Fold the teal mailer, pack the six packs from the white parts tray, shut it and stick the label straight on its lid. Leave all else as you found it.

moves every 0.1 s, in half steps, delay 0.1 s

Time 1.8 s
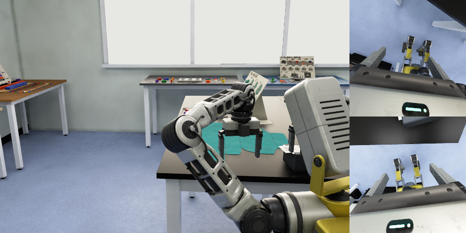C515 R616606523500600500600500510110e679584517 L551604504500600500600500510110e503566453

hold
R500496500 L500496500
R500488500e500488500 L500488500e500488500
R500478500e500476500 L500478500e500476500
R500466500e500466500 L500466500e500466500
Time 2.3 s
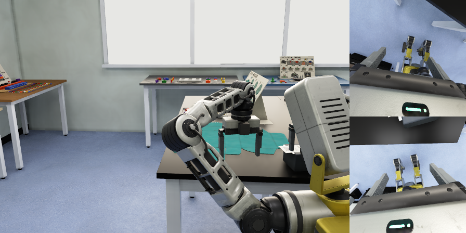C515 R616604523500600500599500510110e679583516 L551602504500600500600500510110e503565453

R500458500e499460498 L500456500e500460500
R500448500e496454498 L500448500e503456501
R500452500e497456499 L500454500e502458499
R500460500e500460500 L500460500e500460500
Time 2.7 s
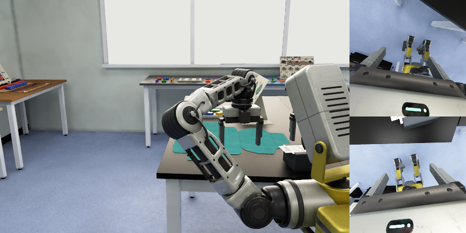C515 R616596523500600500600500510110e679575516 L551593504500600500599500510110e503556453

R500462500e500460500 L500462500e500460500
R500460500e500460500 L500460500e500460500
R500462500e500460500 L500462500e500460500
R500460500e500460500 L500460500e500460500
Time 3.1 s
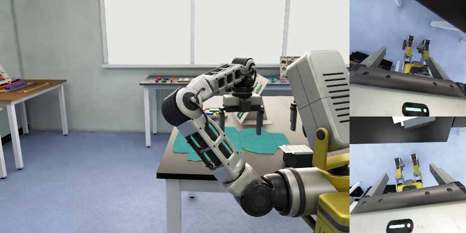C515 R616585523500600500600500510110e679566516 L551583504500600500600500510110e503547453

R500458500e500460500 L500458500e500460500
R500462500e500460500 L500462500e500460500
R500462500e501462502 L500462500e500460500
R500462500e501460502 L500462500e500460500
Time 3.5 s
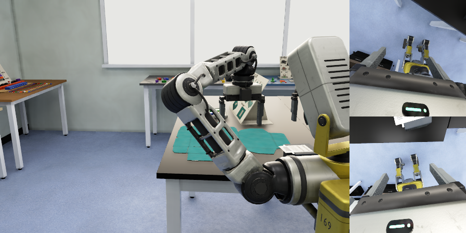C515 R616577523500600500600500510110e679557516 L551574504500600500600500510110e503539453

R500460500e500458500 L500460500e500460500
R500460500e500460500 L500460500e500460500
R500458500e500460500 L500458500e500460500
R500460500e500460500 L500460500e500460500
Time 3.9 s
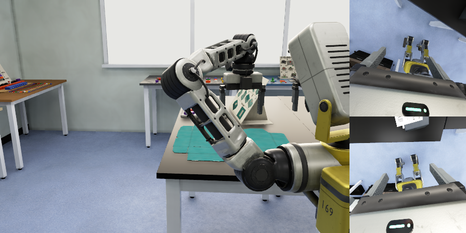C515 R616568523500600500600500510110e679548516 L551565504500600500599500510110e503530453

R500464500e501462502 L500464500e500460500
R500472500e504464502 L500472500e496462501
R500482500e504474502 L500482500e496474501
L500492500
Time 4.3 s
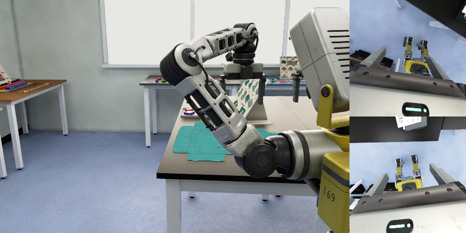C515 R616561523500600500599500510110e679540516 L551559504500600500599500510110e503521453

hold
R500498500
hold
hold
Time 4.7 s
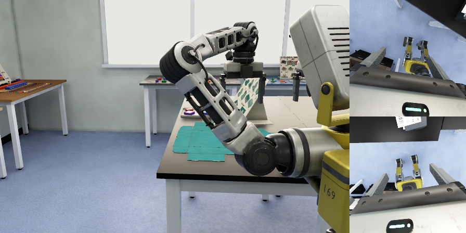C515 R616560523500600500600500510110e680538517 L551558504500600500599500510110e503520453

hold
B500500504
B500500509
B500500515
B500500522
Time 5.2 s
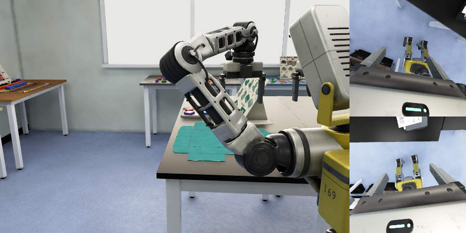C515 R615560523500600500599500511110e678538517 L551558503500600500599500511110e502520452

B500500528
B500500533
R498500501 L499500498 B500500539
B500500545
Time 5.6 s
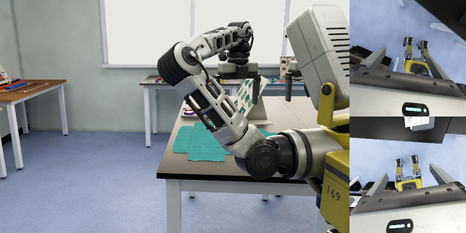C515 R608560523500600500598500519110e672538523 L546558498500600500598500519110e502520443

B500500550
B500500554
B500500558
B500500563
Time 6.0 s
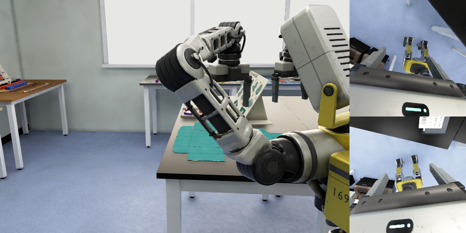C515 R595560523500600500594500534110e658538532 L537558488500600500594500534110e502520428

B500500568
R499498498 B500500571
L499500498 B500500574
B500500577
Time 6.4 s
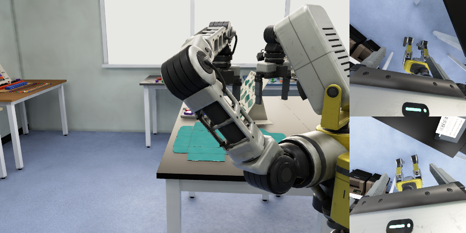C515 R578560519500600500585500552110e638538540 L528558473500600500585500552110e506520407

B500500579
B500500581
B500500583
B500500584
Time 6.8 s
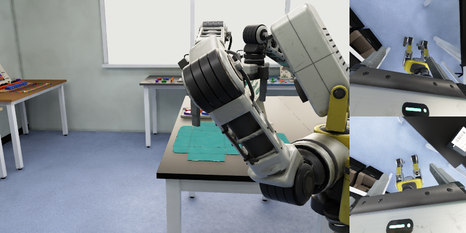C515 R559560509500600500570500571110e612538545 L522558453500600500570500571110e516520383

B500500584
B500500584
B500500584
B500500584
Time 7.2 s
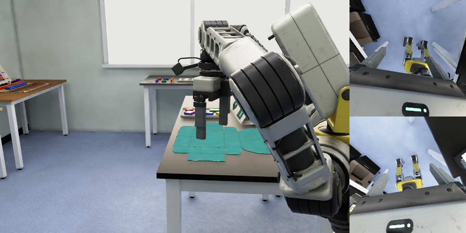C515 R542560495500600500550500587110e585538543 L521558431500600500550500587110e533520362

B500500583
B500500581
B500500579
B500500576
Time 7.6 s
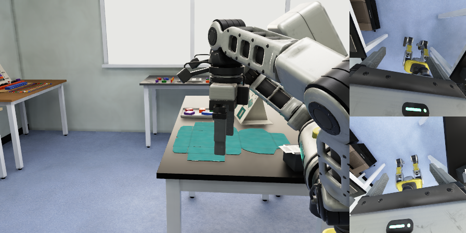C515 R530560477500600500526500596110e559538534 L525558410500600500526500596110e555520347

B500500573
B500500570
B500500567
B500500562
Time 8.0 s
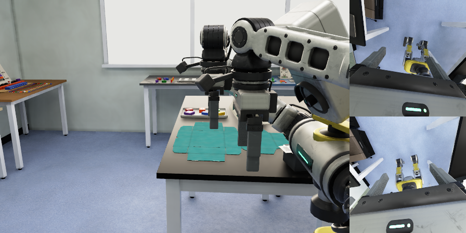C515 R523560459500600500504500600110e538538521 L534558393500600500504500600110e577520337

B500500558
B500500553
B500500549
L498500501 B500500543
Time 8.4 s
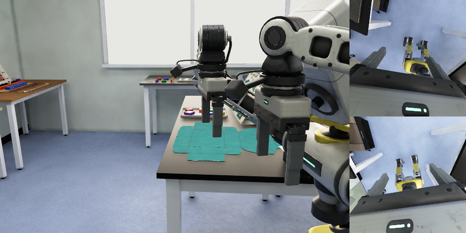C515 R521560444500600500486500599110e524538508 L543558381500600500486500599110e595520334

B500500538
B500500532
B500500526
B500500520
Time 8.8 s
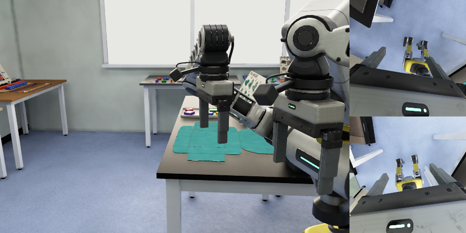C515 R521560434500600500474500597110e517538498 L550558373500600500474500597110e607520333

R499500503 B500500514
L498500501 B500500508
B501500502
B504500497
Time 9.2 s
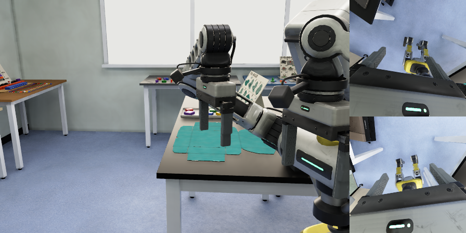C515 R521560430500600500470500595110e514538494 L553558371500600500470500595110e612520334

L500500500 B510500491
B517500486
B523500481
R497502499 B528499476
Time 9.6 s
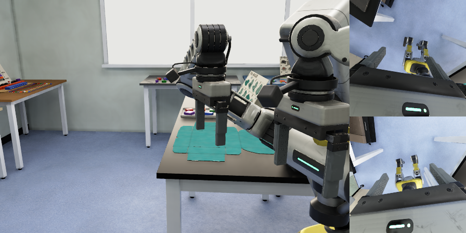C515 R518560431500600500472500596110e512538495 L549558371500600500472500596110e606520332

L498500501 B534499471
B539499467
B544499463
R498500501 B549498459
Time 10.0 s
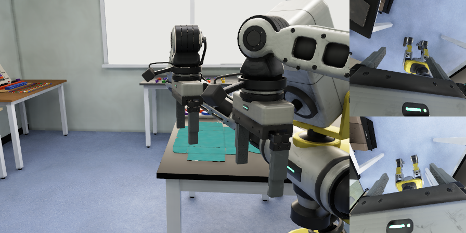C515 R503560435500600500481500598110e503538499 L528558373500600500481500598110e583520329

B553498455
B557497452
B561497449
L498500501 B564497446
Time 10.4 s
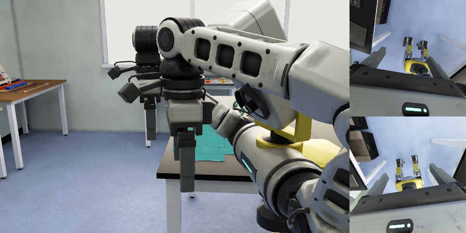C515 R481560443500600500494500600110e490538507 L498558378500600500494500600110e546520328

B566496443
B568496441
B571496440
B572496439
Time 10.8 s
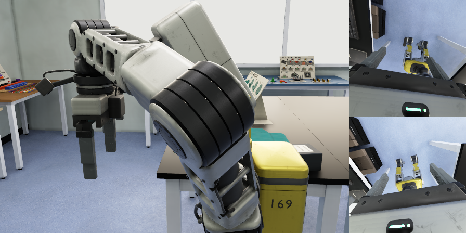C515 R455560458500600500511500599110e475538520 L461558392500600500511500599110e499520333

B572496439
B572496438
B573496438
B572496439
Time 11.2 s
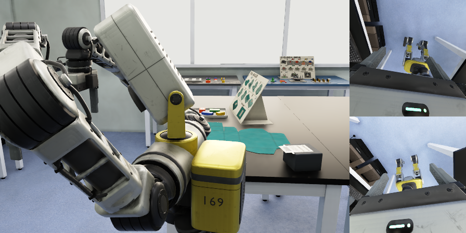C515 R431560480500600500530500595110e461538536 L423558413500600500530500596110e451520349

B570496441
B569496442
R503500501 B567497443
B564497446
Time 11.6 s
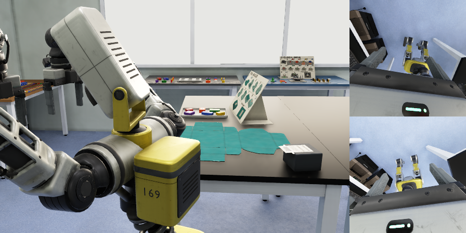C515 R411560504500600500547500588110e451538554 L391558440500600500547500588110e406520372

B560497449
B556497452
B553498455
B549498458
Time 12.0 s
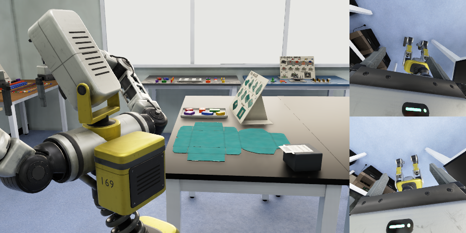C515 R398560529500600500560500580110e446538571 L368558469500600500560500580110e372520398

B544499462
B538499467
B533499472
B528499477
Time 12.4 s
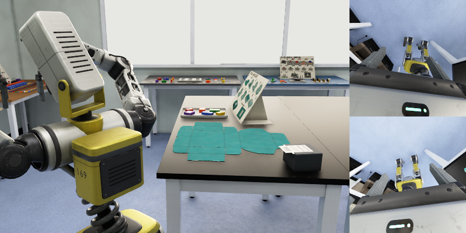C515 R391560548500600500569500572110e443538584 L354558491500600500569500572110e350520421

B522500481
B516500486
R501498497 L502500496 B510500491
B505500496
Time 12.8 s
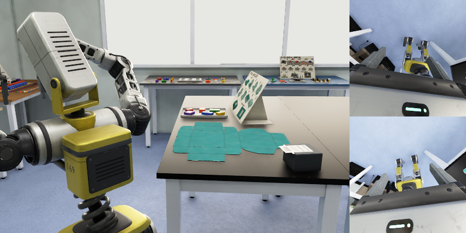C515 R388560558500600500573500568110e443538591 L348558504500600500573500568110e340520434

B504500497
B507500494
L498500501 B513500489
B520500484
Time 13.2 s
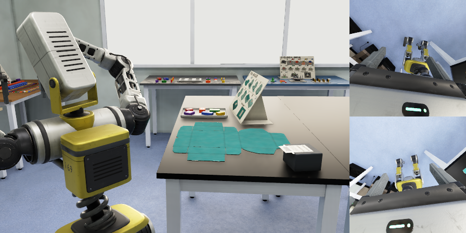C515 R387560559500600500574500567110e442538593 L347558506500600500574500567110e337520437

R498502501 B527500479
B532499474
B536499469
B541499465
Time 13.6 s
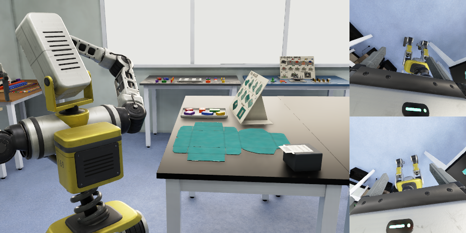C515 R385560568500600500578500563110e442538600 L342558517500600500578500563110e327520451

B546498462
R499500503 B551498458
B555498455
B559497451
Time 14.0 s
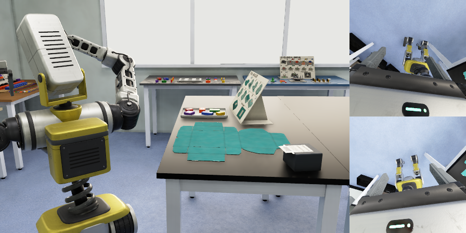C515 R383560590500600500585500553110e443538613 L333558545500600500585500553110e312520478

B562497448
L502500503 B564497446
B567497444
B569496442
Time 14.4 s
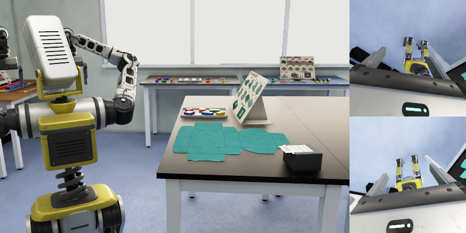C515 R383560618500600500592500539110e446538631 L327558581500600500592500539110e296520518

B571496441
B572496440
B573496439
B573496439
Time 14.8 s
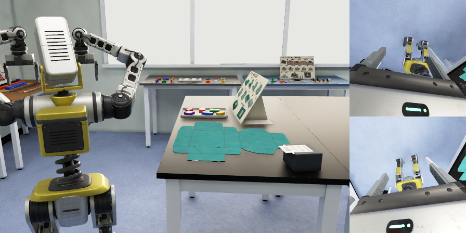C515 R389560649500600500598500522110e453538650 L327558623500600500598500522110e285520567

B573496440
B572496440
B570496441
B568496443
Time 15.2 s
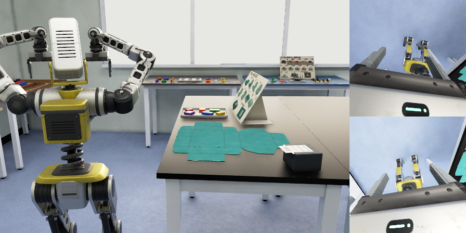C515 R401560680500600500600500503110e464538669 L335558665500600500600500503110e283520618

R502500499 B566496445
B564497447
B561498449
B557498452
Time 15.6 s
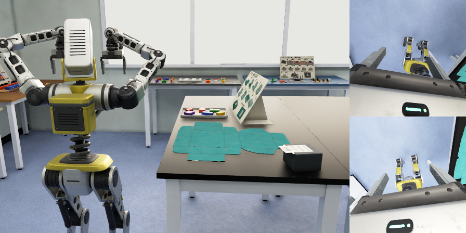C515 R417560705500600500599500486110e477538684 L350558702500600500599500486110e290520664

B553498455
B549498459
B545498463
B540499467
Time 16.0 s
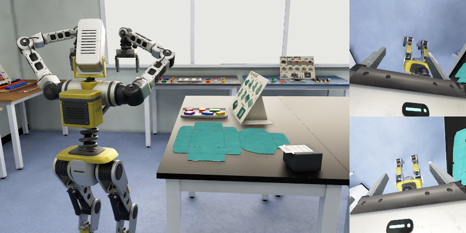C515 R432560723500600500596500473110e489538694 L366558729500600500596500473110e302520701

R499500498 B534499471
B529499476
B523500481
L497500499 B518500485
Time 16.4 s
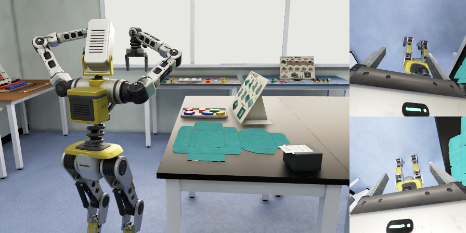C515 R444560734500600500593500464110e498538700 L378558746500600500593500464110e312520723

R497500499 B512500490
B506500495
hold
hold
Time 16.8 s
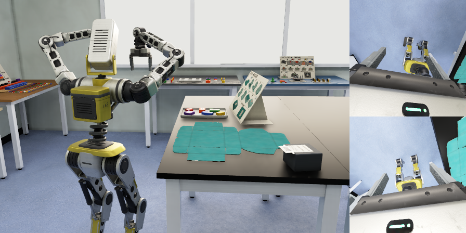C515 R448560738500600500592500461110e501538702 L383558752500600500592500461110e316520731

hold
hold
hold
B500500498
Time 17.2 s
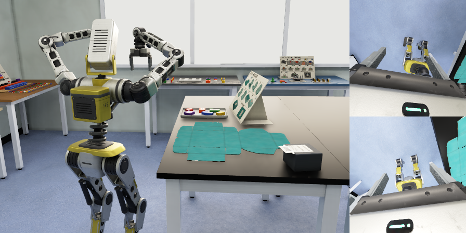C515 R448560738500600500592500461110e501538702 L382558752500600500592500461110e315520731

B502500492
B504500484
B505500476
B506500468
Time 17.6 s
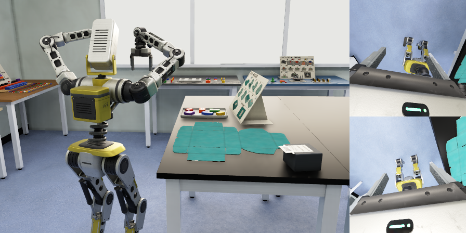C515 R450560737500600500591500459110e502538700 L385558753500600500591500459110e317520734

B508500461
R502500499 B510499454
L503500501 B512499447
B513499441
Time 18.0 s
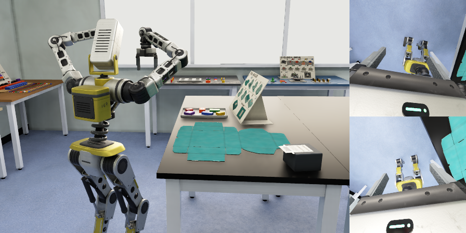C515 R459560734500600500586500448110e507538691 L396558757500600500586500449110e327520746

B513500436
B514499431
L500500500 B515499427
B516499424
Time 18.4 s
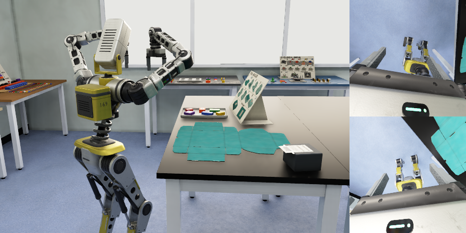C515 R473560726500600500574500433110e512538675 L416558761500600500574500433110e346520763

R502500499 B517499421
L500500500 B517499419
B517499418
B517498418
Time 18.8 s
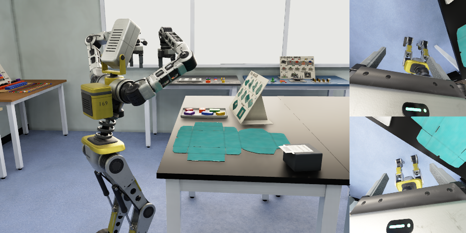C515 R489560713500600500556500417110e514538654 L442558761500600500556500417110e374520780

B517498418
B517499419
B517499422
B516499425
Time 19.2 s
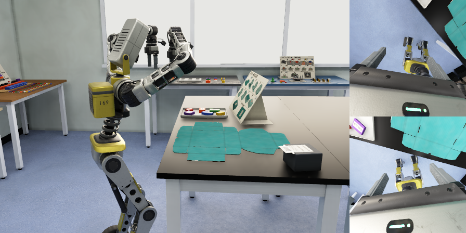C515 R501560695500600500534500406110e510538632 L467558753500600500534500406110e407520789

B515499428
B514499433
B513499438
B512499443
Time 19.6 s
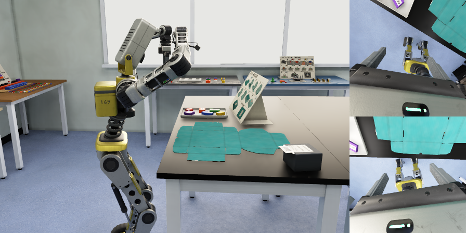C515 R508560678500600500512500401110e503538614 L488558742500600500512500401110e436520790

B511500449
B509500456
R499500503 B507500463
L498500501 B506500471
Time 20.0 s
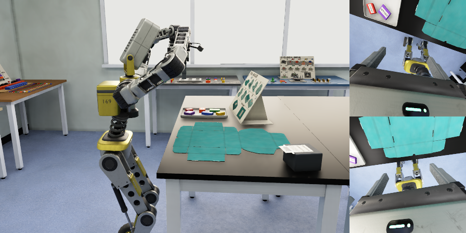C515 R510560665500600500496500400110e495538603 L501558731500600500496500400110e457520787

L498500501 B505500479
B503500486
R501500502 L499500503
hold
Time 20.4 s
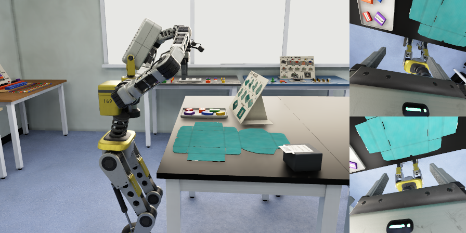C515 R511560659500600500489500401110e492538598 L506558726500600500489500401110e466520784

hold
hold
hold
hold
L501498504499498498500
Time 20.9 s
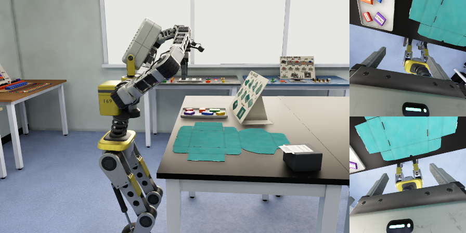C515 R511560659500600500489500401110e492538598 L505558726500600500489500401110e466520784

L504494509496494498500
L506490515493490497500
L506486523492486496500
L509482530489482495500
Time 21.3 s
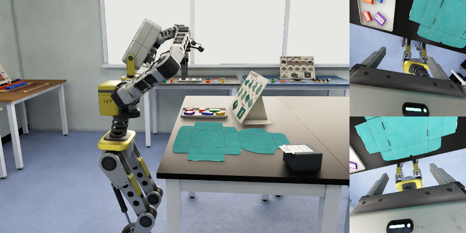C515 R511560659500600500489500401110e492538598 L506557728501600497493497400110e465521786

L509480538486478493500e473520531
L510480544481474493500e468526534
L510478551478470493500e469536540
L509478557477468494500e472544543
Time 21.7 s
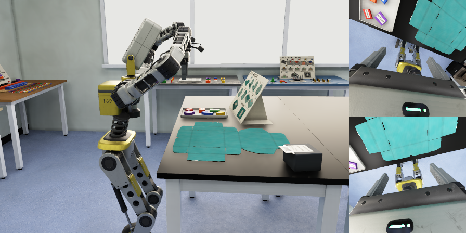C515 R511560659500600500489500401110e492538598 L508552736507599487509486401110e460526793

L508482562472468495500e472550543
L509486564469468497500e473560545
L511492565467466498500e479566543
L511498565464468500500e485574542
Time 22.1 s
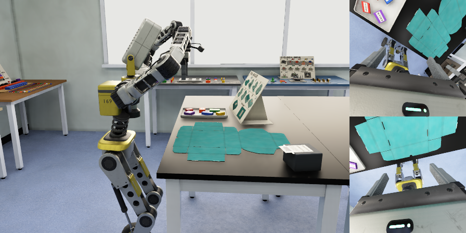C515 R511560659500600500489500401110e492539598 L510548749516594469532465412110e454537803

L512504564461470503500e493582539
L515512558458472506500e504590534
L519518550459476511500e515590526
L526524538459480514500e527590518
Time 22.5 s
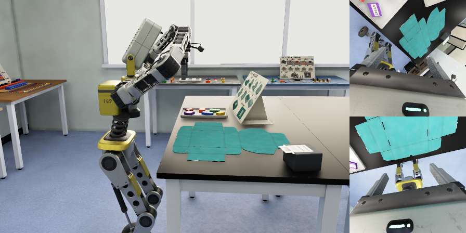C515 R511560659500600500489500401110e492538598 L513549763524581447551443436110e452555812

L533528524460486515500e538590510
L539532507461490517500e550586500
Re500498500 L546534493466494521500e564580491
L556540476471500522500e576572480
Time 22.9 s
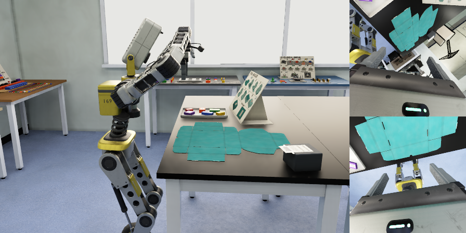C515 R511560659500600500489500401110e492538598 L520555769523564426565433463110e461575814

L574552459479506522500e590560468
L588566445488512518500e596552457
L593574427498516511500e595540448
L591578409504520507500e594530439
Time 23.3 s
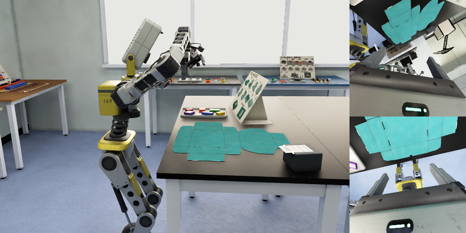C515 R511560659500600500489500401110e491538598 L535566761510553416574439470110e479589807

L584574399510524500500e589514435
L575570393514528495500e579504432
L564566391517530489500e572490432
L553564394519532485500e562486431
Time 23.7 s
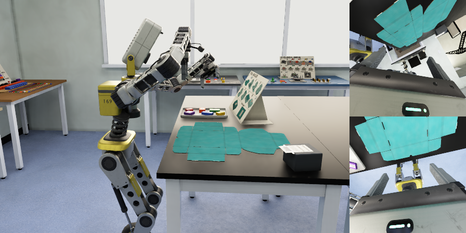C515 R511560659500600500489500401110e491538598 L554582739494559420568443453110e499592792

L545560399522532483500e558478429
L538558406525532480500e551474429
L530552417527532479500e544472429
L525546427529530478500e536466435
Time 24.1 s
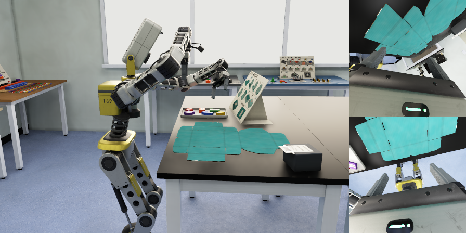C515 R511560659500600500489500401110e491538598 L564596716483573434547447429110e513588776

L523540438529528478500e531466435
L521534449530528480500e523462438
L520528458530526480500e520464440
L521520467529524478500e513466445
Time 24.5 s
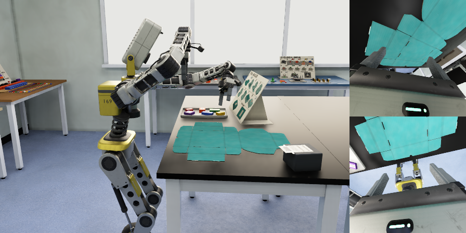C515 R511560659500600500489500401110e491538598 L569605702482588456521460411110e520580761

L519516475527522479500e511468452
L519508482525520483500e506468455
L517504486523516484500e503470462
L515502490520514487500
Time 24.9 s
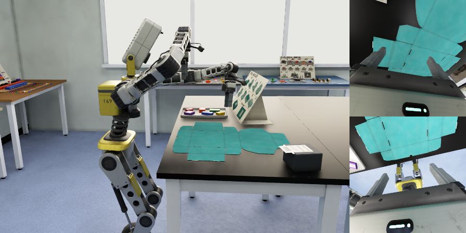C515 R511560659500600500489500401110e491538598 L573608696490597478500478403110e522572750

L513498494517512489500
L511498498513510491500
L509496499510506493500
L506498498507504496500
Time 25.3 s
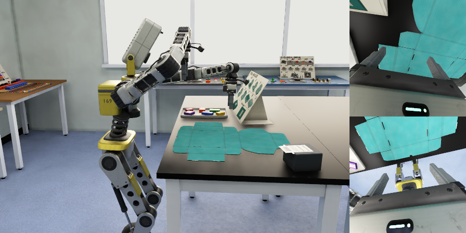C515 R511560659500600500489500401110e492538598 L576608695497600491489491401110e522569744

L502500499
hold
hold
R524526474500500500495e486504476 L498514501500498500489
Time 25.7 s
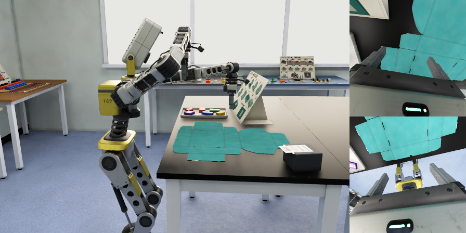C515 R511560659500600500489500401110e492538598 L576608694499600494487494401110e522568742

R547552449502500499491e472506451 L497528502500498500477
R556562436e467506448 L497534502
R553562440503500501495e471504457 L497530502499500498489
R554562441e483518464 L497530502
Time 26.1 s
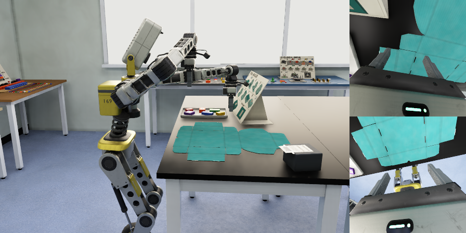C515 R519569650500600501489501401101e487539590 L576613695499600494488494401087e522571744

R555560439502502499496 L498532501498500501494
R555562439 L498532501
R553562440502500499495 L498532501
R553562440502500499500 L498532501
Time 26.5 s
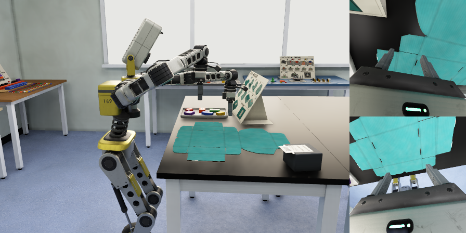C515 R531583637500600502488502401092e485546583 L575619695499600493488493401070e523575747

R553560440502500499496 L498532501
R556562440 L500532500
R556562440502502499495 L500532500
R553562440e507526496 L500532500
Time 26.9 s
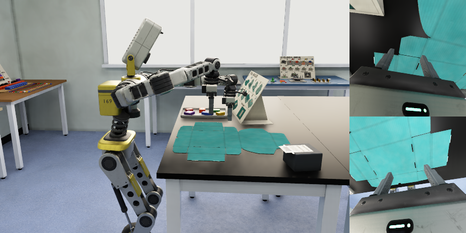C515 R541595626500600504489504401083e486554579 L575626695499600493488493401070e522578747

R553560440502500499496 L500530500
R554560441 L500528500
R553564442502500499496 L500528500
R547570449 L500524500
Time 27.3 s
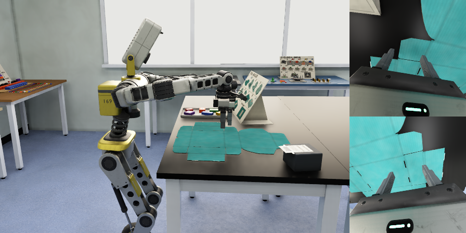C515 R554610611500600505488505401074e488561579 L575633695499600493488493401070e522581748

R538578457 L500520500
R525588473 L500518500
R512592489 L500516500
R503578498 L500512500
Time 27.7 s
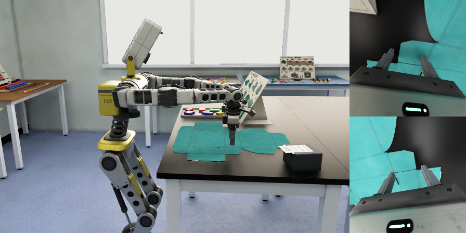C515 R563627601500600506488506401070e492570581 L575638695499600493488493401070e522584748

R500554500 L500512500
R501528502
L500512500
hold
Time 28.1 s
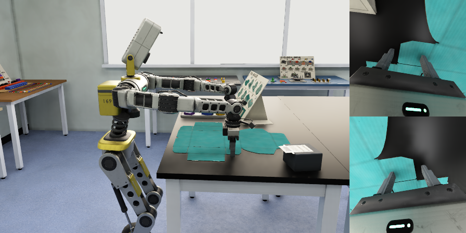C515 R563638601501600505488505401070e493575582 L575638695500600494488494401070e522584747

hold
R503506512 L499508488
R506502523 L498502479
R506500527504500499500 L498502475
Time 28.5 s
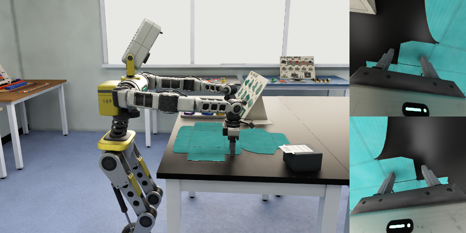C515 R563638601501600504488504401071e493575582 L575639695500600495488495401072e522584746

R502500521 L498502479
R501500512 L498500487497500499500
R501498504 L499498491
R502482506 L499482491
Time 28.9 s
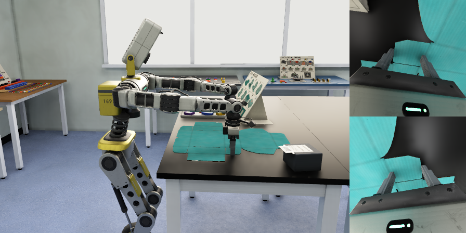C515 R564638605501600505488505401071e494574583 L575638692499600495488495401071e522584744

R502462511504500499493 L498462487496500501493
R503438522509500499500e499470503 L496440476491500501500
R503430529512500499484 L494430470488502501490
R501454509513498498500 L497454492486502500500
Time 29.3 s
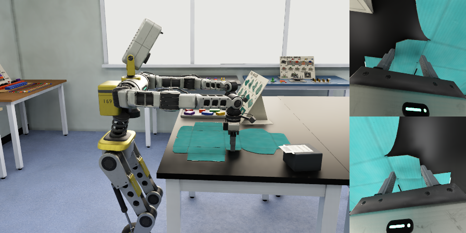C515 R564631605501600507487507401067e494571583 L575631691499600493489493401067e523580744

R497496478516498499494 L501496523485502503494
R496538459 L506540542489500502500
R495564467504500499496 L504564531496500501496
R498560482 L501560516
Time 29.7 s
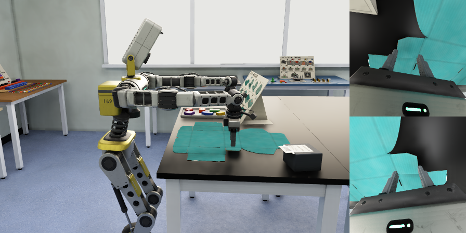C515 R564629602502599515488515402052e492571580 L575629694498599485488484402052e522581750

R501538497500500500496 L499538503500500500496
R502516511502500499500 L499516491497500499500
R501500516504500499496 L499502484496500501496
R502486518509500499500 L498486482491500501500
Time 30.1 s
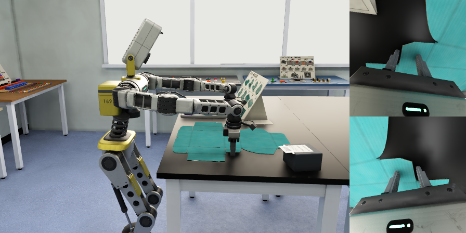C515 R563638601502599516488516402044e492576580 L575638696498599484488484402045e521585752

R502470518513500498495 L498470482487500502495
R502460525513500498500 L496458476487500502500
R503458537512498499493 L495458465488502501493
R505460550511498498500 L492460450488502501500
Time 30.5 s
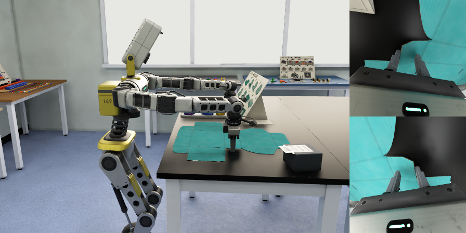C515 R564633602503598521487521403039e491574579 L575633694498598478489478403039e522584752

R508462558509500499500 L494462441491500501500
R511468573507500500500 L491466426494500502500
R511478587504500499500e522486529 L490478415496500501500
R511506587506500498500e521498527 L489506413493500500500
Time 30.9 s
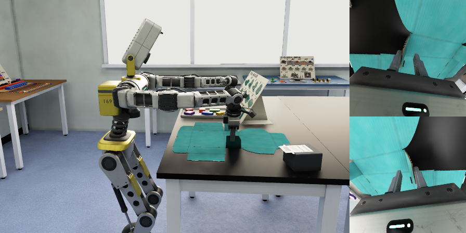C515 R565624615503596528488528405032e493572582 L573624681497596472489472405032e523581745

R510532578509500499500e520512525 L492532421490500500500
R507552560509500499500e515524519 L494552441493500500500
R504560541507500500500 L496558459496500501500
R502550521 L498550479
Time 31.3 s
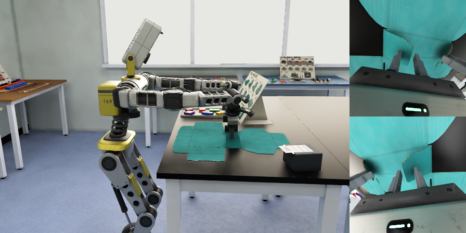C515 R567629632504594533488533406032e498574588 L571629665496594467489467406032e522583733

R502528506 L500528493
R500488493497500499500 L501488509
R498456479496500501500 L503456522503500501500
R496436455491500501500 L507436546509500499500
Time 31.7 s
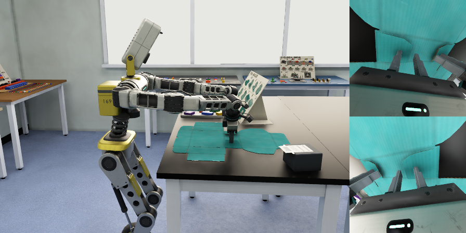C515 R567634634504594533488533406032e498576589 L571634662496594466488466407032e522586732

R491440436485500503500 L505440562516500499500
R492460428476500504500 L507462570525500498500
R493474432471500503500 L507474568529500497500
R496464455471500503500 L505464547528500498500
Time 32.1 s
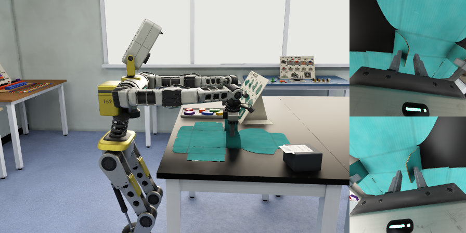C515 R566622621503598522488522403032e496569586 L573622675498597478488478403032e523578737

R490452475476500504504 L498452526523500499505
R464464483487500502500 L468464524513500498500
R432488481496500501509 L439486534506500498509
R414502481 L420504539
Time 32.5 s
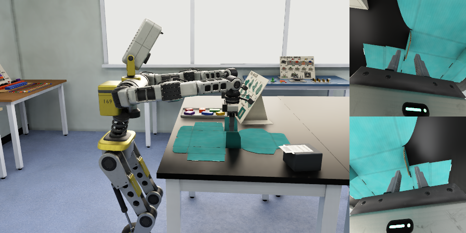C515 R562614614501600505488505401036e494563585 L571614683500600494488494401037e523571739

R409510484500500500506e435500436 L412512538498500501507
R407522488e431502441 L413522535
R408532492501500502507 L412534531499500503507
R409538494 L411542526
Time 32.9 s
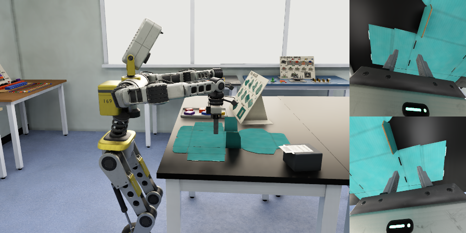C515 R543616610502600504487505401048e480563571 L553616691501600494488494401049e521575758

R410542496503500501507 L413544525499500503506e482518551
R410542496 L413542525
R410542496501500502507 L413542525498500501508
R413542496 L415544524
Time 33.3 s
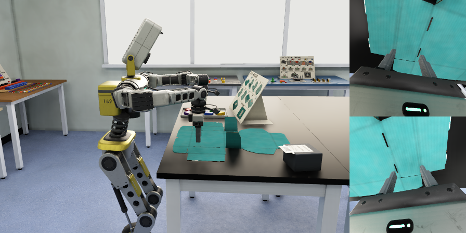C515 R523625609502600506487506401062e465568562 L534625697500600494488494401062e517579770

R415544495 L416544523
R437544497 L437544518
R467546498 L470546509
R490534500 L491534504
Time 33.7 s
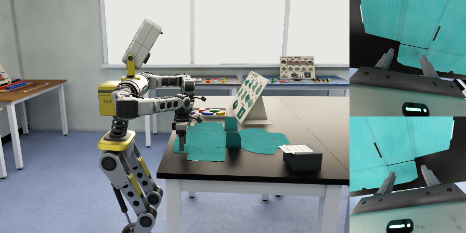C515 R505635608501600506487506401069e452573557 L517635702500600493488494401070e512584778

L498514501
hold
hold
R502504511 L498506489
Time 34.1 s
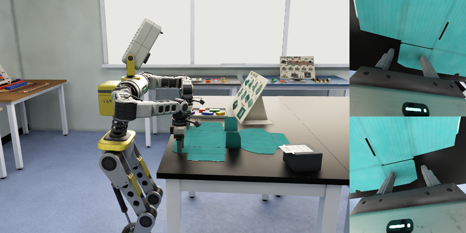C515 R504638608501600505487505401069e451574557 L516638702500600494488494401070e512586778

R502502521 L495504479
R501502523e514490503 L496502476
R501500516 L497502481
R502500513 L499502488
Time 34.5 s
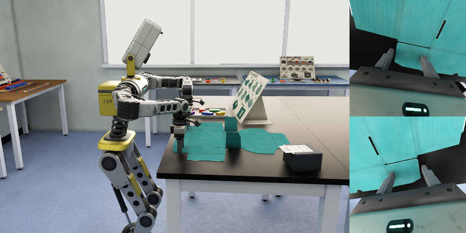C515 R504638611501600505487505401071e454573557 L516638700500600495488495401071e514586775

R502498506 L500498493
R502482506504500499500 L499482491496500501500
R502462511506500498493 L498462487494500502492
R503440522509498499500 L499440477491500501500
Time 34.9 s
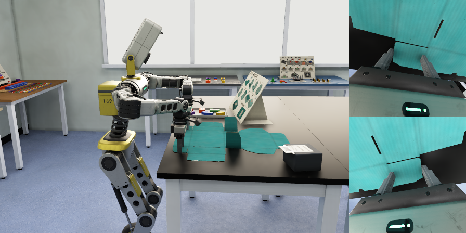C515 R504637612500600505487505401071e454573558 L515637699499600495488495401072e514586774

R504432531512498499487 L498432468487500502488
R503456508515500497500 L500456493484500501500
R499498477518500498493 L503496522482502502493
R496538462 L506536537488500501500
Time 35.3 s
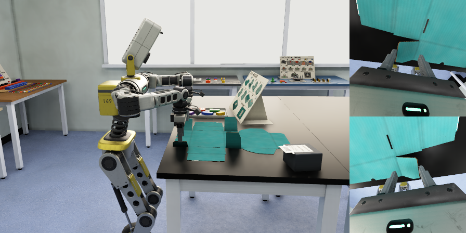C515 R505625614501599510487510401055e453571557 L515626697499599489488489401056e514581774

R496562469504500499496 L504564531494500499496
R498558482 L504560517
R499538496502500499496 L501538502500500500496
R501516509502500499500 L499516491498500501500
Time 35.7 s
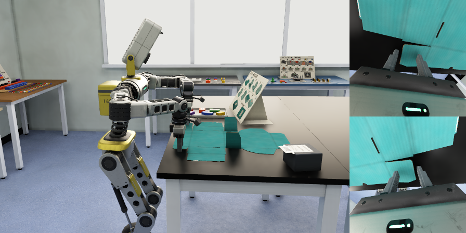C515 R504636607502599515487516402048e445575556 L516636703498599484488484402048e508587784

R501502516504500499496 L499500484496500501496
R502486518509500499500 L498488482491500501500
R502470518513500498494 L498472482487500502494
R504460524513498498500 L496460473484500501500
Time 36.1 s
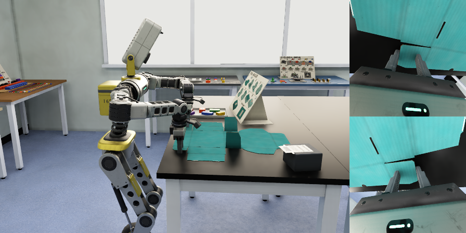C515 R504637609502598518487518403043e445575556 L516637702498598482489482402044e508588783

R505460535513498498492 L494456463486502500492e510480490
R506462549512500499500e519484504 L492458450488502501500e521482474
R507462556509500499500 L492462442491500501500
R509466574506500498500 L492468428
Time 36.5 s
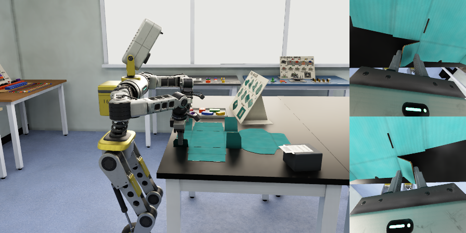C515 R505628615503597525488525404032e447574556 L515628696497597474488474404033e510585781

R511480587506500498500 L492478416494500502500
R512508586507500500500 L492504414493500500500
R511532577509500499500 L492532421490500500500
R507550560509500499500 L493552440491500501500
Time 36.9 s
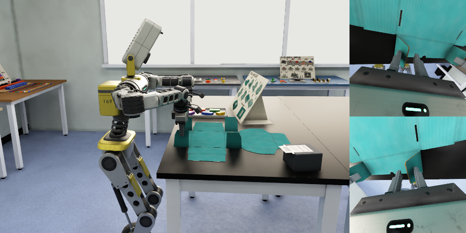C515 R507624632504596529488530405032e460569560 L513624679497595470489470405032e518584766

R504558541507500500500 L495560460
R503550522504500499500e519510507 L498550479497500499500
R502528506 L498528494
R501504502500500500500 L498498501500500500500
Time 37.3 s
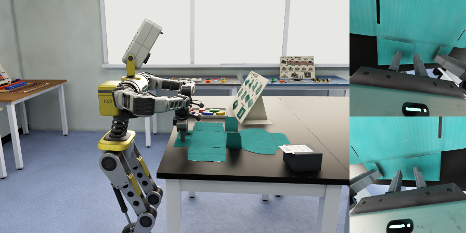C515 R508634641503594533488534407032e468572563 L512635669496594466489466407033e519591759

hold
L500500500
hold
hold
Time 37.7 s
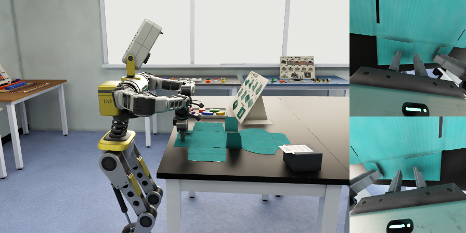C515 R508634641503594533488533406032e468572563 L512634669496594466489466407032e519591759

R499478491 L501478512503500501500
R498456479498500497500 L502456525
R495446457492500498500 L506446544509500499500
R493450440484500501500 L508450562516500499500
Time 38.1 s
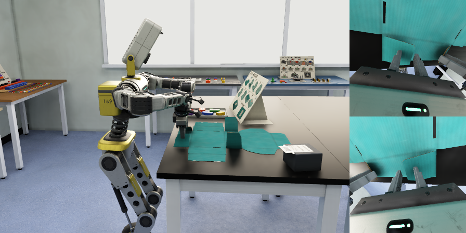C515 R508628638505595532488532406032e466571562 L512628673496595468489468406032e519588761

R493464430476500504500 L508462569525500498500
R493474432472500505500 L509474566529500497500
R495464453472500505500 L507464546529502497500
R501452480473500504484e527464515 L498452526525500498481
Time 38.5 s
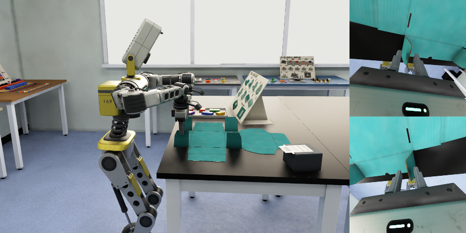C515 R506620624502599515487515402032e460568560 L514620687498599486488486402032e518580766

R527466523482500502500e562456535 L469464511518500498500
R554492558488500501479 L441488509512500499485
R565512572491500501500 L434512509507500500500
R566524569494500502500 L440526507506500498500
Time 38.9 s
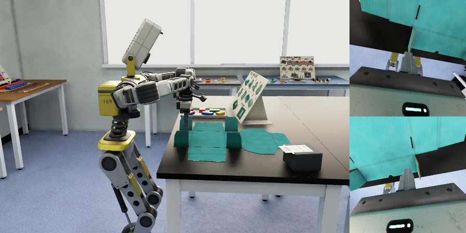C515 R514615631501600502487503401000e472560567 L506614690499600498488498401000e520572761

R563544554 L455544504
R561564541 L472552502501500502500
R558576528 L487536502
R548572521e536528531 L496512501
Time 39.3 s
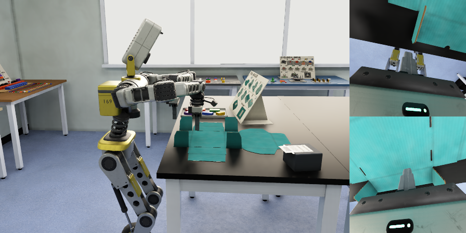C515 R527625642499600500487500401000e489562579 L497624691500600501488500401000e521576759

R528546510
hold
hold
hold
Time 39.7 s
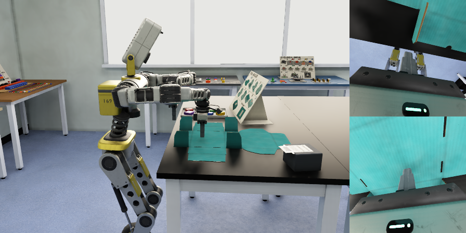C515 R532633644500600501487501401000e494566584 L497624691500600500488500401000e521577759

R502514496499498498500 L508500494
R505528494 L516502492
R504528495 L517504493
R502520499 L514502495
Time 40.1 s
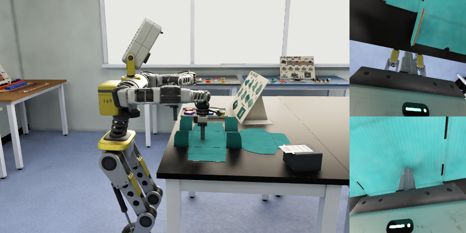C515 R533637643500600500488500401000e494567584 L499624690499600500488500401000e521577758

R500516500 L509500499499500498500
R500518500 L507500500
L512502499
R500520500 L519500497
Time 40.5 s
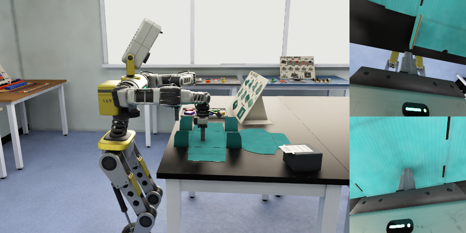C515 R533638643501600500488500401000e494568584 L501624689500600500488500401000e521577759

L529482497
L540462495
L556456493
L572462492
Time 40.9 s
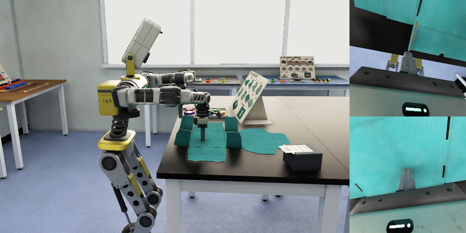C515 R533638643501600500488500401000e494568584 L507619688500600500488500401000e520575759

L585476490
L591492489
L590508490
L581522491
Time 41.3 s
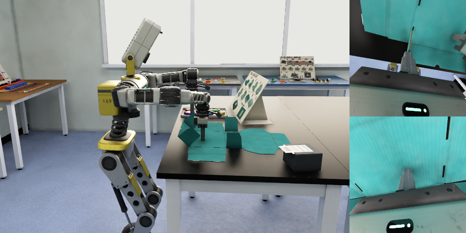C515 R533638643501600500488500401000e494568584 L524614686500600500488500401000e521573758

L568530493
L556534493
L543538495
R497512499 L529538497
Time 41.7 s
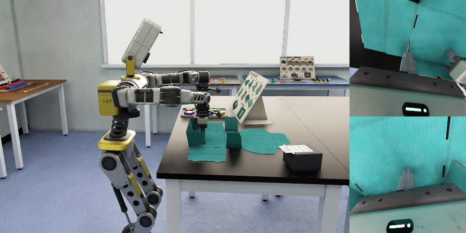C515 R533638643501600500488500401000e494568584 L537619685500600500488500401000e521575755

R493476500 L513528498
R487432502 L500518500
R481402503
R469406504e478448493
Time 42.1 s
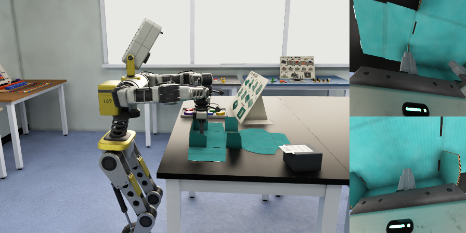C515 R531629643501600500488500401000e493565583 L540621685501600499488500401000e522576754

R448434506e484468498 Le500500500
R435466508e478478486
R455510504
R479542502 L502510499
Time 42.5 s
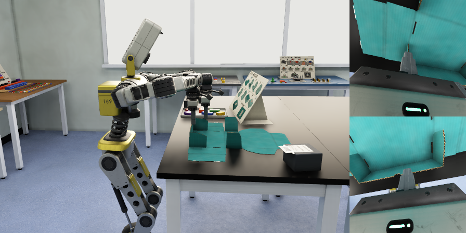C515 R520617645501600500488500401000e488557580 L540621685501600499488500401000e521575754

R496536501 L524484496501500497500
L556458493499500491500
R502526499 L589456488499500484500
L609474486498500479500
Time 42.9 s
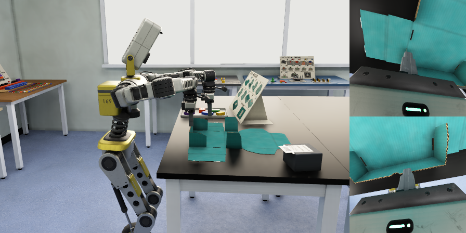C515 R518619645502600500488500401000e488558579 L548616684505600499488500401000e522573752

L616488486498500475500
L620494484496500473500
L621500483497500471500
L615512485497500471500
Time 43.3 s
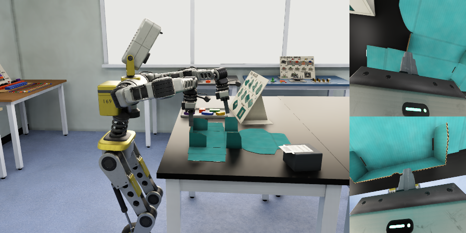C515 R518619645501600500488500401000e488558579 L570613681520598498488500401000e522570744

L589546488497500481500
L558572492499500491500
L529556497
L511522498
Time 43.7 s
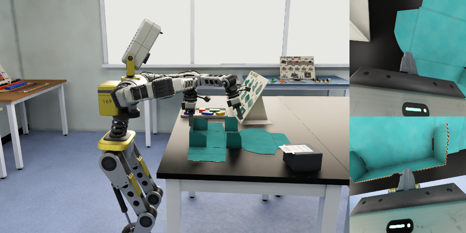C515 R518619645501600500488500401000e488558579 L589623679534594496488500401000e523574734

hold
hold
hold
hold
L504506499
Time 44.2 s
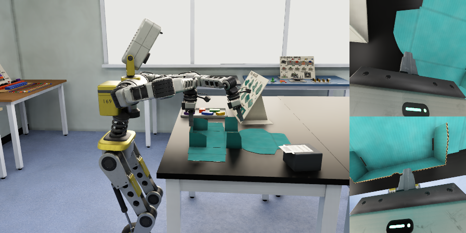C515 R518619645501600500488500401000e488558579 L590623679534594496488500401000e523575734

L506506498
hold
hold
hold
L486502500
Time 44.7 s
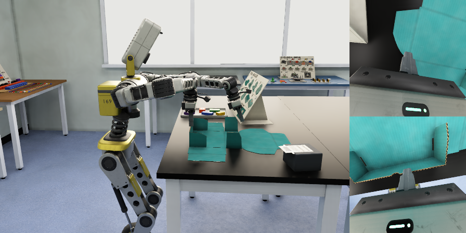C515 R518619645501600500488500401000e488558579 L590624678534594496488500401000e522576733

L470500501
L465484505501500504500
L463466506501500509500
L447462504501502512500
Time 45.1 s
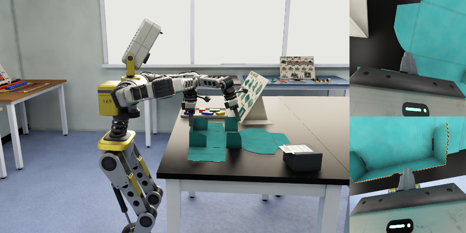C515 R518619645501600500488500401000e488558579 L585622679534594496488500401000e523574738

L433468504501502512500
L421482508502500513500
L412498509503500515500
L415518510502500518500
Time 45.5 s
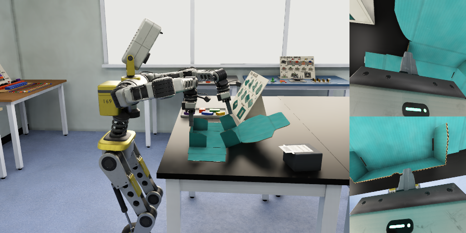C515 R518619645501600500488500401000e488558579 L574614680529596496488500401000e522570746

L424534508502500518500
L437540507503500515500
L448542506502500513500
L460542505501500516500
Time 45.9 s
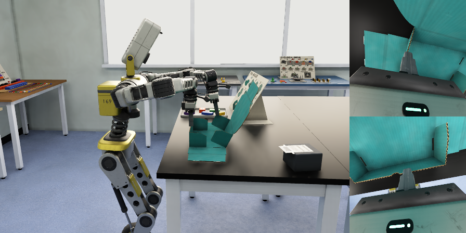C515 R518619645501600500488500401000e488558579 L555617683519598498488500401000e522572752

L466540504503500519500
L466532504503500522500
L465524505503500522500
L477522501501500516500
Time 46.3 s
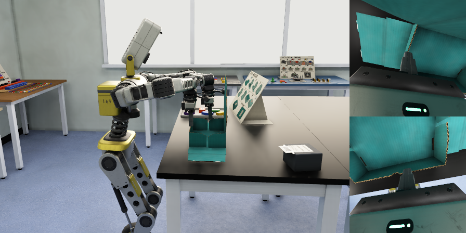C515 R518619645501600500488500401000e488558579 L546622684507600499488500401000e522575753

L492520498
hold
L493522500
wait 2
R513494479499500498514
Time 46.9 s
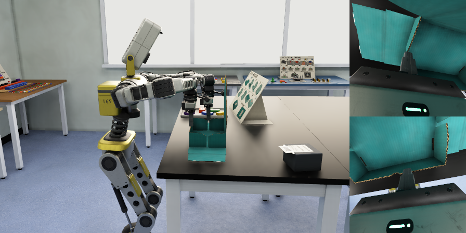C515 R518619645501600500488500401000e488558579 L544623684502600499488499401000e522576753

R527466458499500491516
R546466435498500479500
R559486419496500473513
R566500412496500469500
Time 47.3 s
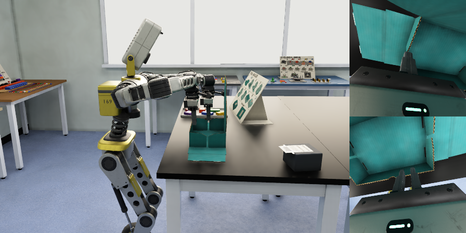C515 R524614637509600499488500401016e483558575 L544623684502600499488499401000e522576753

R564506416496500469500e453518462
R550532435496500476500e464518471
R536562456498500482495 L494520499
R519586482 L497512499
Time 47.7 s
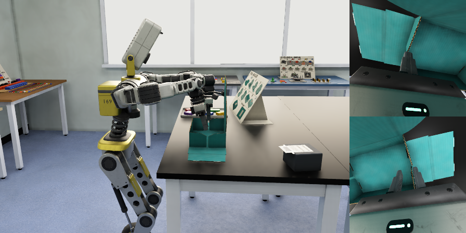C515 R536617619529596497488500401029e473562567 L544623684502600499488499401000e522576753

R507594500501500497496 L502504499
R502576506 L503502501
R499548506
R501522504 L502504499
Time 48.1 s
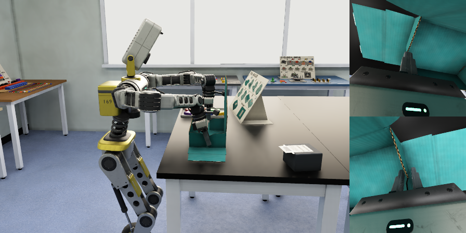C515 R539635617533594496488500401020e474569566 L544623684500600500488500401000e522576753

R501508502
hold
R500504500500500500480
hold
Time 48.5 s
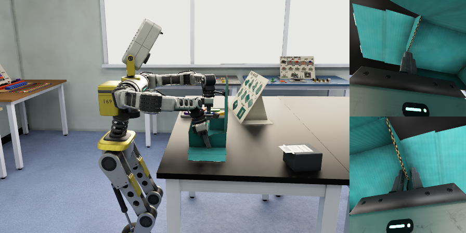C515 R539637618533594496488500401020e475570566 L544623684500600500488500401000e522576752

hold
hold
hold
R500514500
R500522500 L501502497
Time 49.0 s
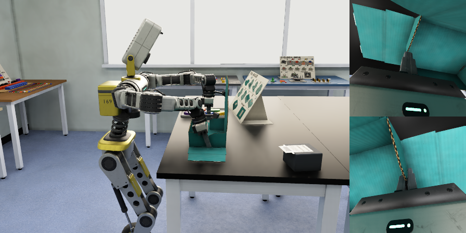C515 R539637618533594496488500401003e475570567 L544623684500600500488500401000e522576753

R499524498 L499488488
L499472488500500500517
L506470527
L512482571501500502538
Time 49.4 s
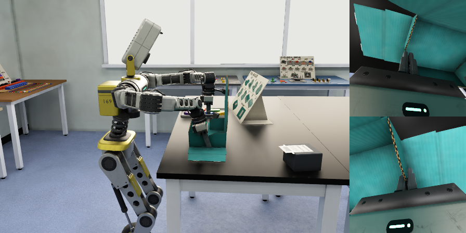C515 R539637618533594496488500401003e475570567 L544618683501600499488500401016e522574751

L515500594
L514516592498500501532
L513538583496500501500
L512558571496500501521
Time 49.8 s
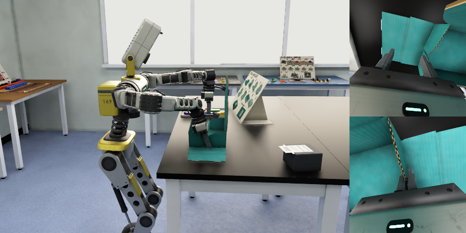C515 R539637618533594496488500401003e475571567 L546618701500600499488499401069e518575767

L509572557497500502500
L508576543498500501500
L504566524
L503548505500500500500
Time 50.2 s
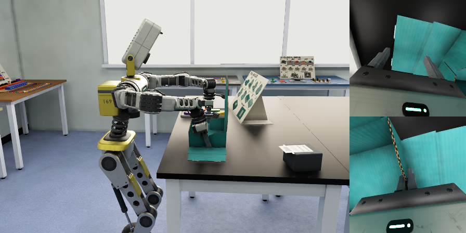C515 R539637618533594496488500401003e475571567 L548635715499600496488496401090e512582778

L503526498
hold
hold
L502506492
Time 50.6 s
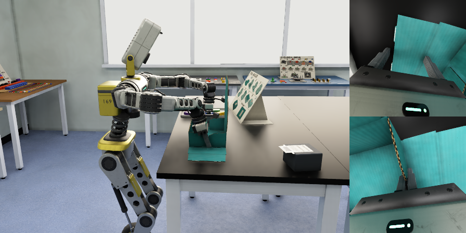C515 R539637618533594496488500401003e475571567 L548639715500600496488496401090e512584779

L500504486
L499504481
L499502481
L500502486
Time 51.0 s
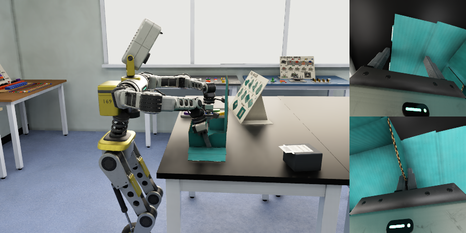C515 R539637618533594496488500401003e475571567 L548639713500600497488497401091e512585778

L500502490
L501494487
L500484486496500501500
L500466483484500501500
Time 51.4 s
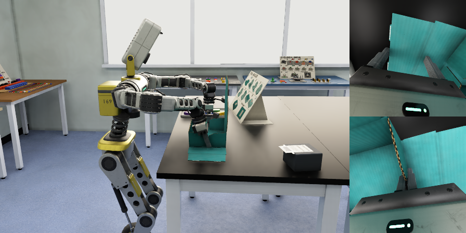C515 R539637618533594496488500401003e475571567 L548638712500600497488497401093e513584777

L498454479475500502500
L498456472482502495500
L496466466497502485500
L497476461511500480507
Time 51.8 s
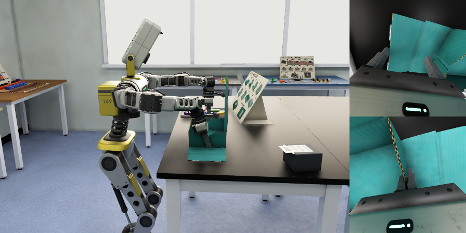C515 R539637618533594496488500401003e475571567 L548629711502599488488489401094e511583780

L497488461518498480490
L499496467508500487500
L499504477
L498512479491500501460
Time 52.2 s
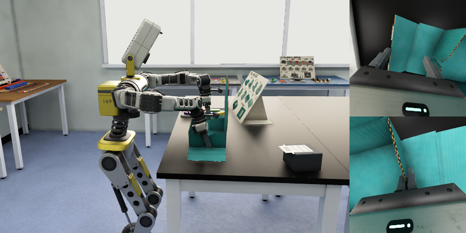C515 R539637618533594496488500401003e475571567 L547625707515599502488504401088e515578773

L499512481491500501460
L498520472489502502460
L498530472489504505460
L499540474487504506462
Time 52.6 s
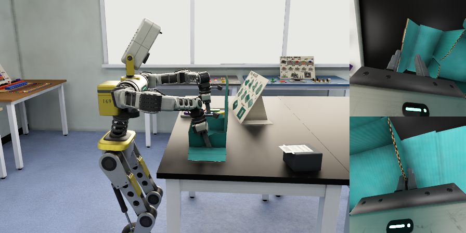C515 R539637618533594496488500401003e475571567 L547623707515599502489504401022e515576773

L504512492
hold
L502498496
L502476492
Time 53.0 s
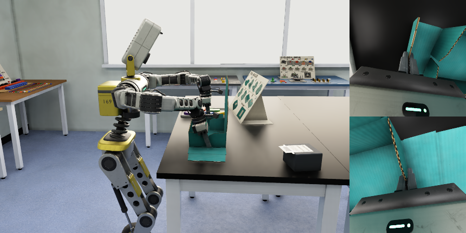C515 R539637618533594496488500401003e475571567 L547626705513599498488500401003e515579773

L500450486
L498438472
L497440461
L496446447
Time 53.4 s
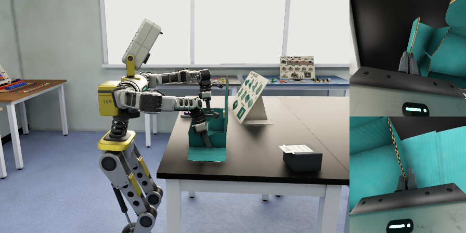C515 R539637618533594496488500401003e475571566 L547616702513599499488501401003e516575771

L495456443497500499514
L496476459497500499511
hold
hold
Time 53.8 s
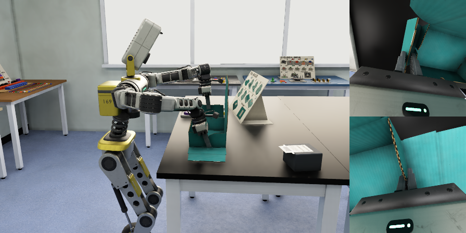C515 R539637618533594497488501401003e475571566 L545609693513599499488501401014e519570762

L504500502
L506494523
L509488545
L509486557
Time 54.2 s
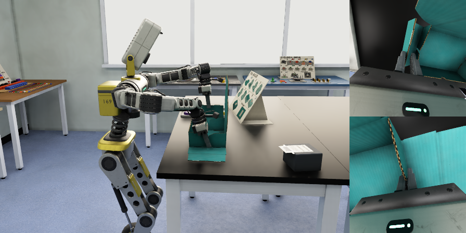C515 R539637618533594497488501401003e475571566 L546608697514599499488500401014e519570764

L509490559498500501495
L509510571494502502500e467506569
L513534583489502502500e454520585
L513562576487502502500e452542579
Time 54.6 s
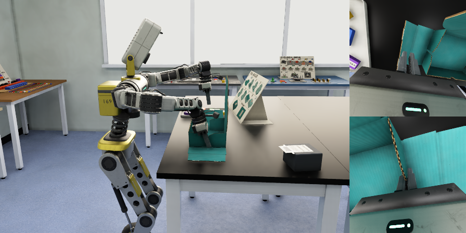C515 R539637618533594496488500401003e475570567 L548608712513599495487497401007e513570776

L509578552484502501493e456546564
L504574509482502502500e470542537
L500560471485502503500e495530506
L495536436e525514469
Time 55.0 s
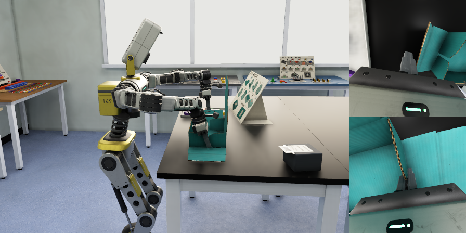C515 R539637618533594496488500401003e475570567 L549623719512598482486484402000e504579789

L492510414504500499500e546500440
L491482409515498497500e556484419
L492464416519496497514
L494460427516496499500
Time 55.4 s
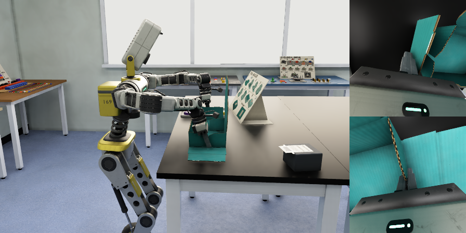C515 R539637618533594496488500401003e475571567 L547622702513598488486490401000e513579778

L494466434512498499528
L495478438510500500500
L495492443507500500526
L496502452504500499500
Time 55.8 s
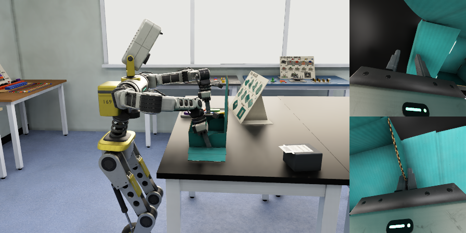C515 R539637618533594496488500401003e475571567 L545615688514599497488499401054e520573761

L498508458502500499513
L499518470502500496500
L501522480503500493500
L502516489
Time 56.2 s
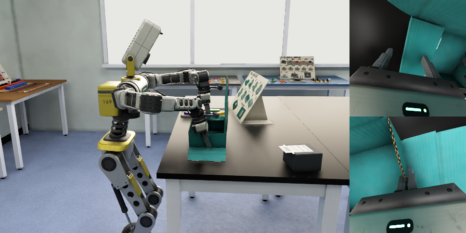C515 R539637618533594496488500401003e475571567 L544617681516599499488501401078e522572752

hold
hold
L502504499
L502508499502498499480
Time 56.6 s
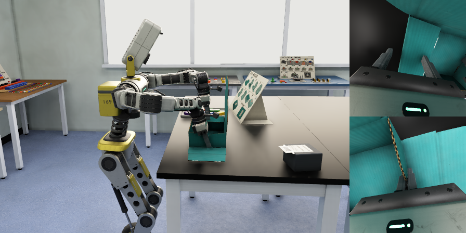C515 R539637618533594496488500401003e475571567 L544618680518598499488501401078e522573751

L502526492509498492500
L500544486516496484493
L502548492511496480500
L503544505501500477490
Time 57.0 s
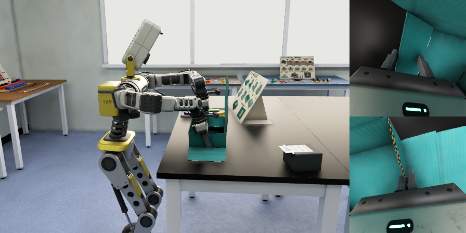C515 R539637618533594496488500401003e475571567 L543624678526596506491509401054e522574747

L507538514497500478500
L508538509494502480481
L511526512493502486500
L510526510494502495490
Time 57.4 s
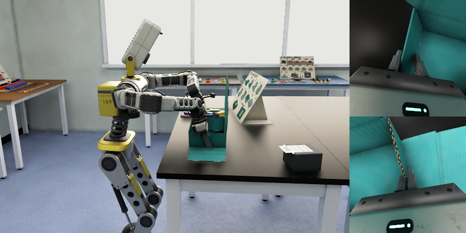C515 R539637618533594496488500401003e475571567 L545630681542591503491508401031e522576750

L508522516497500499490
L509518520500500500490
L508526519501500502488
L508536516503498501500
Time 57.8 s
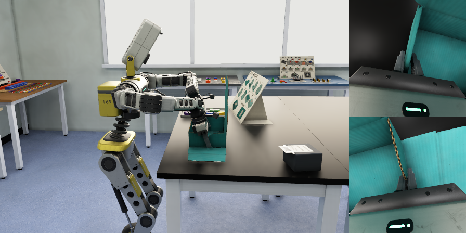C515 R539637618533594496488500401003e475571567 L545632683543590498489503401013e521578756

L507544514
L507540514
L507546514
L507552514
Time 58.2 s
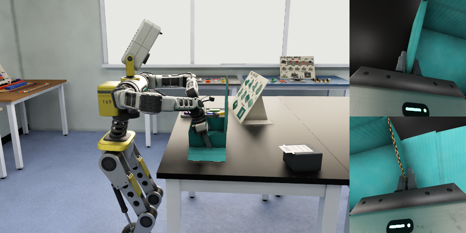C515 R539637618533594496488500401003e475571567 L545635683543590498489503401012e521580757

hold
L507546514
hold
hold
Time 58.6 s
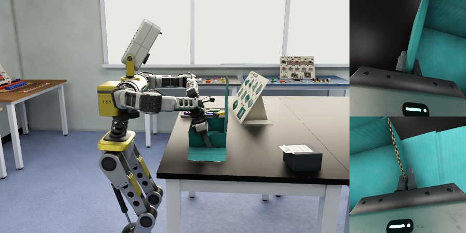C515 R539637618533594496488500401003e475571567 L545636683542591498489502401012e521580757

R500512500 L509532506501500497500
R500504500499500503514 L507520500496504498495
R500502500499500503513 L509518499495504496500
L510518500497502495504
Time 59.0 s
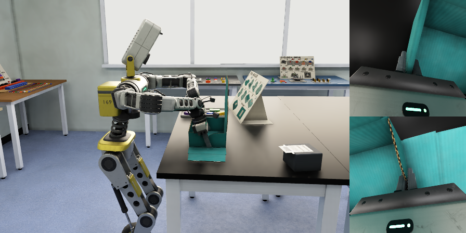C515 R539637618533594496488500401016e475571567 L545636683540592496489500401010e521581757

R503502501500500500500 L508520502501500494504
R503496501501500502500
R498464501501500512500e502474503
R494430502503500522500
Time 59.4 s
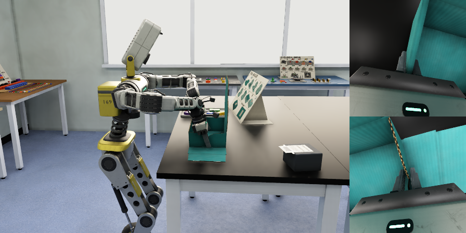C515 R538636618531595496488500401016e475571567 L545636683540591495488500401010e521581758

R491414504504500527500
R489420495503500529509
R491444462502500525500
R493474425502500521517
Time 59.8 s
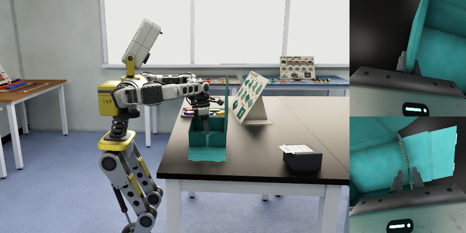C515 R536618617513599498488500401025e477563569 L545636683540591495488500401010e521580758

R492502406502500518500
R491520409505500514531
R493542418506500508500e463518477
R494560427504500502519
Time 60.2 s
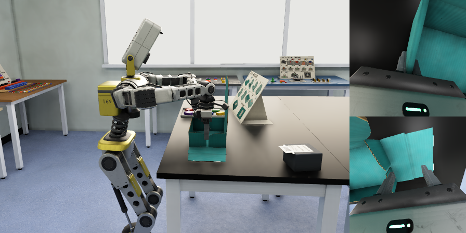C515 R533619598501600502488502401073e470565565 L545636683540591495488500401010e521580758

R497572442503500501500
R498576458503500501500
R501564477
R503548493
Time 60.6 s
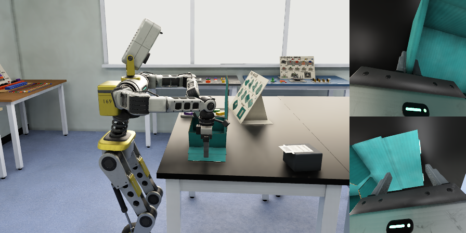C515 R532634587500600504488504401090e465570561 L545636683540591495488500401010e521580758

R503528501
hold
hold
R504502507
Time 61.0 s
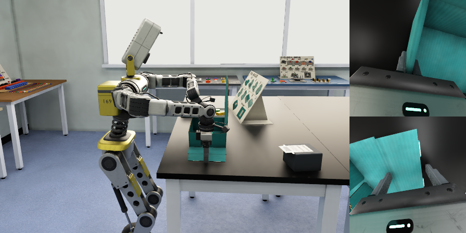C515 R532638587501600504488504401090e465572561 L545636683540591495488500401010e521580758

R506500515
R505500518
R505500514
hold
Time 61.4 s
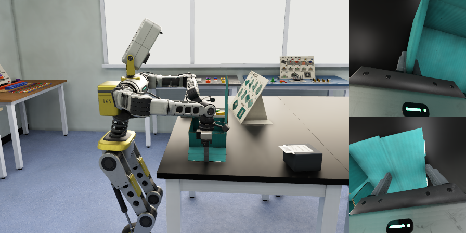C515 R533638589501600504488504401091e466572562 L545636683540591495488500401010e521580758

R503500508
R504492509502500499500
R505482514504500499500
R504466517515500497500
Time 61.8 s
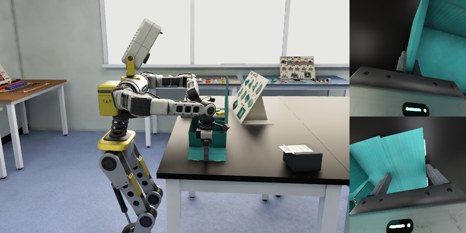C515 R533638590501600503488503401092e466572562 L545636683540591496488500401010e521580758

R503456519524500496500
R505460525516498492500
R504470531500498486500
R508478536484500484507
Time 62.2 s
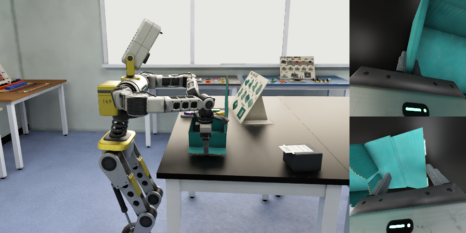C515 R533629592506599511488511401093e463571561 L545636683540591496488500401010e521580758

R507488529474504486460e512482507
R506494513482504491460e509482506
R504498502495500496460e501494502
R503500501500500500460
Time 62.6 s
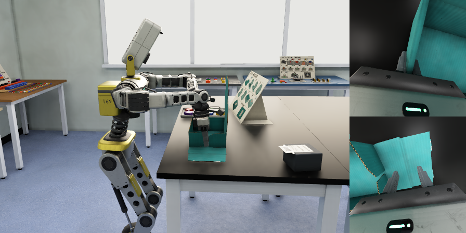C515 R534626597515599498488500401050e464568561 L545636683540591495488500401010e521580758

R503502501501500502461
hold
R503498501
R503476505
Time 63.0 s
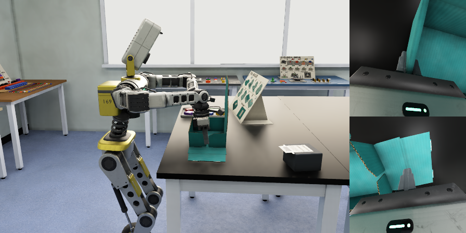C515 R534626597515599498488500401000e464568561 L545636683540591495488500401010e521580758

R503452512
R506442523
R505444533
R508450543
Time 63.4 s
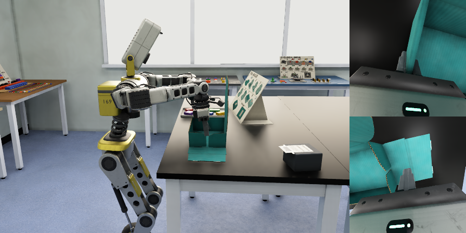C515 R534617600515599498488500401000e465565562 L545636683540591495488500401010e521580758

R508460548498500501514
R507478532
hold
hold
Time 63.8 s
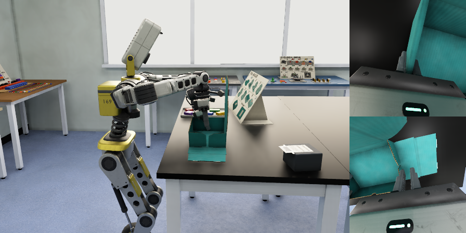C515 R535608609515599497488499401014e470561566 L545636683540591495488500401010e521580758

R503502493
R500496476
R497490453
R497488442
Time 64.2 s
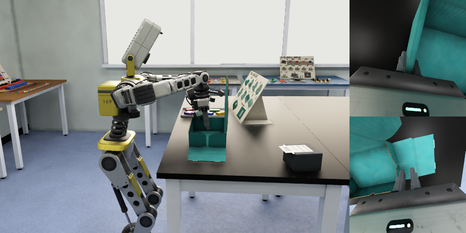C515 R534607605515599498488499401014e469561565 L545636683540591495488500401010e521580758

R497492439503500501495e464504483
R494510427507500500500 L508520502499500496500
R493532415512498499500
R493562422514498500500
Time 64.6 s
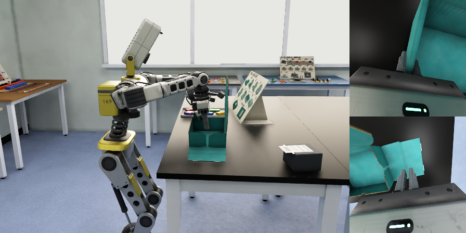C515 R532607590515599502488503401008e461563561 L545636683540591495488500401010e521580758

R497578446516498499492
R502576489518498498500
R507560529515498497500
R511536563504498499500
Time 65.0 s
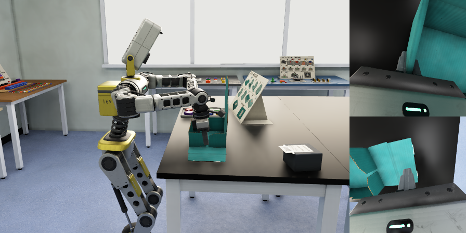C515 R532622583516598515490516402000e453571558 L545636683540591495488500401010e521580758

R514510585496500501500e537486511
R513484588487502502500e548472518
R512464581481504503514
R509458571482504502500
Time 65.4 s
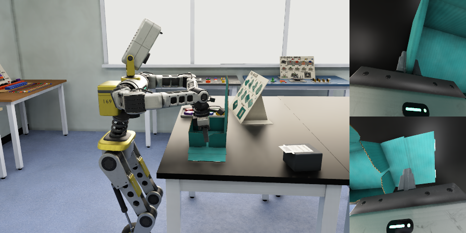C515 R534622600516598509490511401000e461569560 L545636683540591495488500401010e521580758

R511462563488502501535
R509476557491500501500
R509490552492500503526
R509500545
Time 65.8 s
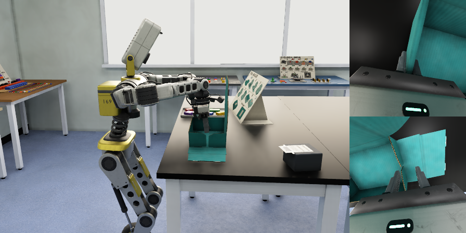C515 R535615614515599499488501401054e472562566 L545636683540591495488500401010e521580758

R509506538500500500512
R507516529498500497500
R503520519496500493500
R502516511
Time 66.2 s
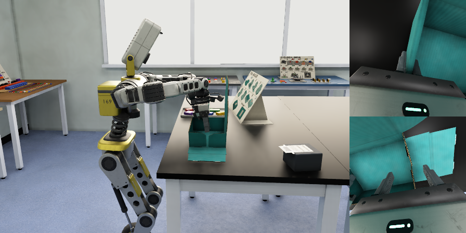C515 R536617621516599497488499401078e478561570 L545636683540591495488500401010e521580758

hold
hold
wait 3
R506504498
hold
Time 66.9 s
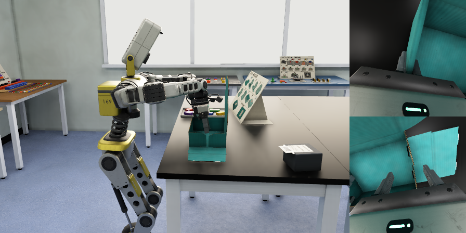C515 R536618622517598496488498401078e479561571 L545636683540591495488500401010e521580758

hold
hold
R497494456501500504506e473498482
R492490414502500511512e450504466
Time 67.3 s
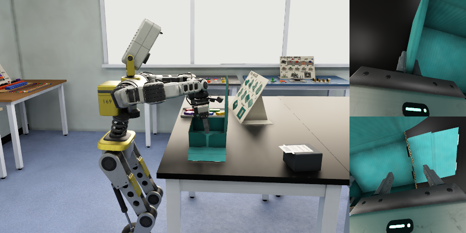C515 R537618621517598496488498401078e479562571 L545636683540591495488500401010e521580758

R491496397506502513500e448512465
R491510402506500513500
R491534409505500514500
R494558420506500513500
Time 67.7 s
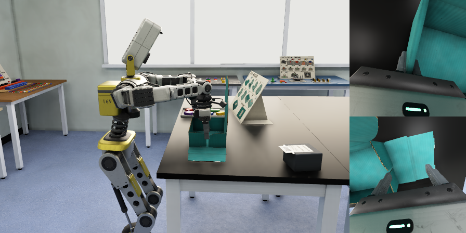C515 R534618600508600500488501401090e468564564 L545636683540591495488500401010e521580758

R495576436505500511500
R497582453503500508500
R500572476502500503500
R502554492501500502500
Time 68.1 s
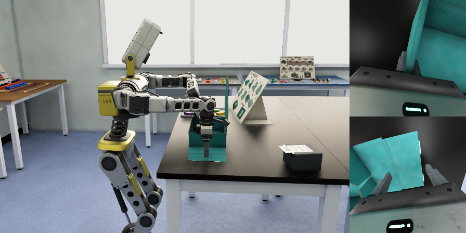C515 R533634587501600504488504401090e465570561 L545636683540591495488500401010e521580758

R502528499
R503510501
hold
hold
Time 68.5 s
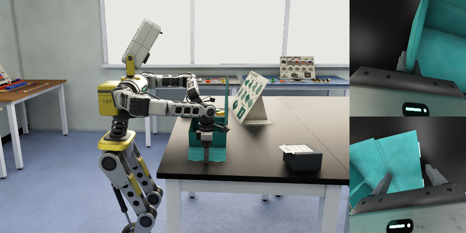C515 R532638587501600504488504401090e465572561 L545636683540591495488499401010e521580758

R503504508
R505504514
R505502518
R506502520
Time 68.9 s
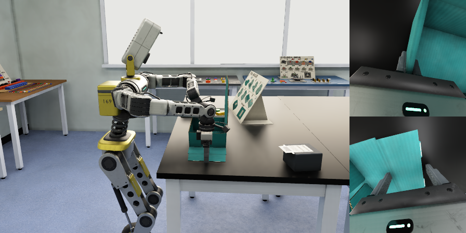C515 R533639587501600503488503401091e466572562 L545636683540591495488500401010e521580758

R505502514
R503500508
R504494509
R503484512504500499500e501488502
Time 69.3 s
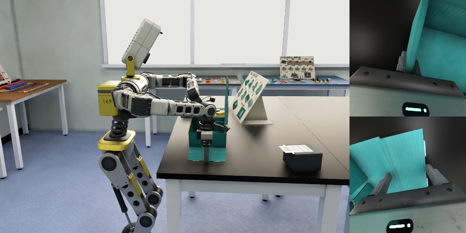C515 R533638589501600503488503401091e467572562 L545636683540591495488500401010e521580758

R503466515515500497500
R504454517524500496500
R504456524515498490500
R504466531498500487500
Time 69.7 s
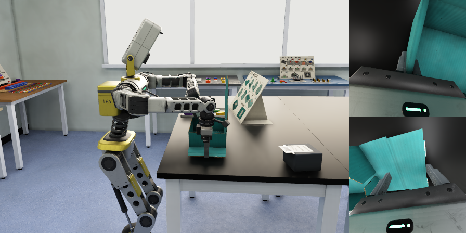C515 R533631590503599512488513402093e464571561 L545636683540591495488500401010e521580758

R506476534484500484500
R508488536478502486460
R507496529486502490460
R505504521499500498460
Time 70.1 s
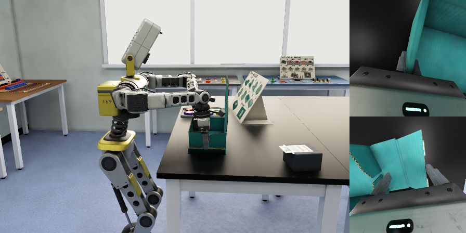C515 R534625594514599496487498401081e463568561 L545636683540591496488500401010e521580758

R503516522508498502460
R502526521511498502460
R503534522513498501460
hold
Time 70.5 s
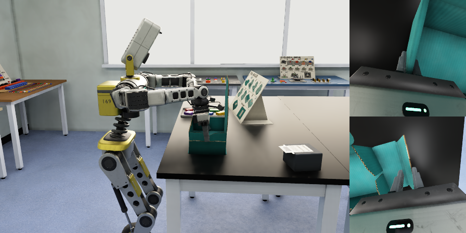C515 R533622596515599495487497401007e464566561 L545636684540591495488500401010e521580758

hold
hold
hold
hold
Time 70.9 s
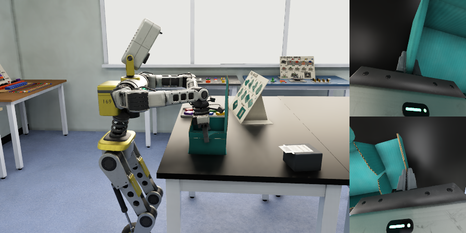C515 R534623597515599498488500401002e464567561 L545636684540591495488500401010e521580758

R505488504499500503500
R509454513
R509434528
R509436538
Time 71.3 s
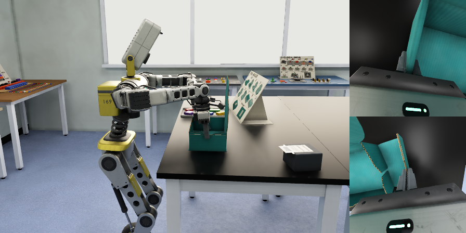C515 R534617599514599497488499401002e465566562 L545636684540591496489500401010e521580758

R508446548e521466517
R509456552504500499514
R508476536504500499511
R506492513
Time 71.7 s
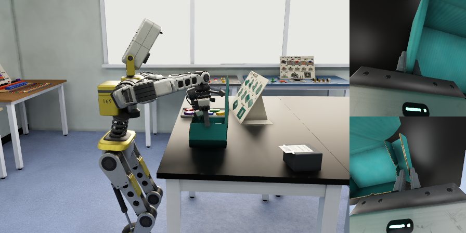C515 R535607608514599497488499401016e470559566 L545636684540591495489500401010e521580758

hold
R502500496
R499500477
R497498453
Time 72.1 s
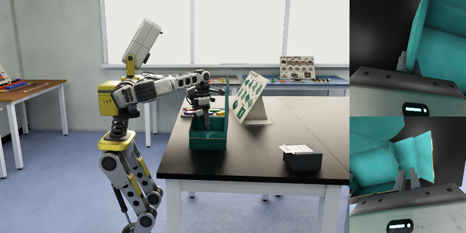C515 R535606608514599498488500401013e471559566 L545636684540591496489500401010e521580758

R497498442
R496500440500500500495
R494514427504500499500
R493536415512498499500
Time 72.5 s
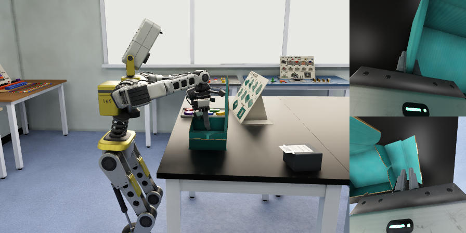C515 R534605596515599499488501401007e465562563 L545636684540591496489500401010e521580758

R495562421516498499500
R497578446516498499493
R501576487516498499500
R506562527515498497500
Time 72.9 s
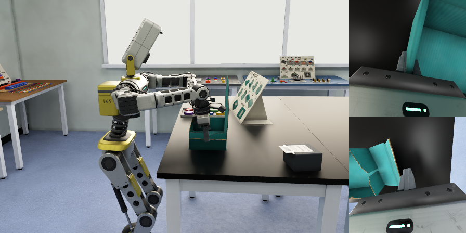C515 R532619581515598511490513401000e455569558 L545636684540591496489500401010e521580758

R511536563506498498500e515498504
R514510585496500501500e541484514
R513484590487502502500e552474520
R510468583481504503514
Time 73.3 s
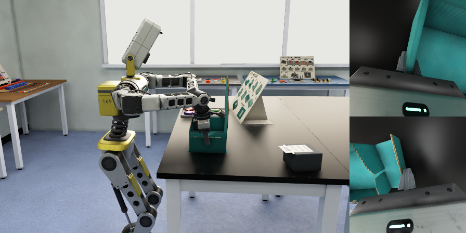C515 R534624596516598512490514401000e458570559 L545636684540591496489500401010e521580758

R509460571483502504500
R508464562489502502532
R509476557493502500500
R510488554493500500526
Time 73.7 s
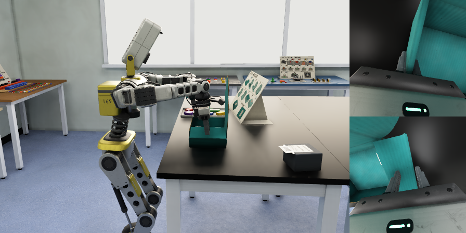C515 R536616611515599501488503401040e470563565 L545636684540591496488500401010e521580758

R510500547496500501500
R509508538498500501512
R506518527498500497500
R505522518496500493500
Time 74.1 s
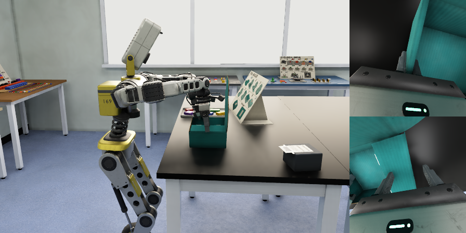C515 R537616621515599498488499401077e478560570 L545636684540591496488500401010e521580758

R504516509
hold
R502504499
hold
hold
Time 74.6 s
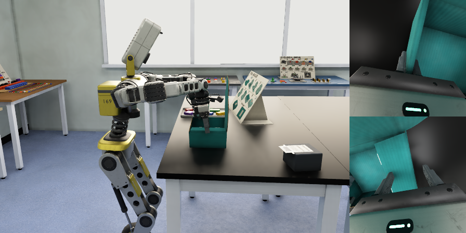C515 R537618623517598496488498401077e479561571 L545636684540591496488500401010e521580758

hold
R504526507491502494480e512494511
R506546513481504486476
R506550505485502481500
R503546493494500480491
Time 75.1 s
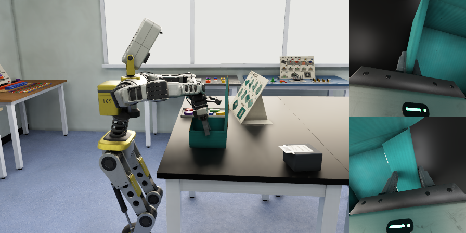C515 R538624624524596487486491401053e482560573 L545636684540591495488500401010e521580758

R504540485499500477500
R505538487503498479490
R506524484503498486482
R505522482503498493490
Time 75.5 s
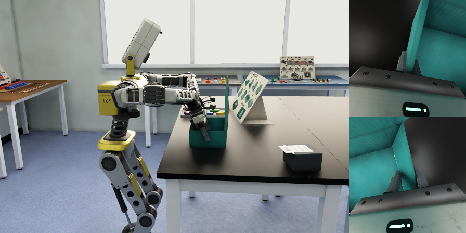C515 R538630621540591487485492401033e479564570 L545636684540591495488500401010e521580758

R505516479503500498478
R503514476503500501500
R504520478
R505530482
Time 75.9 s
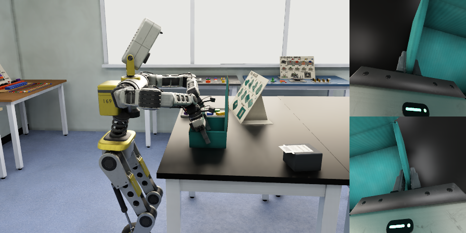C515 R538632619542591492487497401013e474567567 L545636683540591495488500401010e521580758

R504540485
R503544486
R502544484
R502550484
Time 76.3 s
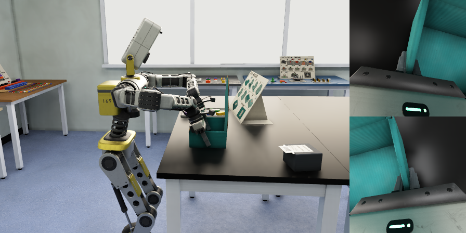C515 R538635619542590492487497401012e474568566 L545636683540591495488499401010e521580758

R503548486
hold
hold
hold
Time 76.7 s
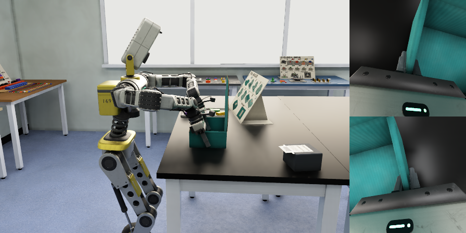C515 R538636619541591491487497401012e475569567 L545636683540591495488499401010e521580758

R504530492502498496495 L509518499
R506516505507496496500 L509516506
R511510541e527496518 L514512541
R516504584501496494500 L518506584
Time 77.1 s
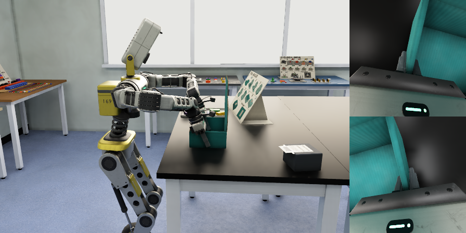C515 R538636619540591494487500401010e474569566 L545636684540591495488500401010e521580758

R515500608 L520502612
R515496601 L517498604
R509498559 L510498561
L506500523
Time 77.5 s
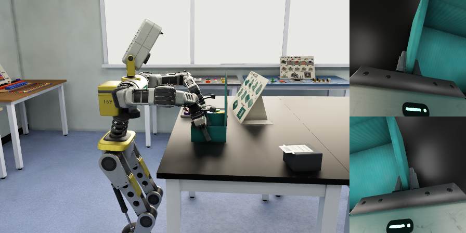C515 R541636640541591495488500401009e489567578 L548636704541591494488500401010e513579777

R503500501
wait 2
R502504499 L503506501
R502508499499498498513 L503510501500498500515
L503510501500498500513
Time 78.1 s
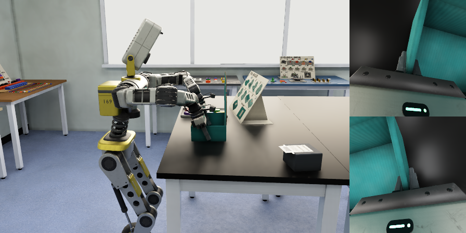C515 R541636641541591495488500401009e490567580 L548636705542591494488500401010e512579779

R500502500 L499504503
R488482501501500502500 L488484503502500503500
R478458503502500506500 L478460503503500508500
R472444505501500509500 L472444502501500509500
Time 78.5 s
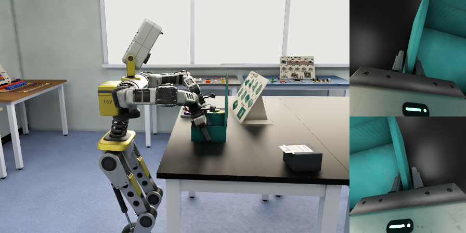C515 R540635641540592495488500401022e490566579 L548635706540592495488500401023e512578779

R472440502501500512500 L473440504500500510500
R479426497501500512500e483458497 L488428508500498507500
R483412490501500512500 L505422518501496504505
R482428456501500509500 L521446546501486504500
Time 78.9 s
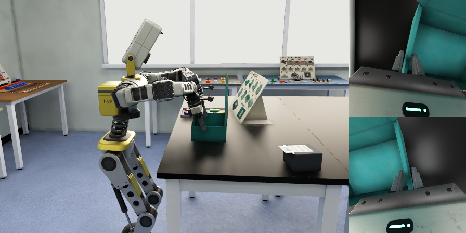C515 R534620641533594496488500401022e487559578 L543621707534594496489500401023e511572780

R478454421502500506508 L538480573499476506508
R474472404501500504500 L546498585497472507500
R473476400 L545502591498472508505
R473478400499498503500 L545504591498474508500
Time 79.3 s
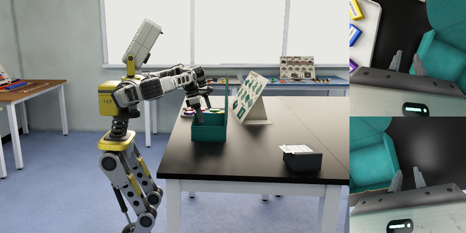C515 R530608627528596497488501401030e474558568 L550614720531595500504499400032e506570787

R475480406499498506500 L545506588500474507504
R485488442 L545506588500472507500
R495498482 L545504591500472507505
L546504592499472506500
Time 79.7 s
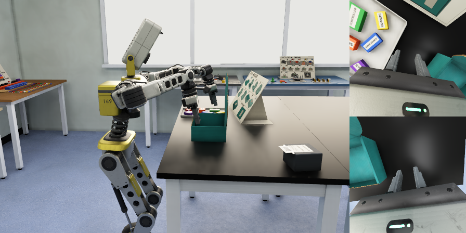C515 R524604608526597498490500401030e459563560 L560614740524597505524499403041e501571793

L543504589499472506504
L542510583499474506500
L539524575499476506500e507500496
L526552550501484504500
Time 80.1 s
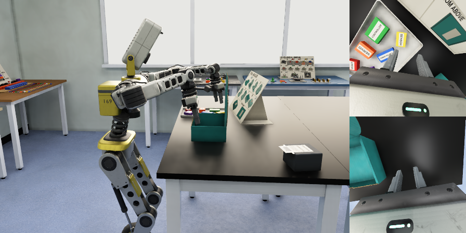C515 R524604608526597497490500401030e459563560 L570616760518598508544499410050e500572794

L512572521
L502552503
L500518500
hold
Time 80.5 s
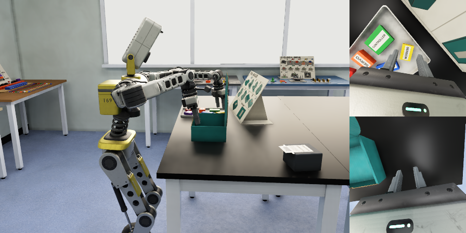C515 R525604608525597497489500401030e459562560 L573627766515599509550500414050e500575794

hold
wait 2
L499498498
R500498500 L497496499
hold
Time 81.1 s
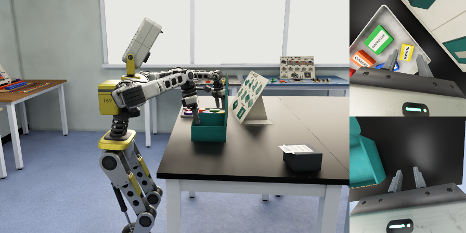C515 R525604608526597497489500401030e459562560 L573627766515598509550500413050e500575794

hold
hold
L498528504500500500508
L494552509
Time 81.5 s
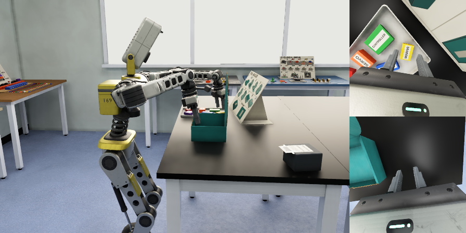C515 R525604608526597497489500401030e459562560 L573627766515598509550500413050e500575794

L496552508
L499534503
L500516500
hold
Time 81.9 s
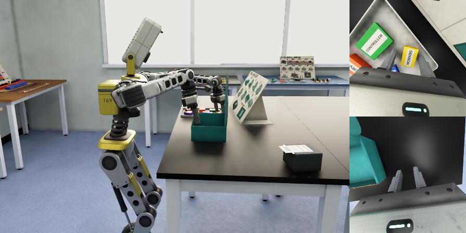C515 R525604608526597497489500401030e459562560 L572637768515598509550500413058e499579795

hold
L500500500500500500466
hold
hold
hold
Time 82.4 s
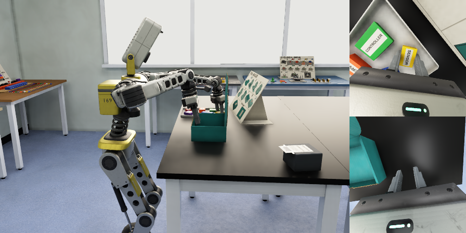C515 R525604608526597497489500401030e459562560 L572637768515598509550500413034e499579795

L500492500
L502454499
L501414497
R497500499 L501394497
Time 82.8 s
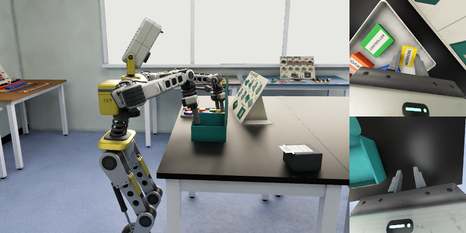C515 R525604608526597497489500401030e459562560 L572630767515598509550500413034e499578795

L501402497
R500500500 L502440499
L502480499
hold
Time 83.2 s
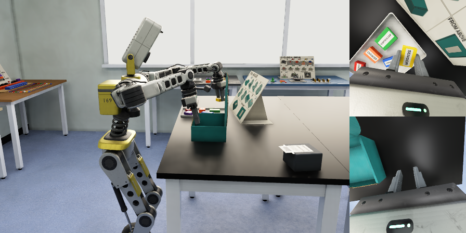C515 R524604608526597497489500401030e459562560 L572614767515598509550500413034e500571794

hold
L484498455500508500500
L469496412500516500500
L463494395500518500500
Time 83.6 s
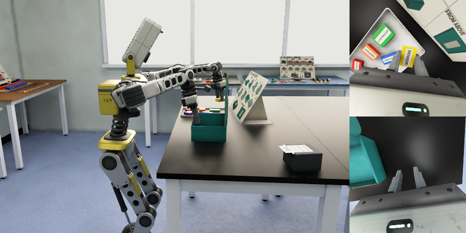C515 R524604608526597497489500401030e459562560 L570613760516598508546500411034e500571793

L463494395498518501500e522488475
L467494394498518501500
L473494393498516501500
L479498391500516500500
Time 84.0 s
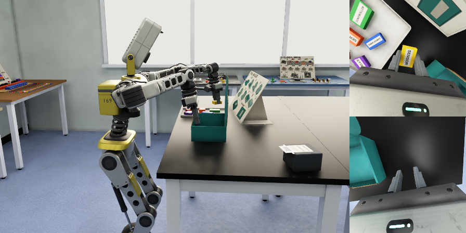C515 R524604608526597497489500401030e459562560 L562612737516598506534500406034e505570788

L484500390500518500500
L489498391500518500500
L491498390498518501500
L491500390498518501500
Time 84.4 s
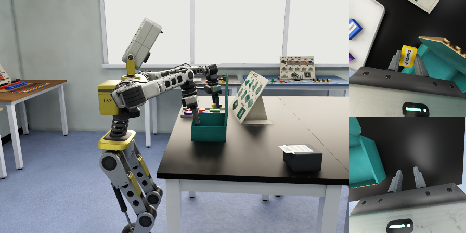C515 R524604608526597497489500401030e459562560 L559612716517598505523501403034e514569775

L491500390499518498500
L491500390499518498500
L491500390499516498500
L491500390500516500500
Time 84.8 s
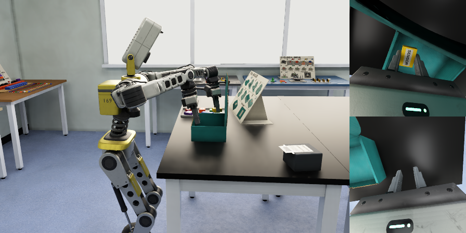C515 R524604608526597497489500401030e459562560 L557612689517599501508500400034e520568757

L491500390500518500500
L491498390499518498500
L493502394499518498500
L494524405499516498500
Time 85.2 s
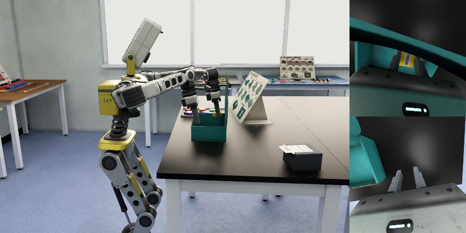C515 R524604608526597497489500401030e459562560 L555612665517599499495500400034e522567736

L494552424499512498500
L496580459
L499598488
L501590502
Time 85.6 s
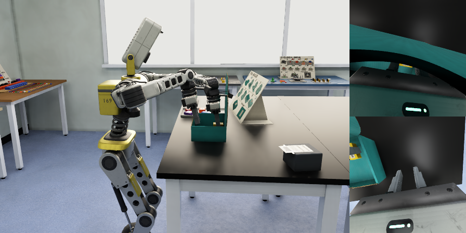C515 R524604608526597497489500401030e459562560 L554625651518598498488500401034e520572721

L501568502
L500538500
hold
hold
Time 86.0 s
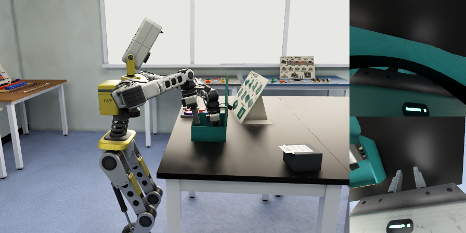C515 R524604608526597497489500401030e459562560 L554637652518598498488500401034e520579721

hold
L500500500500500500514
L500500500500500500510
hold
hold
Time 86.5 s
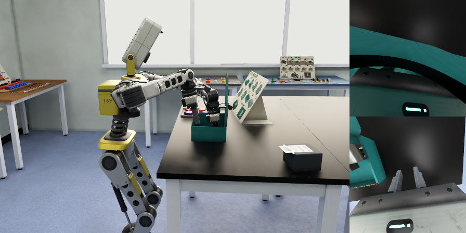C515 R524604608526597497489500401030e459562560 L554637652518598498488500401044e520579721

L500474500
L500430500
L500400507
L500394517
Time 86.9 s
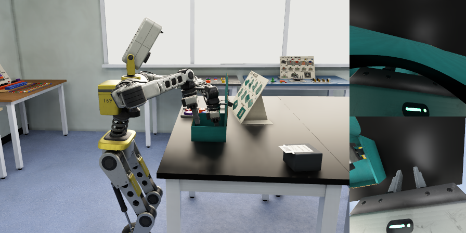C515 R524604608526597497489500401030e459562560 L554630652518598498488500401044e520576721

L503420544501496502500
L508460579501492502500
L510490604500490500500
L510500611500490500500
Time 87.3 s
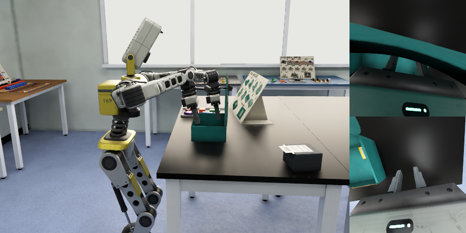C515 R524604608526597497489500401030e459562560 L554613661517598498491500400044e522567730

L508502611501490502500
L509502610501490502500
L510500611500490500500
L510500611500488500500
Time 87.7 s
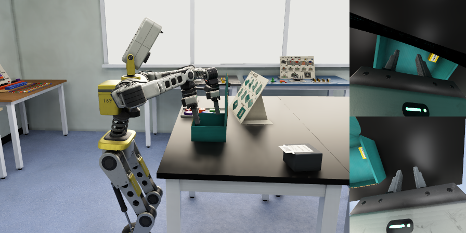C515 R524604608526597497489500401030e459562560 L556613683518598499497500400044e521568753

L509500610501488502505
L509502610501490502500
L506502609500490500500
L505500610500490500500
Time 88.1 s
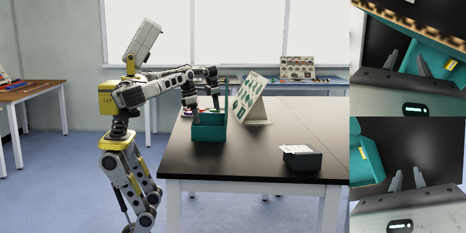C515 R524604608526597497489500401030e459562560 L559613710518598501507500400049e515569772

L498500610501490502500
L486502608501490502500
L470504605500488500500
L456502600500488500500
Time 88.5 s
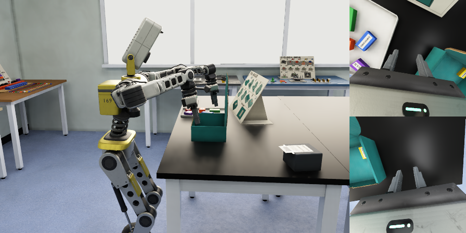C515 R524604608526597497489500401030e459562560 L558613734517598502514500401049e504571789

L447502596501490502500
L442502593501490502500
L439504592500490500500
L439504592500490500500
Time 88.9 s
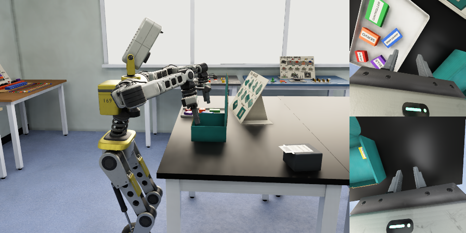C515 R524604608526597497489500401030e459562560 L547614756517598503522499403049e487573804

L439504592501490502500
L439504592501490502500
L439506592501490502500
L441510591501488502500
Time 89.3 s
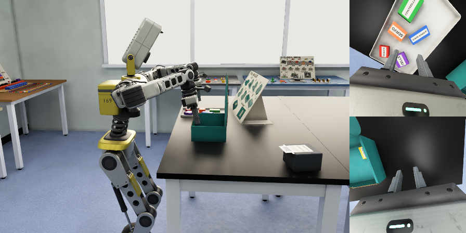C515 R524604608526597497489500401030e459562560 L534615776517598505530499405049e466575813

L453532570500490500500
L474568540
L490570517
L498536504
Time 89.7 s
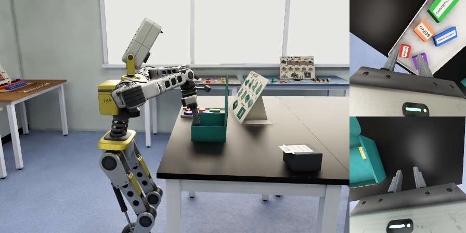C515 R524604608526597497489500401030e459562560 L524620791517598506536499407049e448576815

hold
hold
hold
L501526502500500500504
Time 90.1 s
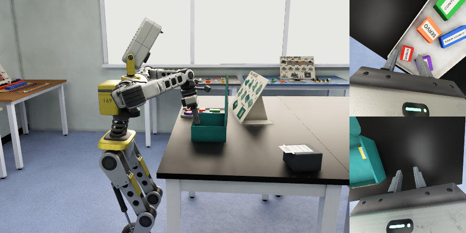C515 R524604608526597497489500401030e459562560 L524627792516598506536500407049e447576815

L501550502500502500500
L501548502e503506501
L500532500500500500497
L500518500
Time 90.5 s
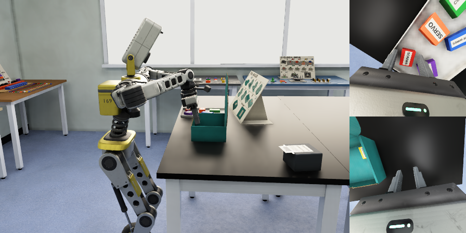C515 R524604608526597497489500401030e459562560 L524635792516598506535500406053e448576815

hold
hold
L500498500500500500473
L500500500
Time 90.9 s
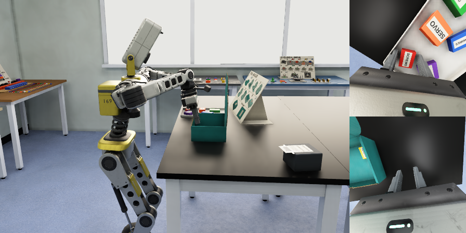C515 R524604608526597497489500401030e459562560 L524637792516598506535500406037e448576815

hold
hold
L500492500
L500454500
L500414500
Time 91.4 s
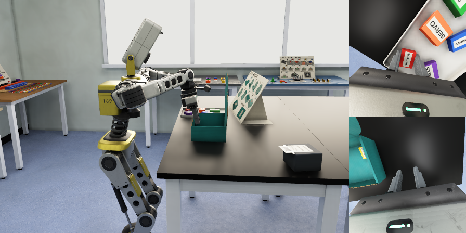C515 R524604608526597497489500401030e459562560 L524636792516599506535500406034e448576815

L500396500
L500402500
L500440500
L500480500
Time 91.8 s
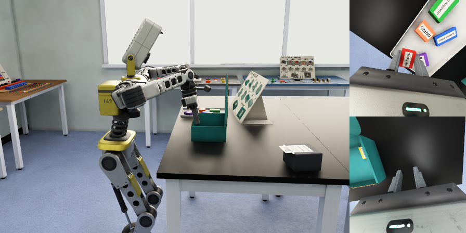C515 R524604608526597497489500401030e459562560 L524616792517598506535500406034e449576815

hold
hold
hold
L503500454500506500500
L508498408500510500500
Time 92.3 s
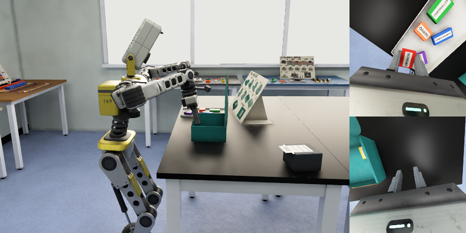C515 R524604608526597497489500401030e459562560 L524614792516598506535500406034e450576815

L508498391500510500500
L508498391500510500500
L506498392500512500500
L506498392498512501500
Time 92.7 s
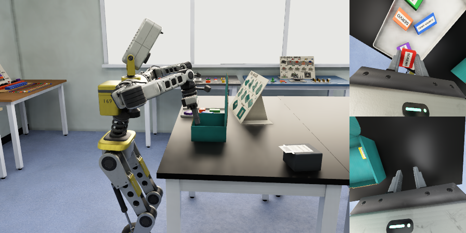C515 R524604608526597497489500401030e459562560 L525613770517598505528500404034e463576813

L506498392498510501500
L507498393500510500500e593494459
L507498393500512500500e593488449
L507498393500512500500
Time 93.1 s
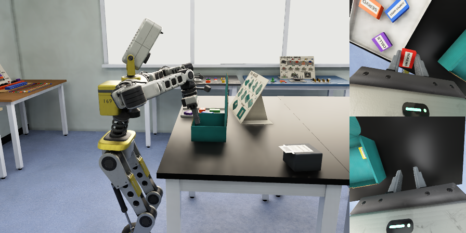C515 R524604608526597497489500401030e459562560 L527613746517599504520500402034e484576806

L507498393497510499500
L506498392497510499500
L506498392500512500500
L506498392500512500500
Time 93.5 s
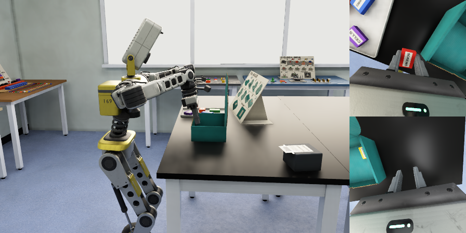C515 R524604608526597497489500401030e459563560 L528613723517599502512500401034e503574791

L506498392499510498500
L507498393499510498500
L507498393499512498500e539484404
L507498393498512501500
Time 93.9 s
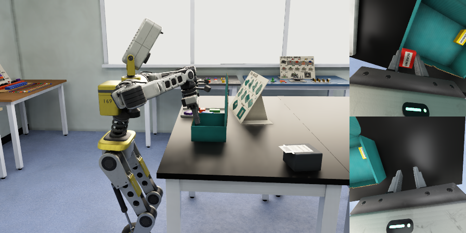C515 R524604608526597497489500401030e459562560 L530612699517598501504501400034e517573769

L506498392498510501500
L506498392499510498500
L507498393499512498500
L509502395499512498500
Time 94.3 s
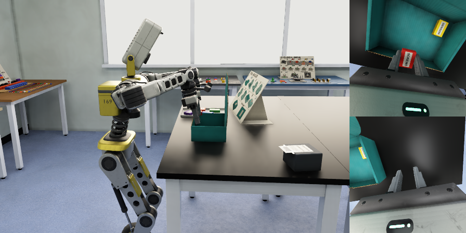C515 R524604608526597497489500401030e459563560 L531612675517599500496501400034e522570747

L507524411497510499500
L506552431497508499500
L504580463
L502596489
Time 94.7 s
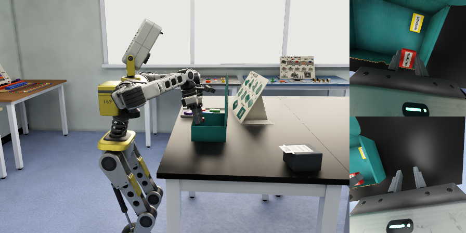C515 R524604608526597497489500401030e459563560 L532617656517599498488500401034e522572729

L500588500
L501566502500500500500
L501536502
hold
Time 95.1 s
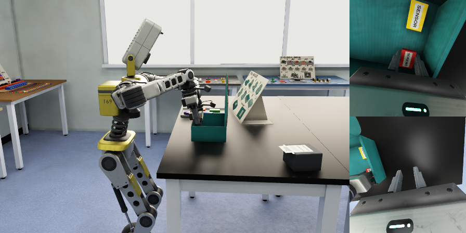C515 R524604608526597497489500401030e459563560 L532635654517598498488500401034e522581728

hold
hold
L500500500500500500514
L500500500500500500510
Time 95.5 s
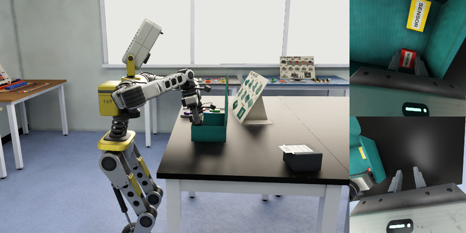C515 R524604608526597497489500401030e459563560 L532637654517598498488500401034e522581728

hold
hold
L500476500
L500432500
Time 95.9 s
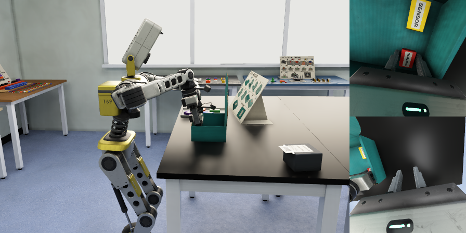C515 R524604608526597497489500401030e459563560 L532637654517599498488500401044e522581728

L501400504
L500396514
L503420539
L506460576
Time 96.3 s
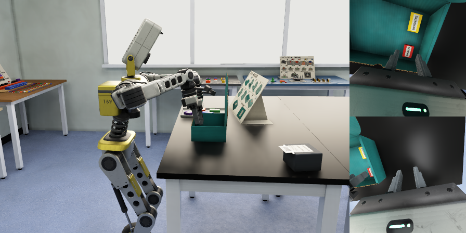C515 R524604608526597497489500401030e459563560 L532616657517598497488500401044e522572729

L508488601500500500506
L509500610
L506502609
L505504608
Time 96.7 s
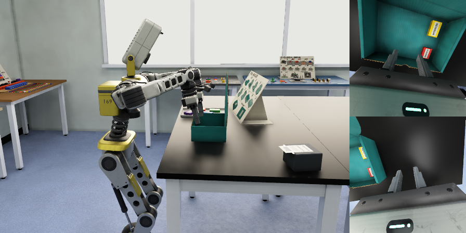C515 R524604608526597497490500401030e459563560 L534613678518598497488499401050e522570748

L508504608501502502504
L508504608
L508502608
L508502608
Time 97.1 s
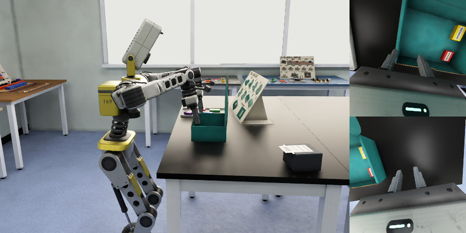C515 R524604608526597497489500401030e459563560 L536614702517598497487499401054e516572771

L508502608501500502504
L507502606
L507502606
L508502608502500499500
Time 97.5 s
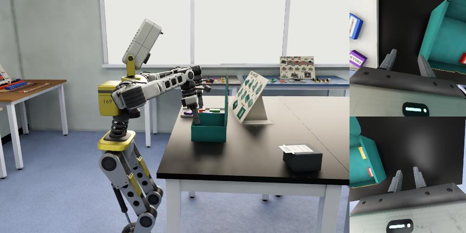C515 R524604608526597497489500401030e459563560 L538614725517599497487499401058e503575790

L508502608502500499504
L507502606
L507502606
L508502608
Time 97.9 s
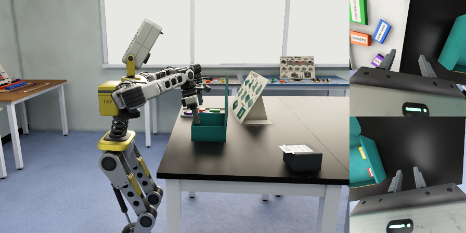C515 R524604608526597497489500401030e459563560 L539615749517598497486500401062e487576804

L508500608500500500504
L508500608
L507504606
L507512604
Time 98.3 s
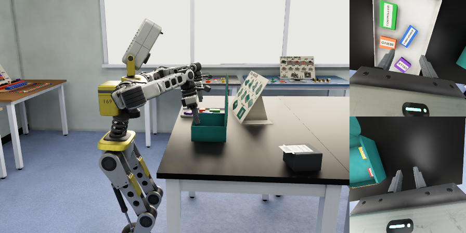C515 R524604608526597497489500401030e459563560 L541615773517598497486499401066e473577811

L506534583503502501500
L505566547
L502568518
L501534504
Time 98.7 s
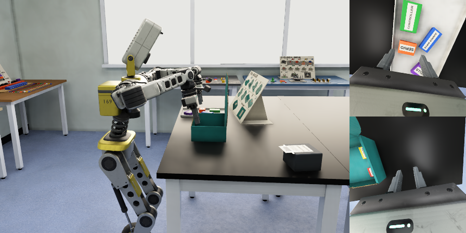C515 R524604608526597497489500401030e459563560 L542625788517599497485500401066e465577813

hold
hold
hold
L500528500500500500504
L502552499
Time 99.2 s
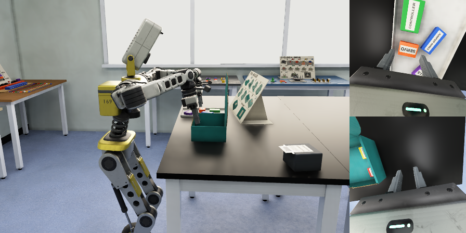C515 R524604608526597497489500401030e459563560 L542627788517599498485500401066e465578813

L502550499
L500532500
L500514500
hold
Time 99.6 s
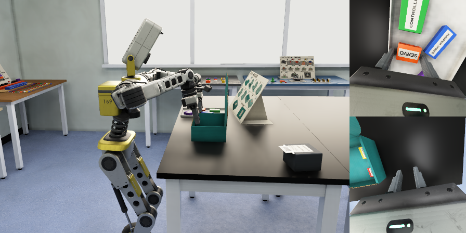C515 R524604608526597497489500401030e459563560 L542636788517599498485500401070e465579813

L500502500
L500500500500500500473
hold
L500500500
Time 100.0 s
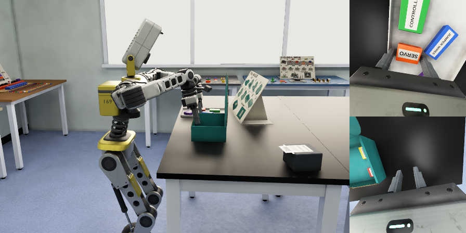C515 R524604608526597497489500401030e459563560 L542637788517599498485500401056e465579813

hold
L500492500
L500454500
L500414500
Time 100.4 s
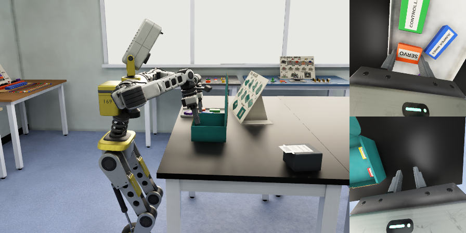C515 R524604608526597497489500401030e459563560 L542635788517599498485500401054e465579813

L500394500
L500400500
L500440500
L500480500
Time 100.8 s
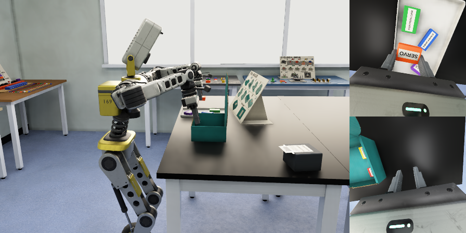C515 R524604608526597497489500401030e459563560 L542614788517598498485500401054e466577813

hold
hold
L506500455e517494496
Re497494499 L510500411e540492487
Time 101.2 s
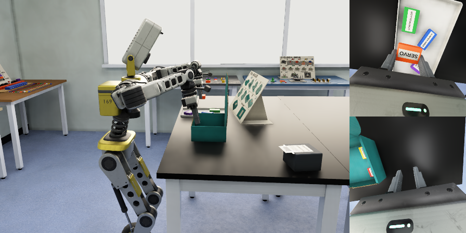C515 R524604608526597497489500401030e459563560 L542613787517599498486500401054e467577812

L512500393500500500500
L513498394
L511498396
L511498396
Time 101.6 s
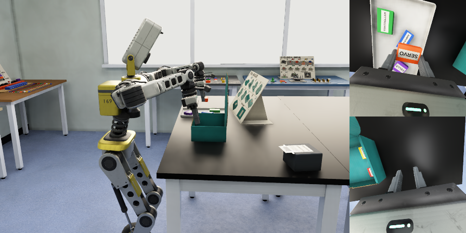C515 R524604608526597497489500401030e459562560 L545613764517599498486500401054e478576809

L512498397
L511498396
L511496396500498500500
L512496397
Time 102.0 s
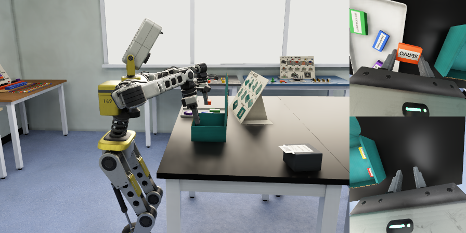C515 R524604608526597497489500401030e459562560 L547613741517599498486500401054e493576800

L512498397e563488436
L511498396
L511498396
L511498396
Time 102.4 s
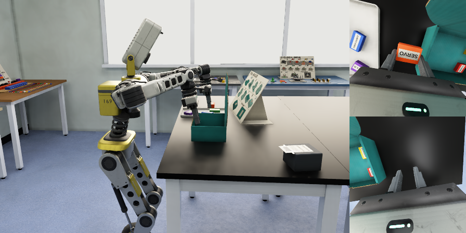C515 R524604608526597497489500401030e459562560 L550612718517599498487501401054e508574785

L511498396
L512498397499498498500
L512498397
L511496396
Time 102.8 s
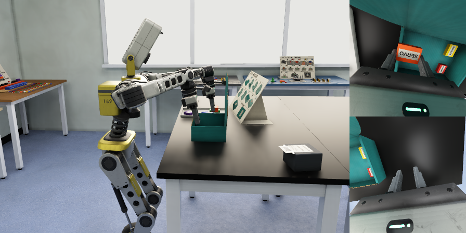C515 R524604608526597497489500401030e459562560 L553612696517599498488501401054e518573766

L511496396
L512502400
L509528417
L507556439
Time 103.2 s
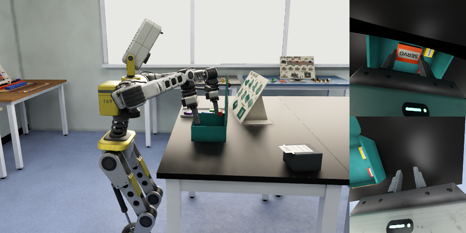C515 R524604608526597497489500401030e459562560 L555613673517599498488500401054e522571744

L505584468
L503596491
L500584500
L499562503
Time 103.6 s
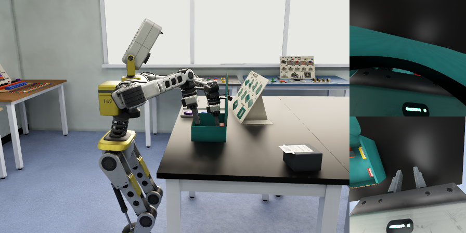C515 R524604608526597497489500401030e459562560 L556631667517599498488500401054e523579736

L498534501
hold
L500500500
hold
L500500500500500500514
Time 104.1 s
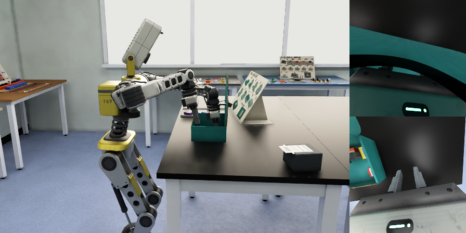C515 R524604608526597497489500401030e459562560 L555637667517598498488500401054e523583737

L500500500500500500510
L500492500500500500497
L500454500
L501412502
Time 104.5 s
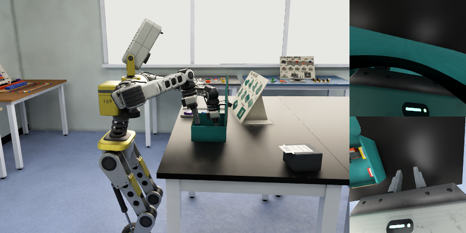C515 R524604608526597497489500401030e459562560 L555637667517598498488500401065e523583737

L500396510
L499404523
L499438556500498500500
L500474589499498498500
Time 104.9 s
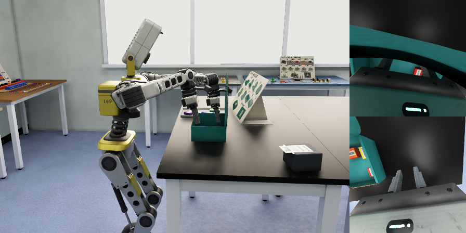C515 R524604608526597497489500401030e459562560 L555616669517598498487500401066e523573738

L500496607
L498500608501500497500
L497502606
L497502606501498497500
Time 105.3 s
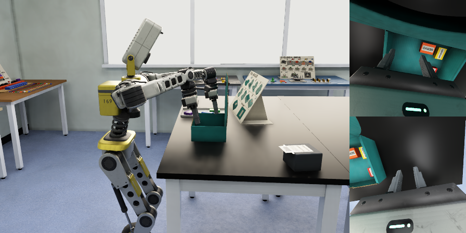C515 R524604608526597497490500401030e459562560 L555613691519598497488500401066e520572759

L498502608
L498500608
L497500606501500497500
L500500607
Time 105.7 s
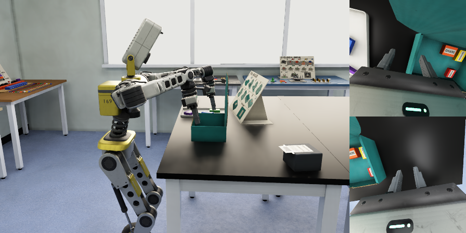C515 R524604608526597497489500401030e459562560 L555613714521598497489500401066e512574779

L503500607501498497500
L505502608
L511502606
L516502605501500497500
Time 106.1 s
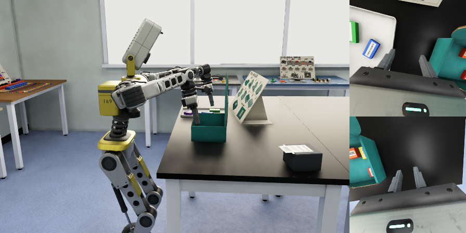C515 R524604608526597497489500401030e459562560 L555613738523597497490500401066e499575795

L520504605
L523504605501498497500
L525502604501498497500
L525504604501498497500
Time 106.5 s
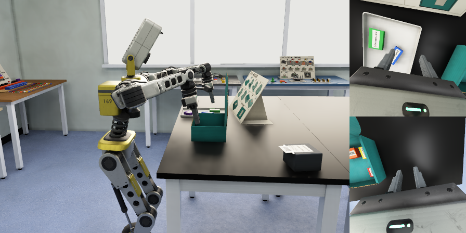C515 R524604608526597497489500401030e459562560 L560614761525597497490500400066e488577803

L525510601501498497500
L522522594
L515550562501500497500
L506574527
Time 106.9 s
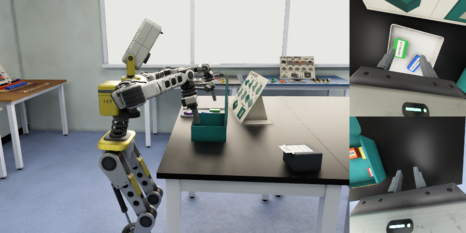C515 R524604608526597497489500401030e459562560 L565616783527596497491500400066e483578806

L501554509
hold
hold
hold
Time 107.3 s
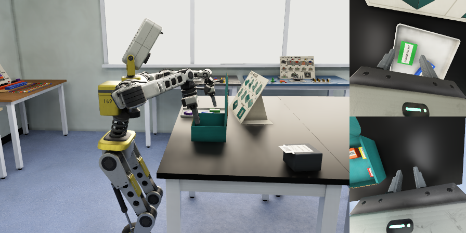C515 R524604608526597497489500401030e459562560 L566627787527596497491500400066e481580807

L503528501500500500495
L504552499500502500500
L503550501e500504500
L501532502
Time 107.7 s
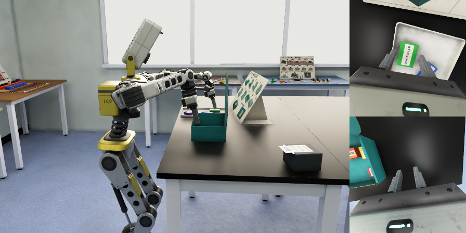C515 R524604608526597497489500401030e459562560 L566632787527596497490500400061e481581807

L500514500
hold
hold
L500500500500500500478
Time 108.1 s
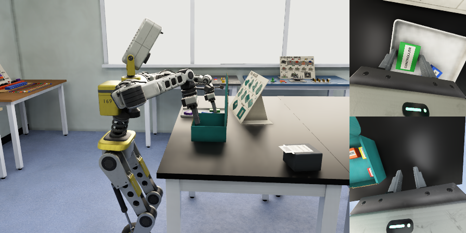C515 R524604608526597497489500401030e459562560 L566637787528596497490500401061e481581807

hold
hold
hold
L500492500
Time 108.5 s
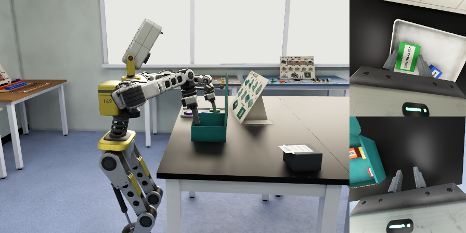C515 R524604608526597497489500401030e459562560 L566637787528596497490500401049e481581807

L500454500
L500414500
L500394500
L500400500
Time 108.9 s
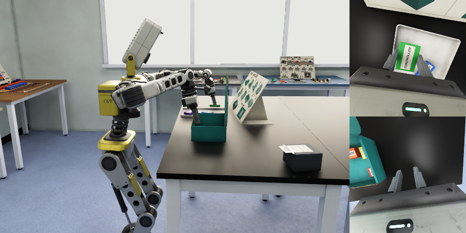C515 R524604608526597497489500401030e459562560 L566624787528596497490500401049e481579807

L500440500
L500480500
hold
hold
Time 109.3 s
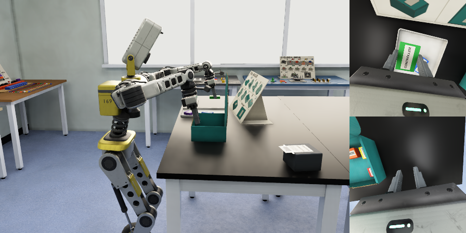C515 R524604608526597497489500401030e459562560 L566613787527596497490500401049e483577806

L490500456
L479500413
L474498397
L474498397
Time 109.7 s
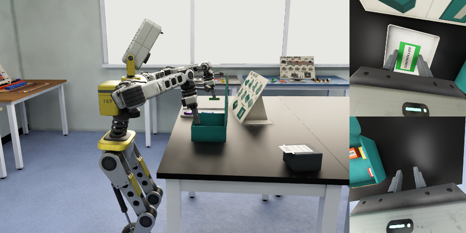C515 R524604608526597497489500401030e459562560 L563613775528596498490500401049e484577806

L475498399e528494481
L475498399499502503500e533488478
L474498397e540492473
L474498397
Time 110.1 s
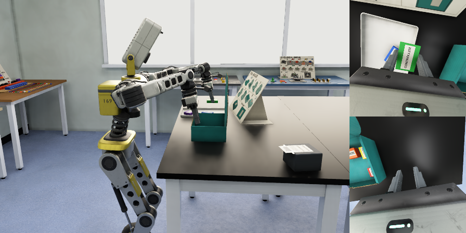C515 R524604608526597497489500401030e459562560 L558613753527596497489500401049e490576802

L475498399
L475498399
L475498399
L475498399
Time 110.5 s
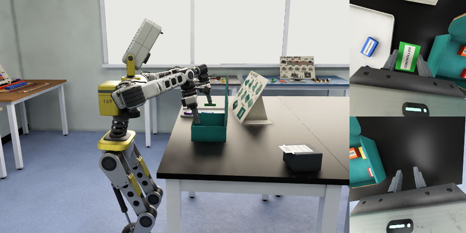C515 R524604608526597497489500401030e459562560 L552612730527596497489500401049e500575794

L475498399498502501500
L475498399
L473498400
L475498399
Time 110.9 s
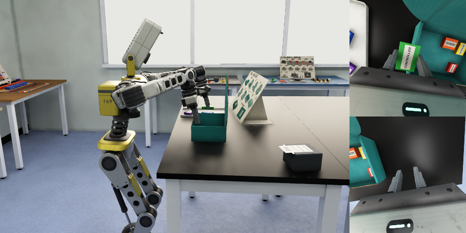C515 R524604608526597497489500401030e459562560 L546612708526596497489500401049e511574780

L475498399
L475498399
L475498399500502500500
L474504401
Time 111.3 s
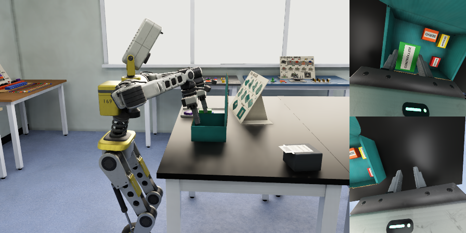C515 R524604608526597497489500401030e459562560 L540612686526597497489500401049e520572761

L478528418
L485554438
L492580467
L498594489
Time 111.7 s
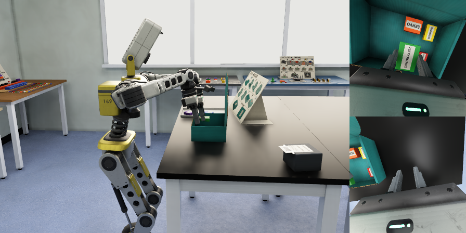C515 R524604608526597497489500401030e459562560 L536620669526597497488500401049e523574744

L500586500
L501564502
L500532500
L500510500
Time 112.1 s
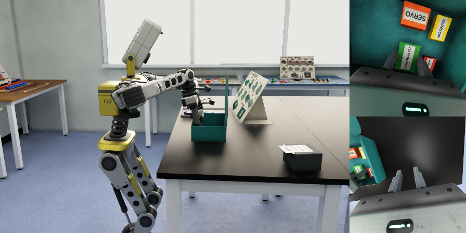C515 R524604608526597497489500401030e459562560 L536636669526597497488500401049e523583743

hold
hold
L500500500500500500514
L500498500500500500510
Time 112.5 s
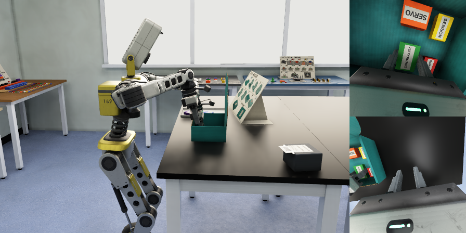C515 R524604608526597497489500401030e459562560 L536637669526596497488500401049e523584743

hold
hold
L500494500
L501456502
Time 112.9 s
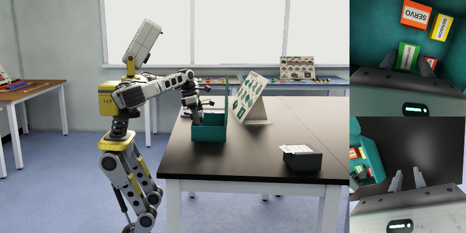C515 R524604608526597497489500401030e459562560 L536636669526597497488500401059e523584743

L499416503
L499400506
L497408517501498502500
L494438552499486503500
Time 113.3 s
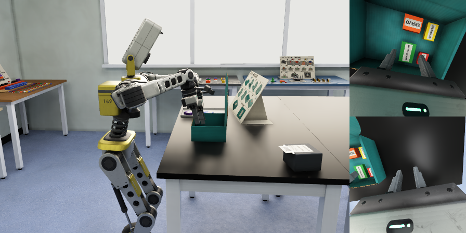C515 R524604608526597497489500401030e459562560 L536619670526596497488500401059e523576743

L490472584499474503505
L489494602499470503500
L489502604499470503500e477488591
L488504603499470503500e469482593
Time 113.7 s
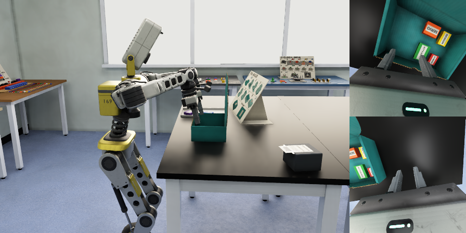C515 R524604608526597497489500401030e459562560 L534613688525597501506499400064e521572757

L486504604499470503503e462490594
L487504606499470503500
L487504606501470504500
L486502604501470504500
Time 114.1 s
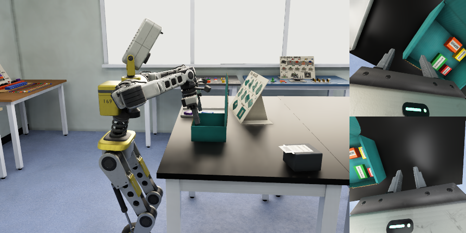C515 R524604608526597497489500401030e459562560 L532614708523597504526498403067e513570777

L488502603499470503504
L486502604499470503500
L486504604499472503500
L488502603499472503500
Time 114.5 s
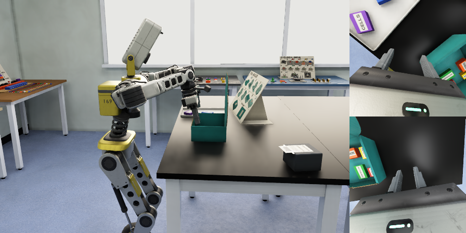C515 R524604608526597497489500401030e459562560 L528614734519598509549498413071e499572795

L488502603499470503503
L488502603501470504500
L488504603501470504500
L486508601499470503500
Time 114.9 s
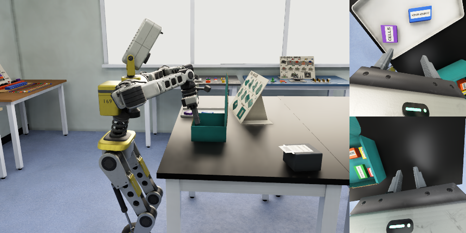C515 R524604608526597497489500401030e459562560 L526615757514598511567499426074e480575808

L488520593501472502500
L493550561501484502500
L497572524
L499552506
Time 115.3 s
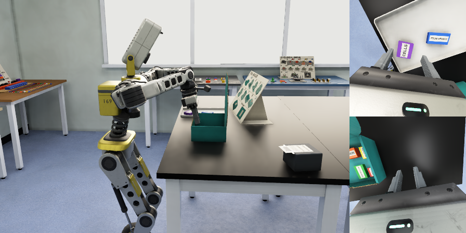C515 R524604608526597497489500401030e459562560 L523623773510599513578500438074e465576813

hold
hold
hold
hold
L498528504500496500493
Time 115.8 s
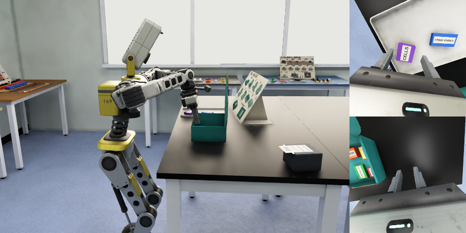C515 R524604608526597497489500401030e459562560 L523627773510599513578500438074e463577813

L496552508500494500500
L496548508
L498532504
L498516501
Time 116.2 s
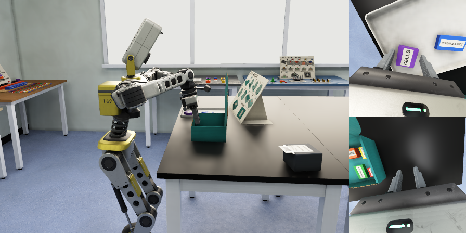C515 R524604608526597497489500401030e459562560 L523635774510599514580500440067e462578814

hold
hold
L500500500500500500473
hold
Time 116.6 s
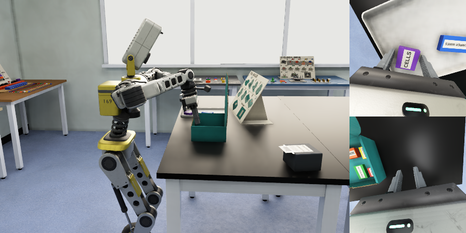C515 R524604608526597497489500401030e459562560 L523637775510599514580500440067e462578814

hold
hold
L500492500
L500456500
L500414500
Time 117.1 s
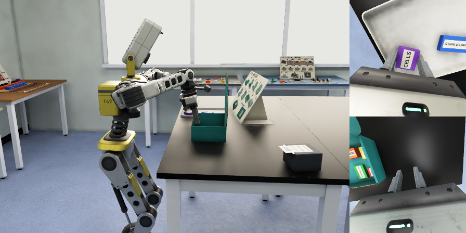C515 R524604608526597497489500401030e459562560 L523636775510599514580500440052e462578814

L500394500
L500400500500500500500
L500440500
L502480499
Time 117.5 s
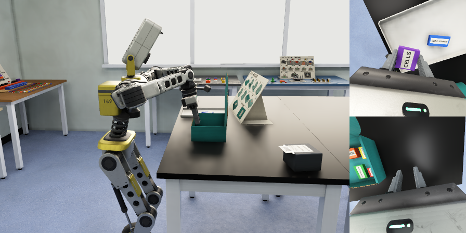C515 R524604608526597497489500401030e459562560 L523616775510599513580500440052e463576813

L502498499
hold
L500500493500502500500
L509500456500516500500e532494490
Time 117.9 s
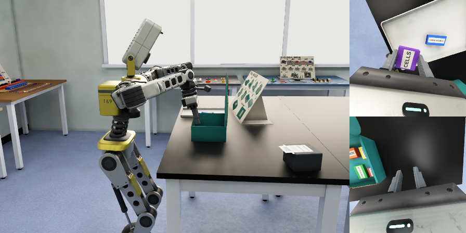C515 R524604608526597497489500401030e459562560 L523614774510599514580500440052e464576813

L516498414500530500500e566490479
L519496393500536500500e585490472
L518498391500536500500e587490465
L519498393500536500500e589486454
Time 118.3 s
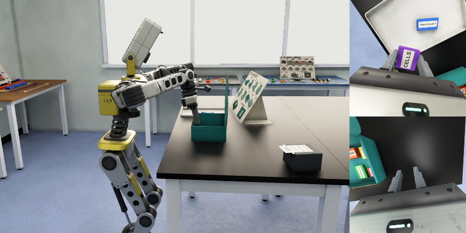C515 R524604608526597497489500401030e459562560 L525613759513599512567500426052e477574809

L519496393499536498500
L519496393499536498500
L517496394500536500500
L517498394498536501500
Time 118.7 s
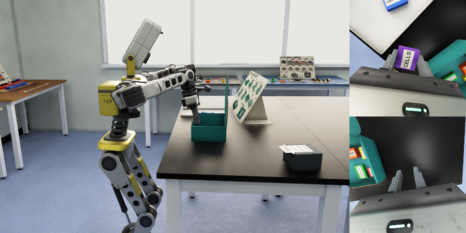C515 R524604608526597497489500401030e459562560 L529613735516598508545500410052e496572797

L519498393498536501500
L519498393499536498500
L517496394499538498500
L517496394500538500500
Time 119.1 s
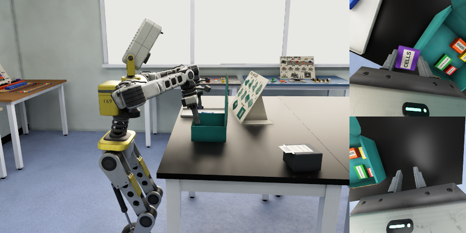C515 R524604608526597497489500401030e459562560 L533612712517599504519500402052e511571780

L517502397500534500500
L515526415499528498500
L510552440499522498500e516520455
L506580469e508534483
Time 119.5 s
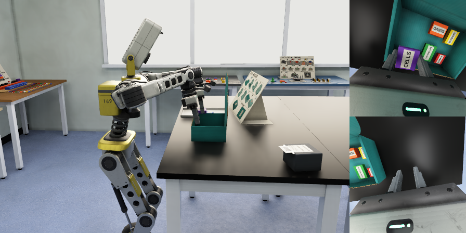C515 R524604608526597497489500401030e459562560 L537614690517599499493501400052e519571761

Re502508499 L502596492e502544499
L499588503498500501500
L499564503
L501534502
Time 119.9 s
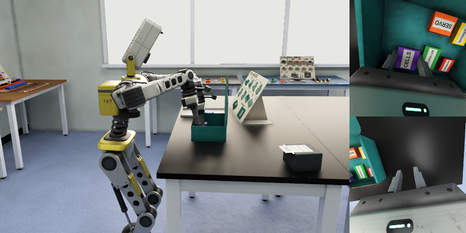C515 R524604608526597497489500401030e459563560 L537633686517599498488500401052e520579759

hold
hold
hold
L498500501500500500514
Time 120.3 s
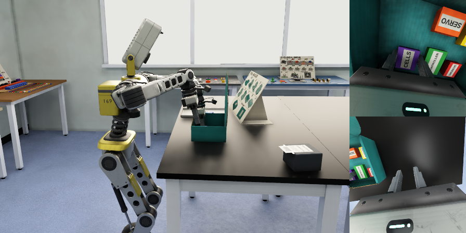C515 R524604608526597497489500401030e459563560 L538637686517599498488500401052e520582759

L498500501500500500510
L500500500
hold
L500476500
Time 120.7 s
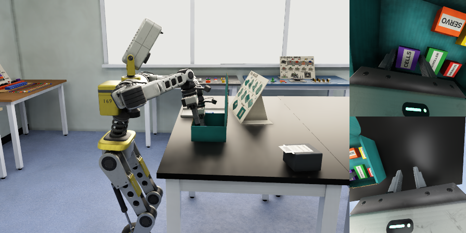C515 R524604608526597497489500401030e459563560 L537637686517599498488500401062e520582759

L500432500
L501402504
L501398512500500500504
L506422537500502500500
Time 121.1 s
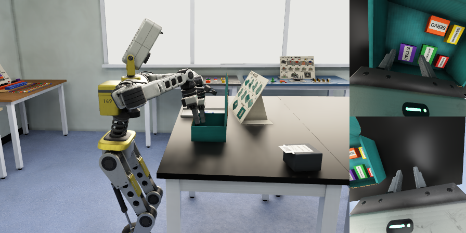C515 R524604608526597497489500401030e459563560 L538622687517598498488500401062e520575760

L512458571500506500500
L516488598500508500497
L517500604500508500500
L517502604503508501500
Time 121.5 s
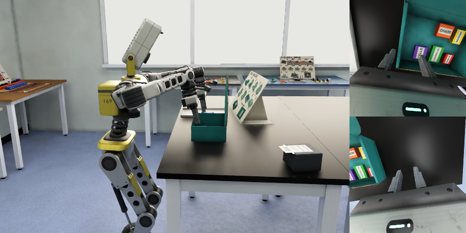C515 R524604608526597497490500401030e459563560 L540613703517598496483499401063e515571772

L517502604503508501500
L517504604500508500500
L517504604500508500500
L517502604501506502500
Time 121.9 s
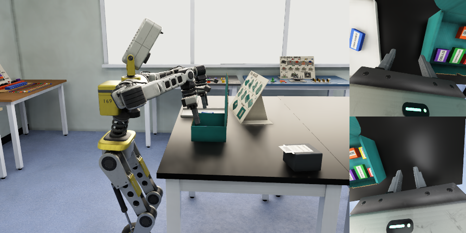C515 R524604608526597497489500401030e459563560 L544614726517598495477499403063e504574790

L517502604501506502500
L517502604500508500500
L517502604502508499500
L516506602502508499500
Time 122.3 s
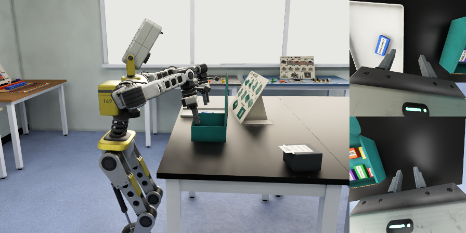C515 R524604608526597497489500401030e459563560 L548614749516598494472499404063e491576801

L518512601500508500500
L515534579500506500500
L508566543
L504566517e488506508
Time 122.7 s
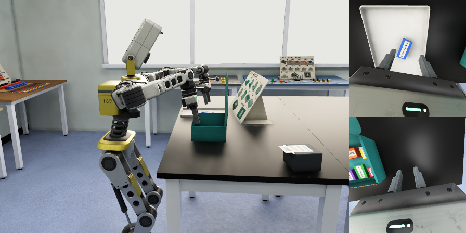C515 R524604608526597497489500401030e459563560 L552620768516598493467499406063e482577807

L501534504
L500506500
hold
hold
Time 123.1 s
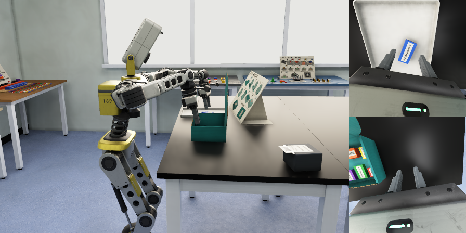C515 R524604608526597497489500401030e459563560 L552627769516598494467500406063e480578808

L500528500
L501552502
L501550502500498500500
L501532502
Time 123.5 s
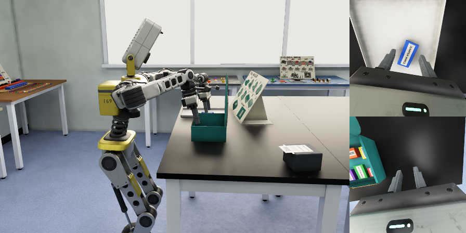C515 R524604608526597497489500401030e459563560 L552634769516599494467500406063e480579808

L500514500
L500504500
hold
L500500500500500500462
hold
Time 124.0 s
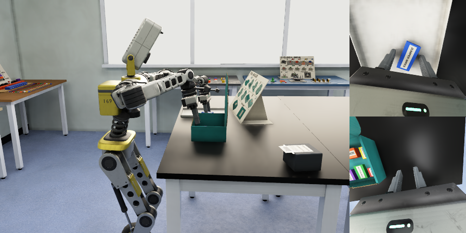C515 R524604608526597497489500401030e459563560 L552637769516598494468500405063e480580808

hold
hold
L500492500
L500456500
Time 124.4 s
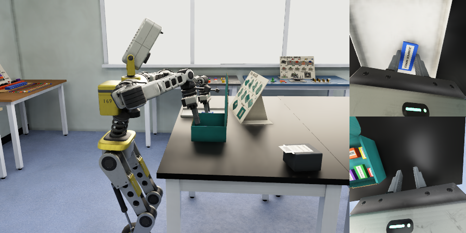C515 R524604608526597497489500401030e459563560 L552637769516598494468500405035e480580808

L500414500
L500394500
L500402500
L500440500
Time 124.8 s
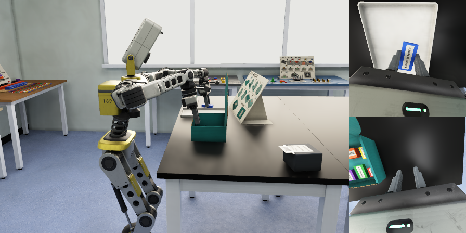C515 R524604608526597497489500401030e459563560 L552621769517598494468500405035e480577808

hold
hold
L500502500
L507500496
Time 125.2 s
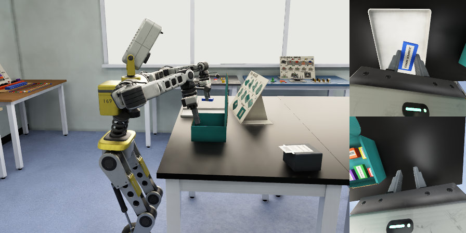C515 R524604608526597497489500401030e459563560 L552614769516598494468500405035e481576807

L539498479500498500500
L575496461500496500500e572492456
L590494451502496499500e584490443
L589494449502496499500e580490436
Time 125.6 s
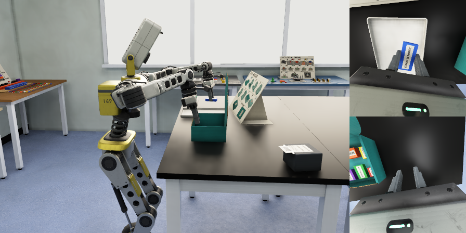C515 R524604608526597497489500401030e459563560 L560613765516599494469499405035e490575802

L573494443499494498500e567492438
L549494440501492497500e549488447
Re497498499 L489494455502492499500e509496492
L431494469500494500500
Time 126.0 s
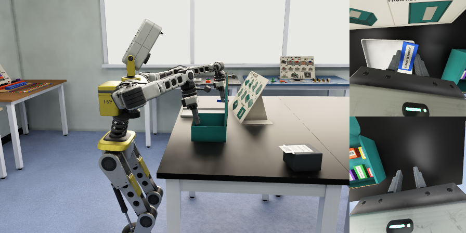C515 R524604608526597497489500401030e459564560 L576612753516599495473500404035e504573789

L404500473499494498500
L409504458498494501500
L435502433499496503500
L462500412501496502500
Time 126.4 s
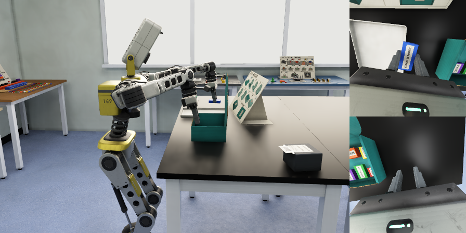C515 R524604608526597497490500401030e459562560 L559612745518598496478500402035e498574796

L486500401500496500500
L501500398498496501500
L505500397498494501500
L507500396
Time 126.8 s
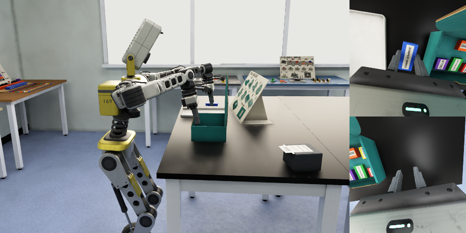C515 R524604608526597497489500401030e459562560 L554612724517599497481500402035e507573786

L508500398499496498500e544484419
L508500398499496498500e539486415
L508500398500496500500
L508504401500496500500
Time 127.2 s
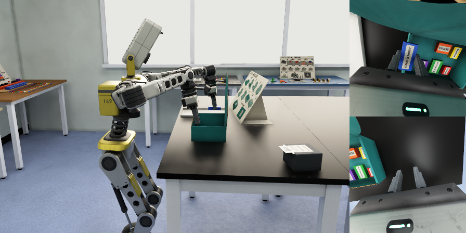C515 R524604608526597497489500401030e459562560 L556612702517598498485500401035e517571768

L505530419499496498500
L504560442
L503584472
L502594492
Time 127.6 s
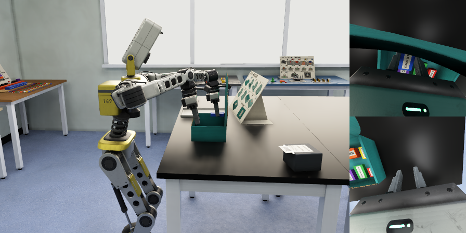C515 R524604608526597497489500401030e459562560 L557618684517598498488500401035e522573752

L500584500
L498562501
L498532501
hold
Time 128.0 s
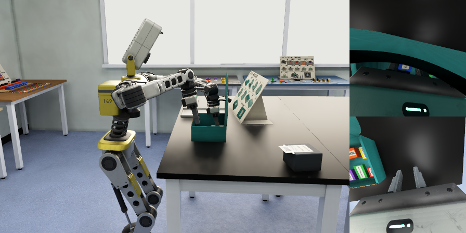C515 R524604608526597497489500401030e459562560 L557636683517598498488500401035e522581752

L501500502
hold
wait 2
L500500500500500500514
L500500500500500500510
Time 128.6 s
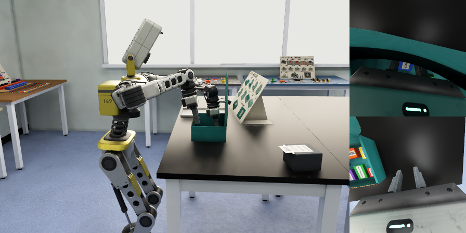C515 R524604608526597497489500401030e459562560 L557637683517598498487500401035e522582752

hold
hold
L500476500
L502436499
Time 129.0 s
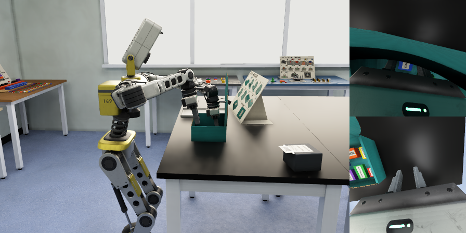C515 R524604608526597497489500401030e459562560 L557637683517598498488500401045e522582752

L497406499
L491400501
L476410504499500491505
L453422505499498477500
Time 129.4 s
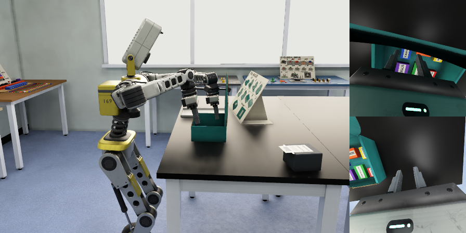C515 R524604608526597497489500401030e459562560 L556617683519598497488500401047e522574752

L453446505499500477500
L476476504499500488500
L496496501499500498500
hold
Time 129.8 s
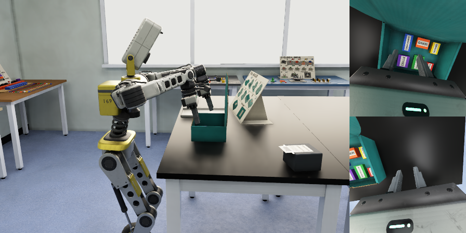C515 R524604608526597497489500401030e459562560 L548608684531595496488500401050e520567757

L500502500
hold
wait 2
B496500500
B483500499
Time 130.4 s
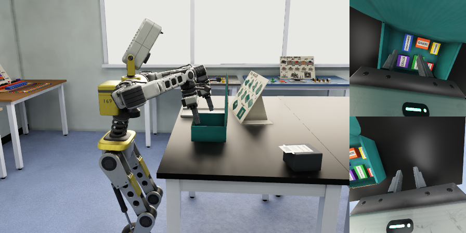C515 R524604608526597497489500401030e459562560 L548608684531595496488500401050e520567757

B468500498
B456500497
B453500496
B459500497
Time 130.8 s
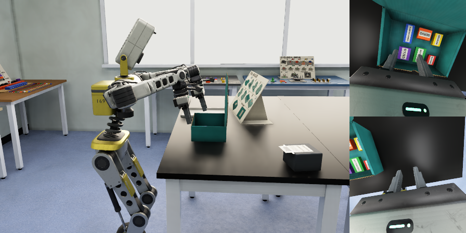C515 R515604609525597497489500401030e446562562 L539608685530595496487500401050e509567757

B473500498
B489500499
hold
hold
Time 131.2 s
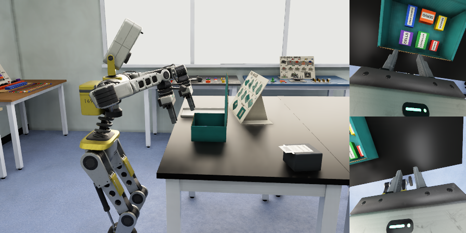C515 R498604610526597497488500401030e432562563 L523608685531595496486500401050e496567758

hold
hold
hold
R507500503500498500507 L506498505499502498505
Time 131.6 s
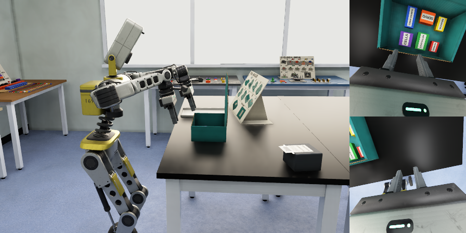C515 R499604610526597497488500401030e433562563 L524608685531595496486500401050e497567758

R539494512501494494500 L535488527498508494500
R577488525501488487506 L567476549497516488510
R595486530500484486500 L583470562496518483500
R598486530500484486507 L583470562495518482515
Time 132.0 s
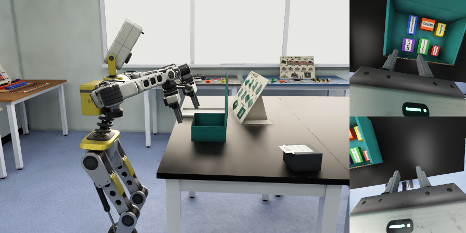C515 R508603612530595499493501400043e439561565 L532605691535593492480499402050e495567764

R597484529502486484500 L582470560495520482500
R595486530502486484507e550486534 L582472563496520483505
R595486530500484483500 L583472562496520483500
R595484530500484483507 L585472554496518483500
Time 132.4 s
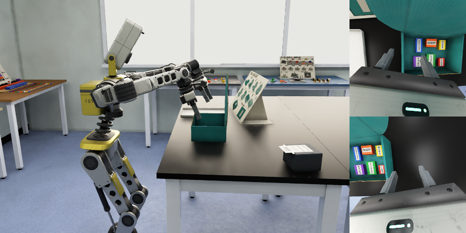C515 R526600618538592502503501400057e451559572 L548600703544589484468499405071e491568775

R597484529502484484500 L586482534498514489500
R595484530502484484506 L579492514499512496500
R590486529502486484500 L547498502
R577486525500488486500 L516500499
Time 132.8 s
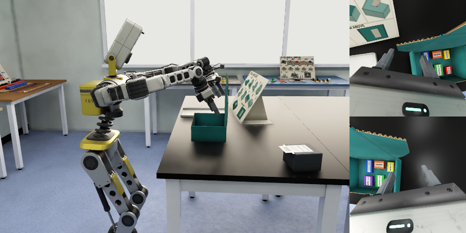C515 R549597625548587509517501401070e463559582 L568595713549584476455500411071e492569774

R546490515499492491500
L499500498
hold
hold
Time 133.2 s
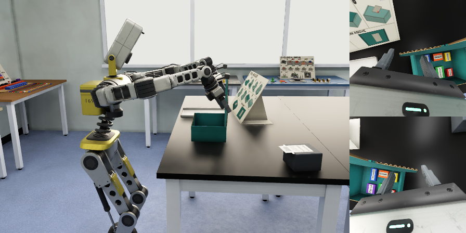C515 R560595629553584512523499403070e468559588 L570595713549584475455500411071e492569773

R503500512502500499500 L498500489
R503500522 L494498477
R497500524 L489498476
R487498521 L484500484
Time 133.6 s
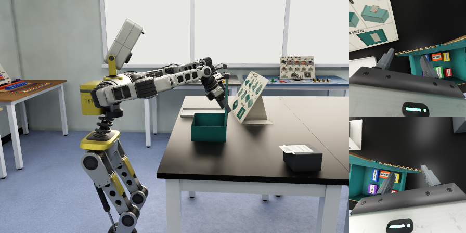C515 R560595631553584513523500403070e469560589 L570595710549584475455500411071e493569772

R479498519 L477500487
R473498521502502499478 L468500485497500499478
R466498521502512499500 L462500487497488499500
R463498527503524501465 L458500485498476501460
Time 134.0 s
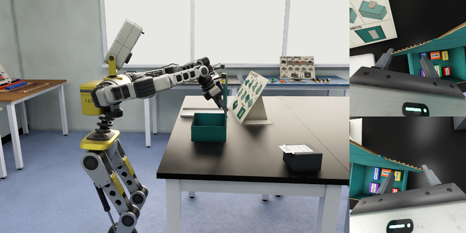C515 R556595633554584510519499402060e467559587 L566595709550584477457501410073e492569774

R467504522501534504500 L463506484501466504475
R470504530501536509484e512474528 L464506476501464509477
R478502539501536512500e521470546 L469504465501464512500
R489500541500534510490 L479502461501466509489
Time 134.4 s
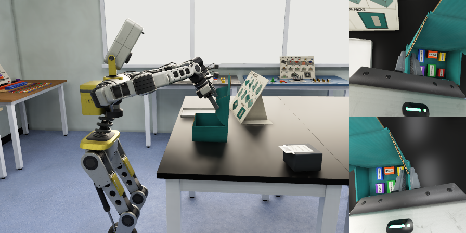C515 R549595638553585499497501400010e468554589 L557594706552585489479500402011e492566772

R495500525501522504500 L489500476501478504500
R496500505 L497500495
R497500499501500502500 L498500501499500503500
hold
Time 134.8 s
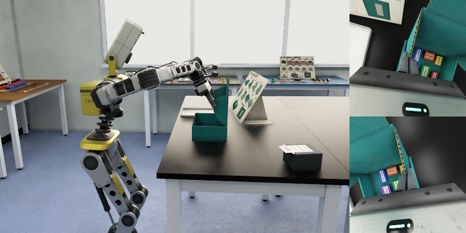C515 R547595643549587490480500402002e471551596 L554595701550587498495500400002e495564765

hold
R487510502499500484500 L487510502497500485500
R473520504496500469500 L473520504496500469500
R469526504495498465500 L469526504495500465500
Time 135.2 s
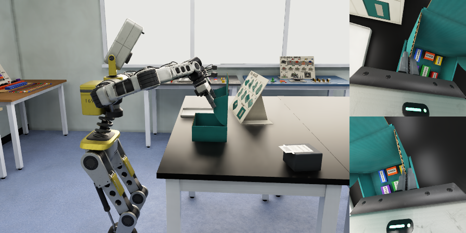C515 R547595643553584490480500402002e470551595 L553595701554584497495499400002e494565767

R472528502495500465500 L473528504495500465500
R475530502495500465500 L475530502495500465500
R476532504495500465500 L475530502495500465500
R478534503495500465500 L478532503496500466500
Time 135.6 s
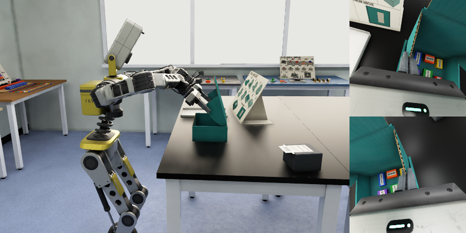C515 R540601644575565487481502402002e466554588 L547601702576565494495497400002e491571776

R481534503496500466500 L481532501496500466500
R487526502498500475500 L487526502498500475500
R491518501499500484500 L493518500499500484500
R494514502499500488500 L494514499499500488500e502490496
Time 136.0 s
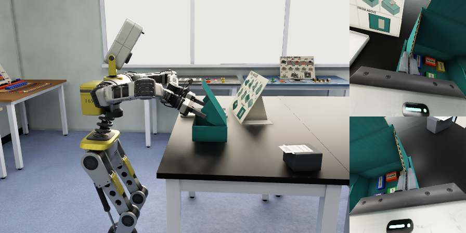C515 R536607645589544486482504402002e468561587 L543607703590544493494496400002e490578779

R494514502498500489500 L493514493498502489500e507450486
R494514502498500489500e510504510 L492514491498502489500e510402464
R496512501500500493516e506494508 L496510501499502491500e505400461
R493508497501498502500 L498504504e498444479
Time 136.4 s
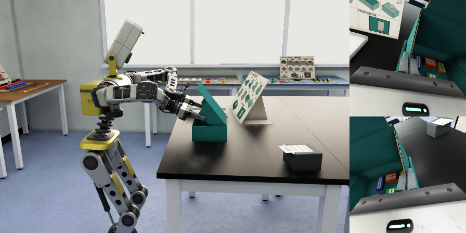C515 R535610645593534485482505402002e470564588 L542610702594534492494495400002e491568775

R477510499501498512500 L499502503501500502500
R453518503502500521500
R443500498509506520500
R451460488517516515500
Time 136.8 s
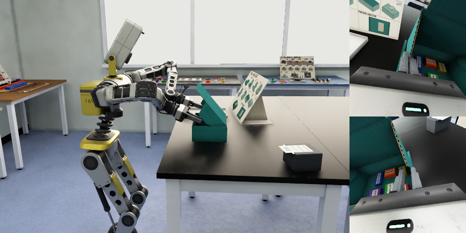C515 R529613645590541486482505402018e469562587 L542611703594532492493495400002e491561772

R464434479524524510500
R472428476528526510500
R479432476528526510500
R489438476527526508500
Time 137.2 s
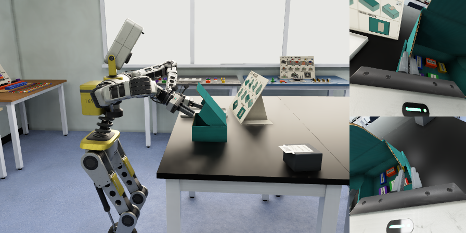C515 R520602641584552481467519407018e463557583 L542611703594532492493495400002e491561772

R497442478527526508500
R504446481529524507500
R513446487529524507500
R522446493527526508500e499474513
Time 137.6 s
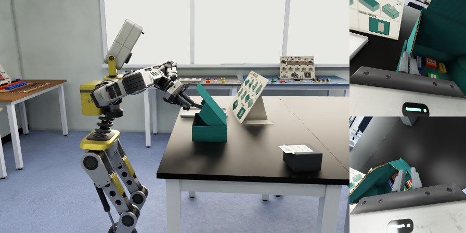C515 R519589637576561478449535421018e457553579 L542611703594532492493495400002e491561772

R532444500527526508500
R541446506526524506500
R543450514526524506500
R542456522527524508500
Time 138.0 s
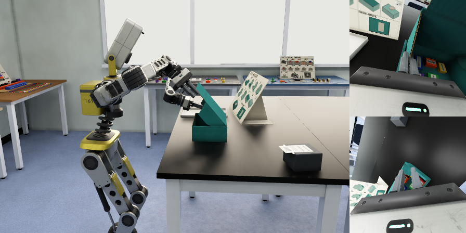C515 R525577636568570478433546441018e459548583 L542611703594532492493495400002e491561772

R537466533527524508511
R532480544527524508500
R527492554526524506515
R524498564526524506500
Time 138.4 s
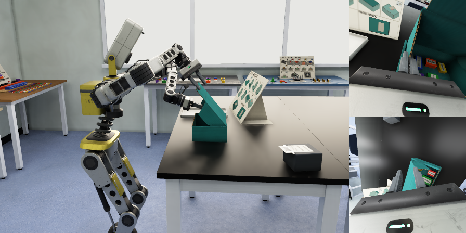C515 R534569643559579482421551465029e466544593 L542611703594532492493495400002e491561772

R522500567529526507510
R522500567529526507500
R522500567526524506511
R522500567526524506500
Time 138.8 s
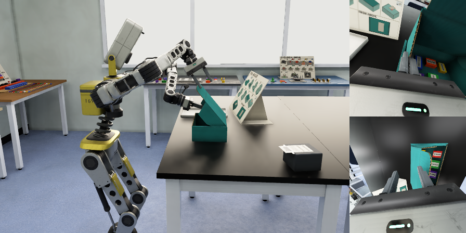C515 R539569658551585488414551493051e473544607 L542611703594532492493495400002e491561772

R519500553522518504500
R510500525511508502500
hold
hold
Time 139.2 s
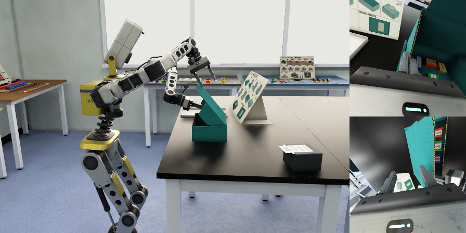C515 R542569669546588494412547511062e476544617 L542611703594532492493495400002e491561772

hold
hold
R492508498
R483522500
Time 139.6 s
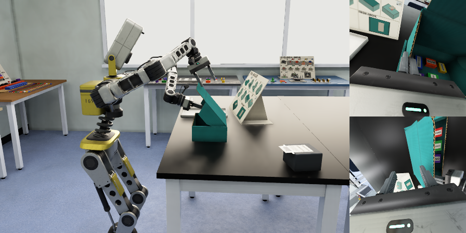C515 R542569668547588495412547511062e476544617 L542611703594532492493495400002e491561772

R471540503
R465556505
R478568503499500503500
R497578499501502504495
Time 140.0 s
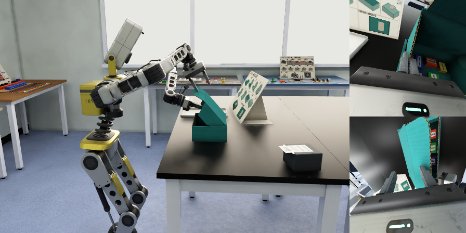C515 R535577669547588495413547511061e476547611 L542612703594532492493495400002e491561772

R518576498499502503500
R529564497500500500491
R532546498500500500500
R532534498499500503488
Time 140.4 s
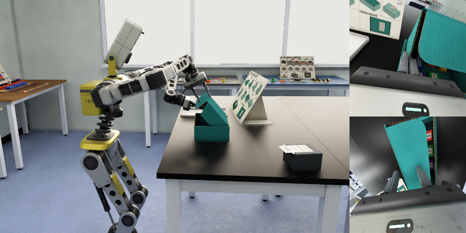C515 R538591668545589495411545511047e478554610 L542611703594533493494496400002e491561772

R527524496
R521518498500500500483
R513514498
R506518498
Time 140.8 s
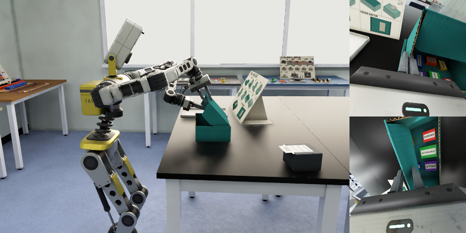C515 R543593668544589494411545511024e479556611 L542611703594533494494496400003e492561772

hold
hold
R502506499502494513500 L494498499498504504516
R500498500502488525500 L487500502497504509500
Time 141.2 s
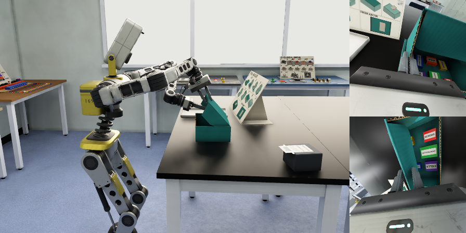C515 R543594668544590495411544510023e479556611 L542612703594533494494497400003e492561771

R500496500502490521500 L463510503497502517500
L447516512500500522500
R497504502501498497500 L462504540507500524500
R491508501500500490500 L488490568508502526500
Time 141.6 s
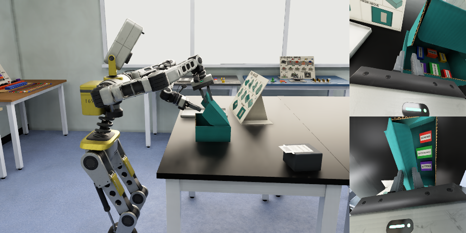C515 R543593668534594498406534506023e480556614 L534614705589545493494496400019e490560774

R484520501499500481500 L505490554501508526500
R479528502498500475500 L514496524491512526500
R477534501497500471500 L521498505486514526500
R478536503499500470500 L523498501485516527500
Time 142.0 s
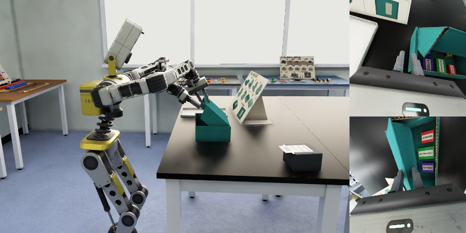C515 R539597668549587497413549505023e479557608 L535612715578561486488493401019e480557789

R481538501499500470500 L524498500484516526500
R484540501499500470500 L526496499484514526500
R486542500497500471500e499512491 L524496500484514526500
R488540501498500475505 L524496500484516526500
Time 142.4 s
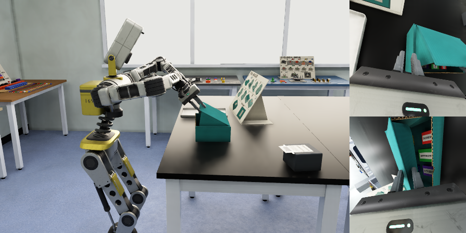C515 R535605668569573496428569505023e477560602 L540611715562572470480478405019e475557794

R491528501499500498500 L524496500484516526500
R491518501503500522527 L523496499484516526500
R488516501501500523500 L523494499485516525500
R484520501500500514512 L521496498487514523500
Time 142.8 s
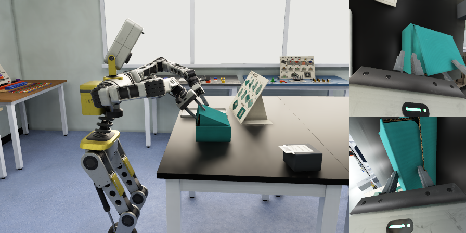C515 R532610669567574496426568505053e477562601 L546610715543578454475462411019e475558794

R481528501500500510500 L511496498490510514500
R481530501501500509500 L503498498
R484540501 Le499492498
R490550500 L499500498500500500500
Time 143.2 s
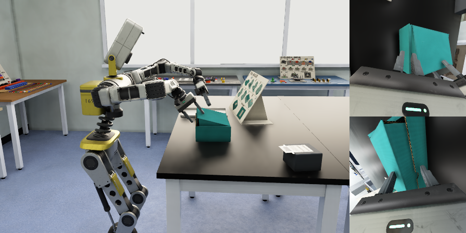C515 R528616669562578496422562505065e478564601 L548609714534578448474455415019e477561793

R496550501
R498542501
R500524500
hold
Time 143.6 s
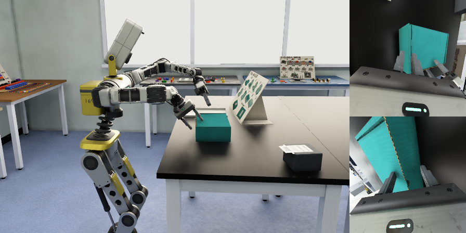C515 R527625669563578496422563505066e479569602 L548609714534578448473455415019e477560793

L501502502
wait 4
L503502501
hold
hold
L502500499
hold
R500494500501500504491
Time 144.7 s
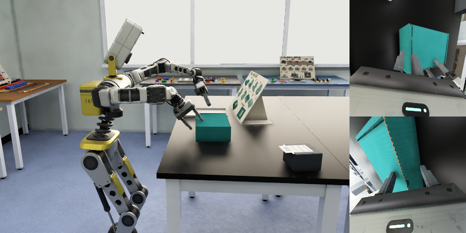C515 R527625669563577496423563505066e479569602 L548609714534578448474455415019e477560793

R500466500
R497442499499498503492
R500428500
R500446500
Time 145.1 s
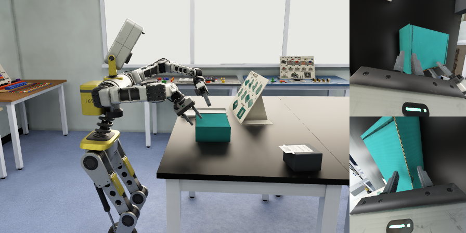C515 R527618669562578497422562505049e478566601 L548609714534578448474455415019e477560793

R502474499
hold
hold
hold
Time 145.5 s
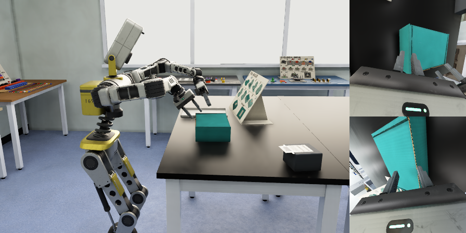C515 R527611669562578497422562505049e477562601 L548609714534578448474455415019e477560793

hold
B501500500
B508500500
B521500500
B535500501
B547500501
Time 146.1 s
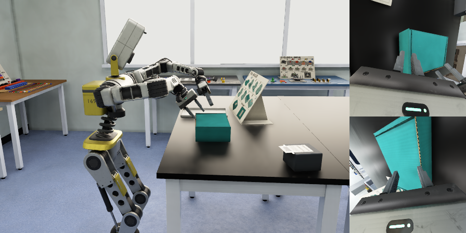C515 R533611668562578497422562504049e481562600 L554609714534578448473455415019e481560792

B555500501
B559500501
B558500501
B554500500
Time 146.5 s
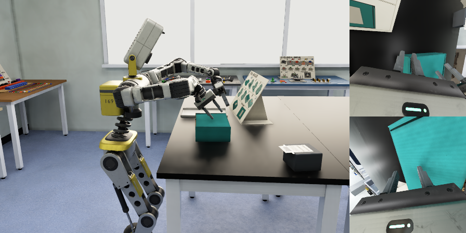C515 R557611666562578497422562504049e504562598 L578609711534578448474455415019e504560790

B547500500
B537500501
B524500501
hold
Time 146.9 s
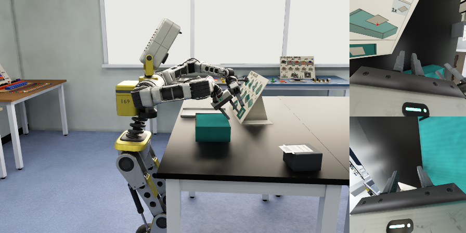C515 R577611664562579497422562504049e525562595 L598610709534578448474455415019e524560787

hold
hold
hold
hold
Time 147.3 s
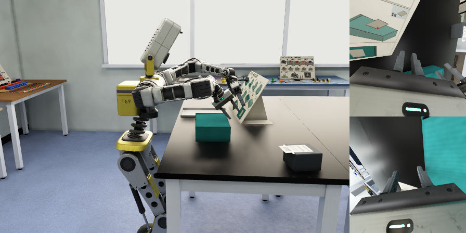C515 R577611664562578497422562504049e527562595 L598609709534578448474455415019e526560787

hold
hold
hold
R510498457499498498500
R516496414501496497496
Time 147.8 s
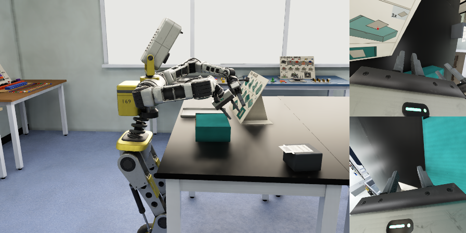C515 R577611664562578497422562504049e527562595 L598609709534578448474455415019e526560787

R519496396501496497500
R518496398501496497500
R519494400501496497500
R518494398501498497500
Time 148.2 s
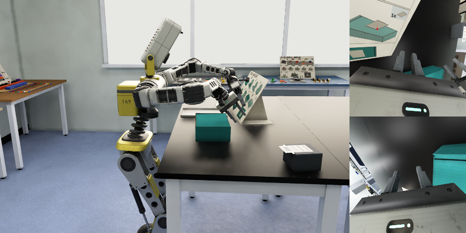C515 R581610643564577499423564502045e517565578 L598609709534578448474455415019e527560787

R518494398499498496500e439510445
R519496400499496496500e440506454
R519494400
R518494398501498497496
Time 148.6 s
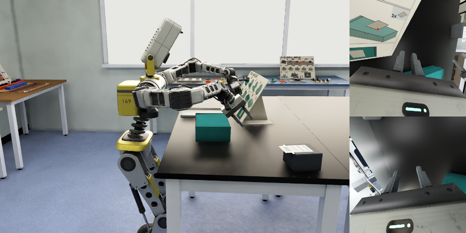C515 R585609621566575501425566500045e503567565 L598609709534578448474455415019e527560787

R520496397499496496500
R519496400
R519494400501496497500
R519494400499496496500
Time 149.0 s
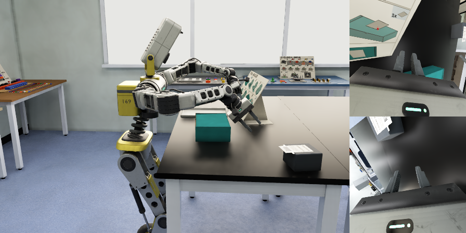C515 R589608599567574502426567498041e491570559 L598609709534578448474455415019e527560787

R518496398499496496500
R519496400
R521496399499496496500e491500497
R525502405
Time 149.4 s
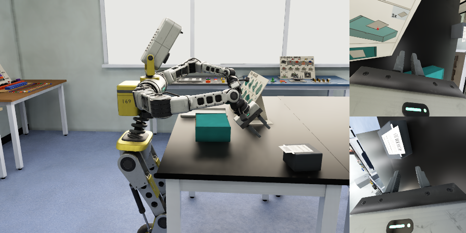C515 R593607577569572504428569496041e486572556 L598609709534578448474455415019e527560787

R541524436499498498500
R551544472
R536536492
hold
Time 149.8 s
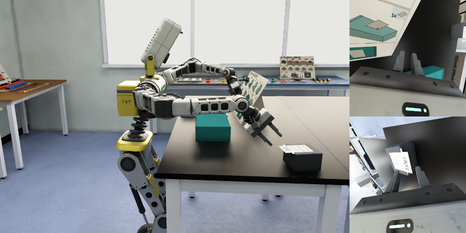C515 R602612562570571506429570495041e491574558 L598609709534578448474455415019e527560787

R501500502499500498500
hold
hold
hold
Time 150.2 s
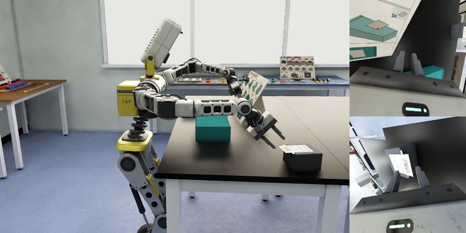C515 R603613562571571505430571494041e492574559 L598609709534578448474455415019e527560787

hold
R498500501
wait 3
R513512505
R527524508
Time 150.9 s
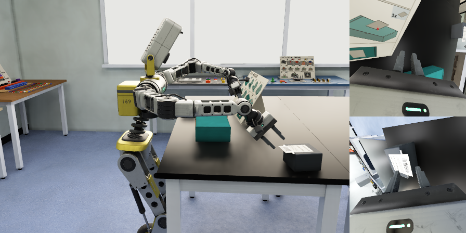C515 R603613562571571505430571494041e492574559 L598609709534578448474455415019e527560787

R533530506
R528526503
R516516502
hold
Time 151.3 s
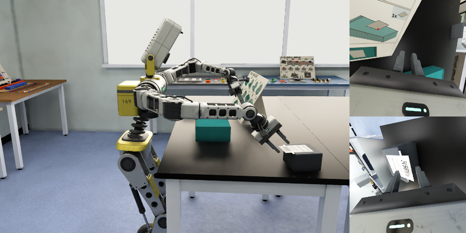C515 R609619564570571505429571494041e498576562 L598609709534578448474455415019e527560787

hold
R499500498500502500460
R500500500500500500460
R500500500500500500472
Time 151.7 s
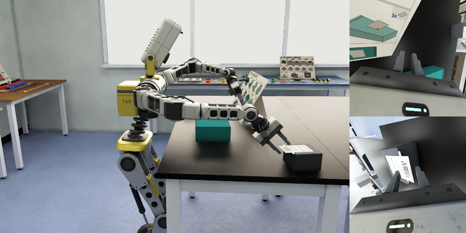C515 R610619564570571505429571495028e499576562 L598609709534578448474455415019e527560787

R500502500
R498508501
R503488501
R508464502
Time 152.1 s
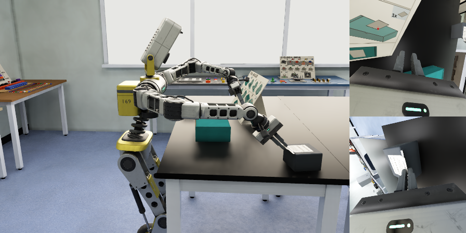C515 R610618564572569505431572495004e499576562 L598609709534578448474455415019e527560787

R521436503
R538406503
R551404504
R552412506
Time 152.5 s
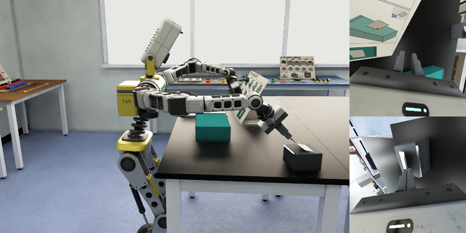C515 R615605564571571505430571495000e505572566 L598609709534578448474455415019e527560787

R531446503
hold
R501498497
hold
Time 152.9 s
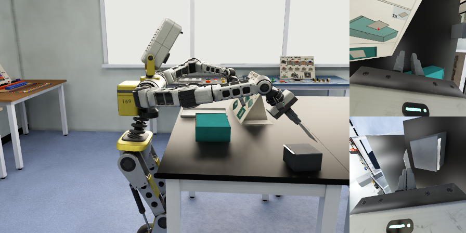C515 R622592565570571505429570495000e514567575 L598609709534578448474455415019e527560787

B499500500
B490500500
B475500500
B460500500
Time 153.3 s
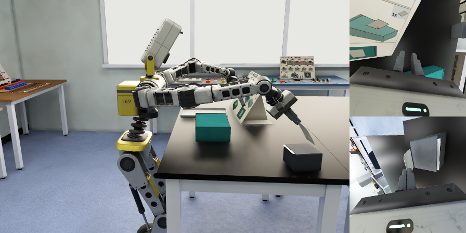C515 R621593565570571505429570495000e512567575 L597610709534578448474455415019e525560787

B453500501
B454500501
B463500500
B479500500
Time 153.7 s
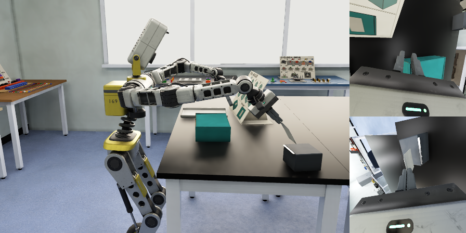C515 R604592567571571505430571495000e494567577 L580609712534578448474455415019e506560789

hold
hold
hold
hold
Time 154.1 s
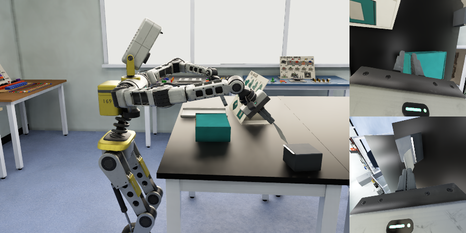C515 R597593568570571505429571495000e488567577 L573609712534578448474455415019e501560790

hold
hold
hold
R482500534500502500500 L484502484503500512494
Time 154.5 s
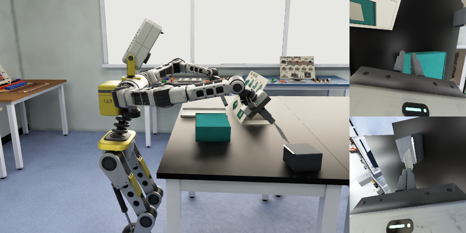C515 R597592568570571505429571495000e489567578 L573609712534578448474455415019e501560790

R465500570 L471506469505500525490
R456502585500504500500 L466506460506498530500
R454502592 L465508459505498533493
R453502595501502502500 L466510460506500534500
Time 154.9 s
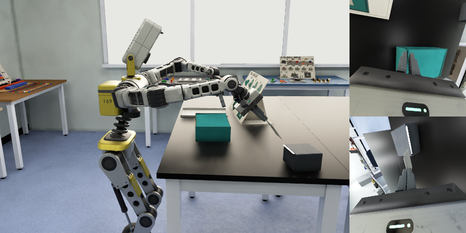C515 R591592580571571504430571496000e481565571 L568610707522584451482454413007e505558785

R452500593501504502500 L465514463505500533500
R452502593 L474534472504500524500
R453502595500504500500 L488556486e513516487
R454502596 L497548495e507512496
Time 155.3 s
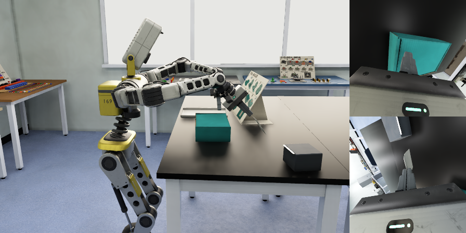C515 R581593600571571502429571497000e477563569 L561614699502589454492454411000e511558777

R454500596501502502500 L499520498
R455504594501504502500
R455504594e522476526
R455502594500504500500e529476531
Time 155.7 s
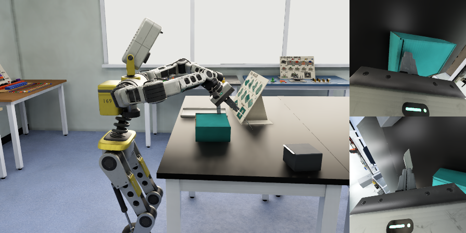C515 R570593622571571500429571499000e480560571 L560618699502589454492454411000e511559777

R456502592e533476538
R456504595501504502500e539478546
R455502594501504502500
R455500594501504502500
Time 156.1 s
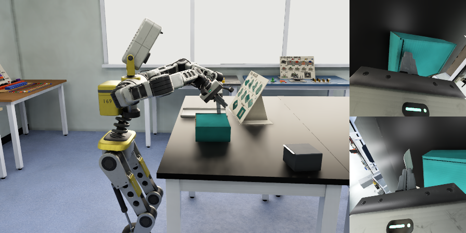C515 R561593640571570498430571501000e487555580 L560618699502589454492454411000e511559777

R456502592
R459516586500502500500
R463534571500502500500
R460558544
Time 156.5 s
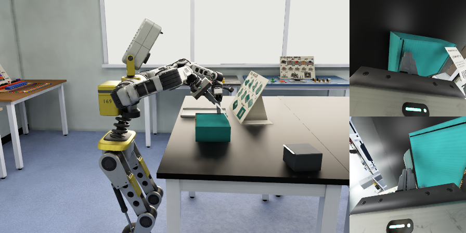C515 R550594662571571497429571503000e496551594 L560618699502589454492454412000e511559777

R450576519
R453576505e515524512
R467568501e512520514
R483544500e508518509
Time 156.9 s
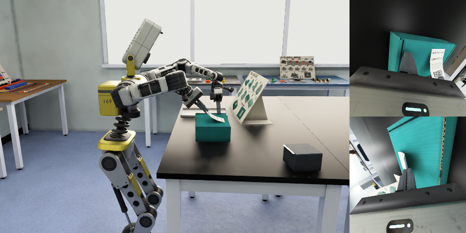C515 R540608668571571496429571504000e501555600 L560618699502589454492454411000e511559777

R494520499
hold
hold
R502500499500500500500
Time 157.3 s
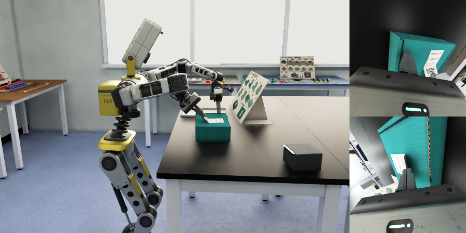C515 R538614669571570496430571504000e502558601 L560618699502589454492454411000e511559777

hold
hold
hold
hold
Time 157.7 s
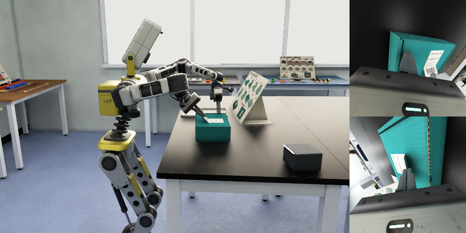C515 R538614669571570496430572504000e502558601 L560618699502589454492454411000e511559777

R503502501500500500514
hold
hold
hold
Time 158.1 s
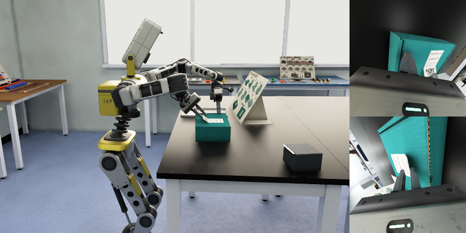C515 R538614669572570496430572504014e502558601 L560618699502589454492454411000e511559777

R486498500499500503500
R462490501
R479490502499500503494
R538496499
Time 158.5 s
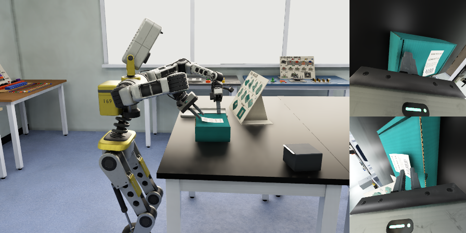C515 R534613669571571496429571504014e502557601 L560618699502589454492454411000e511559777

R582502495500502500493
R594504492
R594506492
R595510494
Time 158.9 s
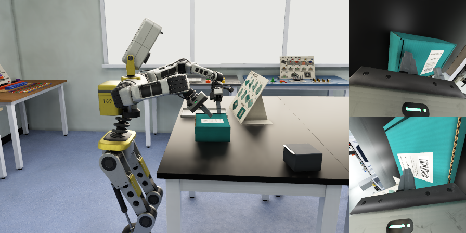C515 R549613668570571495429571504000e502558600 L560618699502589454492454411000e511559777

R573518497
R533530499e505512504
R491528501
R457516500
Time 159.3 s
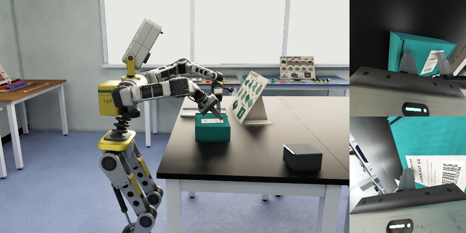C515 R560617667571571495429571504000e504562602 L560618699502589454492454412000e511559777

R432512503
R423512504 L500518500
R421512505
R423512504
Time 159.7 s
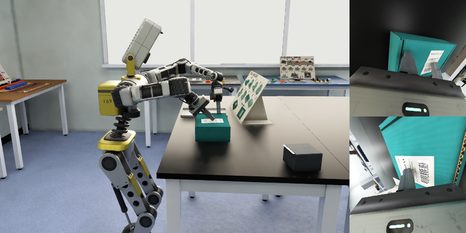C515 R547617668572569496431572504000e503561601 L560618699502589454492454412000e511559777

R436490502 L500496500
R460454501e489464498 L500458500
R479414502501500502540e481446493 L502418499500500500540
R482398502501500502540e477444491 L500398500500500500540
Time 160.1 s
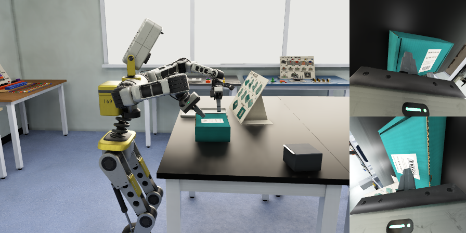C515 R537611668571570496430571504000e502558601 L560612698501589454493454411000e511558776

R486418500500500500540e480456492 L500420500500500500540
R494462499498500501527 L500464500500500500520
L500494500
R501502502500500500500
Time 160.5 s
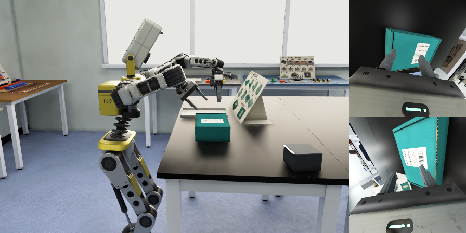C515 R534597669570571496429570504060e498549599 L560599699502589454493455411060e509551776

hold
hold
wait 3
R502502499
hold
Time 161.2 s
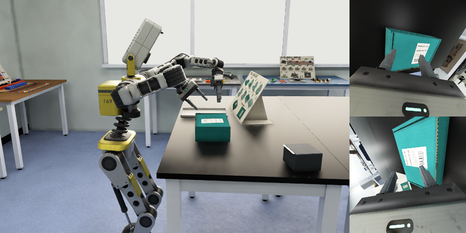C515 R534597669571571496429571504060e498549600 L560599698502589454493454411060e509551775

hold
L498500501
hold
L500500500
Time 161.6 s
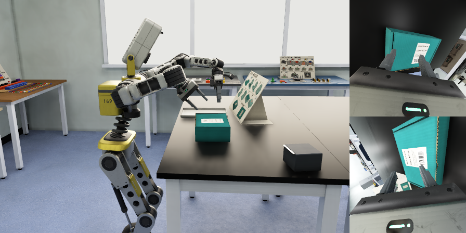C515 R534598669571571496429571504060e498549599 L560599699502589454493454411060e509552776

hold
hold
hold
hold
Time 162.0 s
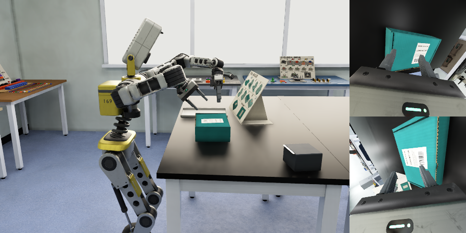C515 R534598669571571496429571504060e498549599 L560599699502589454493454411060e509551776

hold
hold
hold
hold
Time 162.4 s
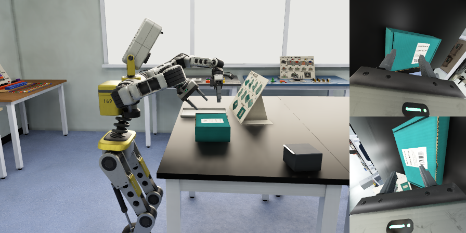C515 R534598669571571496429571504060e498549599 L560599699502589454493454411060e509551776

done
